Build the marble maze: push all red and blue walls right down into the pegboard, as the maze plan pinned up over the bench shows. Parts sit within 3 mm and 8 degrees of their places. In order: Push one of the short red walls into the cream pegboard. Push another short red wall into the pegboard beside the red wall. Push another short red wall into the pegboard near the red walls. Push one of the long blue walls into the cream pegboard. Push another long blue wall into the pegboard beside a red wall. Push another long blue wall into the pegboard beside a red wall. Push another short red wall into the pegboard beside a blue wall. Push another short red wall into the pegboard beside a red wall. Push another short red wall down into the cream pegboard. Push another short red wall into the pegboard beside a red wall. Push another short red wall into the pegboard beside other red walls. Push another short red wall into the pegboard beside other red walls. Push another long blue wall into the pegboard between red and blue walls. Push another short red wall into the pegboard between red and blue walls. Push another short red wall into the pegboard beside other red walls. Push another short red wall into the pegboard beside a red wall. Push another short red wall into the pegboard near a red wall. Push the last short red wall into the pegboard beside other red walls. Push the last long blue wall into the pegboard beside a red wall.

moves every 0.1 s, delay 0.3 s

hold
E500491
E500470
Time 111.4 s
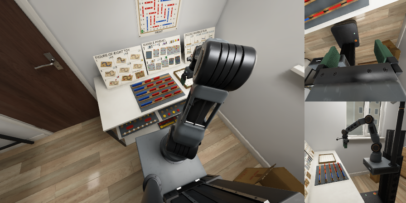C557 R568625371500600501595500531094e544538298 E482557

E500448
E500440
E500454
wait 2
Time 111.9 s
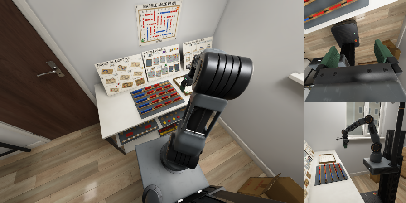C552 R567627370500600501595500531094e544539297 E482552

hold
hold
hold
hold
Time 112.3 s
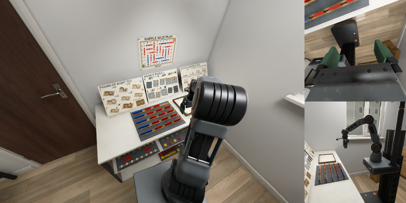C543 R567630368500600501595500531094e544543295 E482543

hold
B500500497
B500500491
B499500483
B499500476
B499500469
R501500500 B499500463
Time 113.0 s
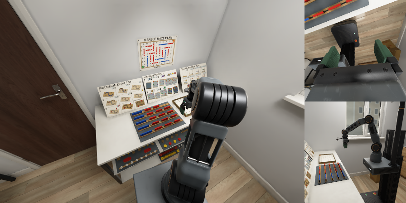C543 R567630368500600501595500531094e544543295 E482542

B499500456
B499500450
B498500444
B498500439
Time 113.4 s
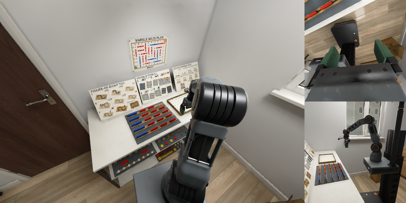C543 R567630368500600501595500531094e545543295 E482542

B498500435
B498500430
B497500425
R501500499 B497500421
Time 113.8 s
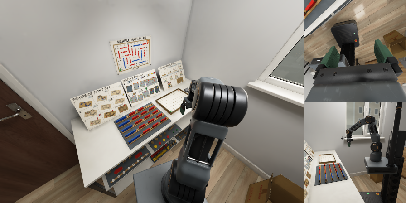C543 R567630368500600501595500531094e545543295 E482542

B497500418
B498500416
B498500414
B497500413
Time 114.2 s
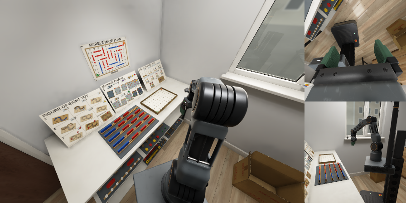C543 R567630368500600501595500531094e544543295 E482542

B497500412
B497500411
B497500411
B497500412
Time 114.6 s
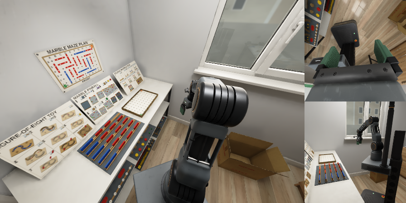C543 R567630368500600501595500531094e544543295 E482542

B497500415
B497500417
B497500420
B498500423
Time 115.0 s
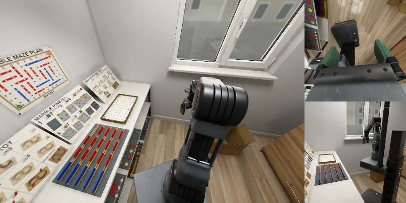C543 R567630368500600501595500531094e544543295 E482542

B498500427
B498500431
B498500436
B498500441
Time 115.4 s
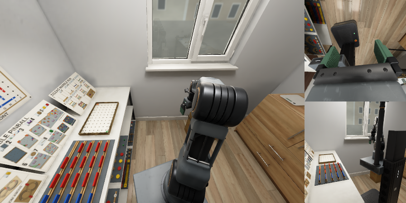C543 R567630368500600501595500531094e544543295 E482542

R499500501 B498500447
B498500452
B498500459
B499500466
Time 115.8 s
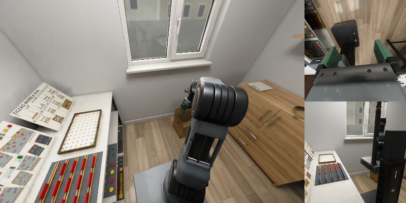C543 R567630368500600501595500531094e545543295 E482542

B499500473
B499500480
B499500487
R499500500 B500500494
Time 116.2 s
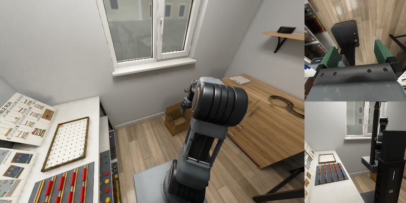C543 R567630368500600501595500531094e544543295 E482542

B506500496
B518500493
B532500488
B544499483
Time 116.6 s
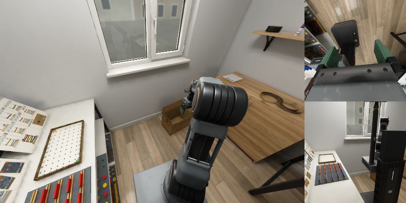C543 R567630368500600501595500531094e544543295 E482542

B554499479
B560499476
R500500501 B562499476
B560499475
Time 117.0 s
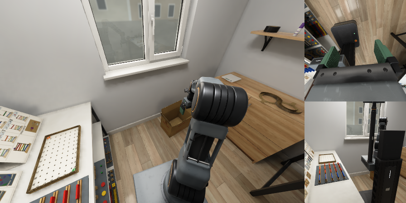C543 R567630368500600501595500531094e543543297 E482542

B553499478
B544499482
B532500487
B518500494
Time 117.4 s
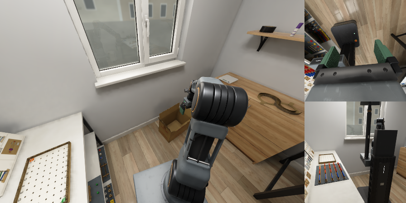C543 R567630368500600501595500531094e544543295 E482542

B506500500
B501500505
B502500512
B504500519
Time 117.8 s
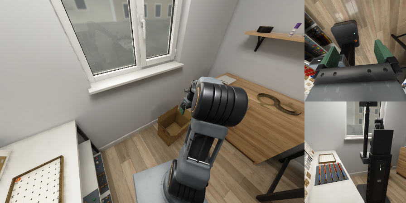C543 R567630368500600500595500531094e544543295 E482542

B505500526
R499500500 B507500532
B509500537
B510500542
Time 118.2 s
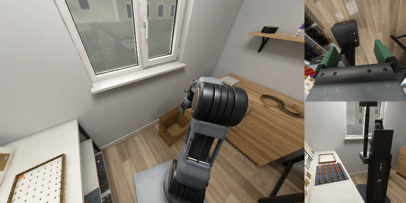C543 R567630368500600501595500531094e544543295 E482542

B511501548
B513501553
B514501558
B515501561
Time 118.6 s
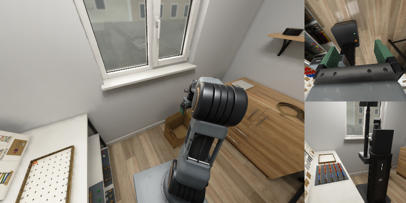C543 R567630368500600501595500531094e544543295 E482542

B516501567
R499500500 B518501570
B519501575
B519501578
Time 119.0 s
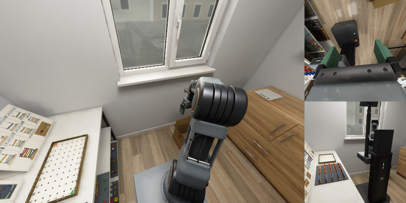C543 R567630368500600501595500531094e544543295 E482542

B519502582
B520502584
B521502585
B521502586
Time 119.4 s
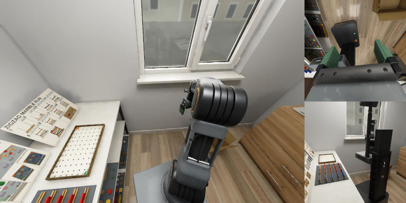C543 R567630368500600501595500531094e544543295 E482542

B521502588
B522502589
B522502588
B522502587
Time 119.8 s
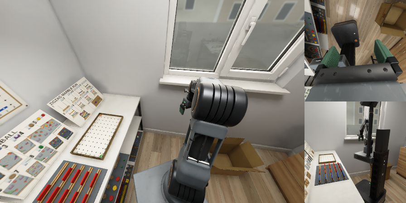C543 R567630368500600501595500531094e544543295 E482542

B521502587
B521502587
B521502585
B520502583
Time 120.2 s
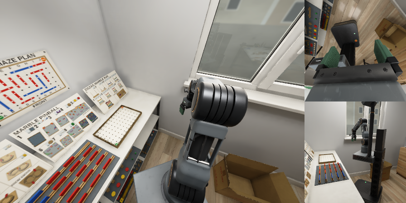C543 R567630368500600501595500531094e544543295 E482542

B520502581
B519502578
B518502574
B517502571
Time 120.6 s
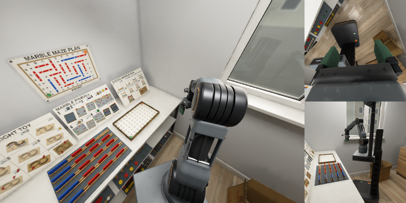C543 R567630368500600500595500531094e544543295 E482542

B517502568
B516502563
B514501558
B513501553
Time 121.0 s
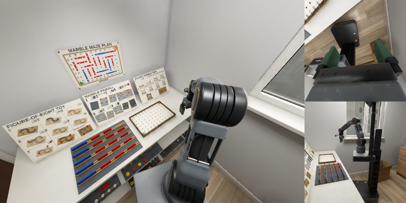C543 R567630368500600501595500531094e544543295 E482542

B512501550
B510501545
B509501539
R501499499 B508501533
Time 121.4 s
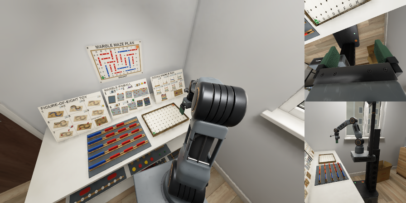C543 R567630368500600501595500531094e544543295 E482542

B507501527
B505501521
B503501515
R501500500 B501501509
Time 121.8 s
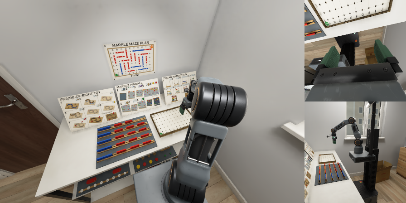C543 R567630368500600501595500531094e544543295 E482542

hold
hold
hold
R492504497499495499460 B500500500
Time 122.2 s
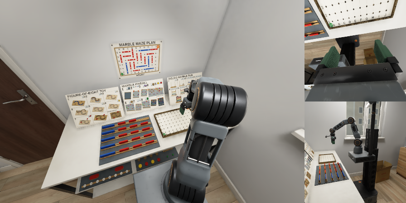C543 R567630368500600501595500531094e544543295 E482542

R483509493499489498460
R475513489499484497460
R470516486498482497500
R467517485498481497460
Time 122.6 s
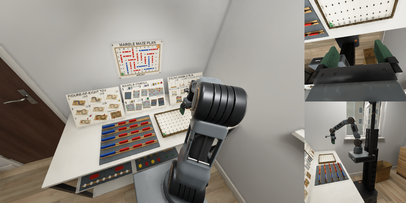C543 R567630368500600501595500531094e543543295 E482542

R467518486498481497464
R467518486498481497500
R467518486498481497500
R467517486498481497500
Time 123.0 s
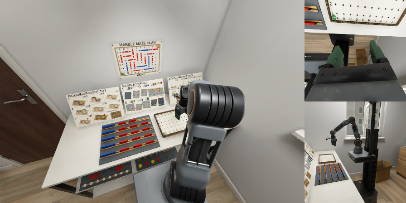C543 R554637362505600499583496556067e539542292 E482542

R467517486498481497500
R467517486498481497500
R467517486498481497500
R467517486498481497500
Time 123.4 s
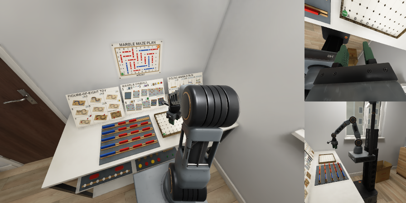C543 R542644357510599498567495574040e536541291 E482542

R467518486498481497500
R467518487498481497500
R467518486498481497500
R468519487498481497500
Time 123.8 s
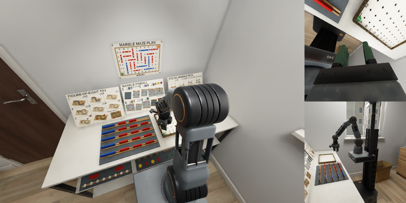C543 R526652350516599499540494592040e531542292 E482542

R469521487498481497500
R471524489498481497500
R474526490498481497500
R482525494499481497500
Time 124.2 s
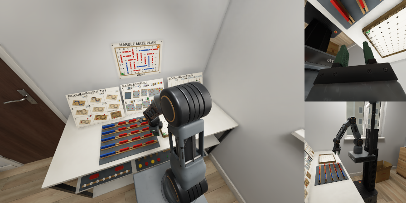C543 R512660344522598502513496599040e524544296 E482542

R490522497499482498500
R496517499498486498500
R499511500499492499500
R500505500
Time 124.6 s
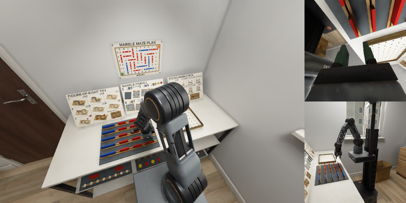C543 R502669340525597505488498599040e514549301 E482542

R501501499500499500500
hold
hold
hold
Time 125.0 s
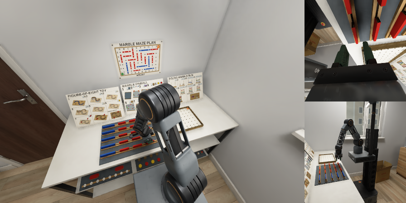C543 R501675339526596508471500596040e510551305 E482542

R499507502501500500488
R498515504
R499522503
R500523501
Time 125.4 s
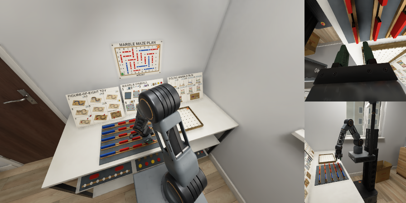C543 R501675339526596508471500596040e510551305 E482542

R500520500
R500515500
R500509500
hold
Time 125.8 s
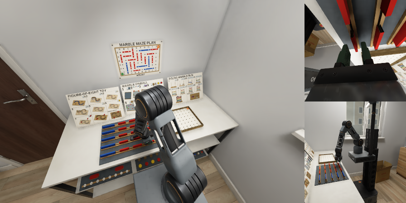C543 R500684340527596509470500596028e506557310 E482542

hold
R500499499500500501472
hold
R500500500500500500500
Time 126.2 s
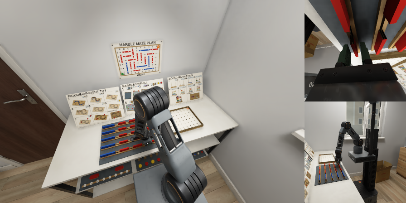C543 R500688340526596509471499596028e504560313 E482542

hold
hold
hold
hold
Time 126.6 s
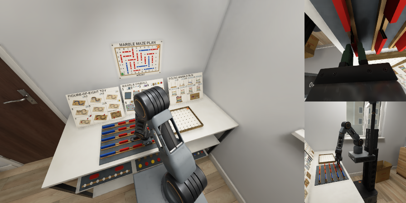C543 R500688340526596509471499596011e504559313 E482542

hold
R500491500
R501481501
R506472505
R512470511
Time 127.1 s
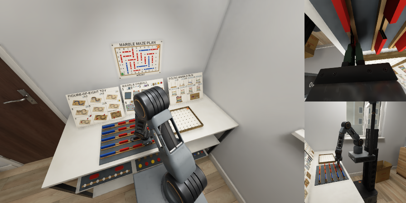C543 R500688340526596509471499596007e504559313 E482542

R523476522
R533486531
R539494538
R540498539
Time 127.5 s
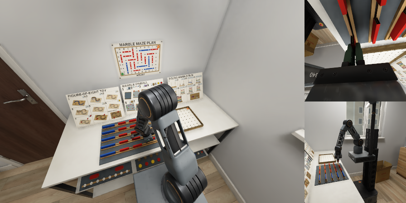C543 R503677343526596509470499596007e510553307 E482542

R541499539
R541500539
R541500539
R541501539500500499500
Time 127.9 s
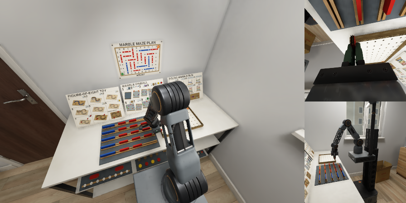C543 R517673357526596509471499596007e520552312 E482542

R540500539
R540500539500500500500
R540500539
R540501539
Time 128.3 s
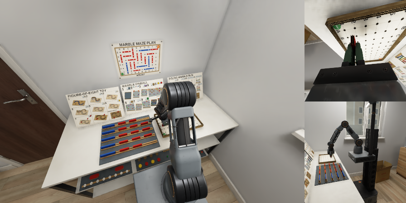C543 R534673373526596509470499596007e528557319 E482542

R540500539
R541500539
R541500540
R541501540
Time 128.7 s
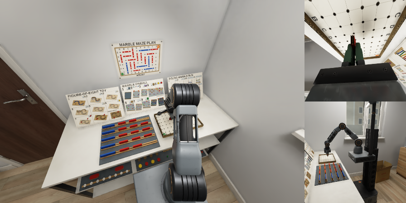C543 R549673388526596508471500596007e537563327 E482542

R540501539
R539501538
R536502536500500500500
R532503532
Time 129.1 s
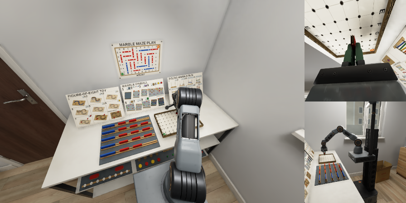C543 R568673406526596508470500596007e545574335 E482542

R525506524
R518508517
R510509510
R504508506
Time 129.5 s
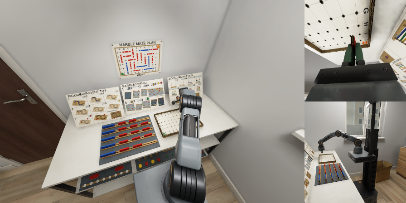C543 R583674421525596508471500596007e553591342 E482542

R501505502
hold
hold
hold
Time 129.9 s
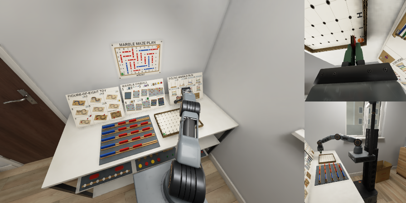C543 R588677426526596508471500596007e555601344 E482542

hold
R501506500
R502512500501500499500
R502516499
R501515499
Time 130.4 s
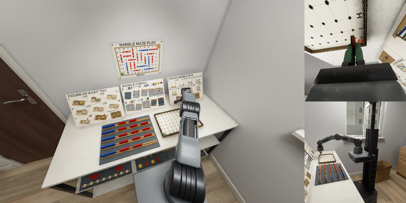C543 R589678426526596508470500596007e555602344 E482542

R500513500
R500511501
R500510500
R500508500
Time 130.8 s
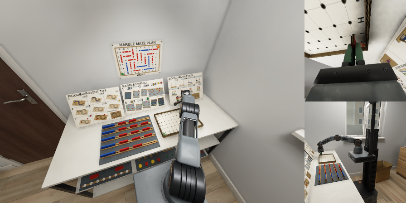C543 R589684426527596509471499596007e555605345 E482542

hold
R500501500
hold
hold
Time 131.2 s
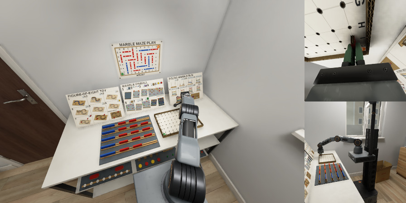C543 R589687426527596509471499596007e556608345 E482542

R500501500500500500510
R500501500500500500506
hold
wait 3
R500494500
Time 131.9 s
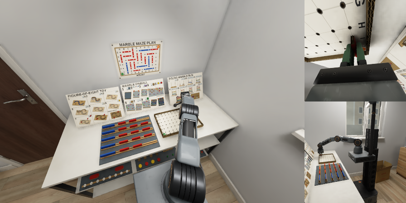C543 R589688426527596509471499596013e556608345 E482542

R500486500
R498478499
R495475496
R486477490500500500516
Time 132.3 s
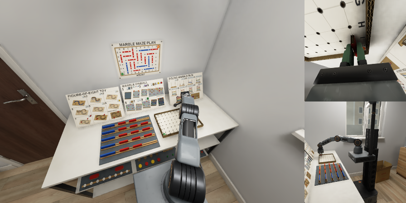C543 R589686426527596509471499596013e556607345 E482542

R474484480499500501500
R464491473499500503500
R459497469499500503500
R457500467498500503500
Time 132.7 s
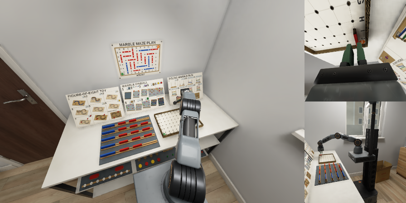C543 R585677423527596509470499596013e554597343 E482542

R456500467498500504500
R456500467499500504500
R456500467499500504500
R456501467498500504500
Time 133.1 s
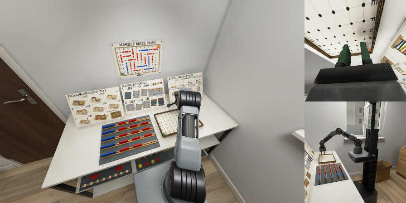C543 R568675410523597508470499595029e547580338 E482542

R456501468498501504500
R456501468498501504500
R456500467498500504500
R456500467499500504500
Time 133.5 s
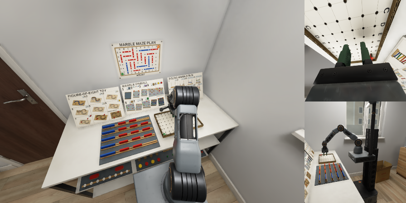C543 R550675396518598506470499595029e539569332 E482542

R456500467499500504500
R456500468498500504500
R456501468498500504500
R456501468499500504500
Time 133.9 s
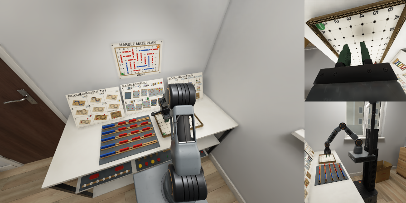C543 R532675382513599505471499596029e531562325 E482542

R456500468499500504500
R458501469498500504500
R461503471498500504500
R468506477499500504500
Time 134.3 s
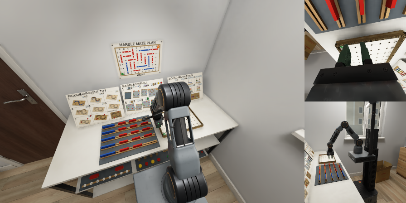C543 R514675368508600503471499596029e524557319 E482542

R476509483499500504500
R484511490498501503500
R492510496
R497506499500500501500
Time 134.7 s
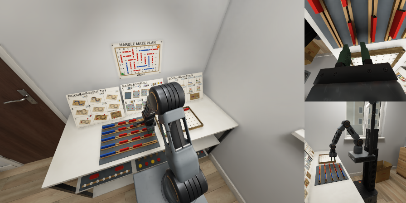C543 R500676358503600502470499596029e517555314 E482542

R499503500
hold
hold
hold
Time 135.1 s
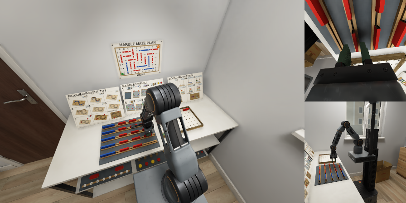C543 R496680355501600500471500596029e514557315 E482542

hold
R500508501
R501517501501499501500
R501519501
R501515500
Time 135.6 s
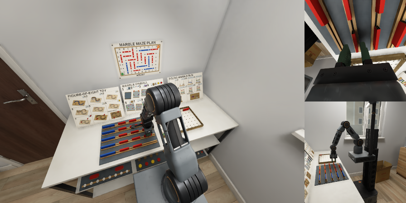C543 R496681355500600500471500596029e514557316 E482542

R500509500
hold
hold
R500499500500500500472
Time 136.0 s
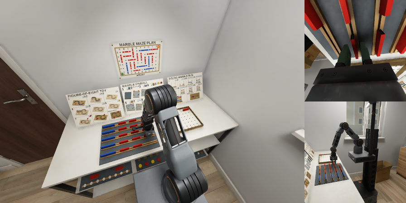C543 R496688355500600501470499595029e512561320 E482542

hold
hold
hold
hold
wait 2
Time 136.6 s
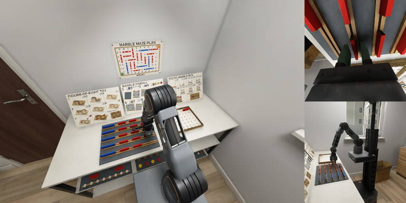C543 R496688355500600501470499595028e512562320 E482542

R500500500
hold
hold
R500491500
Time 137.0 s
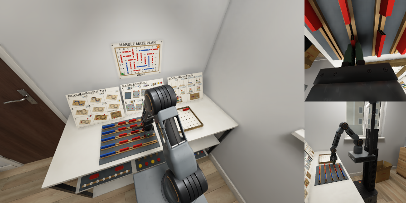C543 R496688355500600501470499595007e512562320 E482542

R501482501
R506473504
R514471509
R526476518
R537485525
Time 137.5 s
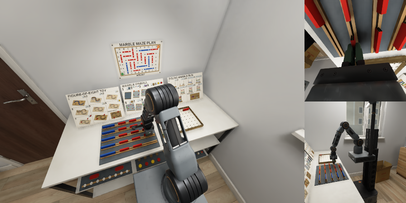C543 R496684355499600501470498595007e513559318 E482542

R542494528
R543499529
R544501529
R544500530
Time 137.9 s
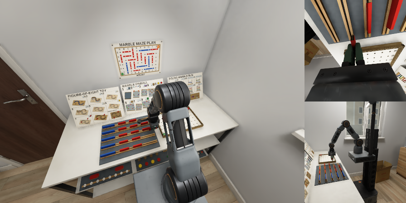C543 R506675362499600501470499595007e521555315 E482542

R544500530
R544500530
R544501529
R543501529
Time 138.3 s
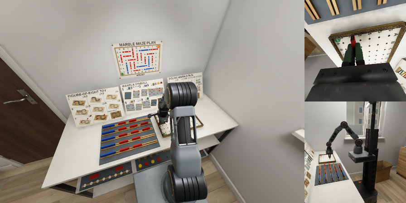C543 R526674376499600501470499595007e530558321 E482542

R544500530
R543500530500500500500
R544500530
R543500529
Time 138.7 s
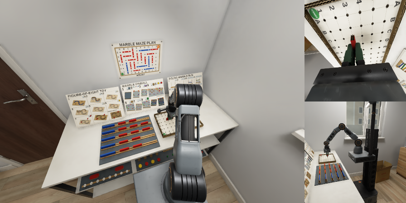C543 R543674387499600501470499595007e539563327 E482542

R544500529
R543500529
R540501527
R536503524
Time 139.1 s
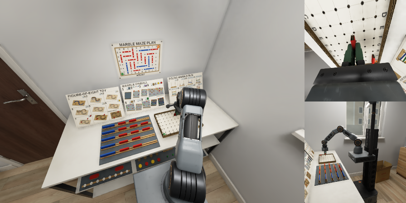C543 R563674401499600501470499595007e548572333 E482542

R528506519
R520508514500500500500
R511508509
R505507504
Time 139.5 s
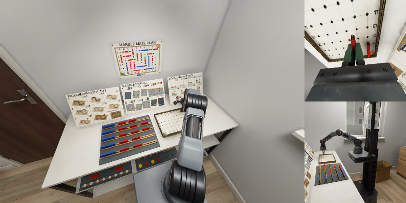C543 R579675412499600501470499595007e556585339 E482542

R501505501
hold
hold
hold
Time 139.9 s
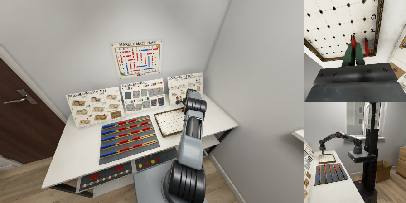C543 R584678415499600500470499595007e559594341 E482542

hold
R500505500
R500511500501500499500
R500515500
R500515500
R500513501
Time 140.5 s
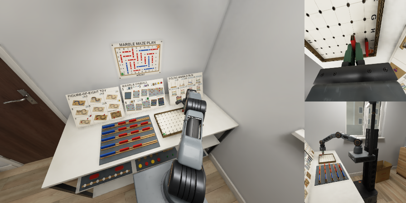C543 R584679415499600501470499595007e559595341 E482542

R500511501
R500510500
R500508500
R500504500
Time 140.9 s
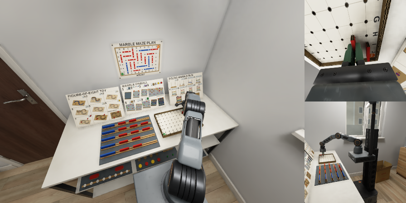C543 R584685415500600501470499595007e560598342 E482542

R500502500
R500501500
hold
hold
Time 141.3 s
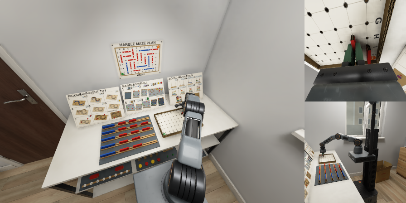C543 R584688415500600501470499595007e560600343 E482542

R500501500500500500510
R500501500500500500506
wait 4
R500495500
R500486500
R498478499
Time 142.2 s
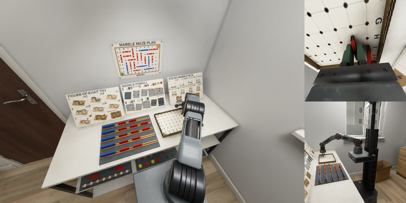C543 R584688415500600501470499595013e560600342 E482542

R495474497
R485477493500500500516
R471484486
R459491480
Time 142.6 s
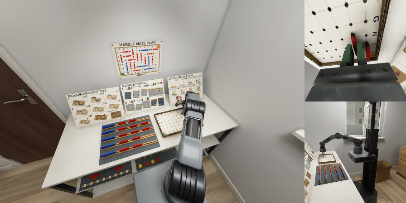C543 R583683415500600502470499595013e559596342 E482542

R455496478499500500500
R453499477
R453500477
R453500477
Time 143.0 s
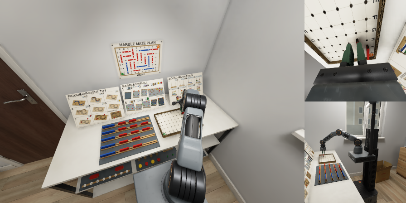C543 R573676410500600502470498595017e554583338 E482542

R453500477
R453500477
R452500476
R452500476
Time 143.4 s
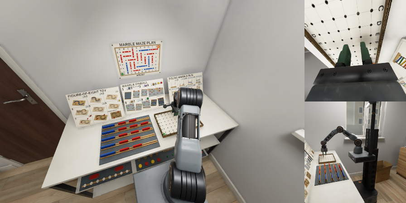C543 R553676400500600501470499595029e544572334 E482542

R453500477
R454500478
R453500478499500500500
R453500477
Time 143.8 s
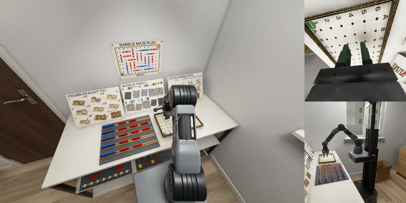C543 R535676391500600501470499595029e534565329 E482542

R453500477
R455501478
R458502479
R466505483
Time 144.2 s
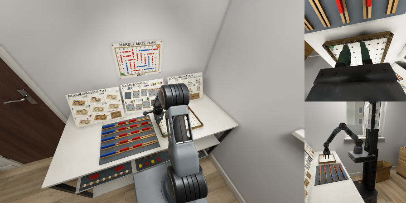C543 R513676380501600501470500596029e524562325 E482542

R475508488
R484510492
R492510496
R497507499
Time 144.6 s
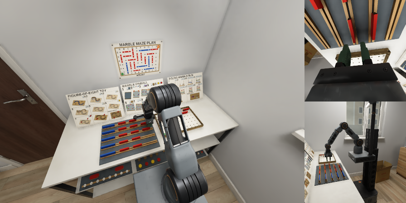C543 R496676372500600501470500595029e516561321 E482542

hold
hold
hold
hold
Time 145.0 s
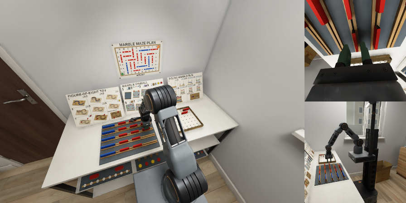C543 R491680369500600500470500595029e512563322 E482542

hold
R501509500
R501517500501500500500
R501519500
R500514499
R500508500
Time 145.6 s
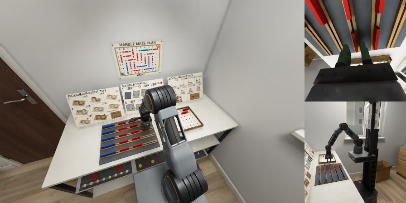C543 R491682370500600500470500595029e512564323 E482542

hold
hold
R500500500500500500472
hold
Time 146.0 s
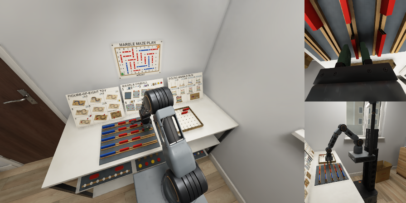C543 R492688369500600501470499595029e511567325 E482542

hold
hold
hold
hold
hold
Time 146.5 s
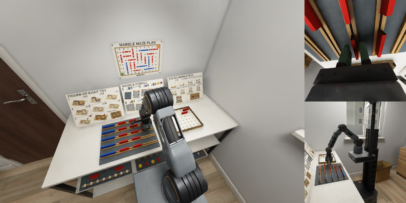C543 R492688369500600501470499595021e511567325 E482542

hold
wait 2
R500491500
R502481500500501500500
R508473502500506500500
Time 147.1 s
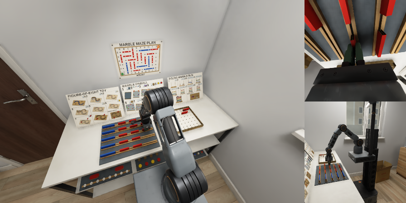C543 R492688369500600501470499595007e511567325 E482542

R516471505500511500500
R529476510500515500500
R541485514499518500500
R548494517499520500500
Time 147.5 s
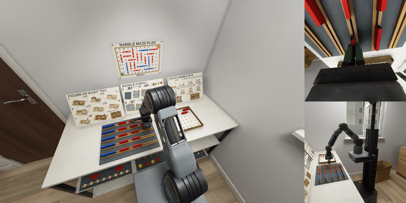C543 R492683369500600501472499596007e513563322 E482542

R549499517500520500500
R550500517500519500500
R550500517500519500500
R550500517500520499500
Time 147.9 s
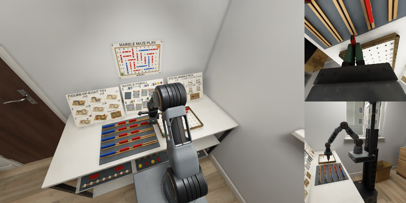C543 R508674375500600500498500600007e522559321 E482542

R549500517500520499500
R549500517500519499500
R550500517500519500500
R550500517500520500500
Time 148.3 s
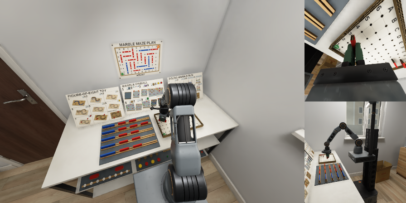C543 R527674381499600500523500597007e533561325 E482542

R549500517500520500500
R549500517500519499500
R549500517500519499500
R549500517500519499500
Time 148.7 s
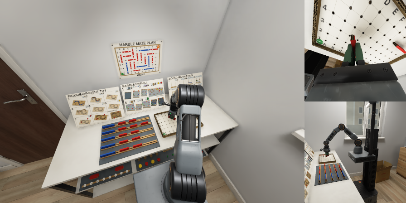C543 R550674390499600500553500585007e543565329 E482542

R549500517500520500500
R546501516500520500500
R541503514500519500500
R532506511500519499500
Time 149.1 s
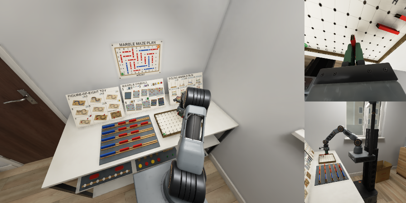C543 R571674397500600500574500567007e553572332 E482542

R522508508500518499500
R513509505500514499500
R506507503501509500500
R502504501
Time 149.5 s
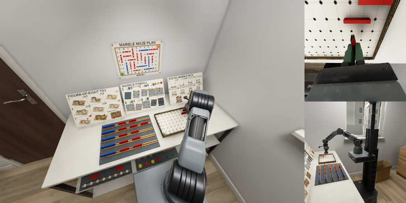C543 R588675403499600499590501543007e561582335 E482542

hold
hold
hold
hold
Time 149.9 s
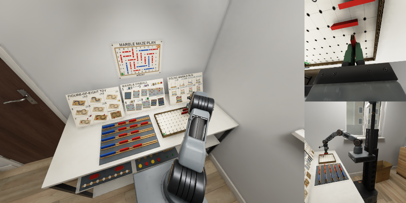C543 R592678404500600500596500529007e563586336 E482542

R500506499
R500512499
R500516499
R500514501
R500513500
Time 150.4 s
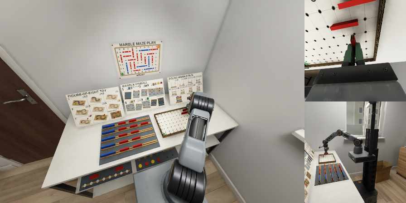C543 R592680404500600500595500530007e563586337 E482542

R500511500
R500509500
R500508500
hold
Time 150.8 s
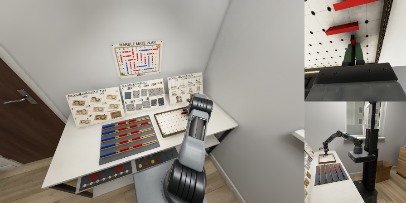C543 R592686404500600500595500530007e564590338 E482542

R500502500
hold
hold
R500502500500500500510
R500502500500500500506
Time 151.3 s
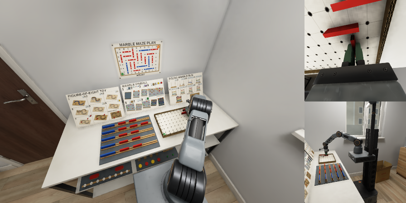C543 R592688404500600500595500530007e564592338 E482542

hold
hold
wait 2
R500494500
R500485500
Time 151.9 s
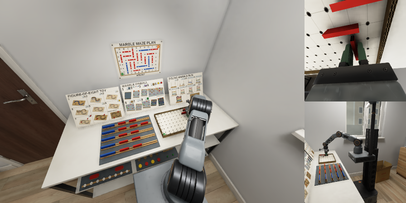C543 R592688404500600500595500530017e564592338 E482542

R498477499
R494475497
R485477492500498500516
R472484485500494500500
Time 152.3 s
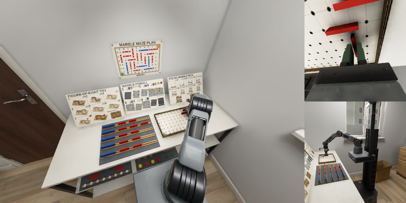C543 R592684404500600500595500530013e564590338 E482542

R460492479500491500500
R452497475499488500500
R450499474499487500500
R450500474500487501500
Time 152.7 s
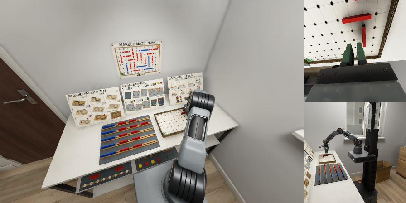C543 R585677401500600500594500533013e560579334 E482542

R449500473500486501500
R449500473500486500500
R450500474499487500500
R450500474499487500500
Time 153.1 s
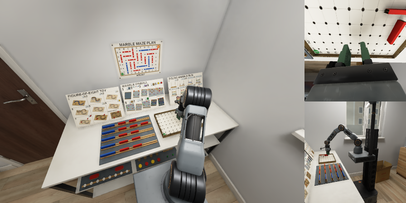C543 R562676388500600500586500552029e550568329 E482542

R450500474500486501500
R449500473500486501500
R449500473499487500500
R449500474499487500500
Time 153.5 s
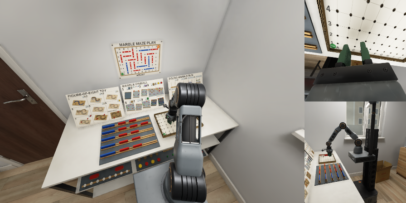C543 R541676377501600500574500567029e540560324 E482542

R450500475500486501500
R450500474500486501500
R450500474500487501500
R449500474500487500500
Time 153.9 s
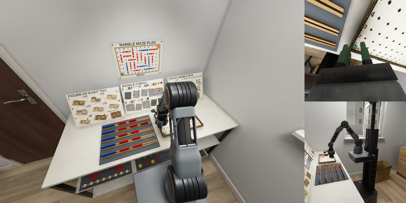C543 R520676366501600500559500581029e529556319 E482542

R449500474500487500500
R449500474499487500500
R449500475499487501500
R449500475500486501500
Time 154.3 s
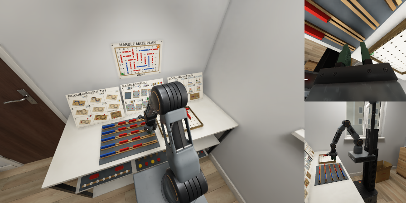C543 R499676354501600500542499591029e518554313 E482542

R449500474500486501500
R448500474499486500500
R448500475499487500500
R448500474500487501500
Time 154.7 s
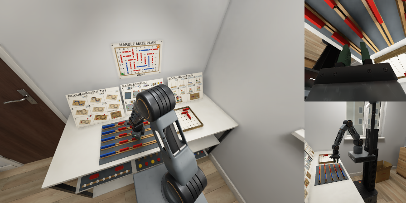C543 R478676343500600500524500597029e508554308 E482542

R449500474500487501500
R449500474500487501500
R451501476499486500500
R456502478499486500500
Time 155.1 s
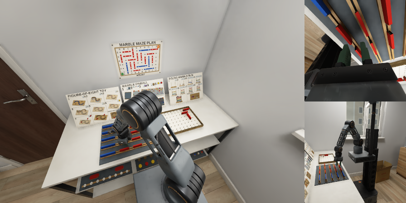C543 R457676332500600500504500600029e497556302 E482542

R464504483500487501500
R474508488500487501500
R484510492500489500500
R492510496500492500500
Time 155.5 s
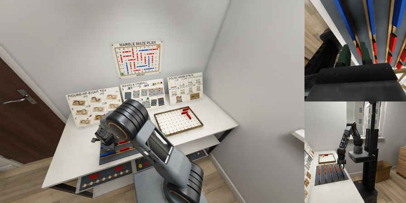C543 R438676322501600500484500599029e487561296 E482542

R497506499500496501500
R499503500
hold
hold
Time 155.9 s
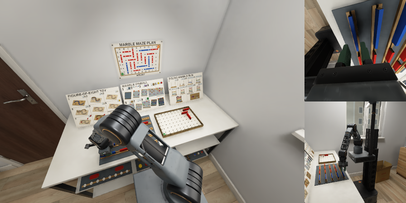C543 R432680319501600500471500596029e482566295 E482542

hold
hold
R499508501
R498517501
R498519501
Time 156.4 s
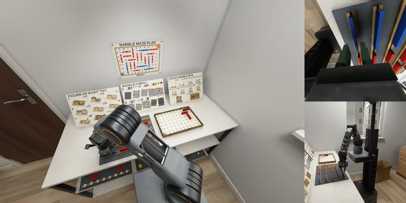C543 R431680319500600500470500595029e482566295 E482542

R499515500
R500508500
R500503500
hold
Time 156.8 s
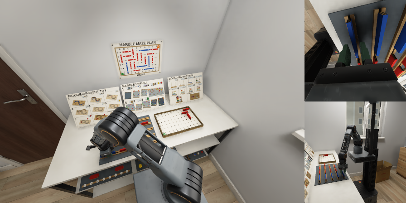C543 R431687319500600500470500596029e479569296 E482542

R501500500501501500472
hold
R500500500500500500500
hold
hold
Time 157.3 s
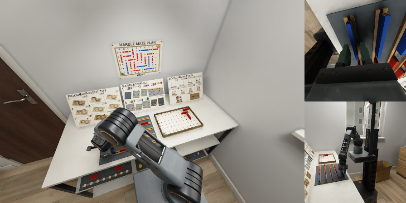C543 R431688319500600501471499596029e478571296 E482542

hold
hold
hold
R500491500
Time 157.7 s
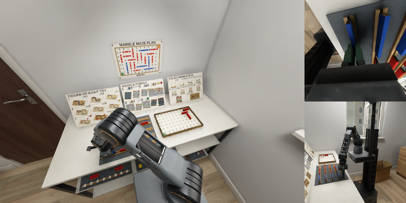C543 R431688319500600501471499596007e478571296 E482542

R501481501
R507472503
R516470506
R531476511
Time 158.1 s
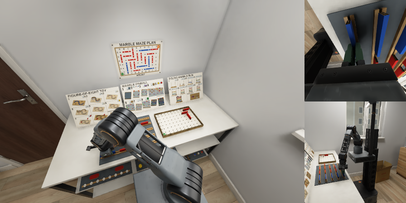C543 R431686319500600501471499596007e479570296 E482542

R545486517
R552495520
R554499521
R554500520
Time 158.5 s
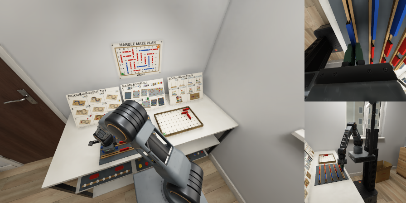C543 R440675323499600501471499596007e487561295 E482542

R554500520
R554500521
R554500521
R553500520
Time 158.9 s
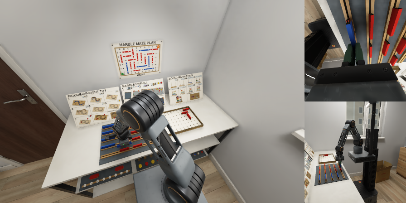C543 R462674331499600500471499596007e498555299 E482542

R553500521
R553501521
R554501521
R554500521
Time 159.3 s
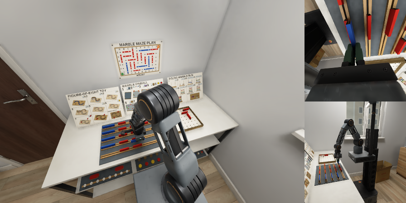C543 R485674340499600501471499596007e509551304 E482542

R554500521
R554500521
R554500521
R554500521
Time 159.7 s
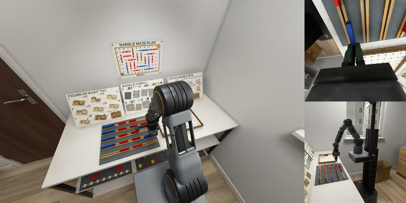C543 R507674349499600501471499596007e520550308 E482542

R554501522
R554500522
R554500522
R554500521
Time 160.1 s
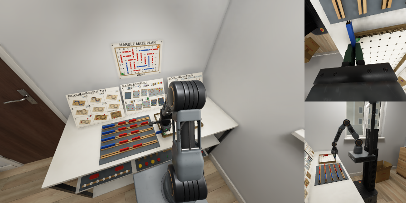C543 R530674357500600501471499596007e531551312 E482542

R554500522
R555500522
R555501522
R554501522
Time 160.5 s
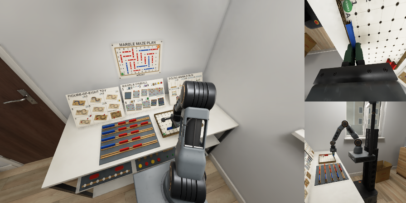C543 R552674366500600501471499596007e542554317 E482542

R553500521
R549501519
R543503517
R532506513
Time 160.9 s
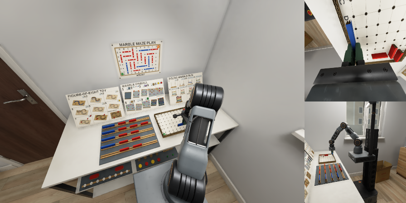C543 R574674375500600501471499596007e553560321 E482542

R523508509
R513508505
R506507503
R501505501
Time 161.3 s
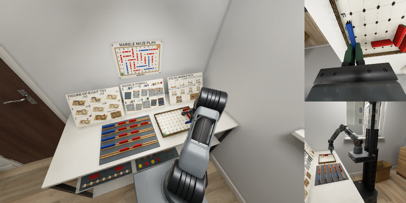C543 R590676381500600501471499596007e562567324 E482542

hold
hold
hold
hold
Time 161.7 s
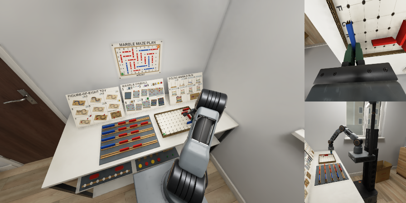C543 R593678382501600501471499596007e565570326 E482542

R500505500
R500511500
R500515500
R500515501
R500513500
R500510500
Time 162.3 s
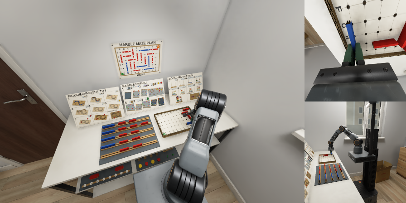C543 R593681382500600501471499596007e565572327 E482542

R500509500
R500508500
hold
R500501500
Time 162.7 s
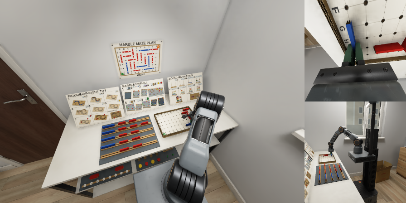C543 R593686382501600501471499596007e566575329 E482542

hold
hold
R500501500500500500510
R500501500500500500506
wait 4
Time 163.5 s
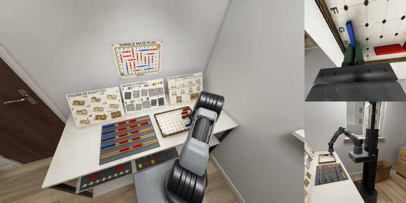C543 R593688382501600501471499596007e566576330 E482542

R500494500
R500485500
R498477500
R494474498
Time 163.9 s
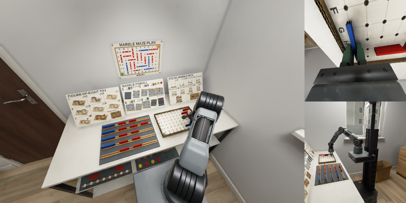C543 R593688382500600501471499596013e566576330 E482542

R483477495500500500516
R469485491
R457492488
R451497486
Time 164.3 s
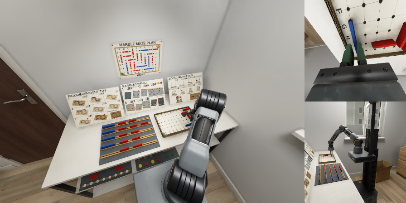C543 R591678382501600501471499596013e564571327 E482542

R449499485
R448500485
R448501485
R448501485
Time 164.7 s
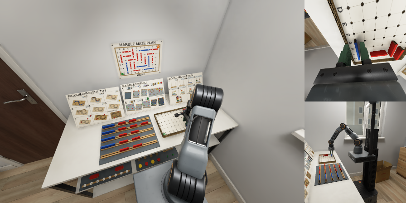C543 R573675377501600501471499596029e555563323 E482542

R448500485
R448500485499499500500
R448500485
R448500485
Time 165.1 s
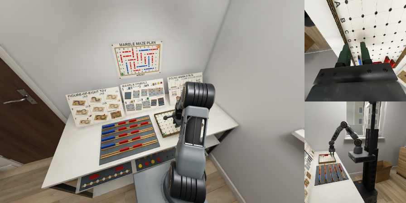C543 R551675370501600501471499596029e545557320 E482542

R448500485
R448500486
R447500486
R447500485
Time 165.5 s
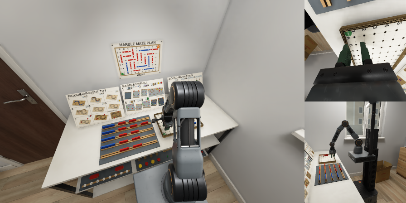C543 R529675363501600501470500595029e534554317 E482542

R447500485
R448500486
R448501486
R447501486
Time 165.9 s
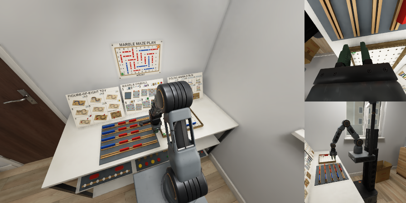C543 R508675357501600501470500595029e523553314 E482542

R447500486
R447500486
R447500485
R447500486
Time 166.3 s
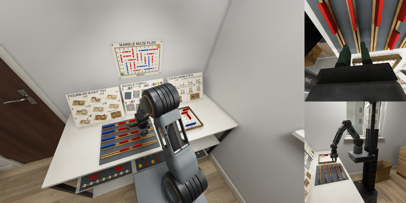C543 R486676351501600501470500595029e512554311 E482542

R447500486
R447500486
R447500485
R448500485
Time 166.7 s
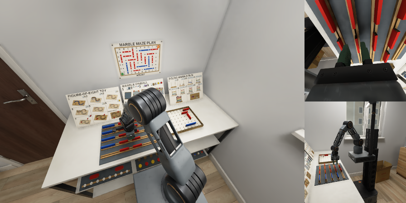C543 R464675344501600501470500595029e501557307 E482542

R450501486
R454502488
R463505490
R473509493
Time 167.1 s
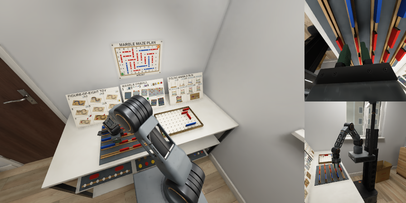C543 R445676338501600500470500595029e490563304 E482542

R483511496
R491510498
R497506499
hold
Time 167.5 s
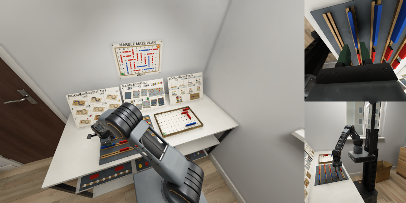C543 R428678334501600500470500595029e482570302 E482542

hold
hold
hold
R500500500
hold
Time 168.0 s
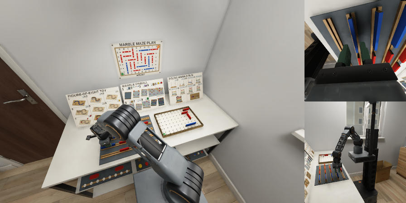C543 R426680333500600500470500595029e480572302 E482542

hold
R500509500
R501517501501501501500
R501520501
R500515500
R500509500
hold
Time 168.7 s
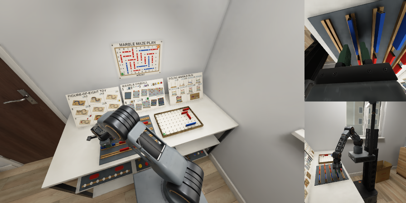C543 R426684333500600501471500596029e479574303 E482542

hold
R500499500500500500472
hold
hold
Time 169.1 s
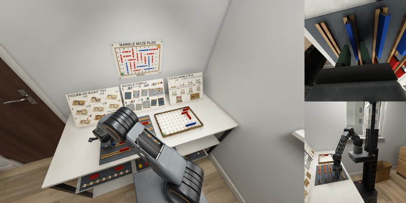C543 R426688333500600501471499596029e477577303 E482542

hold
hold
hold
hold
hold
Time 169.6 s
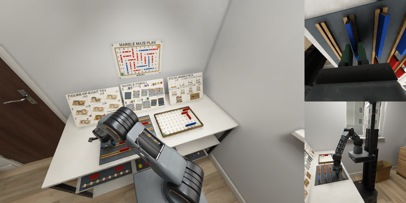C543 R426688333499600501471499596013e477577303 E482542

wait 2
R500492500
R502482501
R507472503500504500500
R516469505500508500500
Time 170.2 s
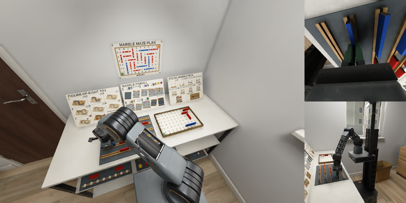C543 R426688333500600501471499596007e477577303 E482542

R530476511500511500500
R544485516500512500500
R551494519499513499500
R552498520499513499500
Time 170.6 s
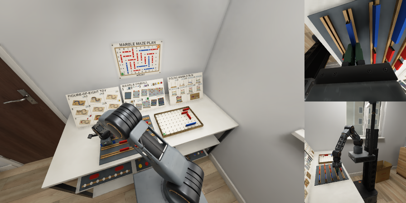C543 R429678335499600501476499597007e482569302 E482542

R552500520500513499500
R553500520500514500500
R553500519500514500500
R552500519500513500500
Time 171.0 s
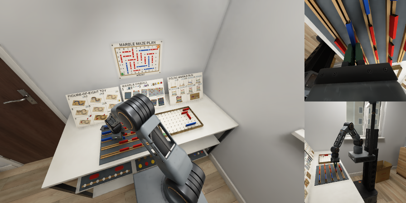C543 R449674342500600500494500600007e493561305 E482542

R552500519500513499500
R553500519500514499500
R553501520500514499500
R552500520501513500500
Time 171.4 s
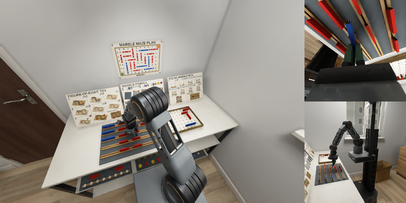C543 R471674350499600500514500599007e504557309 E482542

R552500520501513500500
R552500520500513499500
R553500520500513499500
R553500520500514499500
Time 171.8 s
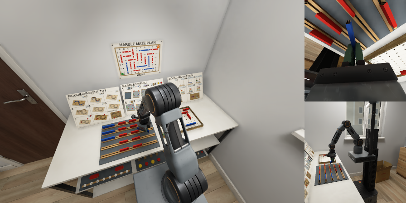C543 R493674359499600500533500594007e515555314 E482542

R553500520500514500500
R552500521500513500500
R552500521500513499500
R553500521500514499500
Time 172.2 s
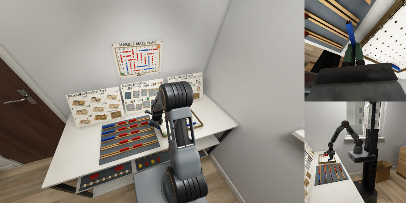C543 R515674367500600501551500586007e526555318 E482542

R552500520500514499500
R552500520500513500500
R552500520500513500500
R553500521500513499500
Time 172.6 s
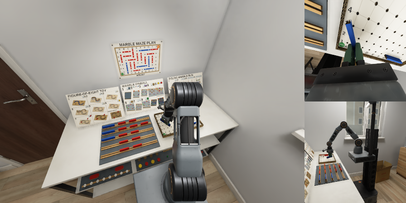C543 R537674375500600500567500574007e537558322 E482542

R553500521500514499500
R551500520501514499500
R547501518501513500500
R542502516500513500500
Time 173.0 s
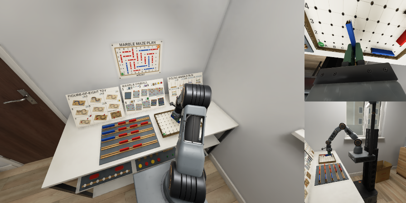C543 R559674384500600500580500560007e547563326 E482542

R532505513500513499500
R523508509500513499500
R513508505500510500500
R506507502500506500500
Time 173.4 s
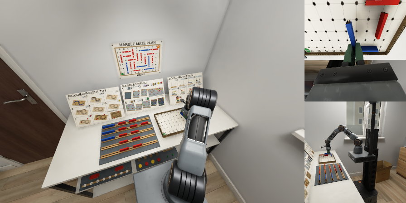C543 R579675392499600500590500543007e557571330 E482542

R501505501
hold
hold
R500499500
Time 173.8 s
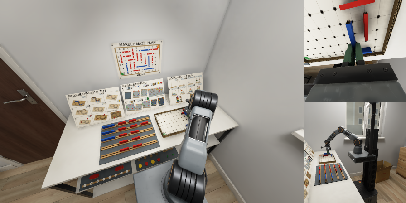C543 R586678394500600500596500530007e561576332 E482542

hold
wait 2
R500506500
R500512500500500499500
R500515500
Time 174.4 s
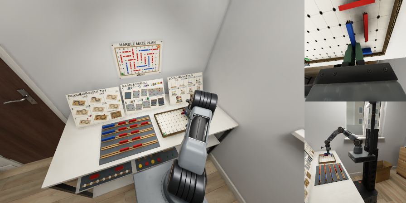C543 R586678394500600500596500529007e561576332 E482542

R500515500
R500513500501500500500
R500511500
R500509500
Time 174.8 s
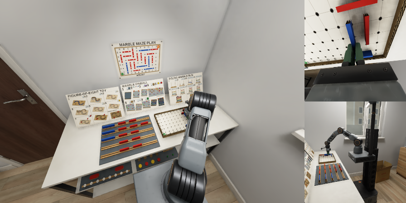C543 R586683394501600500596499529007e561578333 E482542

R500508500
hold
R500501500
hold
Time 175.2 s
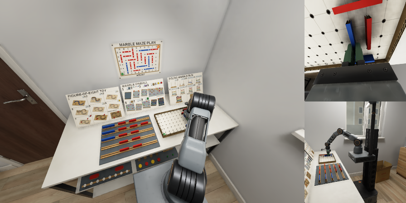C543 R586687394501600501596499529007e562581335 E482542

hold
R500500500500500500510
R500500500500500500506
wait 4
R500495500
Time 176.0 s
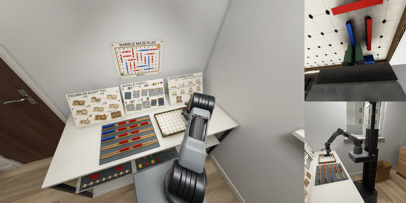C543 R586688394501600501596499529007e562581335 E482542

R500487500
R498479499
R494474498
R483477496500498500516
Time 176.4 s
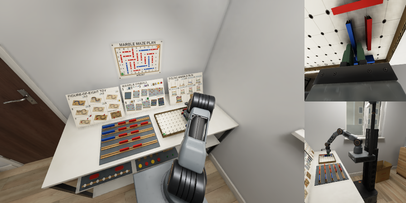C543 R586688394501600501596499529013e562581335 E482542

R469484492500494500500
R457492488499490500500
R449497486499487500500
R445499485500486500500
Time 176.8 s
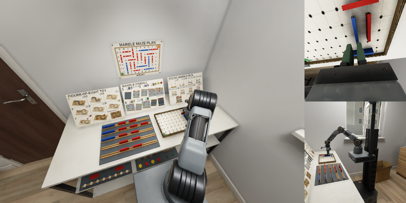C543 R583678393501600501595499530013e559574331 E482542

R445500484500486501500
R445500484499486501500
R445500485499485501500
R444500485500485500500
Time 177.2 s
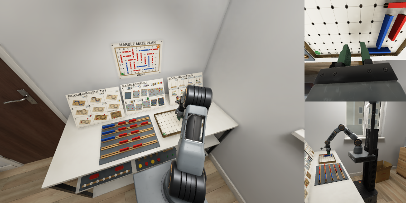C543 R562676388501600501589498546029e549566328 E482542

R445500484500486500500
R445500484500486501500
R445500485500486501500
R445500485500486500500
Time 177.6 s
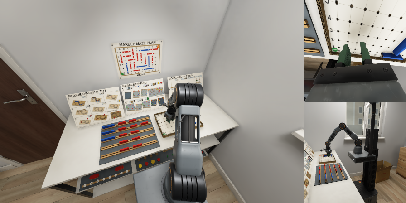C543 R542676382501600501579499562029e537561325 E482542

R445500485499486500500
R445500485499486501500
R445500485500485501500
R445500486500485501500
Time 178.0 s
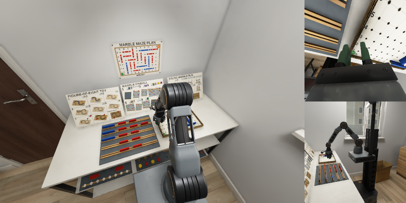C543 R516676374501600501562498578029e525559322 E482542

R444500486500486501500
R444500486499486500500
R445500485499486500500
R445500485500486501500
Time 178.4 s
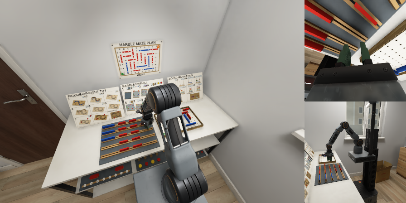C543 R496676368501600501546499589029e514559318 E482542

R445500485500486501500
R445500485500486500500
R444500485500485500500
R445500485499485501500
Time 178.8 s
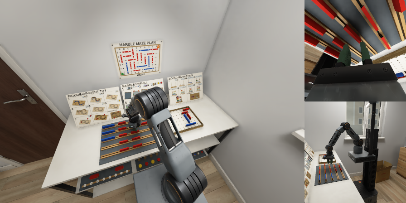C543 R472676362501600500527499596029e503562315 E482542

R445500485499486501500
R448501486500486501500
R453502487500486501500
R463505490500486500500
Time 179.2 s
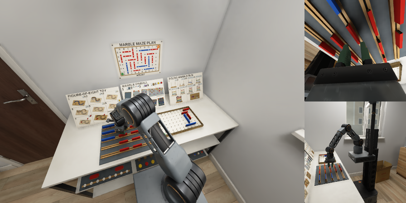C543 R446676354501600500504500600029e491568312 E482542

R473509493500486500500
R483511496500488501500
R492509498499492501500
R497506500500495500500
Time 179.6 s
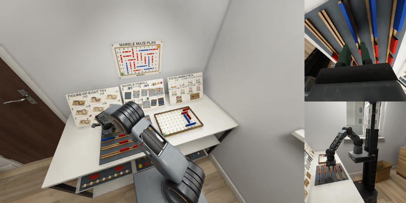C543 R427677349501600500483500599029e482576309 E482542

R499503500500498500500
hold
hold
hold
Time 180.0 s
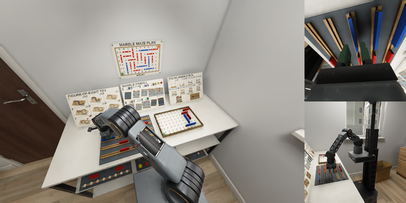C543 R422680348500600500470500595029e478580309 E482542

hold
R501509500
R501517500501501501500
R501519500
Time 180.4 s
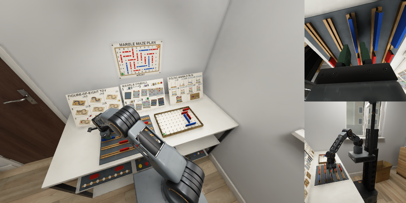C543 R422681348500600500470500595029e478580309 E482542

R501515500
R500508500
hold
R500500500
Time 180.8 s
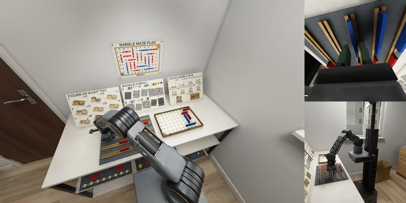C543 R422686348500600501471499596029e477583309 E482542

R500500500500500500472
hold
hold
hold
hold
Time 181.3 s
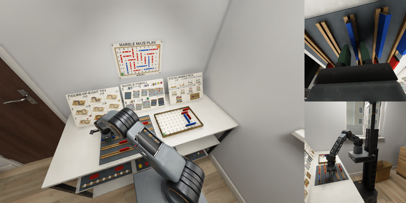C543 R422688348499600501471499596029e477584310 E482542

hold
hold
hold
hold
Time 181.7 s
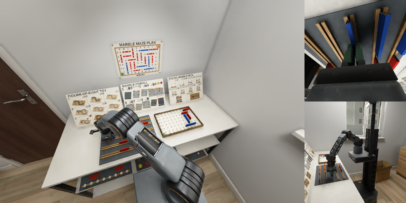C543 R422688348499600501471499596008e477584310 E482542

hold
R501491500
R502481501
R506472503
R513469507
R528475513
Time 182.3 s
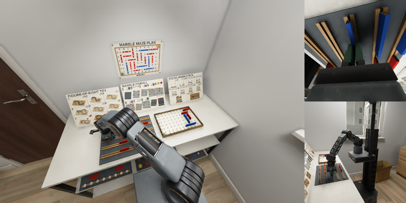C543 R422687348499600501471499596007e477584310 E482542

R541484519
R548493523
R550498524
R550500523
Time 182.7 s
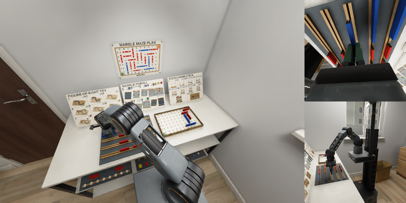C543 R428676351499600501471499596007e483574309 E482542

R549500523
R549500523
R549500524
R550500524
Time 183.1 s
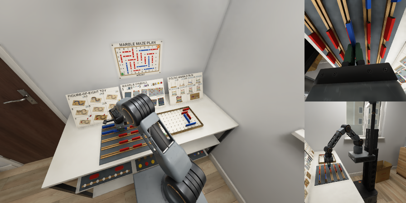C543 R449674360499600501471499596007e493568314 E482542

R549500524
R549500523
R549500523
R549500523
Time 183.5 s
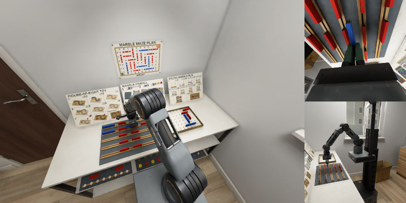C543 R469674371499600501471499596007e503565319 E482542

R549500524
R549500524
R549500523
R549500523
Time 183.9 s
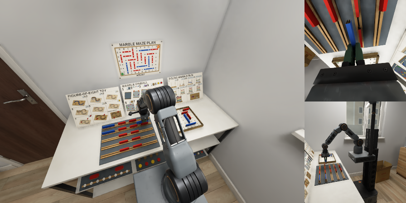C543 R490674380499600501471499596007e513564324 E482542

R550500524
R549500524
R549500523
R549499523
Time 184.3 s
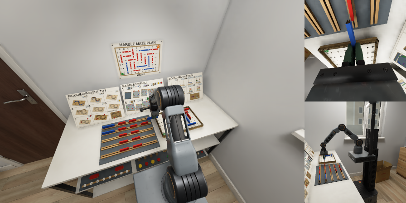C543 R511674391499600501471499596007e524566329 E482542

R550500524
R549500524
R549500524
R549500523500500499500
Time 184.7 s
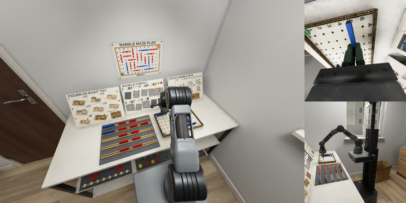C543 R531674401499600501471499596007e534571333 E482542

R549500523
R545501522
R539502519
R530505514
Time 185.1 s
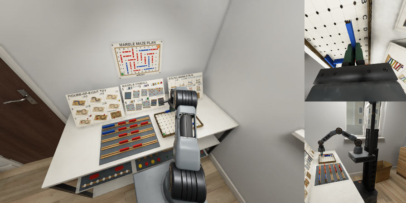C543 R552674411500600501471499596007e544580338 E482542

R522508510
R513509506
R506507504
R501504501
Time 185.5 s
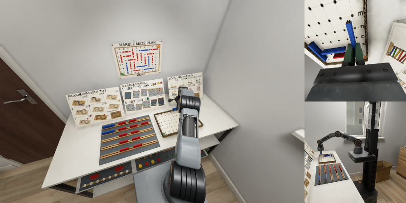C543 R569675419500600500471500596007e552591342 E482542

hold
R500500500
hold
hold
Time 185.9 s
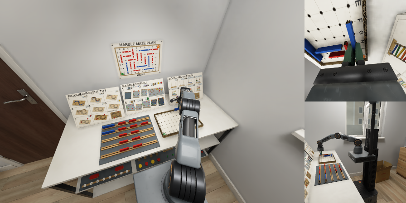C543 R572678421500600501471499596007e554597343 E482542

hold
R500507500
R500513500
R500517501
R500515501
R500513500
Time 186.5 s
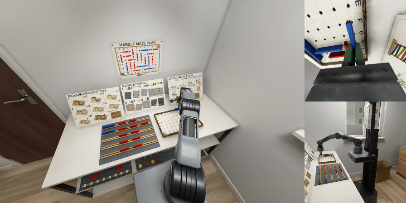C543 R572678421500600501471499596007e554597344 E482542

R500511500
R500509500
R500508500
hold
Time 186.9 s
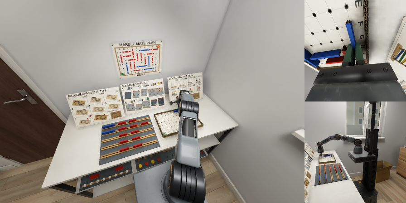C543 R572685421500600501471499596007e554602344 E482542

hold
R500501500
hold
hold
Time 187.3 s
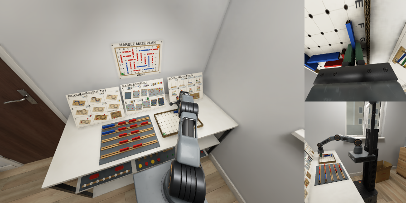C543 R572688421500600501471499596007e554604345 E482542

R500501501500500500510
R500501501500500500506
hold
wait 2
R500500500
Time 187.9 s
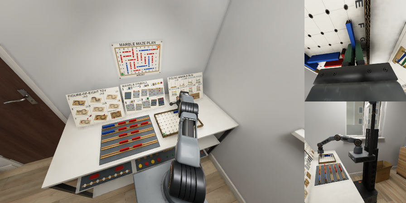C543 R573688421500600501471499596007e554604345 E482542

R500494499
R500486499
R498478499
R495474498
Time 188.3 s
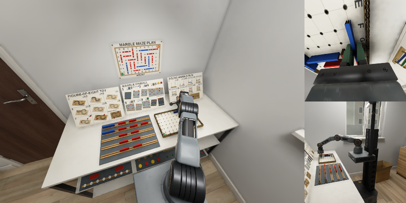C543 R572688421500600501471499596013e554604345 E482542

R484477494500500500516
R470485487
R458492482
R453496480
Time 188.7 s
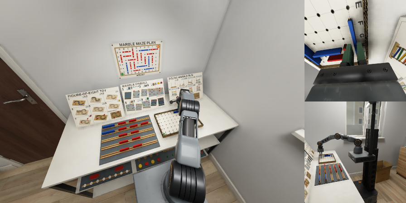C543 R572680420500600501471499596013e553597344 E482542

R451499480
R451500480
R451500479
R451500479
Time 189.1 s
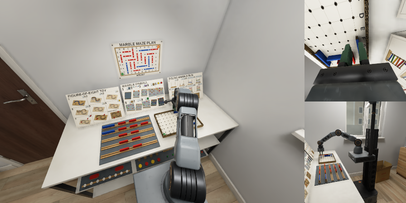C543 R559676415500600501471499596020e546583340 E482542

R451500479499500500500
R451500480
R451500479
R450500479
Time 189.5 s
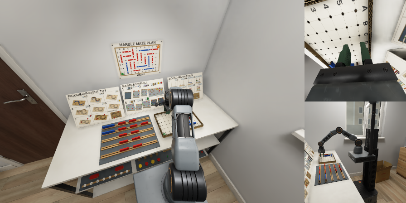C543 R538676406500600501471499596029e535575336 E482542

R451500479
R451500480
R453501480
R457502482
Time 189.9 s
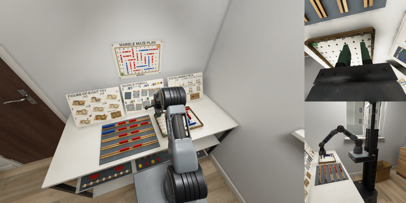C543 R515676396500600500471500596029e525570332 E482542

R465505485
R474508490
R483511493
R491510497
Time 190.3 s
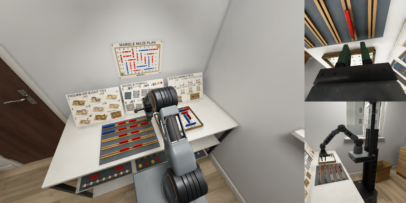C543 R497676388500600500471500596029e515569328 E482542

R497506499
hold
hold
hold
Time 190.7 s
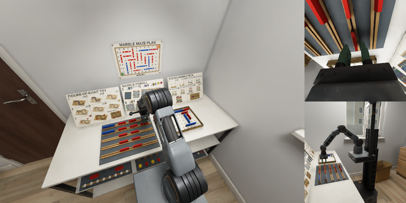C543 R487680384500600500471500596029e511571328 E482542

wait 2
R501509499
R501517499501500500500
R501519499
R500515500
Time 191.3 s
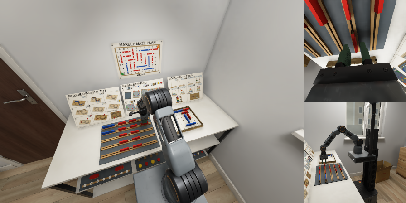C543 R487681384500600500471500596029e511571328 E482542

R500509500
hold
hold
R500500500500500500472
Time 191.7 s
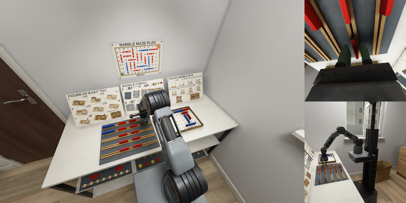C543 R487687384500600501471499596029e510575330 E482542

R500500500
hold
hold
hold
hold
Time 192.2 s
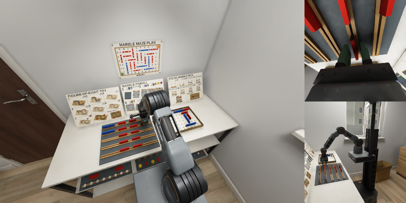C543 R487688384500600501471499596027e509575331 E482542

hold
hold
hold
hold
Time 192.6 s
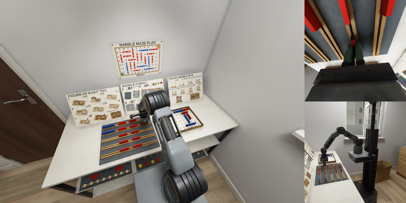C543 R487688384500600501471499596007e509575331 E482542

R501491500
R502482500
R507473502500505500500
R513471504500511500500
R523476506500516500500
R531485508500518500500
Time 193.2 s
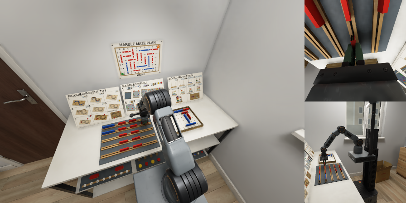C543 R488683384500600501471499596007e510573329 E482542

R535493510500519500500
R537498510499520500500
R537500509499520500500
R537500510500519500500
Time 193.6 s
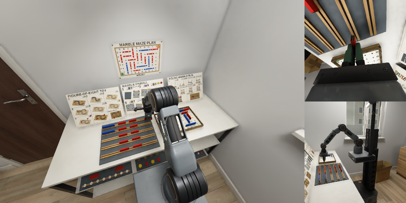C543 R498675387500600501494499600007e516567327 E482542

R537500510500519500500
R537500510500520500500
R537500510500520499500
R537500510500520499500
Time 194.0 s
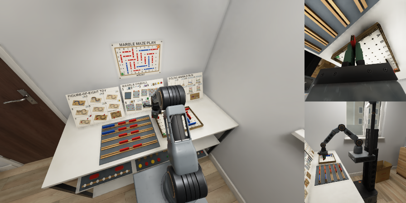C543 R514674391500600501523499597007e524567329 E482542

R536500510500519500500
R536500510500519500500
R537500510500520500500
R537500510500520500500
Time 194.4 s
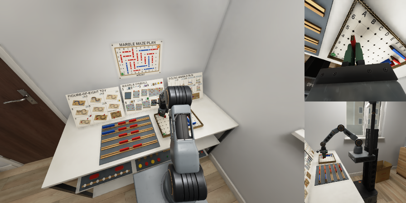C543 R527674395500600500547500588007e531568331 E482542

R537499510500519500500
R536500509500519499500
R536501509500519499500
R536502509500519500500
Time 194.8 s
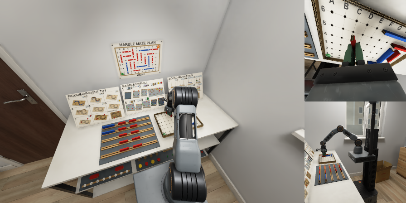C543 R543674399499600500570500571007e539571333 E482542

R530505508500520500500
R523508506500519500500
R513509504500514499500
R506508502500508500500
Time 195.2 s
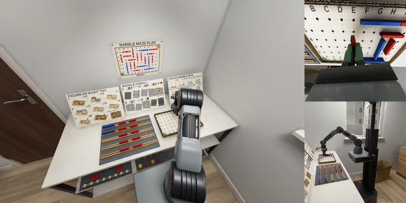C543 R558675403500600500587500549007e547575335 E482542

R502504501
R501501500500501500500
R500500500
hold
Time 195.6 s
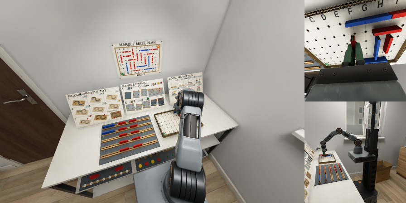C543 R565678405500600500596500529007e550579337 E482542

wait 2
R500506499
R499512499
R499516500
R500514501
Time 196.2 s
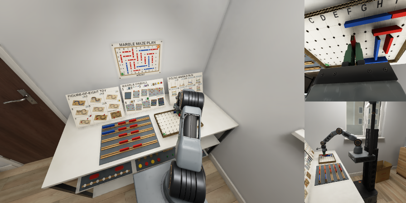C543 R565679405500600500596500529007e550579337 E482542

R500513500
R500510500
R500509500
R500508500
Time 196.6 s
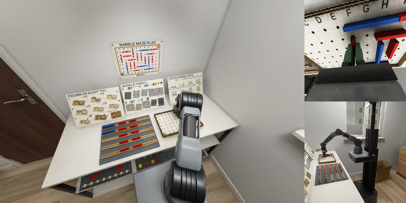C543 R565685405500600500596500529007e550583339 E482542

hold
R500502500
hold
hold
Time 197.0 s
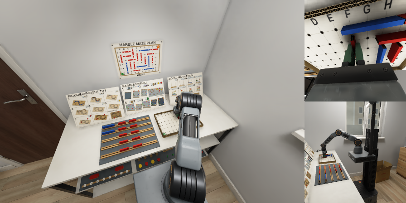C543 R565688405500600500596500529007e551585340 E482542

R500502500500500500510
R500502500500500500506
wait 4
R500494500
R500485500
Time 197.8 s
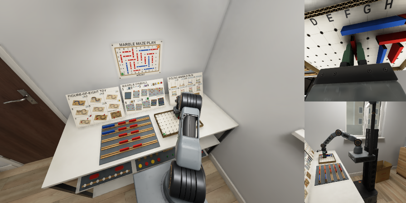C543 R565688405500600500596500529013e551585340 E482542

R498477498
R495474495
R487477489500497500516
R475484480500492500500
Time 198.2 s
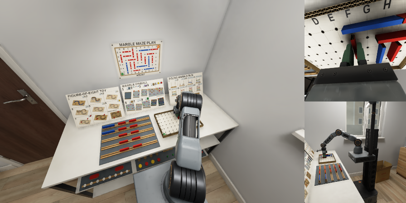C543 R565687405500600500596500529013e550583339 E482542

R465492473500486500500
R461497469499482500500
R461499468499481500500
R460500467500481501500
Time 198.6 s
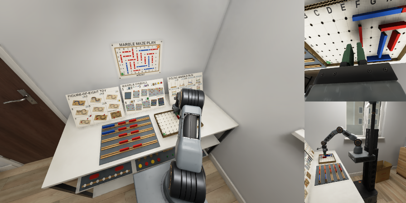C543 R559677400500600500594500534014e547574334 E482542

R460500467500480501500
R460500467500480500500
R460500468499481500500
R460500468499481500500
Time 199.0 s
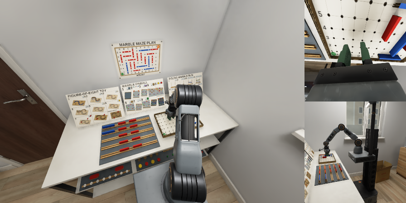C543 R543676387500600500582500558029e539564328 E482542

R460500468500481501500
R460500467500480501500
R460500467499480500500
R460500468499481500500
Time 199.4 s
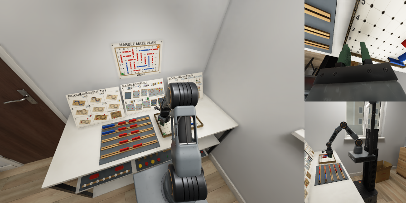C543 R526676373500600500562500578029e531558322 E482542

R460500468500481501500
R460500468500481501500
R460500468500481500500
R460500469500481500500
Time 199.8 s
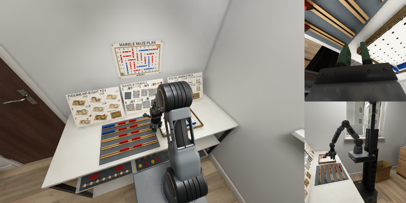C543 R509676359500600500537500593029e522554315 E482542

R462501469499480500500
R465503471499480501500
R470506476499481501500
R477509483500481501500
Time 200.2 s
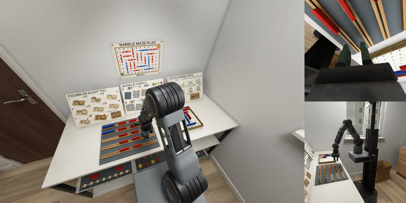C543 R492676345501600501510499600029e513552308 E482542

R485510490500483500500
R493509495500489500500
R498507498500494500500
R500503500
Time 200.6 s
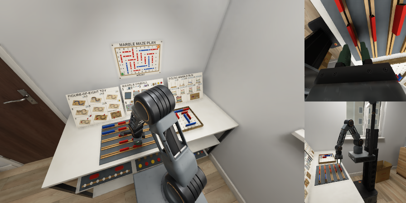C543 R480678335500600500481500598029e506553304 E482542

hold
hold
hold
hold
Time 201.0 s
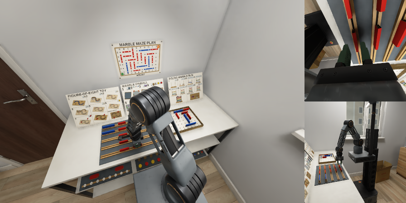C543 R478681333501600500470500595029e503555305 E482542

R499508500
R498516501501500501500
R498519501
R500515500
R500508500
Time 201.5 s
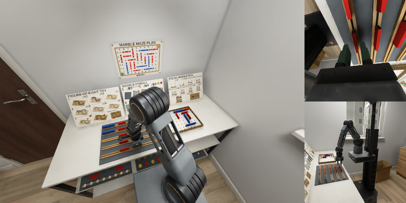C543 R478683333500600500471500596029e503555306 E482542

hold
hold
R501499500500500500472
hold
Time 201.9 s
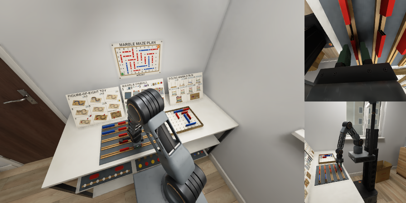C543 R477688334500600501470499596029e500559309 E482542

R500500500
hold
hold
hold
hold
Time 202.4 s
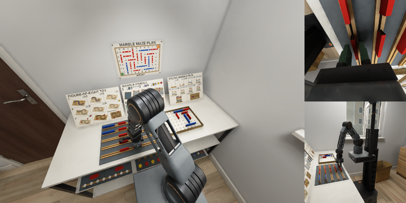C543 R477688334500600501470499596020e500559309 E482542

hold
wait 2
R500491500
R501481501500501500500
R506473505500506500500
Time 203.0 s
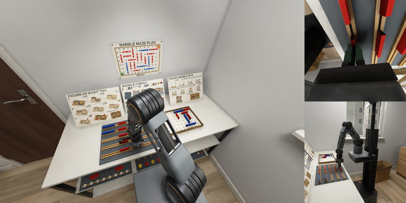C543 R477688334500600501470499596007e500559309 E482542

R513470510500511500500
R524476520499516500500
R533486528499518500500
R538495533500519500500
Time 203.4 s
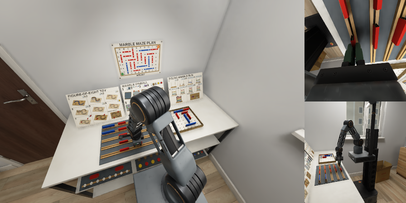C543 R479680335499600501476499597007e504555306 E482542

R539498534501520499500
R540500534500520499500
R540500535500520499500
R540501534500519500500
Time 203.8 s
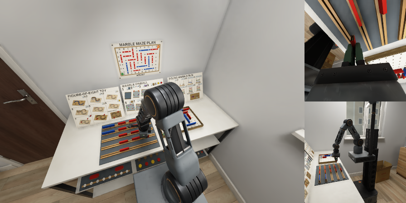C543 R492674347499600501502499600007e513551307 E482542

R539500534501519500500
R539501534500519499500
R539501534500520499500
R540501535500520499500
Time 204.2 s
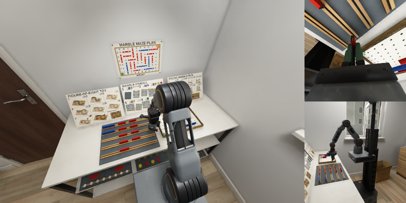C543 R509674361499600500530500595007e522553314 E482542

R540500535501520500500
R539500534501519500500
R539500534500519500500
R539500534500519499500
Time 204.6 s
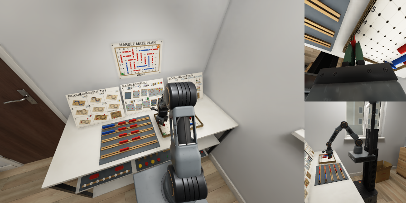C543 R526674376500600500556500583007e530558321 E482542

R539501534500520499500
R536501531500519500500
R533503528500519500500
R525506522501519499500
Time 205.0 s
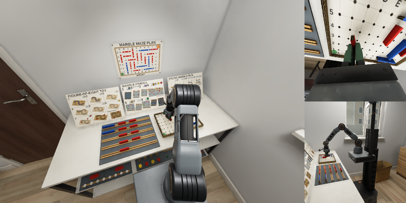C543 R542674390500600500577500564007e538564328 E482542

R518508516501519499500
R510508509501514500500
R505508504500508500500
R501505501500504500500
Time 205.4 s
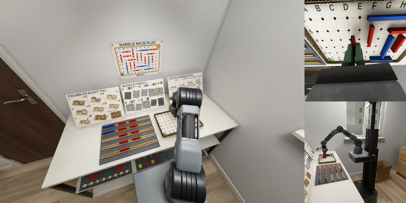C543 R554676401500600500592500540007e544572334 E482542

hold
hold
hold
hold
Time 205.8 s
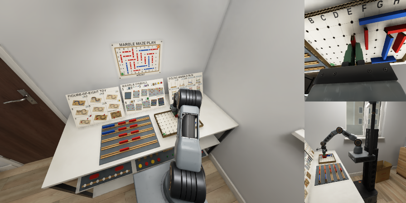C543 R556679402500600501596500529007e546576336 E482542

R500505500
R501511499
R501515499
R500515500
R500512500
R500510500
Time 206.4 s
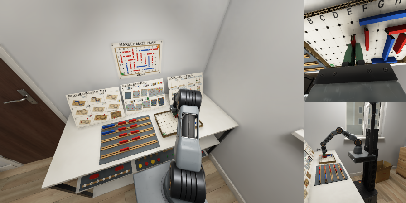C543 R556680402500600501596500529007e546577337 E482542

R500509500
R500508500
hold
R500501500
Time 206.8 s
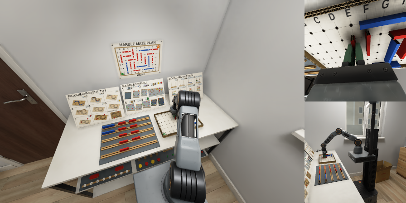C543 R557686402500600501596500529007e546580338 E482542

hold
hold
R500501500500500500510
R500501500500500500506
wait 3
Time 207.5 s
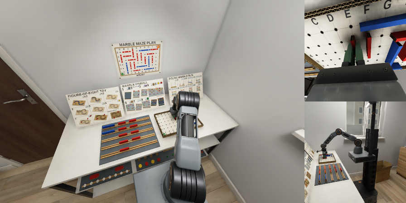C543 R557688402500600500596500529007e546581339 E482542

hold
R500495500
R500486500
R498478499
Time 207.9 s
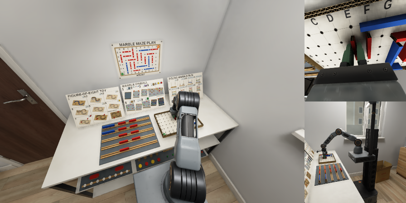C543 R557688402500600500596500529013e546582339 E482542

R495474497
R486478491500497500516
R475484483500492500500
R466492478500487500500
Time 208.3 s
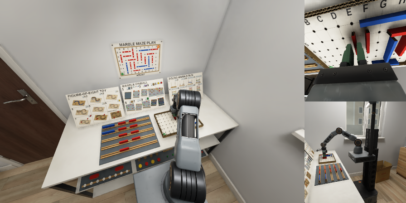C543 R556682402500600501596500529013e546578337 E482542

R463497476499483500500
R463500476499481500500
R463500476500480500500
R463500476500480501500
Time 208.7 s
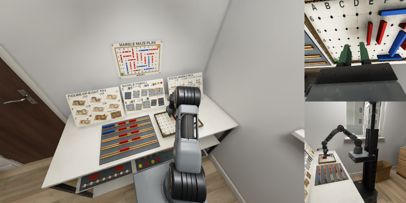C543 R545676395500600501591499542028e541569332 E482542

R462500476499481501500
R462500476499481500500
R463500476500481500500
R463500476500481500500
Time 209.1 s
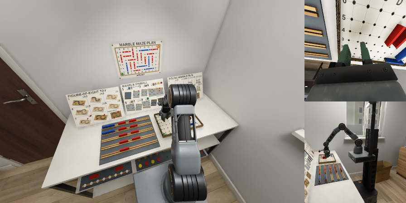C543 R529676384500600501575500566029e533564327 E482542

R463500477500481500500
R463500477499480500500
R463500476499480501500
R463500476500481501500
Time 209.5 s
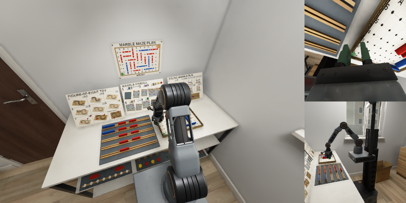C543 R516676375500600501557499582029e525560323 E482542

R463500476500481500500
R463500476500481500500
R463500476499480501500
R463500477499481501500
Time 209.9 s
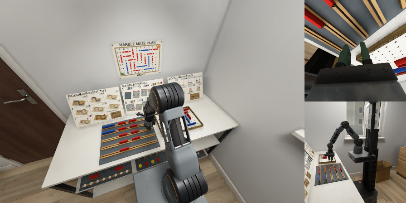C543 R498676364500600501528499596029e518557318 E482542

R464502477500481500500
R469505479500481500500
R476509484499481500500
R485510491499484501500
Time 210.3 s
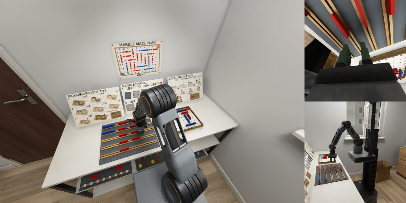C543 R482676354500600500499500600029e510557313 E482542

R492509496500489501500
R497506499500494500500
hold
hold
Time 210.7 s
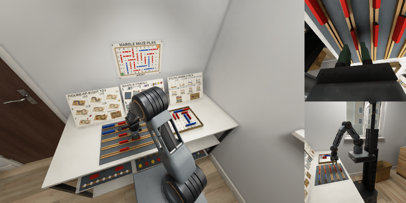C543 R474679348500600500476500597029e503558311 E482542

hold
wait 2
R501509500501500501500
R501517500
R501519500
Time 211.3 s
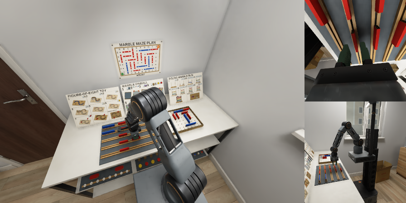C543 R473680348500600500471500596029e502559311 E482542

R500515500
hold
R500503500
R500500500
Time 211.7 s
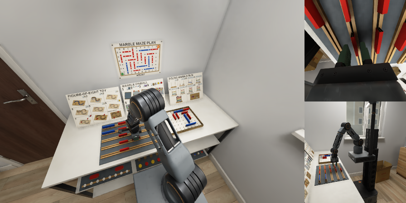C543 R473686348500600501471499596029e500562314 E482542

R500500500500499500472
hold
hold
hold
hold
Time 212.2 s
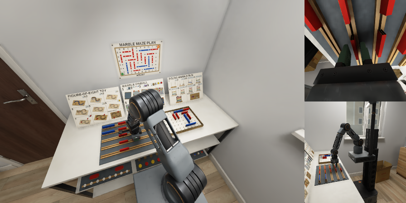C543 R473688348500600501471499596029e499564315 E482542

hold
hold
hold
hold
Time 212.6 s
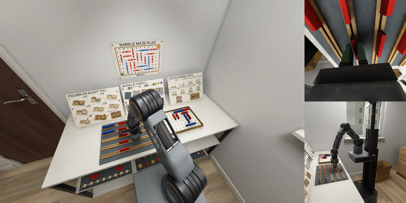C543 R473688348500600501470499596011e499564315 E482542

hold
R500491500
R501482500
R507473502
R517470504
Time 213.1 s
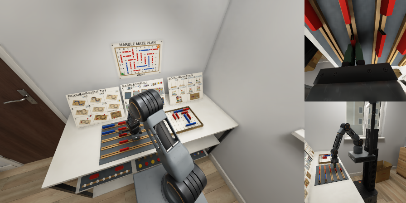C543 R473688348500600501470499596007e499564315 E482542

R533476509
R547486513
R555494515
R556498515
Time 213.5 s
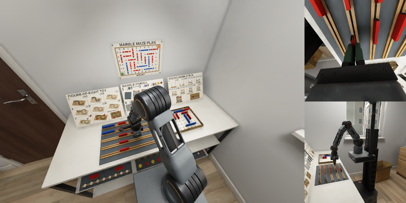C543 R478677349499600501470499595007e505557311 E482542

R557500515
R557501516
R557501516
R557500515
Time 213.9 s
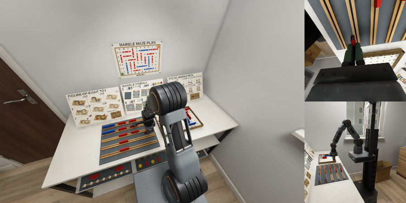C543 R500674355499600501470499596007e517553312 E482542

R557500516
R557500516
R557501516
R557501516
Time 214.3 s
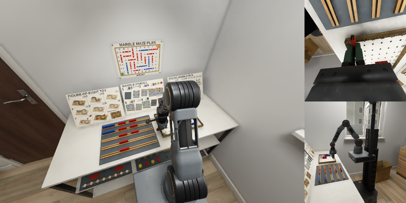C543 R524674362499600501470499596007e529553315 E482542

R551502514
R544503512
R533506509
R524509507
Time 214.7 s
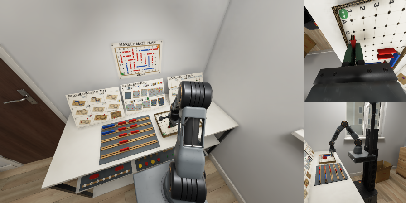C543 R548674369499600501470499596007e540555318 E482542

R514509505
R506507502
R502504500
R500502500
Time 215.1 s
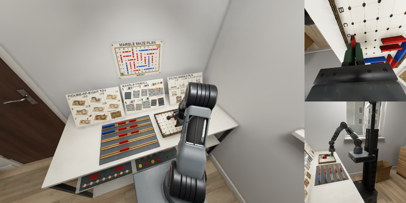C543 R560676372500600501470499596007e548559321 E482542

hold
hold
R500500500
hold
hold
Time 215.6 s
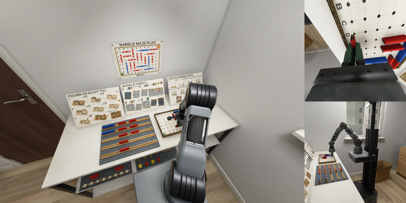C543 R561678372500600501470499595007e549560323 E482542

R500505500
R501511501
R501515501
R500515501
R500512500
R500510500
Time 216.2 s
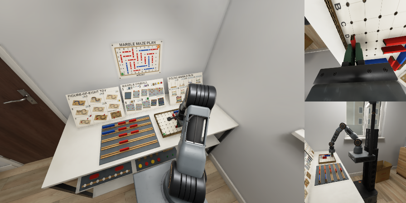C543 R562682373500600501470499596007e549562324 E482542

R500509500
R500508500
hold
hold
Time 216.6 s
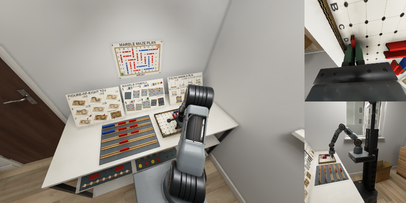C543 R562687373500600501470499596007e550565327 E482542

hold
R500502500499500500510
R500502500499500500506
R500502500500500500500
hold
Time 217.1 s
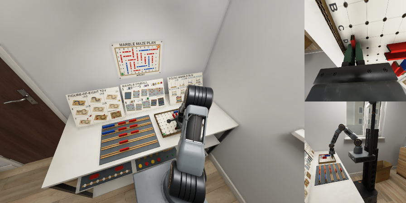C543 R562688373500600501470499596007e550566328 E482542

hold
hold
R500494500
R500485500
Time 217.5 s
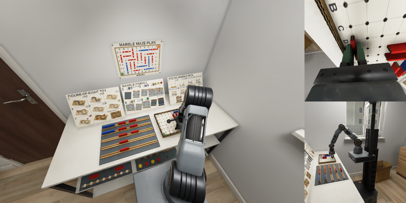C543 R562688373500600500470500596013e550566328 E482542

R498477499
R494474499
R483478498500500500516
R468485497
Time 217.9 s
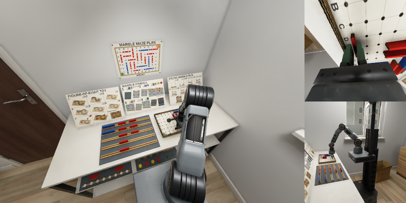C543 R561684373500600500470500596013e550565327 E482542

R456492495
R449497495
R447499495
R446500494
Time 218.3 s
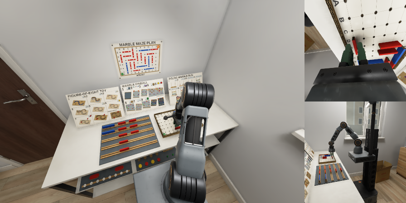C543 R554677372500600501470499596016e545558321 E482542

R446500494
R446501494
R446500495
R446500495
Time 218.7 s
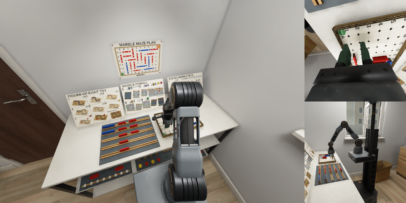C543 R530676369500600501470500596029e534556320 E482542

R446500495
R447501495
R447500495
R446500495
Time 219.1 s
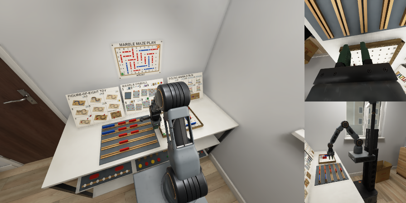C543 R510675367500600501470500596029e523557318 E482542

R449501495
R453503495
R461505496
R471508497
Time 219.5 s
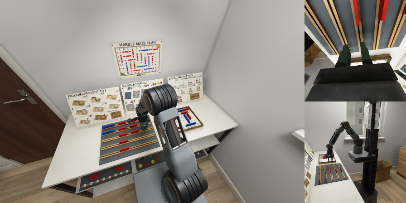C543 R485676364500600500470500596029e512559317 E482542

R482510499
R492510500
R497507500
hold
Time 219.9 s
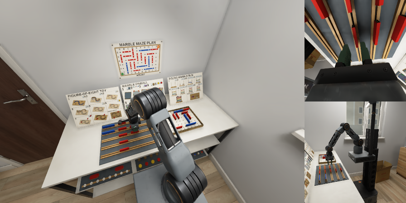C543 R470678362500600500470500596029e503563317 E482542

hold
hold
hold
hold
R500509500
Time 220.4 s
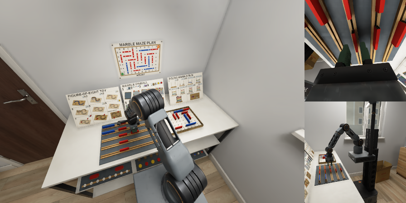C543 R469681362500600500470500596029e501565318 E482542

R500517500501500500500
R500519501
R501515500
R501508500
R500503500
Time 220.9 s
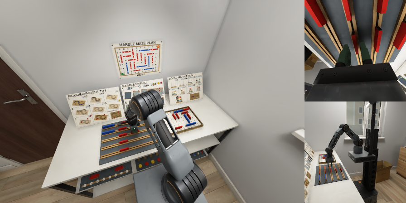C543 R469684362500600501470499596029e500567319 E482542

hold
R500500500500500500472
hold
hold
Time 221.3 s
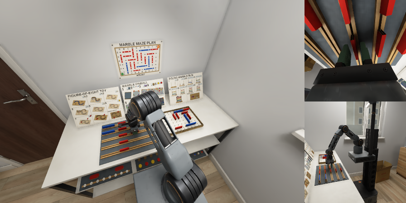C543 R469688362500600501470499596029e499570321 E482542

hold
hold
hold
hold
hold
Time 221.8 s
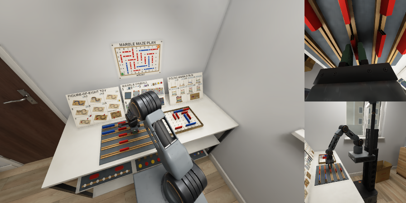C543 R469688362500600501470499596013e499570320 E482542

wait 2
R500491500
R501481500
R507473503
R516470506
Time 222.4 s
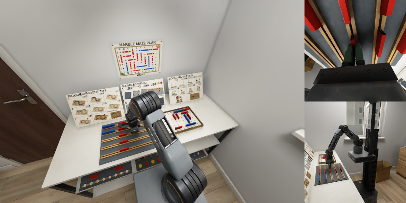C543 R469688362500600501470499596007e499570320 E482542

R529476512
R540486516
R546494520
R548498520
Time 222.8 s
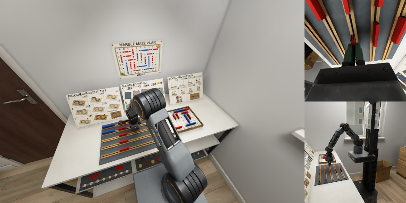C543 R472678364500600501470498595007e503563317 E482542

R549500520
R549500520
R549500520
R548500520
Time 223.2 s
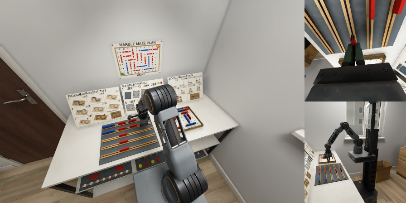C543 R490674371499600501470499596007e513560319 E482542

R548500520
R548500520
R549500519
R548500519
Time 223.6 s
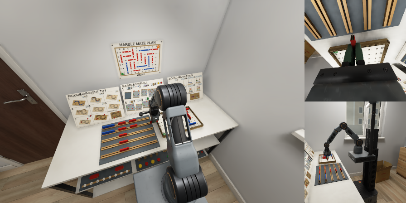C543 R510674380499600501470499595007e523561324 E482542

R545501518
R539503517
R531505513
R523507509
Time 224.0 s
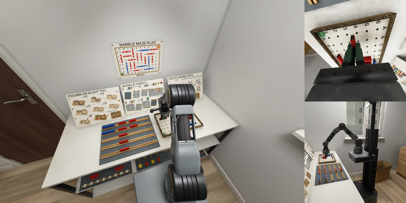C543 R528674387500600501470499596007e533564328 E482542

R513508505
R505507503499500500500
R501505501
hold
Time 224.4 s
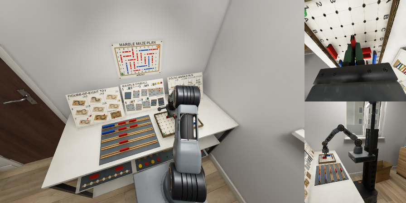C543 R544676393500600501470499596007e540568331 E482542

hold
hold
hold
R500506500
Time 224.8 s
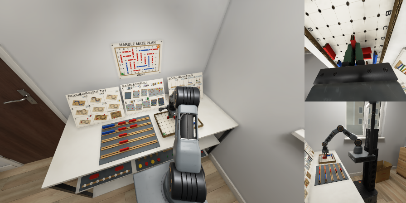C543 R546678394500600500470500596007e541570333 E482542

R500512499
R500516499
R500515500
R500513500501500499500
R500511500
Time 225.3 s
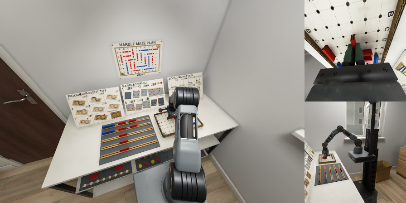C543 R546682394500600500470500596007e541571333 E482542

R500509500
R500507500
R500504500
hold
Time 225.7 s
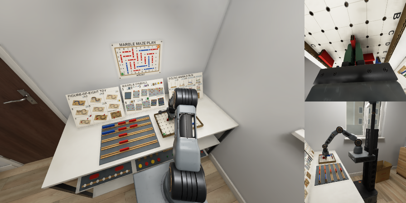C543 R546686394501600501471499596007e541574336 E482542

R500501500
hold
hold
R500501500500500500510
R500501500500500500506
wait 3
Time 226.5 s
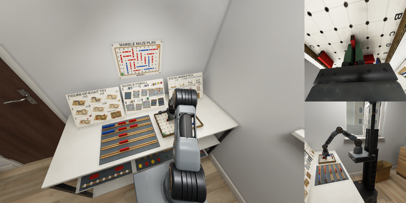C543 R546688394500600501470499596007e541575336 E482542

hold
R500495500
R501486500
R499478499
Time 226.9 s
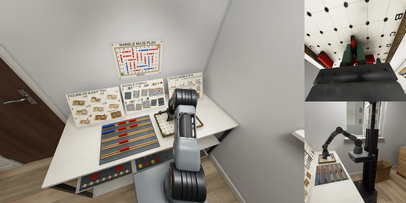C543 R546688394500600501470499596013e541576336 E482542

R494474498
R483477496499500500516
R468484494
R456492491
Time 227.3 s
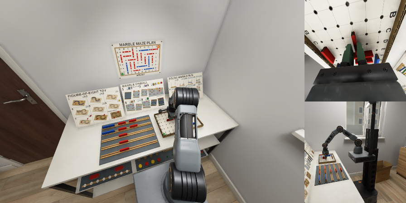C543 R545682394500600501471499596013e541572334 E482542

R449497490
R447500489
R446500489
R446500488
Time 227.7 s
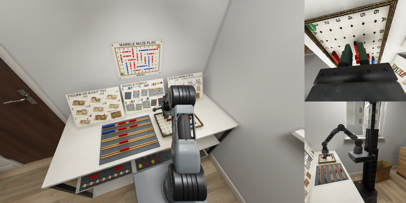C543 R531676391501600500470500596024e535567330 E482542

R447500489
R446500489
R445500489
R445500488
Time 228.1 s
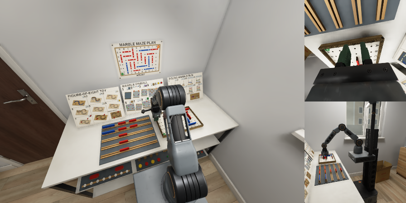C543 R511676387501600500471500596029e523565328 E482542

R446500488
R449501489
R454502491
R462505493
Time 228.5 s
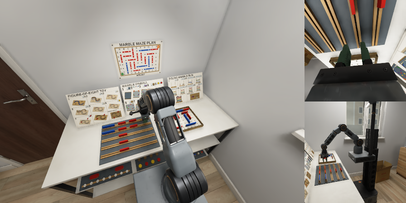C543 R486676381501600500471500596029e512567325 E482542

R472509494
R483510496
R492509498
R497506500
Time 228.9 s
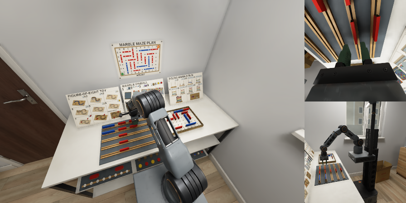C543 R468677377501600500470500596029e502570323 E482542

hold
hold
hold
hold
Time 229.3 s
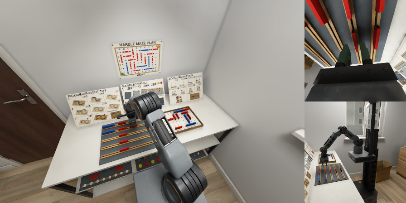C543 R464680376500600500471500596029e499573324 E482542

hold
R500509500
R500517500501500500500
R500519500
R501515500
R501508500
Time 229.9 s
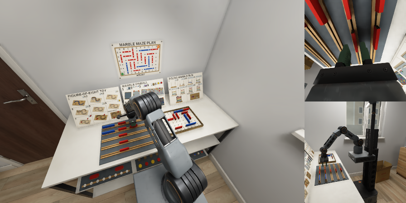C543 R464682377500600500470500596029e499574324 E482542

hold
hold
R500500500500500501472
hold
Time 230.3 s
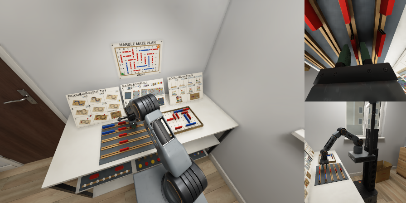C543 R464688377500600501470499596029e498578326 E482542

R500500500500500500500
hold
hold
hold
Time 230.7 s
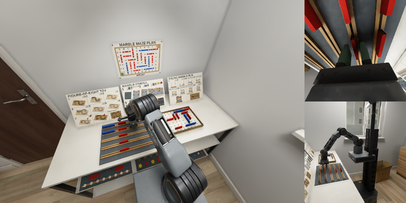C543 R464688376499600501471499596027e498578326 E482542

hold
hold
R500491500
R501481501500501500500
R507472503500506500500
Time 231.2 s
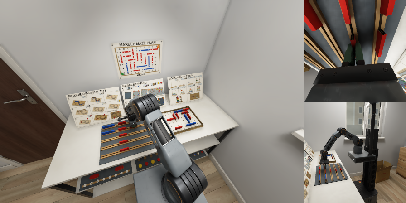C543 R464688376500600501470499596007e498578326 E482542

R515470505500511500500
R525477509500515500500
R533486512500518500500
R538494514500520500500
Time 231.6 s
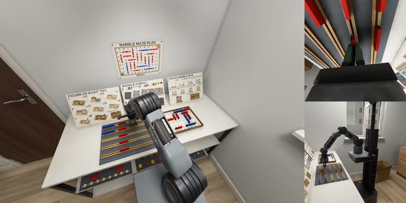C543 R465681377500600501474499596007e500573324 E482542

R539498515500520500500
R539500515500519500500
R539500514500519500500
R539500514500520500500
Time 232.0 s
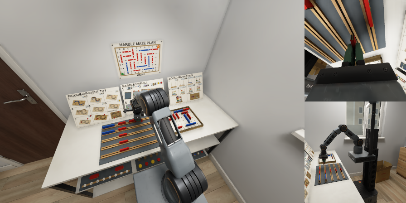C543 R478674382499600501498499600007e507568324 E482542

R539500514500520500500
R539500515500519500500
R539500515500519499500
R539500515500519499500
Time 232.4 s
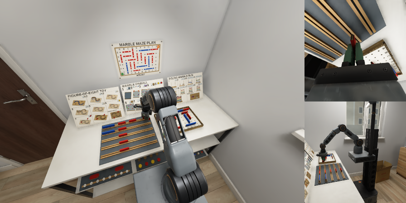C543 R492674387499600501523499597007e516568327 E482542

R539500514499519500500
R539500514500520500500
R539500514500520500500
R538500514500519500500
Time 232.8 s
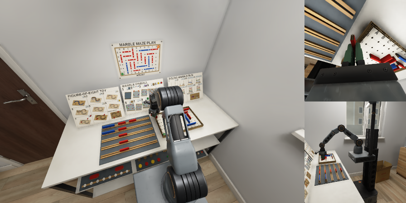C543 R509674393500600501550499587007e523569331 E482542

R539500514500519500500
R539501515500519500500
R538502514500520500500
R531506511500520500500
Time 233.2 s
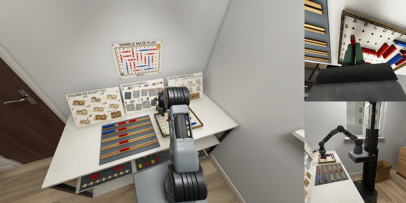C543 R527674400499600501575500567007e532571334 E482542

R523507509500519499500
R513508505500514499500
R506507502500508500500
R502504501
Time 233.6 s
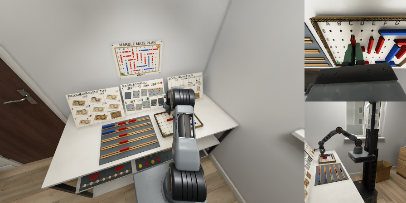C543 R541675405499600500589501546007e539576337 E482542

hold
hold
hold
hold
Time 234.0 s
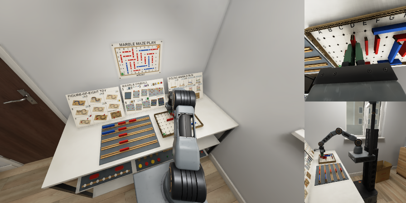C543 R546678407500600500596500529007e541579338 E482542

R500507500
R500513500
R500516500
R500514500
R500513500
R500511501
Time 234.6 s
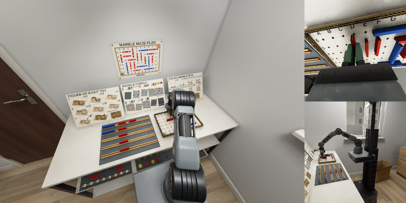C543 R546681408499600500596500530007e541581339 E482542

R500509500
R500508500
hold
R500502500
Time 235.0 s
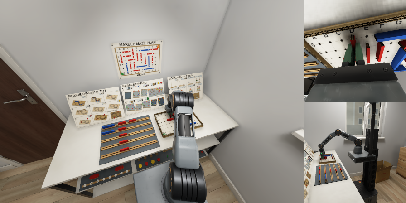C543 R546686408499600500596500530007e541584341 E482542

hold
hold
R500502500500500500510
R500502500500500500506
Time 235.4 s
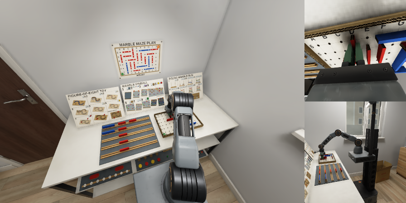C543 R546688408500600500596500530007e541585341 E482542

hold
hold
R500494500
R500485500
R498477499
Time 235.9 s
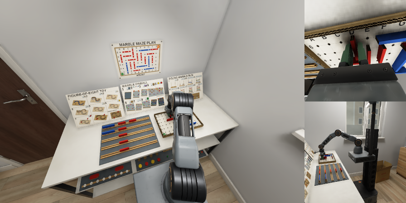C543 R546688407500600500596500530017e541585341 E482542

R494474498
R485477497500497500516
R474484496500492500500
R465492494500486500500
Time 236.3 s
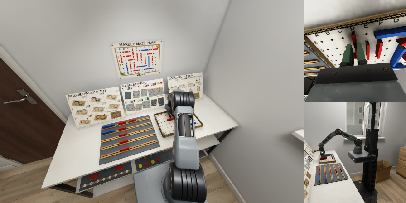C543 R546682407500600500596500529013e541582340 E482542

R462497493500483500500
R462499492499481500500
R462500493499480500500
R462500493500480500500
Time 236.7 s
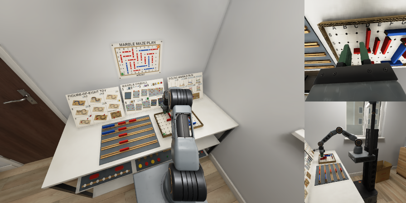C543 R534676405500600501590500543028e536576337 E482542

R462500493500481501500
R462500493500481501500
R462500493500481500500
R462500493500480500500
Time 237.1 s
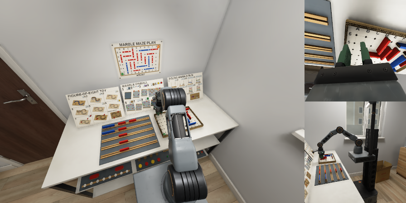C543 R518676402500600500575500567029e528574335 E482542

R462500493500480500500
R462500493500481500500
R462500493500481500500
R462500493500480501500
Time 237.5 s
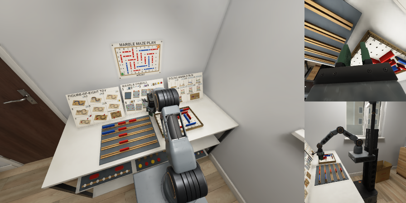C543 R502676399500600500553500585029e520574334 E482542

R462500493500480501500
R462500493500481500500
R462500493500481500500
R462501493500481500500
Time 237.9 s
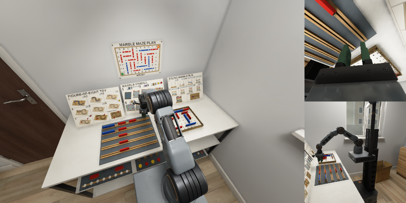C543 R486676396500600500526500596029e512575332 E482542

R462502492500480500500
R466505494500480500500
R474508495500481500500
R483510497500484501500
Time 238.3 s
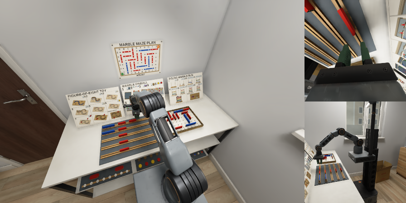C543 R470676393500600500499500600029e504578330 E482542

R491509498500489501500
R497507500500494500500
hold
hold
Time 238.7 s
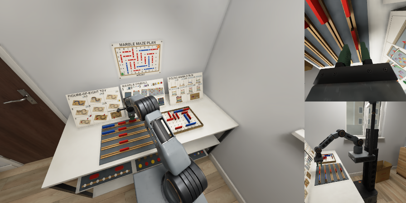C543 R460679391500600500473500596029e498583330 E482542

hold
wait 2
R501508500
R501517500501501501500
R500519500
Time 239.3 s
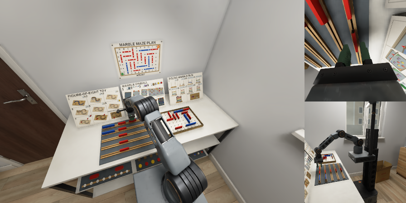C543 R460681391500600500470500595029e498585330 E482542

R500515500501500500500
R500508500
hold
hold
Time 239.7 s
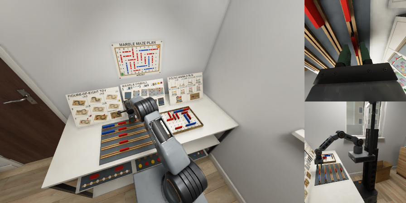C543 R460685391500600501471499596029e497587331 E482542

R500500500500500500472
hold
hold
hold
hold
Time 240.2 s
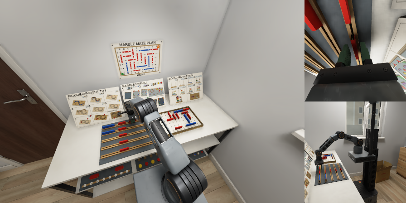C543 R460688391500600501471498596029e497588332 E482542

hold
hold
hold
hold
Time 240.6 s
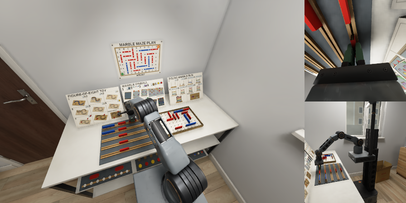C543 R460688391500600501471499596007e497589332 E482542

hold
R500491500
R502481500500501500500
R508472499500506500500
R516470499500511500500
R528476498500515500500
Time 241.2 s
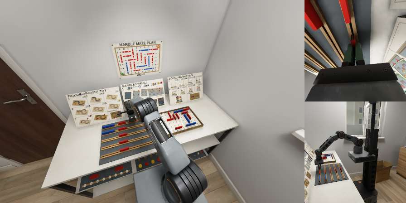C543 R460686391500600502471498596007e497588331 E482542

R538486497499518500500
R544494496499519500500
R545498496500520500500
R545500496500520500500
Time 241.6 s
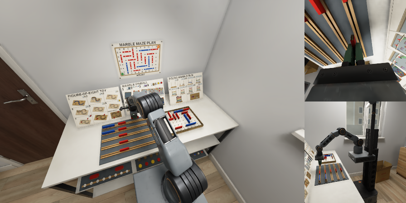C543 R467676390500600502484498599007e502578329 E482542

R545500496500519500500
R545500496499519500500
R545500496499519500500
R545500496500519499500
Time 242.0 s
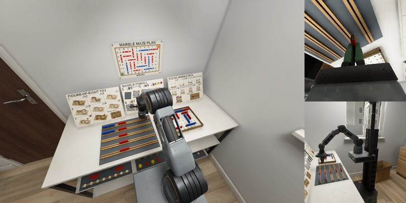C543 R485674389499600501513499599007e511570328 E482542

R545500496500519499500
R545500496500519500500
R545501496500520500500
R545500496500520500500
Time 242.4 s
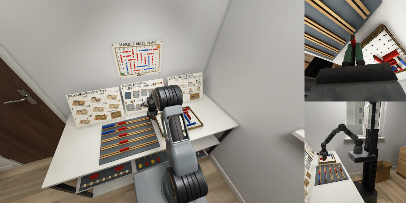C543 R507674387500600501543499590007e520566327 E482542

R545499497500519500500
R545500496499519500500
R545500496499519499500
R544501496500519499500
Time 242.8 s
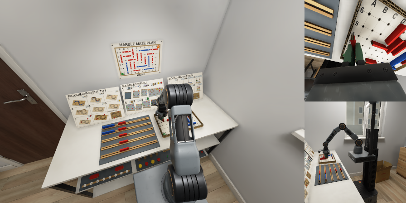C543 R526674386499600501567499574007e530563327 E482542

R541503497500519500500
R534506497500520500500
R524508498500519500500
R514509499500514499500
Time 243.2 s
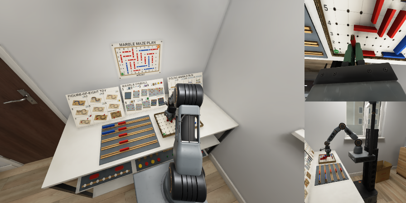C543 R544675384500600501585500553007e539562326 E482542

R506508500500508499500
R502505500500503500500
R500501500500501500500
hold
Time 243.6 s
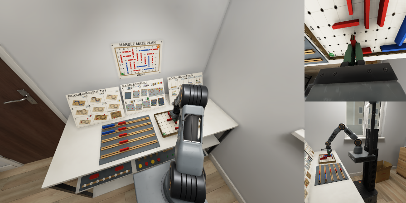C543 R553678384500600501595500531007e545564327 E482542

hold
hold
R500505499
R500510499
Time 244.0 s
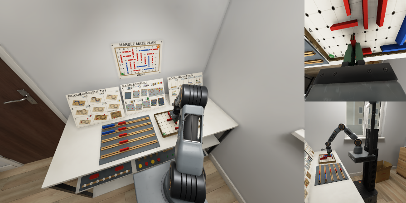C543 R554679384500600501596500530007e545565328 E482542

R500514500499500501500
R500514501
R500513500500500500500
R500511500
R500509500
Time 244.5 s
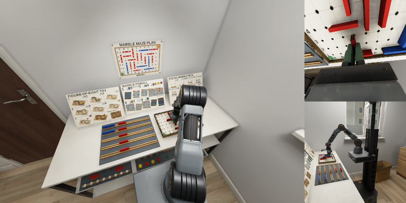C543 R554682383500600500596500530007e545567330 E482542

R500508500
hold
R499501500
hold
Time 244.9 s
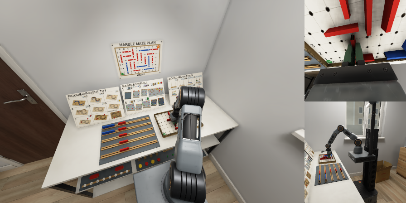C543 R554687383500600500596500530007e546570332 E482542

hold
R500501500500500500510
R500501500500500500506
hold
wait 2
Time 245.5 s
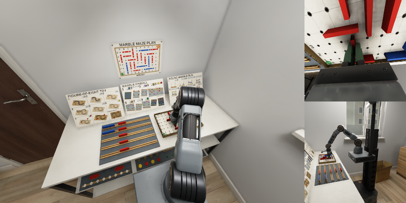C543 R554688383500600500596500530007e545570332 E482542

hold
R500495500
R500486500
R498478499
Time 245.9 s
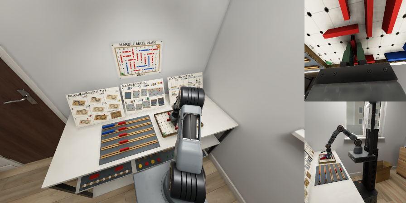C543 R554688383500600500596500530013e546570332 E482542

R494475499
R484478498500498500516
R469484495500493500500
R456492493500489500500
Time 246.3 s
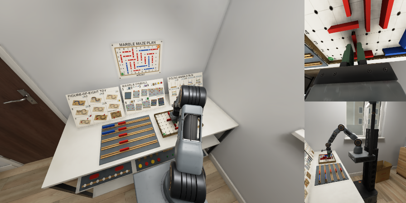C543 R553681383500600500596500530013e545567330 E482542

R450497492499486500500
R448499492499484501500
R447500492500483501500
R447500492500483500500
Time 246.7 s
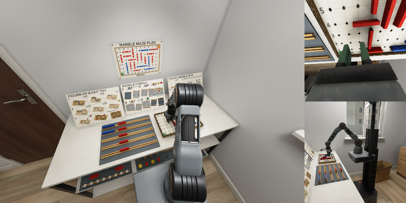C543 R539676381500600500592500540029e539562325 E482542

R448500492500483500500
R448500492500483501500
R448500492500484501500
R447500492500484500500
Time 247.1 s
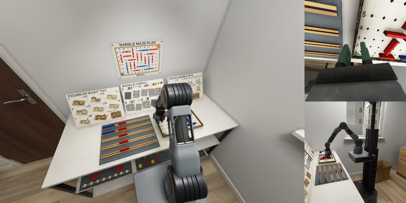C543 R519676378500600500581500559029e527560324 E482542

R447500493500483500500
R448500492500483501500
R448500492500484501500
R447500492500484501500
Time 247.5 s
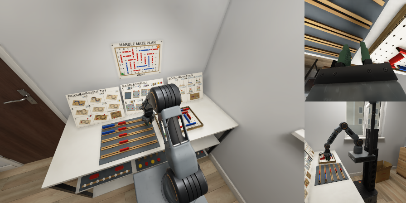C543 R497675374500600500565500576029e516561322 E482542

R447500492500483500500
R447500493500483500500
R448500492500484500500
R448500492500484501500
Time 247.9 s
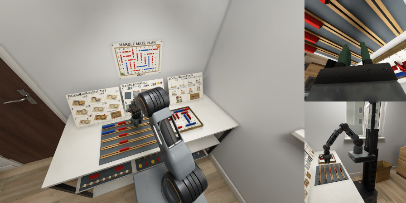C543 R472676370500600500541500591029e506564320 E482542

R448500492500483501500
R448500492500483501500
R447500492500484500500
R449500493500484500500
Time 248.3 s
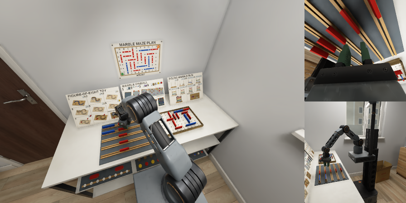C543 R450676367500600500518500598029e495570318 E482542

R455502494500484501500
R463505495500483501500
R472509496500483500500
R482511497500486500500
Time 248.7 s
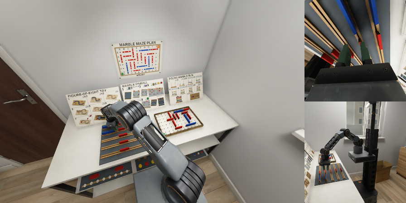C543 R429676363501600500494500600029e484580316 E482542

R492510499500491501500
R498506500500495501500
hold
hold
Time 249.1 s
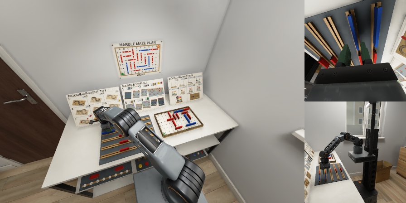C543 R418679362500600500473500596029e478590315 E482542

R500500500
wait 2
R499508500500501500500
R499517501501501500500
R499520501
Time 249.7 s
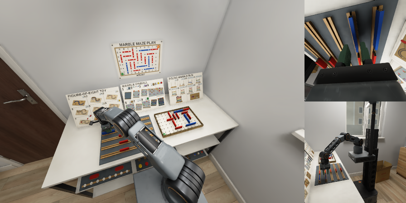C543 R418681362500600500470500595029e477591315 E482542

R500516500
R500508500
hold
hold
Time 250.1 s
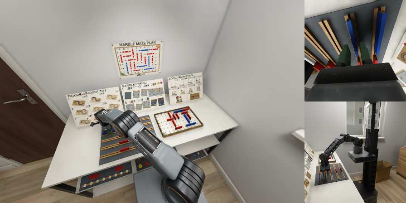C543 R418686362500600501471499596029e476595316 E482542

R500500500500500501472
hold
hold
hold
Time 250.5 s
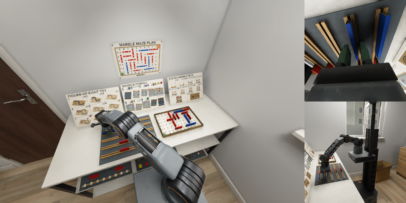C543 R418688362500600501471499596029e476596316 E482542

hold
hold
hold
hold
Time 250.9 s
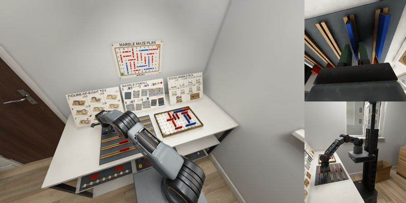C543 R418688362499600501471499596018e476596316 E482542

hold
hold
R500491500
R501481500
R507472501
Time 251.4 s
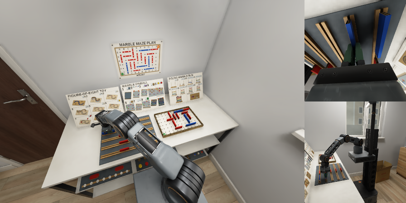C543 R418688362499600501471499596007e476596316 E482542

R516469502
R532475505
R546485507
R554494508
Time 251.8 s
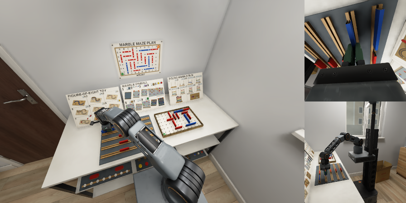C543 R419680362499600501471499596007e478591315 E482542

R555498508
R556500507
R556500507
R556500508
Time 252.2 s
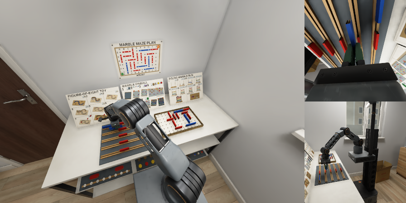C543 R438674365499600501471499596007e487576316 E482542

R555500508
R555500508
R555500508
R555500508
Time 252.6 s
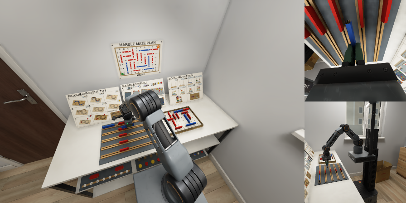C543 R462674369499600501471499596007e498567318 E482542

R555500508
R555500508
R555500508499500499500
R555500508
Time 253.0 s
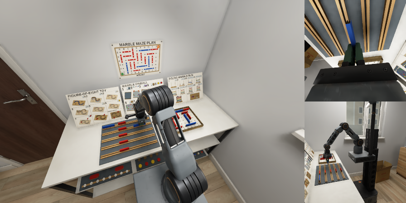C543 R485674372499600501471499596007e510562319 E482542

R555500508
R555501508
R555500508
R555500508
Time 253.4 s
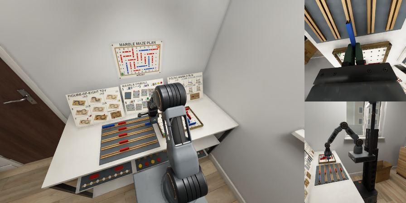C543 R505674375499600500471500596007e521560321 E482542

R555500508
R555500508
R555500508
R555500508
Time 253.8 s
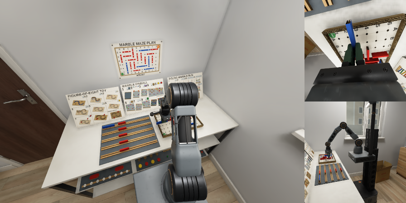C543 R531674379499600500471500596007e532559323 E482542

R554500508
R550501508
R543502507
R533505505
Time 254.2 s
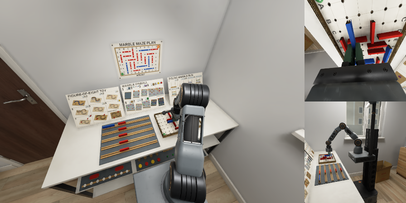C543 R555674382499600500471500596007e544561325 E482542

R524508504
R514509502500500500500
R507507501
R502504500
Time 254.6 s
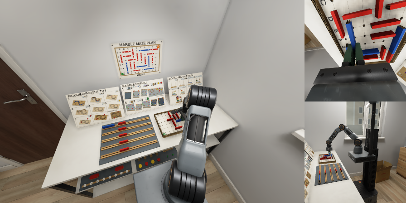C543 R571676385500600500471500596007e553566327 E482542

hold
hold
hold
hold
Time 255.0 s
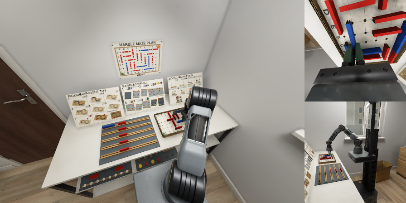C543 R574678385500600500471500596007e555568328 E482542

R500506501
R500512501
R500516500
R500515500
R500513500
R500511500
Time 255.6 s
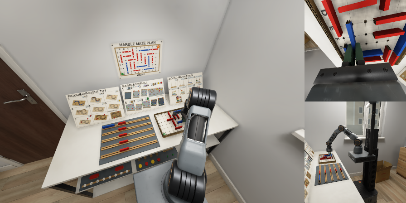C543 R574682385500600500471500596007e556570329 E482542

R500509500
R500508500
hold
R500502500
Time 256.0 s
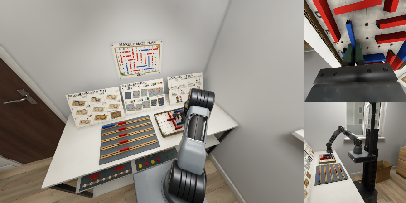C543 R574686385500600500471500596007e556573331 E482542

R500502500500500500500
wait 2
R500502500500500500510
R500502500500500500506
hold
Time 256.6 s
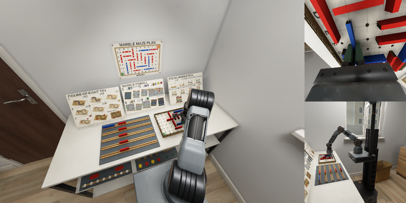C543 R574688385500600500471499596007e557574332 E482542

hold
R500494500
R500485500
R498478499
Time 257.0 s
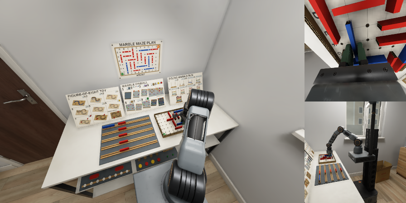C543 R574688385500600500471500596013e557574332 E482542

R494475497
R484477492500500500516
R471484486
R459492480
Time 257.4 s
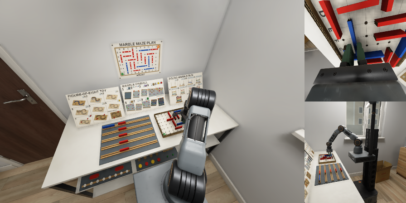C543 R574683385500600501471499596013e556571330 E482542

R452497477
R449499476
R449500475
R449501475
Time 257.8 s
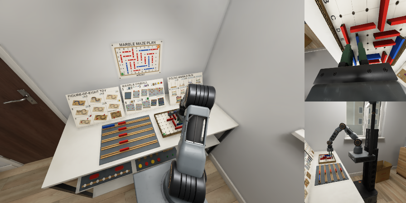C543 R563676380500600501471499596018e549562325 E482542

R449501475
R449500476
R449500475
R449500475
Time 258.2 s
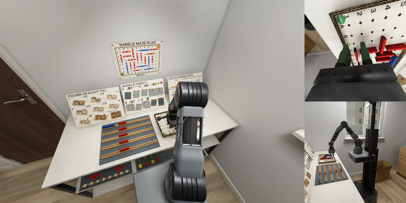C543 R539676368500600501471499596029e539556320 E482542

R448500476
R448500476
R448500475
R448500475
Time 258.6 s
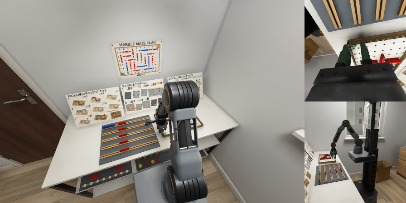C543 R518676357500600501471499596029e528553315 E482542

R448500476499500500500
R448500476
R448500476
R448500475
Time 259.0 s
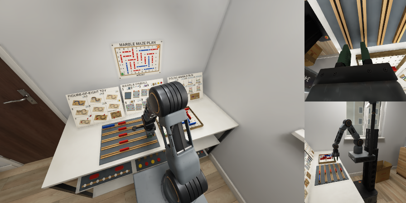C543 R496676347500600501471499596029e517552310 E482542

R447500476
R450501477
R455502480
R465505484
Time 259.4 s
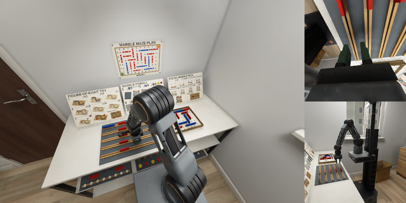C543 R475676336501600500471500596029e506553304 E482542

R473509488
R483511493
R492510497
R497506499
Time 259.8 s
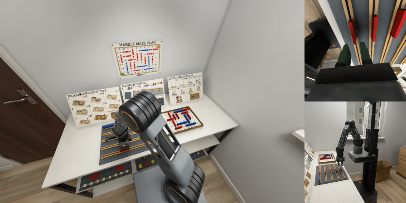C543 R458677328500600500471500596029e496556300 E482542

hold
hold
hold
hold
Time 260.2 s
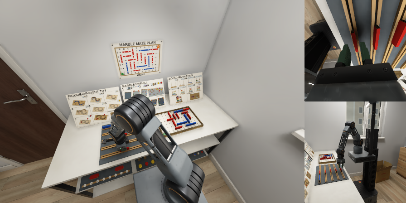C543 R455681326500600500471500596029e492559300 E482542

hold
R500509500501500500500
R499517500
R499519499
R500514500
R501508500
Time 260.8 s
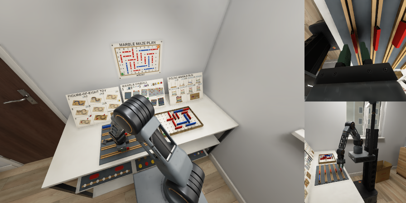C543 R454683327500600500471500596029e491560301 E482542

hold
R500500500
R500499500500500500472
hold
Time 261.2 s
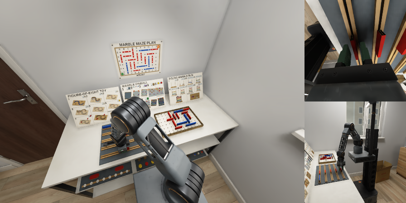C543 R454688326500600501471499596029e488564302 E482542

R500500500
hold
hold
hold
hold
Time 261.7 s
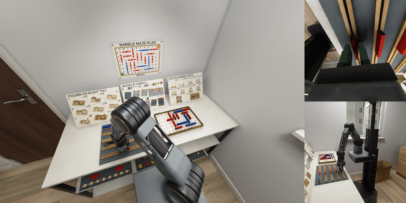C543 R454688326500600501471499596018e488564302 E482542

hold
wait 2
R500491500
R501482501
R507473504500505500500
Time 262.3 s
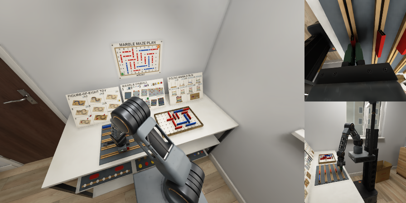C543 R454688326500600501471499596007e488564303 E482542

R515470508500510500500
R529476517500513500500
R542486525500515500500
R549494529500517500500
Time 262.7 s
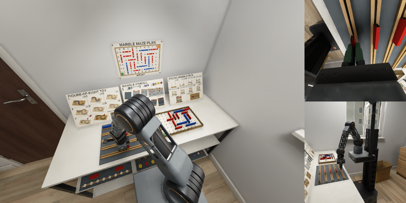C543 R456680328500600501475499597007e492559301 E482542

R551498530500517500500
R551500530500516499500
R551501530500516499500
R551501530500517500500
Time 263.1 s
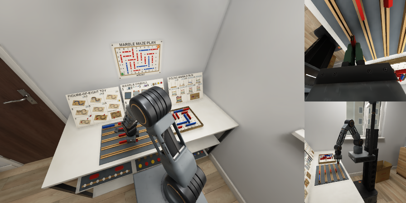C543 R471674336499600501494499600007e504553302 E482542

R551500530500517500500
R551500531500517499500
R550501530501517499500
R550501530501516499500
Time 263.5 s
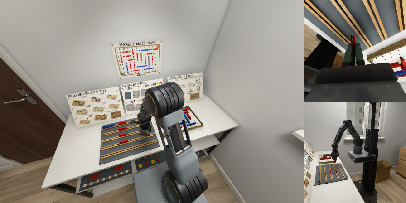C543 R495674351499600500521500598007e514552309 E482542

R551500531500516499500
R551500531500517500500
R551501531500517500500
R551501530500517499500
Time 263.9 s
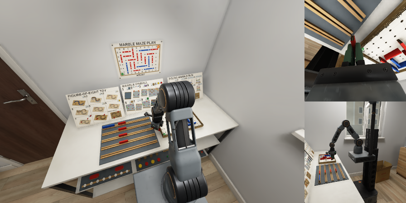C543 R516674363499600501544500590007e525554315 E482542

R552501531500517499500
R551500531500516499500
R551500531500516500500
R550501530500516500500
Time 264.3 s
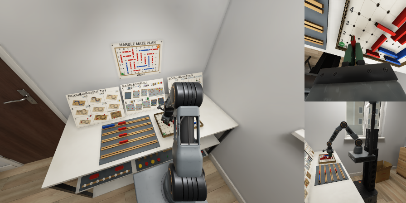C543 R537674376499600500565500576007e535558321 E482542

R550501530500517500500
R545501527500517499500
R539503523501517499500
R530506518501516499500
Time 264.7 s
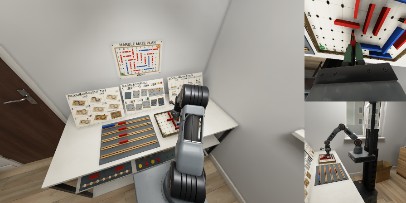C543 R556674387499600500579501561007e546565328 E482542

R521508513500515500500
R512508507500512500500
R505507504500508500500
R501504501
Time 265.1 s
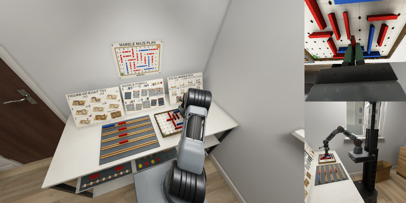C543 R572676397499600500591500541007e554573332 E482542

hold
R500501500
hold
hold
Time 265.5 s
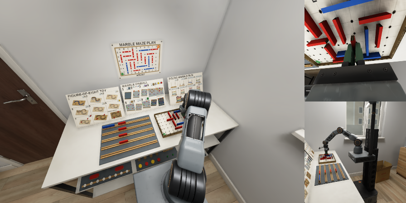C543 R575678399499600500596501529007e556577334 E482542

hold
R500506500
R500512501500499499500
R500516501
R500514500
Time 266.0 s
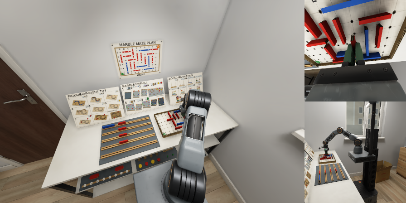C543 R575679399499600500596501529007e556577334 E482542

R500513500
R500510501
R500509500
R500508500
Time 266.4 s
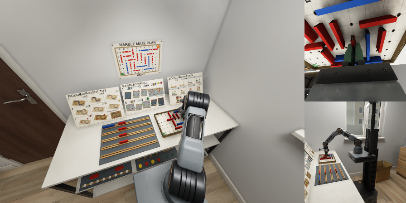C543 R575684399500600500595500530007e556581336 E482542

hold
R500502500
hold
hold
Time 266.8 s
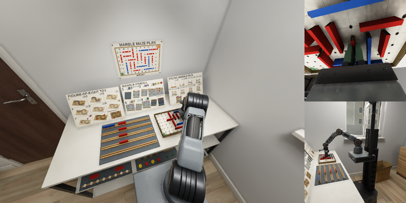C543 R575688399500600500595500530007e556583337 E482542

R500502500500500500510
R500502500500500500506
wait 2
R500494500
R499485500
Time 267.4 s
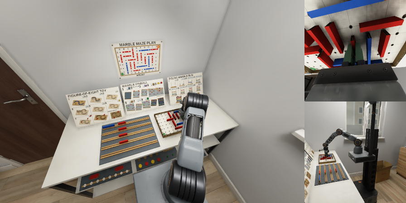C543 R575688399500600500596500530007e556583338 E482542

R498477498
R494474497
R485477493500498500516
R471484487500493501500
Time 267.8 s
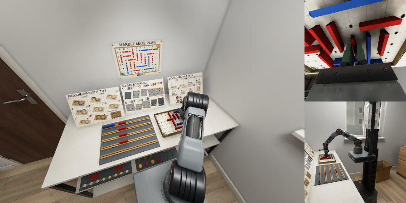C543 R575686399500600500596500530013e556581337 E482542

R459492481500488501500
R454497479500486500500
R452499478500484500500
R451500478500483500500
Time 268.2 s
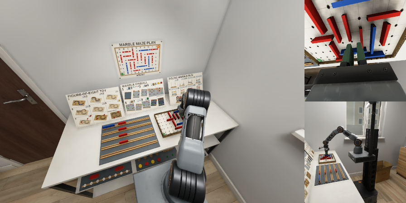C543 R571677397500600500595500532013e552573332 E482542

R451500477500483500500
R452500478499484500500
R452500478499484501500
R451500478500484501500
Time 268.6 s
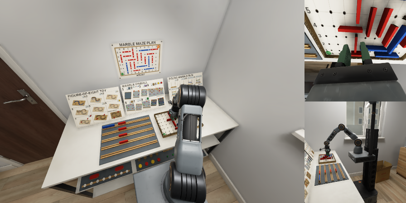C543 R549676387500600500584500554029e542564328 E482542

R451500477500483500500
R452500478500483500500
R451500478500484501500
R452500478500484501500
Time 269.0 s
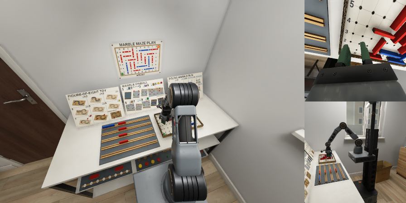C543 R528676377500600500569500572029e532560323 E482542

R451500478499483500500
R452500478499484500500
R452500478500484501500
R451500478500483501500
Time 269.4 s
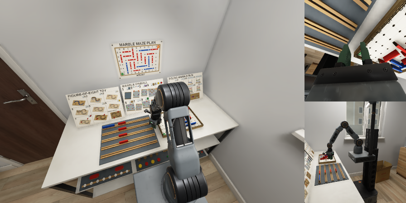C543 R508676368500600501550499587029e522557319 E482542

R451500478500483500500
R451500478500484500500
R452500479499484501500
R452500479499484501500
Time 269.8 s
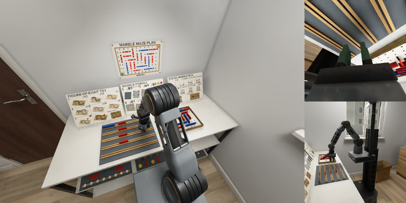C543 R488676358500600500527500596029e511557314 E482542

R453501480500483501500
R457502481500483500500
R464504484500484500500
R473508488500484500500
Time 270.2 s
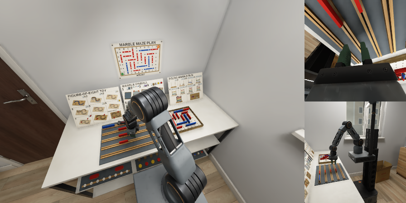C543 R467676349500600500504500600029e501559309 E482542

R484510493500486501500
R492510497499491501500
R497506499499495501500
R499503500500498500500
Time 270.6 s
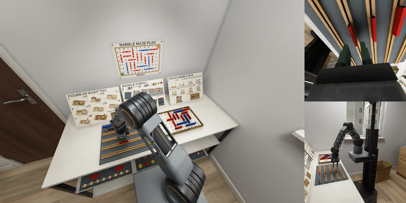C543 R452678342501600500479500598029e493562306 E482542

hold
hold
hold
hold
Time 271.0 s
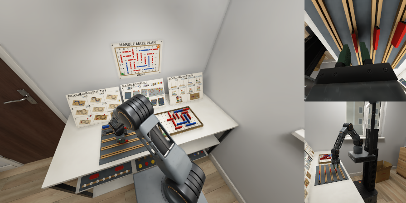C543 R450681341500600500470500595029e491564307 E482542

R501508500
R501517500501500501500
R501519500
R500515500
R500509500
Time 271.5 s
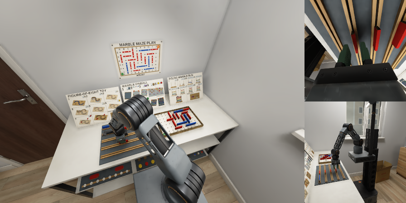C543 R450683341500600500471500596029e490565307 E482542

hold
hold
R500499500500501500472
R500500500
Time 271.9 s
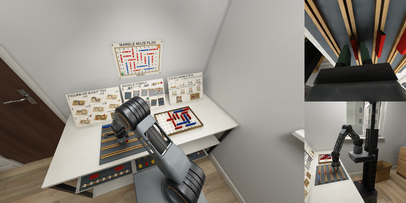C543 R450688341499600501470499596029e488569309 E482542

hold
hold
hold
hold
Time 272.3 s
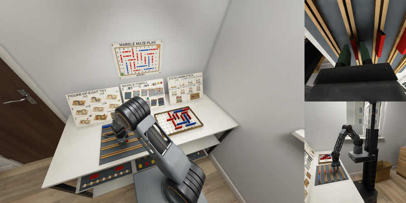C543 R450688341499600501471499596029e488569309 E482542

hold
hold
hold
hold
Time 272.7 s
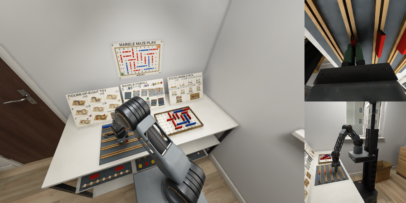C543 R450688341499600501471499596007e488569309 E482542

R500491500
R502481501
R507472503500505500500
R515470506500511499500
R528476512500516500500
R540486517500518500500
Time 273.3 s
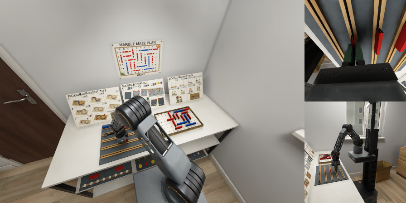C543 R450684341499600501471499596007e490566308 E482542

R546494519500519500500
R547498519500520500500
R547500519500520500500
R547501520500520499500
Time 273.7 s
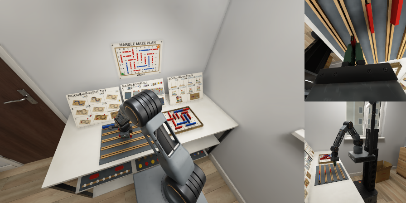C543 R461675346499600501491499600007e499558307 E482542

R548501520500520499500
R547500520500519500500
R547500520500519500500
R548500520500520500500
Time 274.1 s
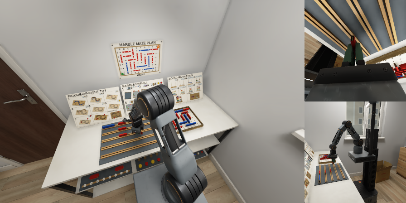C543 R481674354499600501520499598007e509556311 E482542

R548500520500520499500
R547500520500519499500
R547500520500519500500
R547500520500519500500
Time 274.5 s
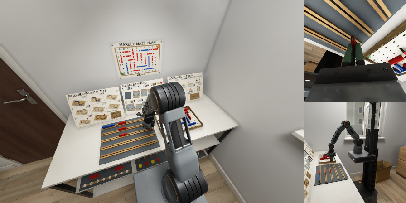C543 R501674362499600501547500588007e519555315 E482542

R547500520500519499500
R546500520500520499500
R544501518501520500500
R540503517501520500500
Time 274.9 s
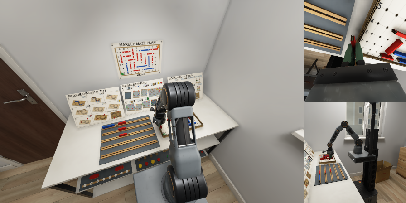C543 R520674371499600501570500572007e528557319 E482542

R531506513500519499500
R522508510500518499500
R513509505500514500500
R506508503500508500500
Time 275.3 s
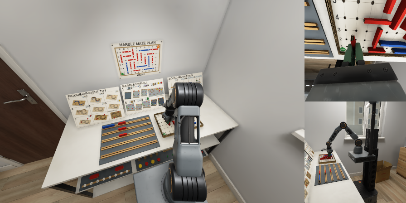C543 R539675378499600501588500548007e537560323 E482542

R501505501500504500500
hold
hold
hold
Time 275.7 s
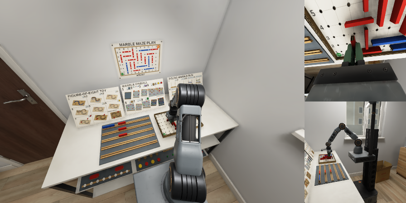C543 R545678381500600501595500530007e541563327 E482542

hold
R500505499500499500500
R500510499500499499500
R500514499
R499514500
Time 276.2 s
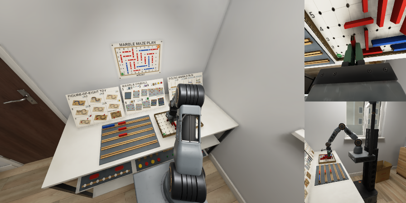C543 R545679381500600501596500529007e541563327 E482542

R500513500
R500510501
R500509500
R500508500
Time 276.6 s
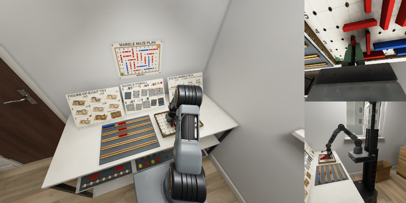C543 R545685381501600501596499529007e541566329 E482542

hold
R500501500
hold
hold
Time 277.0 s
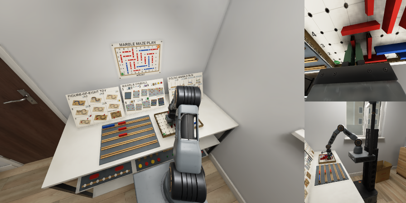C543 R545688381501600501596499529007e541568331 E482542

R500501500500500500510
R500501500500500500506
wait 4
R500495500
R500486500
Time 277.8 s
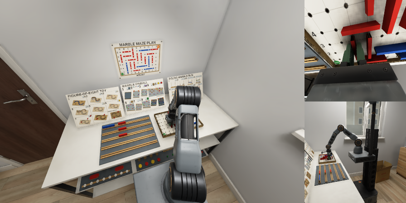C543 R545688381501600501596499529013e541569331 E482542

R498478499
R494474498
R484477496500497500516
R470484492500492500500
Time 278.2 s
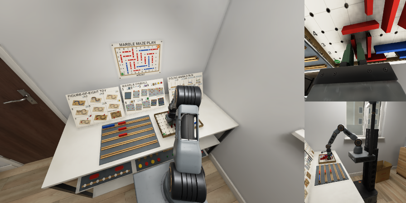C543 R545687381501600501596499529013e541567330 E482542

R459492490500486500500
R455497489500483500500
R455499489499481500500
R456500489499480501500
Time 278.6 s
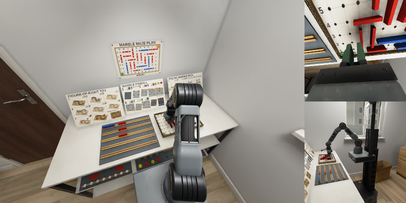C543 R538676379501600501594499534017e537561325 E482542

R455500489500480501500
R455500488500480500500
R455500488500481500500
R455500489499481501500
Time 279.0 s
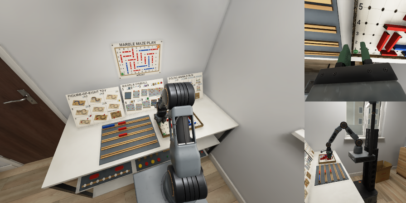C543 R520675374501600501582499558029e528559322 E482542

R455500489499480501500
R456500489500480500500
R456500489500481500500
R455500489500481500500
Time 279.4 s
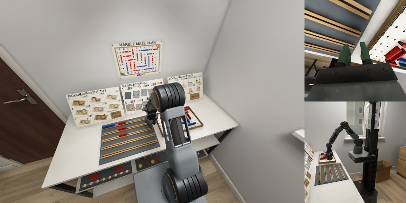C543 R501675369500600501562499578029e518559319 E482542

R455500489500480501500
R455500489500480501500
R456500489500481500500
R456500488499481500500
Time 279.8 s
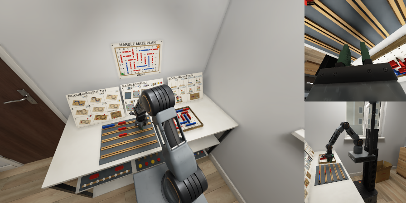C543 R484675365501600501540499591029e509560317 E482542

R456501489499481501500
R458502489500480501500
R464505491500480500500
R473509493500481500500
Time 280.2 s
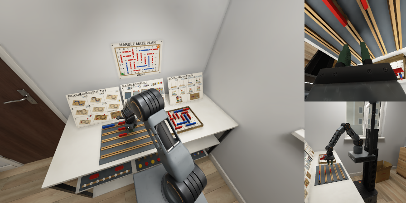C543 R465676360501600501513499599029e499563314 E482542

R483511496500484500500
R491509498500489501500
R497506499500494501500
hold
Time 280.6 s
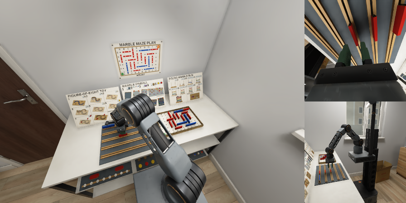C543 R448678356501600500481500598029e491569313 E482542

hold
hold
hold
hold
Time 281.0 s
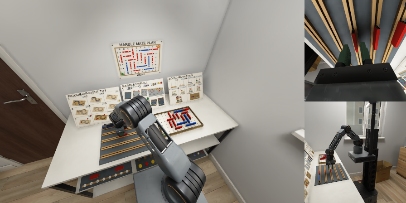C543 R445681355500600500470500595029e490571313 E482542

R500509501
R500517501501501500500
R501519500
R500515500
R500509500
R500503500
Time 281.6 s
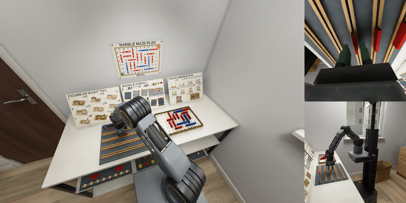C543 R446684355500600501471499596029e488573314 E482542

hold
R501499500500500500472
R500500500
hold
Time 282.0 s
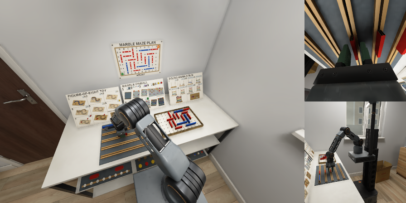C543 R446688355500600501471499596029e487575315 E482542

hold
hold
hold
hold
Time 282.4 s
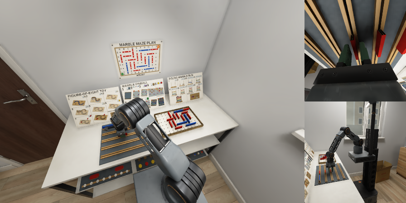C543 R446688355500600501471499596021e487575315 E482542

hold
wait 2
R500491500
R501482501
R506472504
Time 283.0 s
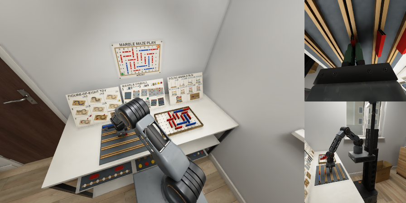C543 R446688355500600501471499596007e487575315 E482542

R514469508
R528475517
R541485524
R548494529
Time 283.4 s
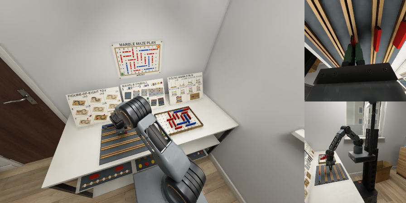C543 R447682356500600501471499596007e490571314 E482542

R549498530
R549500529
R549500529
R549500529
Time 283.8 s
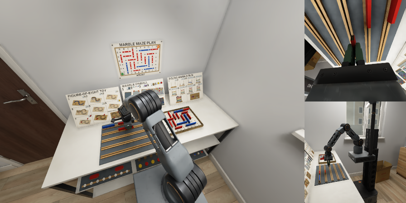C543 R461674365499600501471499596007e499565316 E482542

R549500530
R549500530
R549500529
R549500530
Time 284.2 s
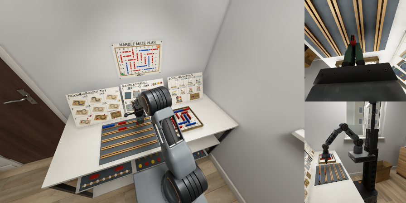C543 R482674377499600501471499596007e509565322 E482542

R548500529
R549500529
R548500529
R544501527
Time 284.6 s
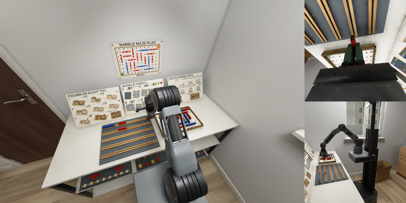C543 R503674390500600501471499596007e520567328 E482542

R538502523
R529505518
R521508513
R512508507
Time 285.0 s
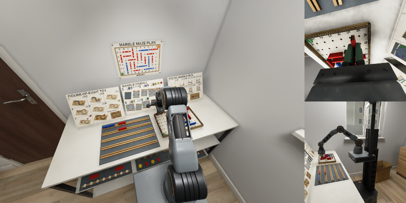C543 R520674401500600501471499596007e529573334 E482542

R506507503
hold
hold
hold
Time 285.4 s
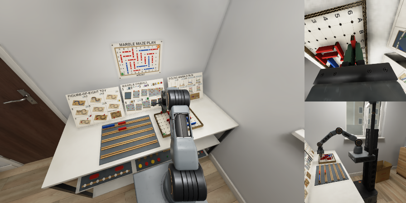C543 R532677408500600501471499596007e534578338 E482542

hold
hold
R500507501499500500500
R500513501
R500517500
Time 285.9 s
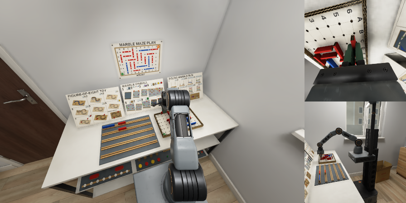C543 R533678408500600502471499596007e534578338 E482542

R500515500500500499500
R500513500
R499511500
R500509500
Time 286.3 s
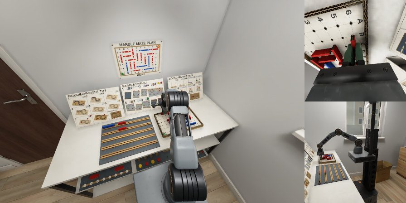C543 R533682408500600500471500596007e534581340 E482542

R500508500
hold
R500501500
hold
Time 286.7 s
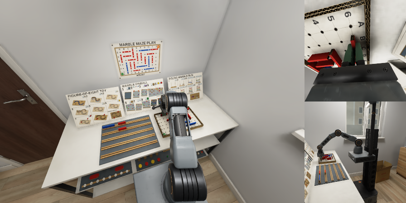C543 R532687408501600500471500596007e534585341 E482542

hold
R500501500500500500510
R500501500500500500506
hold
hold
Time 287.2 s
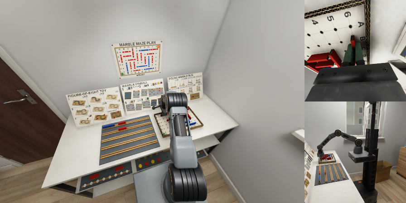C543 R532688408501600500471500596007e534585341 E482542

hold
hold
R500495500
R500486500
R498478499
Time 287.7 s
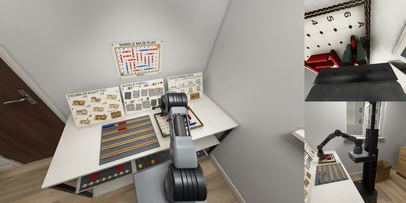C543 R532688408501600500471500596013e534585341 E482542

R495474498
R484477494500500500516
R470484488
R458492482
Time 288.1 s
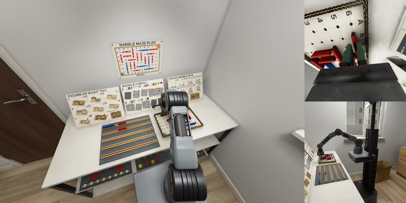C543 R532682408501600501471500596013e534582340 E482542

R450497479
R447499478
R446500477
R446500477
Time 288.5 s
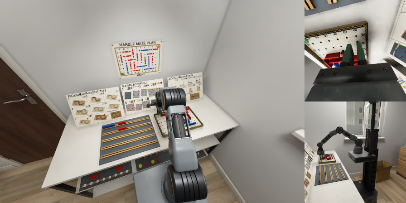C543 R518676402501600501471499596017e528575335 E482542

R447500478
R447500478
R446500477
R446500477
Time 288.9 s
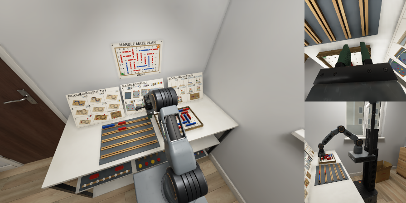C543 R498676394501600501471499596029e517571331 E482542

R447500478
R447500478
R446500478
R449501479
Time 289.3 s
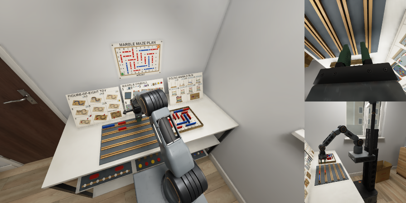C543 R473676383501600501471500596029e506571326 E482542

R455503481
R465505486
R474508490499499501500
R484510493
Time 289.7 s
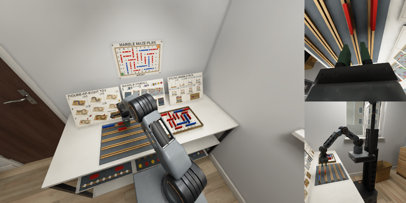C543 R451676374501600501471500596029e495574321 E482542

R492510497
R497507499
hold
hold
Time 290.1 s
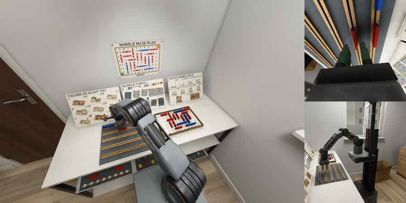C543 R442679370500600500470500595029e489579320 E482542

hold
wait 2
R500508500501500500500
R501517500
R500519500501501500500
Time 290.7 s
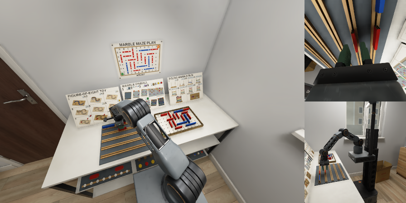C543 R441681369500600500470500595029e488580320 E482542

R500515500
R500508500
hold
hold
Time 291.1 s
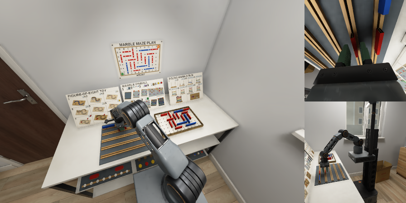C543 R441687369500600501471499596029e487583321 E482542

R500500500500500500472
R500500500
hold
hold
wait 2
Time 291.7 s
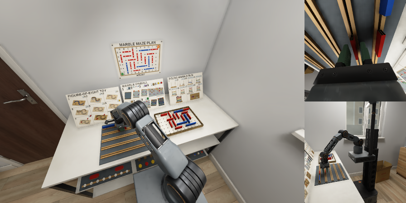C543 R441688369500600501471499596029e487584321 E482542

hold
hold
hold
hold
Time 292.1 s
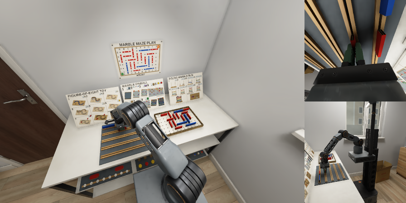C543 R441688369500600501471499596007e486584321 E482542

R500491500
R501482501
R508473502500505500500
R516470504500511500500
R526476506500516500500
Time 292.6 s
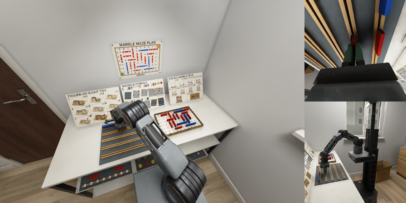C543 R441686369500600501471499596007e487583321 E482542

R534485509500519500500
R538494510499519500500
R539498511499519500500
R539500511500520500500
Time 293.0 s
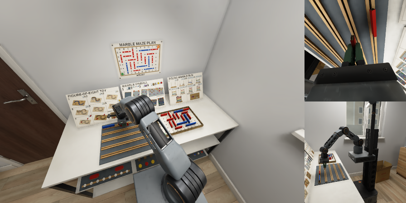C543 R449675372500600501488499599007e492575319 E482542

R539500510500520500500
R540500510500519500500
R540500510500519499500
R540500511500520499500
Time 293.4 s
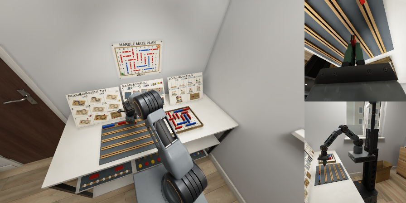C543 R466674376499600501517499599007e500570321 E482542

R539500511500520500500
R539501510500519500500
R539500510500519500500
R539500510500519500500
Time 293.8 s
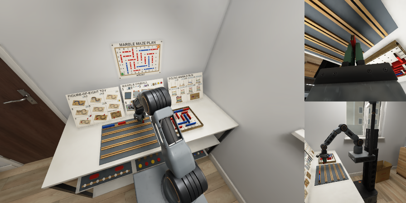C543 R482674381500600501544499590007e508567324 E482542

R539500511500520500500
R540500511500520500500
R540500511500519499500
R539501510500519499500
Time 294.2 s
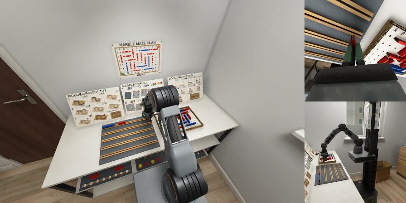C543 R497674385499600501564500576007e517566326 E482542

R537502510500519500500
R531505509500519500500
R524507507500519500500
R514509503500514500500
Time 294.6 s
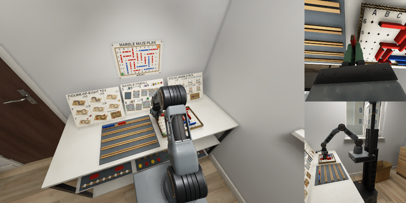C543 R515675390500600500585500552007e525566328 E482542

R507507501500508500500
R502504501500504500500
hold
hold
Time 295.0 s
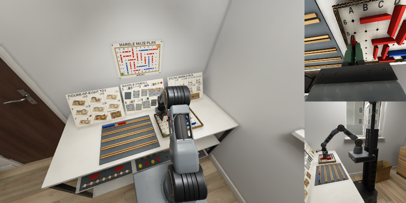C543 R524678392499600500595501531007e530568331 E482542

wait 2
R500506500
R500512500
R500515500
R500514500
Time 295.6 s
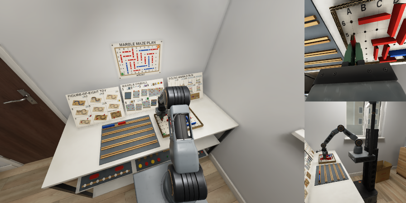C543 R524679392499600500596500529007e530569332 E482542

R500513500
R500511500
R500509500
R500508500
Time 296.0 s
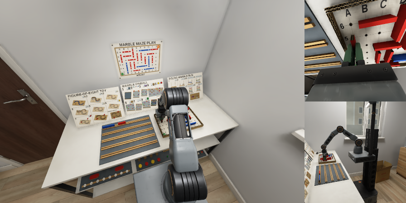C543 R524685392499600500596500529007e530572334 E482542

hold
R500502501
hold
hold
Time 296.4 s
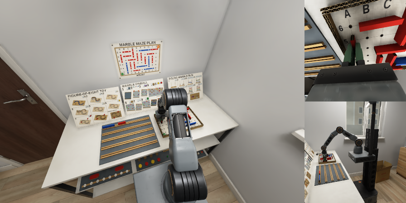C543 R524688392499600500596501529007e530574336 E482542

R500502501500500500510
R500502501500500500506
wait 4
R500494499
R500485499
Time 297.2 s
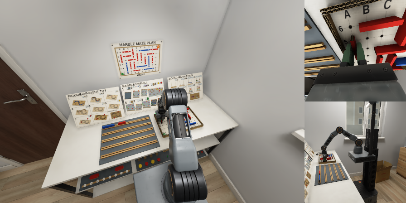C543 R524688392499600500596501529013e530575336 E482542

R498478499
R494474499
R485477499500497500516
R474484498500491500500
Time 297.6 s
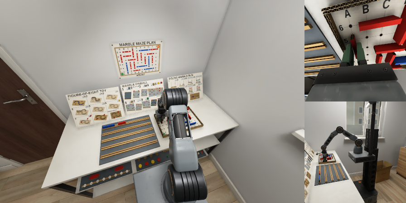C543 R524686392499600500596501529013e530573334 E482542

R465492497500486500500
R461497497500483500500
R461499496500481500500
R462500496500481501500
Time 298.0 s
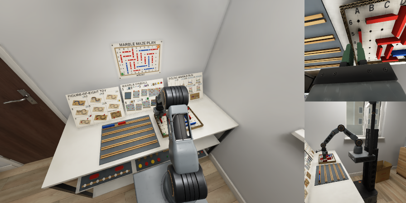C543 R518677392499600500594500534018e527568331 E482542

R462500497500481501500
R462500497500481500500
R461500496500481500500
R461500497500481500500
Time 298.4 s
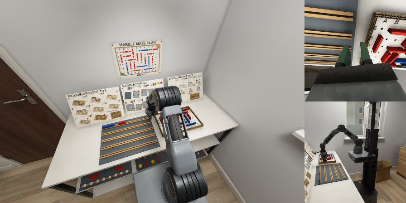C543 R502676390499600500582500558029e519568329 E482542

R462500497500480500500
R462501496500480500500
R461500496500481501500
R462500497500481501500
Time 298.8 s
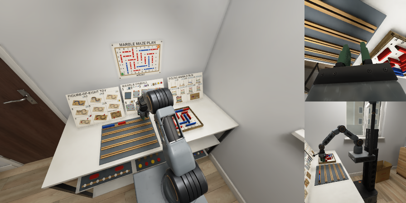C543 R485676389500600500563500578029e511571328 E482542

R462500497500481500500
R461500497500481500500
R461499497500481500500
R462500496500481500500
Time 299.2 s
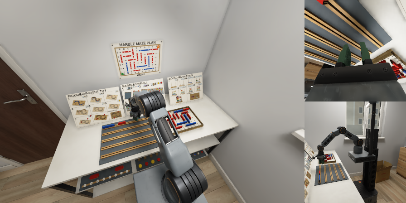C543 R469676387500600500538500592029e503575327 E482542

R462501496500481500500
R462502497500481501500
R466505498500481501500
R473509498500481500500
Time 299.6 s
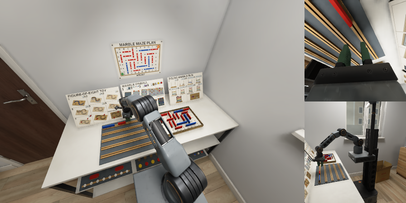C543 R453676385500600500511500599029e495581326 E482542

R483511498500484500500
R491510499500489501500
R497506500500494501500
hold
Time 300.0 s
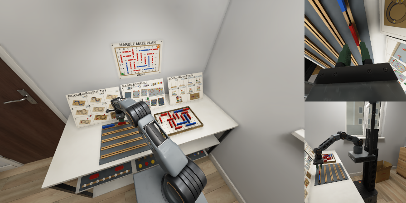C543 R440677384500600500486500599029e488590326 E482542

hold
hold
hold
hold
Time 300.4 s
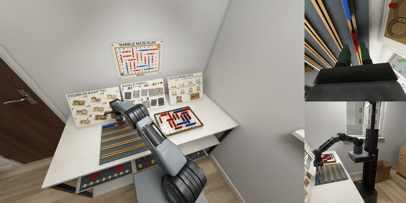C543 R437681384500600500472500596029e487593326 E482542

R501509501501499500500
R501517501502499500500
R501519500501499500500
R500515500
R500509500
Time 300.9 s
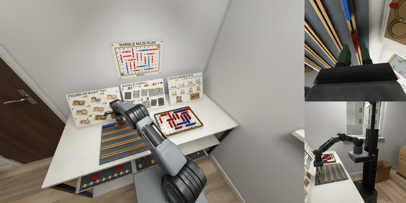C543 R437682384500600500472500596029e486594326 E482542

hold
hold
R501499500500500500472
hold
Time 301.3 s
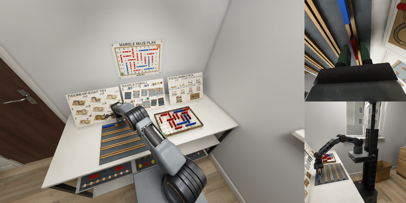C543 R437688384500600501471499596029e486598327 E482542

R500500500
hold
hold
hold
hold
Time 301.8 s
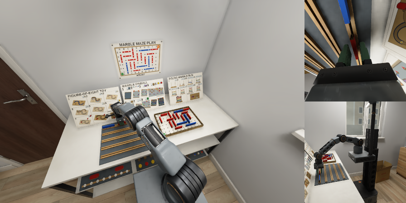C543 R437688384500600501471499596022e486597327 E482542

hold
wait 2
R500491500
R502482500
R508472501
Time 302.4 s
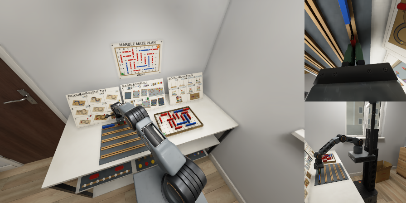C543 R437688384500600501471499596007e486597327 E482542

R517470502
R532475506
R546486507
R553494508
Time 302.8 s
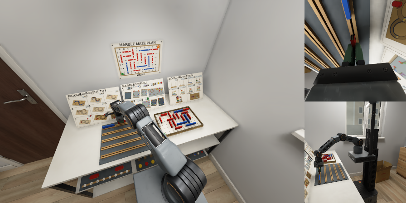C543 R438682384500600501471499596007e487592326 E482542

R555498508
R555500509
R555500509
R555500509
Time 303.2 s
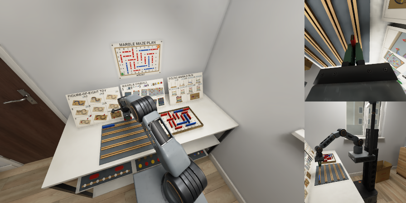C543 R452675386499600501471499596007e496580326 E482542

R555500508
R555500509
R555500509
R555500509
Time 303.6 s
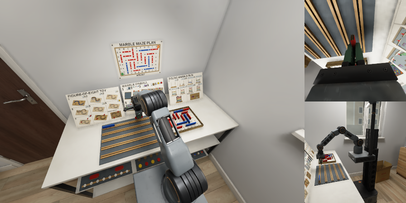C543 R478674391499600501471499596007e508573329 E482542

R555500508
R555500509499500500500
R553500509
R549501508
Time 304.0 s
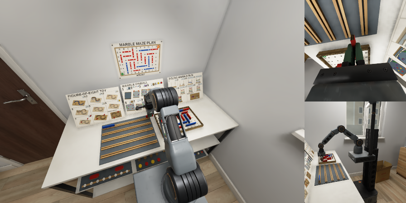C543 R502675395500600501471499596007e519570331 E482542

R543502506
R533505505
R524508504500500499500
R514508502
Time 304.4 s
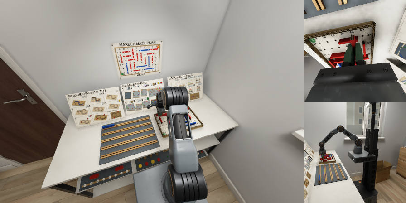C543 R524675398499600500471500596007e530571333 E482542

R507507501
hold
R500502500
hold
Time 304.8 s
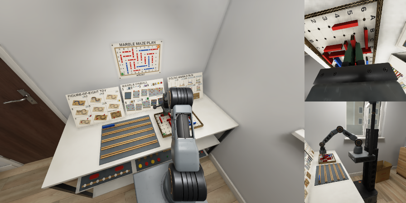C543 R535677400500600500471500596007e535573335 E482542

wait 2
R500505500
R499511500
R499515500
R500515500
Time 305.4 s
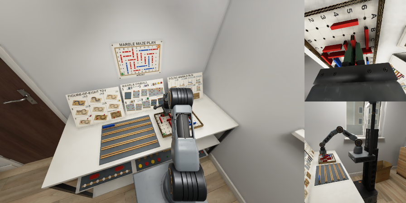C543 R535678400500600500471500596007e535573335 E482542

R500513500
R500510501
R500509500
R500508500
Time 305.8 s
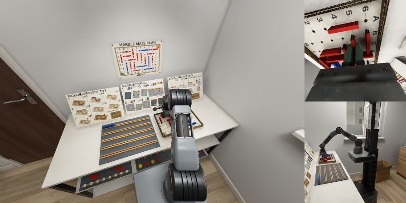C543 R535684400500600500471500596007e535577337 E482542

hold
R500502500
hold
hold
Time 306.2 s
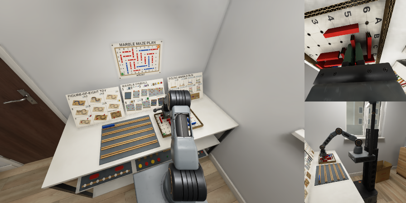C543 R535688400500600500471500596007e535579338 E482542

R500502500500500500510
R500502500500500500506
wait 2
R500494500
R500485500
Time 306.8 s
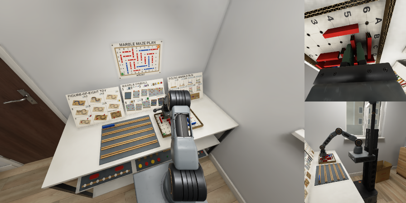C543 R535688400500600500471500596016e535579338 E482542

R499477500
R496473499
R485476497500500500516
R469483494499500501500
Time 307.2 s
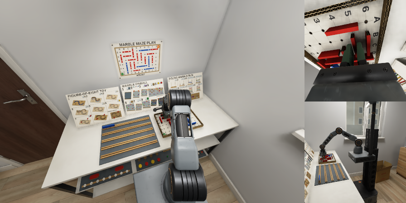C543 R535684400500600500471500596013e535578338 E482542

R455490492499500502500
R447495491499500502500
R444499489499500502500
R442500488499500502500
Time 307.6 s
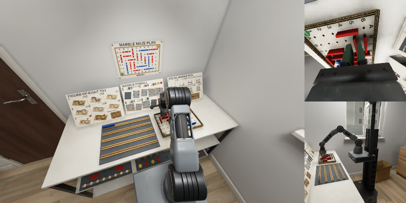C543 R526675398499600500471500596017e532571334 E482542

R442500489499500503500
R443500489499500503500
R443500489499500503500
R442500489500500503500
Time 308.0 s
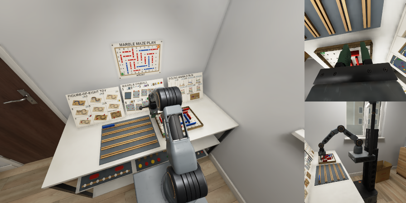C543 R506675394497600499471500596029e521570331 E482542

R442500490500499503500
R442500490499499503500
R443500489499500502500
R443500489499500502500
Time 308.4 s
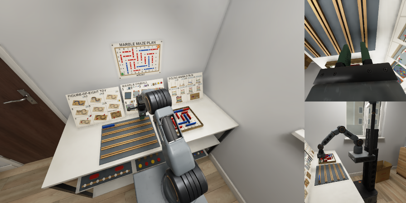C543 R481675389494600498471500596029e511572329 E482542

R443500489499500503500
R443500490499500503500
R443500490500500503500
R443500489500500503500
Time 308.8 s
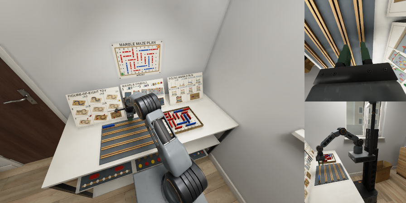C543 R454675384490599496470500595029e499577327 E482542

R446501490499500503500
R452502491499500503500
R461505493499500503500
R471508495500500503500
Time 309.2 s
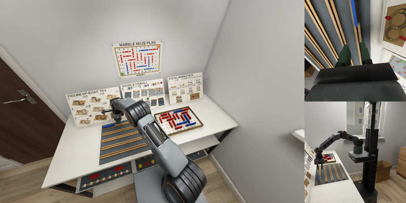C543 R430675379487599496470500595029e489587325 E482542

R482510497500500503500
R491509499
R497506500
hold
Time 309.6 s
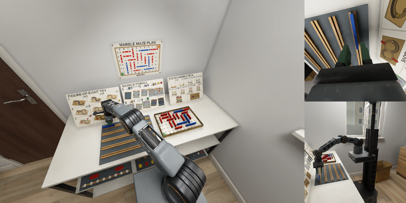C543 R415677376483598495470500595029e481599323 E482542

R500501500
hold
hold
hold
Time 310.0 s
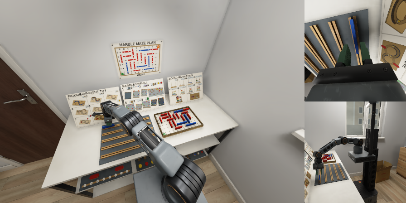C543 R413680376482598494470500595029e480603323 E482542

R500510501
R500519501501501501500
R500522501
R500517500
R500510500500500500500
hold
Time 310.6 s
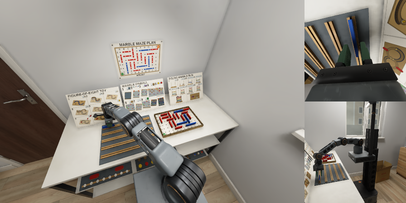C543 R413685376481598495471499596029e480605323 E482542

hold
R500499501500500500472
hold
R500500500
hold
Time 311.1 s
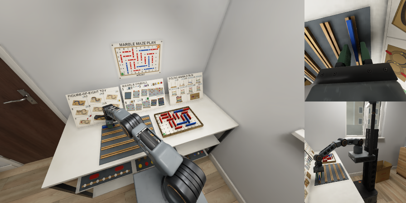C543 R413688376481598495471499596029e480609324 E482542

hold
hold
hold
hold
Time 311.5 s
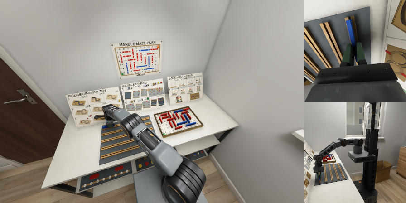C543 R413688377481598495471499596008e480609324 E482542

R500491500
R501482500500501500500
R507472500500505500500
R517470499500510500500
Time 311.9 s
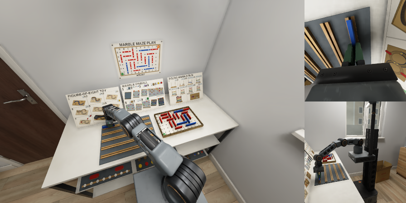C543 R413688376481598495471499596007e480609324 E482542

R533475499500514500500
R548485497499516500500
R556494497499518500500
R558498497500518499500
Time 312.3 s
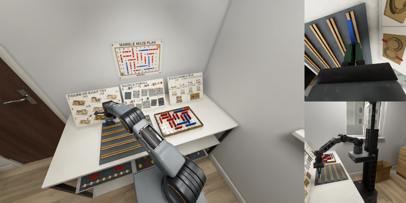C543 R417678377481598497478499598007e482597323 E482542

R558501496500518499500
R557501496499518499500
R557500497499518500500
R558500498500518500500
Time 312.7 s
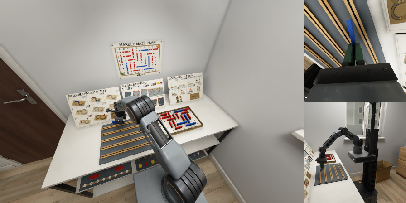C543 R441674376480598502506499600007e493577321 E482542

R558501497500518499500
R557501497499518499500
R557500497499517500500
R557500497500517500500
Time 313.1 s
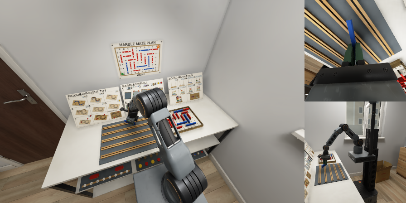C543 R465674374481598507532499595007e504566320 E482542

R557500497500518499500
R557501497500518499500
R557501497500518500500
R558500497500518500500
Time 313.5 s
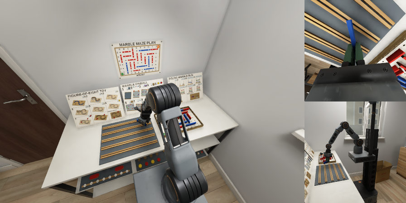C543 R489674373483598511555500583007e515559319 E482542

R558500497499518499500
R556501497499518499500
R552502497500518500500
R545502498500518500500
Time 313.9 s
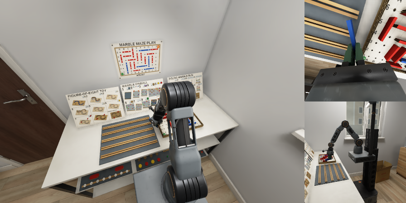C543 R510674372486598515573500569007e526555317 E482542

R535505499500518499500
R525508500500517499500
R514509500500513500500
R507508500499507500500
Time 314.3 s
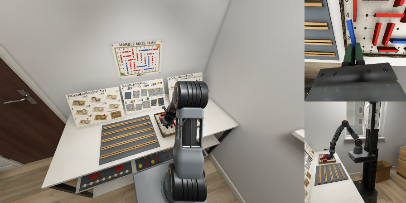C543 R534675371491598518590501544007e536554317 E482542

R502505501500503500500
hold
hold
hold
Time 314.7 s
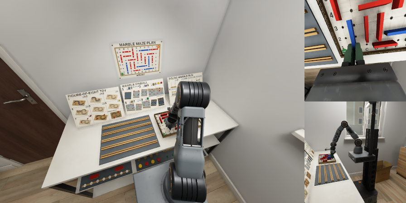C543 R539678371494598518595501530007e539556319 E482542

hold
R501505500
R502510499500500499500
R502514500
R500515500
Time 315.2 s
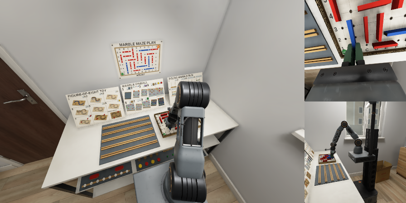C543 R539679371494598519596501529007e539556319 E482542

R500513500
R500510500
R500509500
R500508500
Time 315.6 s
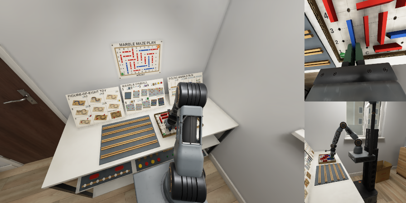C543 R540685371495598519596500529007e540559323 E482542

hold
R500502500
hold
R500501500
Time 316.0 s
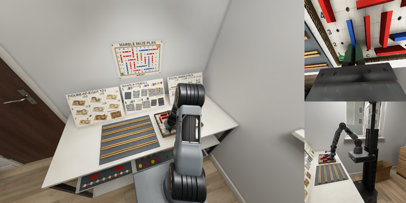C543 R540687371495598519596500529007e540561325 E482542

hold
hold
R500501500500500500510
R500501500500500500506
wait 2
R500495500
R500486500
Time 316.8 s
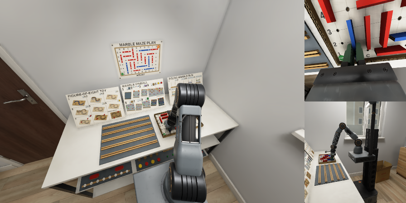C543 R540687371495598519596500529009e540561325 E482542

R501478500
R501472499
R503467499499500500540
R507462499497500499540
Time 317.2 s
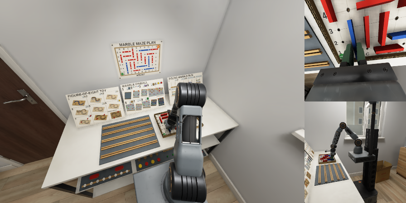C543 R540684371495598519596500529013e540560324 E482542

R514460498496500499540
R520461498495500499540
R526465497495500499540
R530469496495500498540
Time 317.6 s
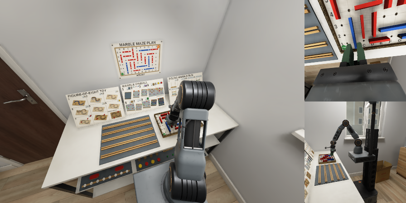C543 R542670370495598517596500529018e540552314 E482542

R533472496495500498540
R535473496494500498540
R535475496494500498536
R532477496494500498500
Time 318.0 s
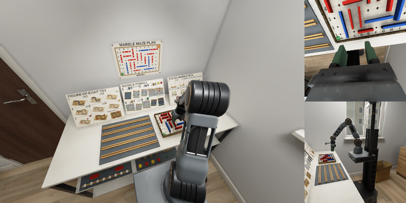C543 R553655369497599510596500529054e542547305 E482542

R525481497495500498500
R518487498
R510493499
R504497499499500500500
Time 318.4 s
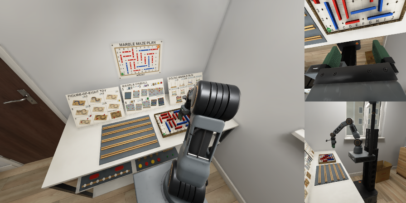C543 R567645367499600502596500529090e546545301 E482542

hold
hold
R500500501
hold
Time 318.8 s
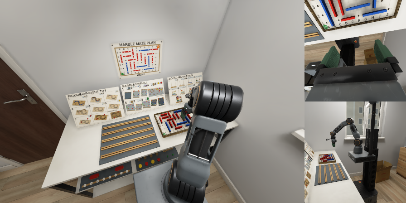C543 R571642367500600500596500529094e547545300 E482542

R500500500
hold
hold
hold
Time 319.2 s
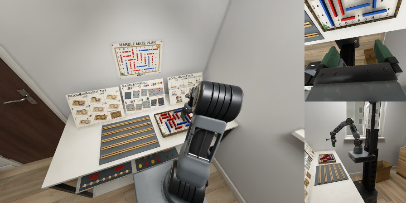C543 R571642367500600500596500529094e547545300 E482542

hold
hold
hold
hold
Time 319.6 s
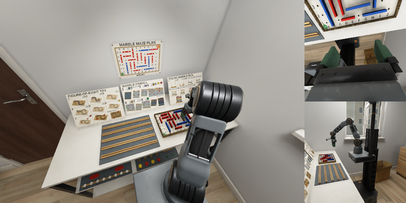C543 R571642367500600500596500529094e547545300 E482542

done
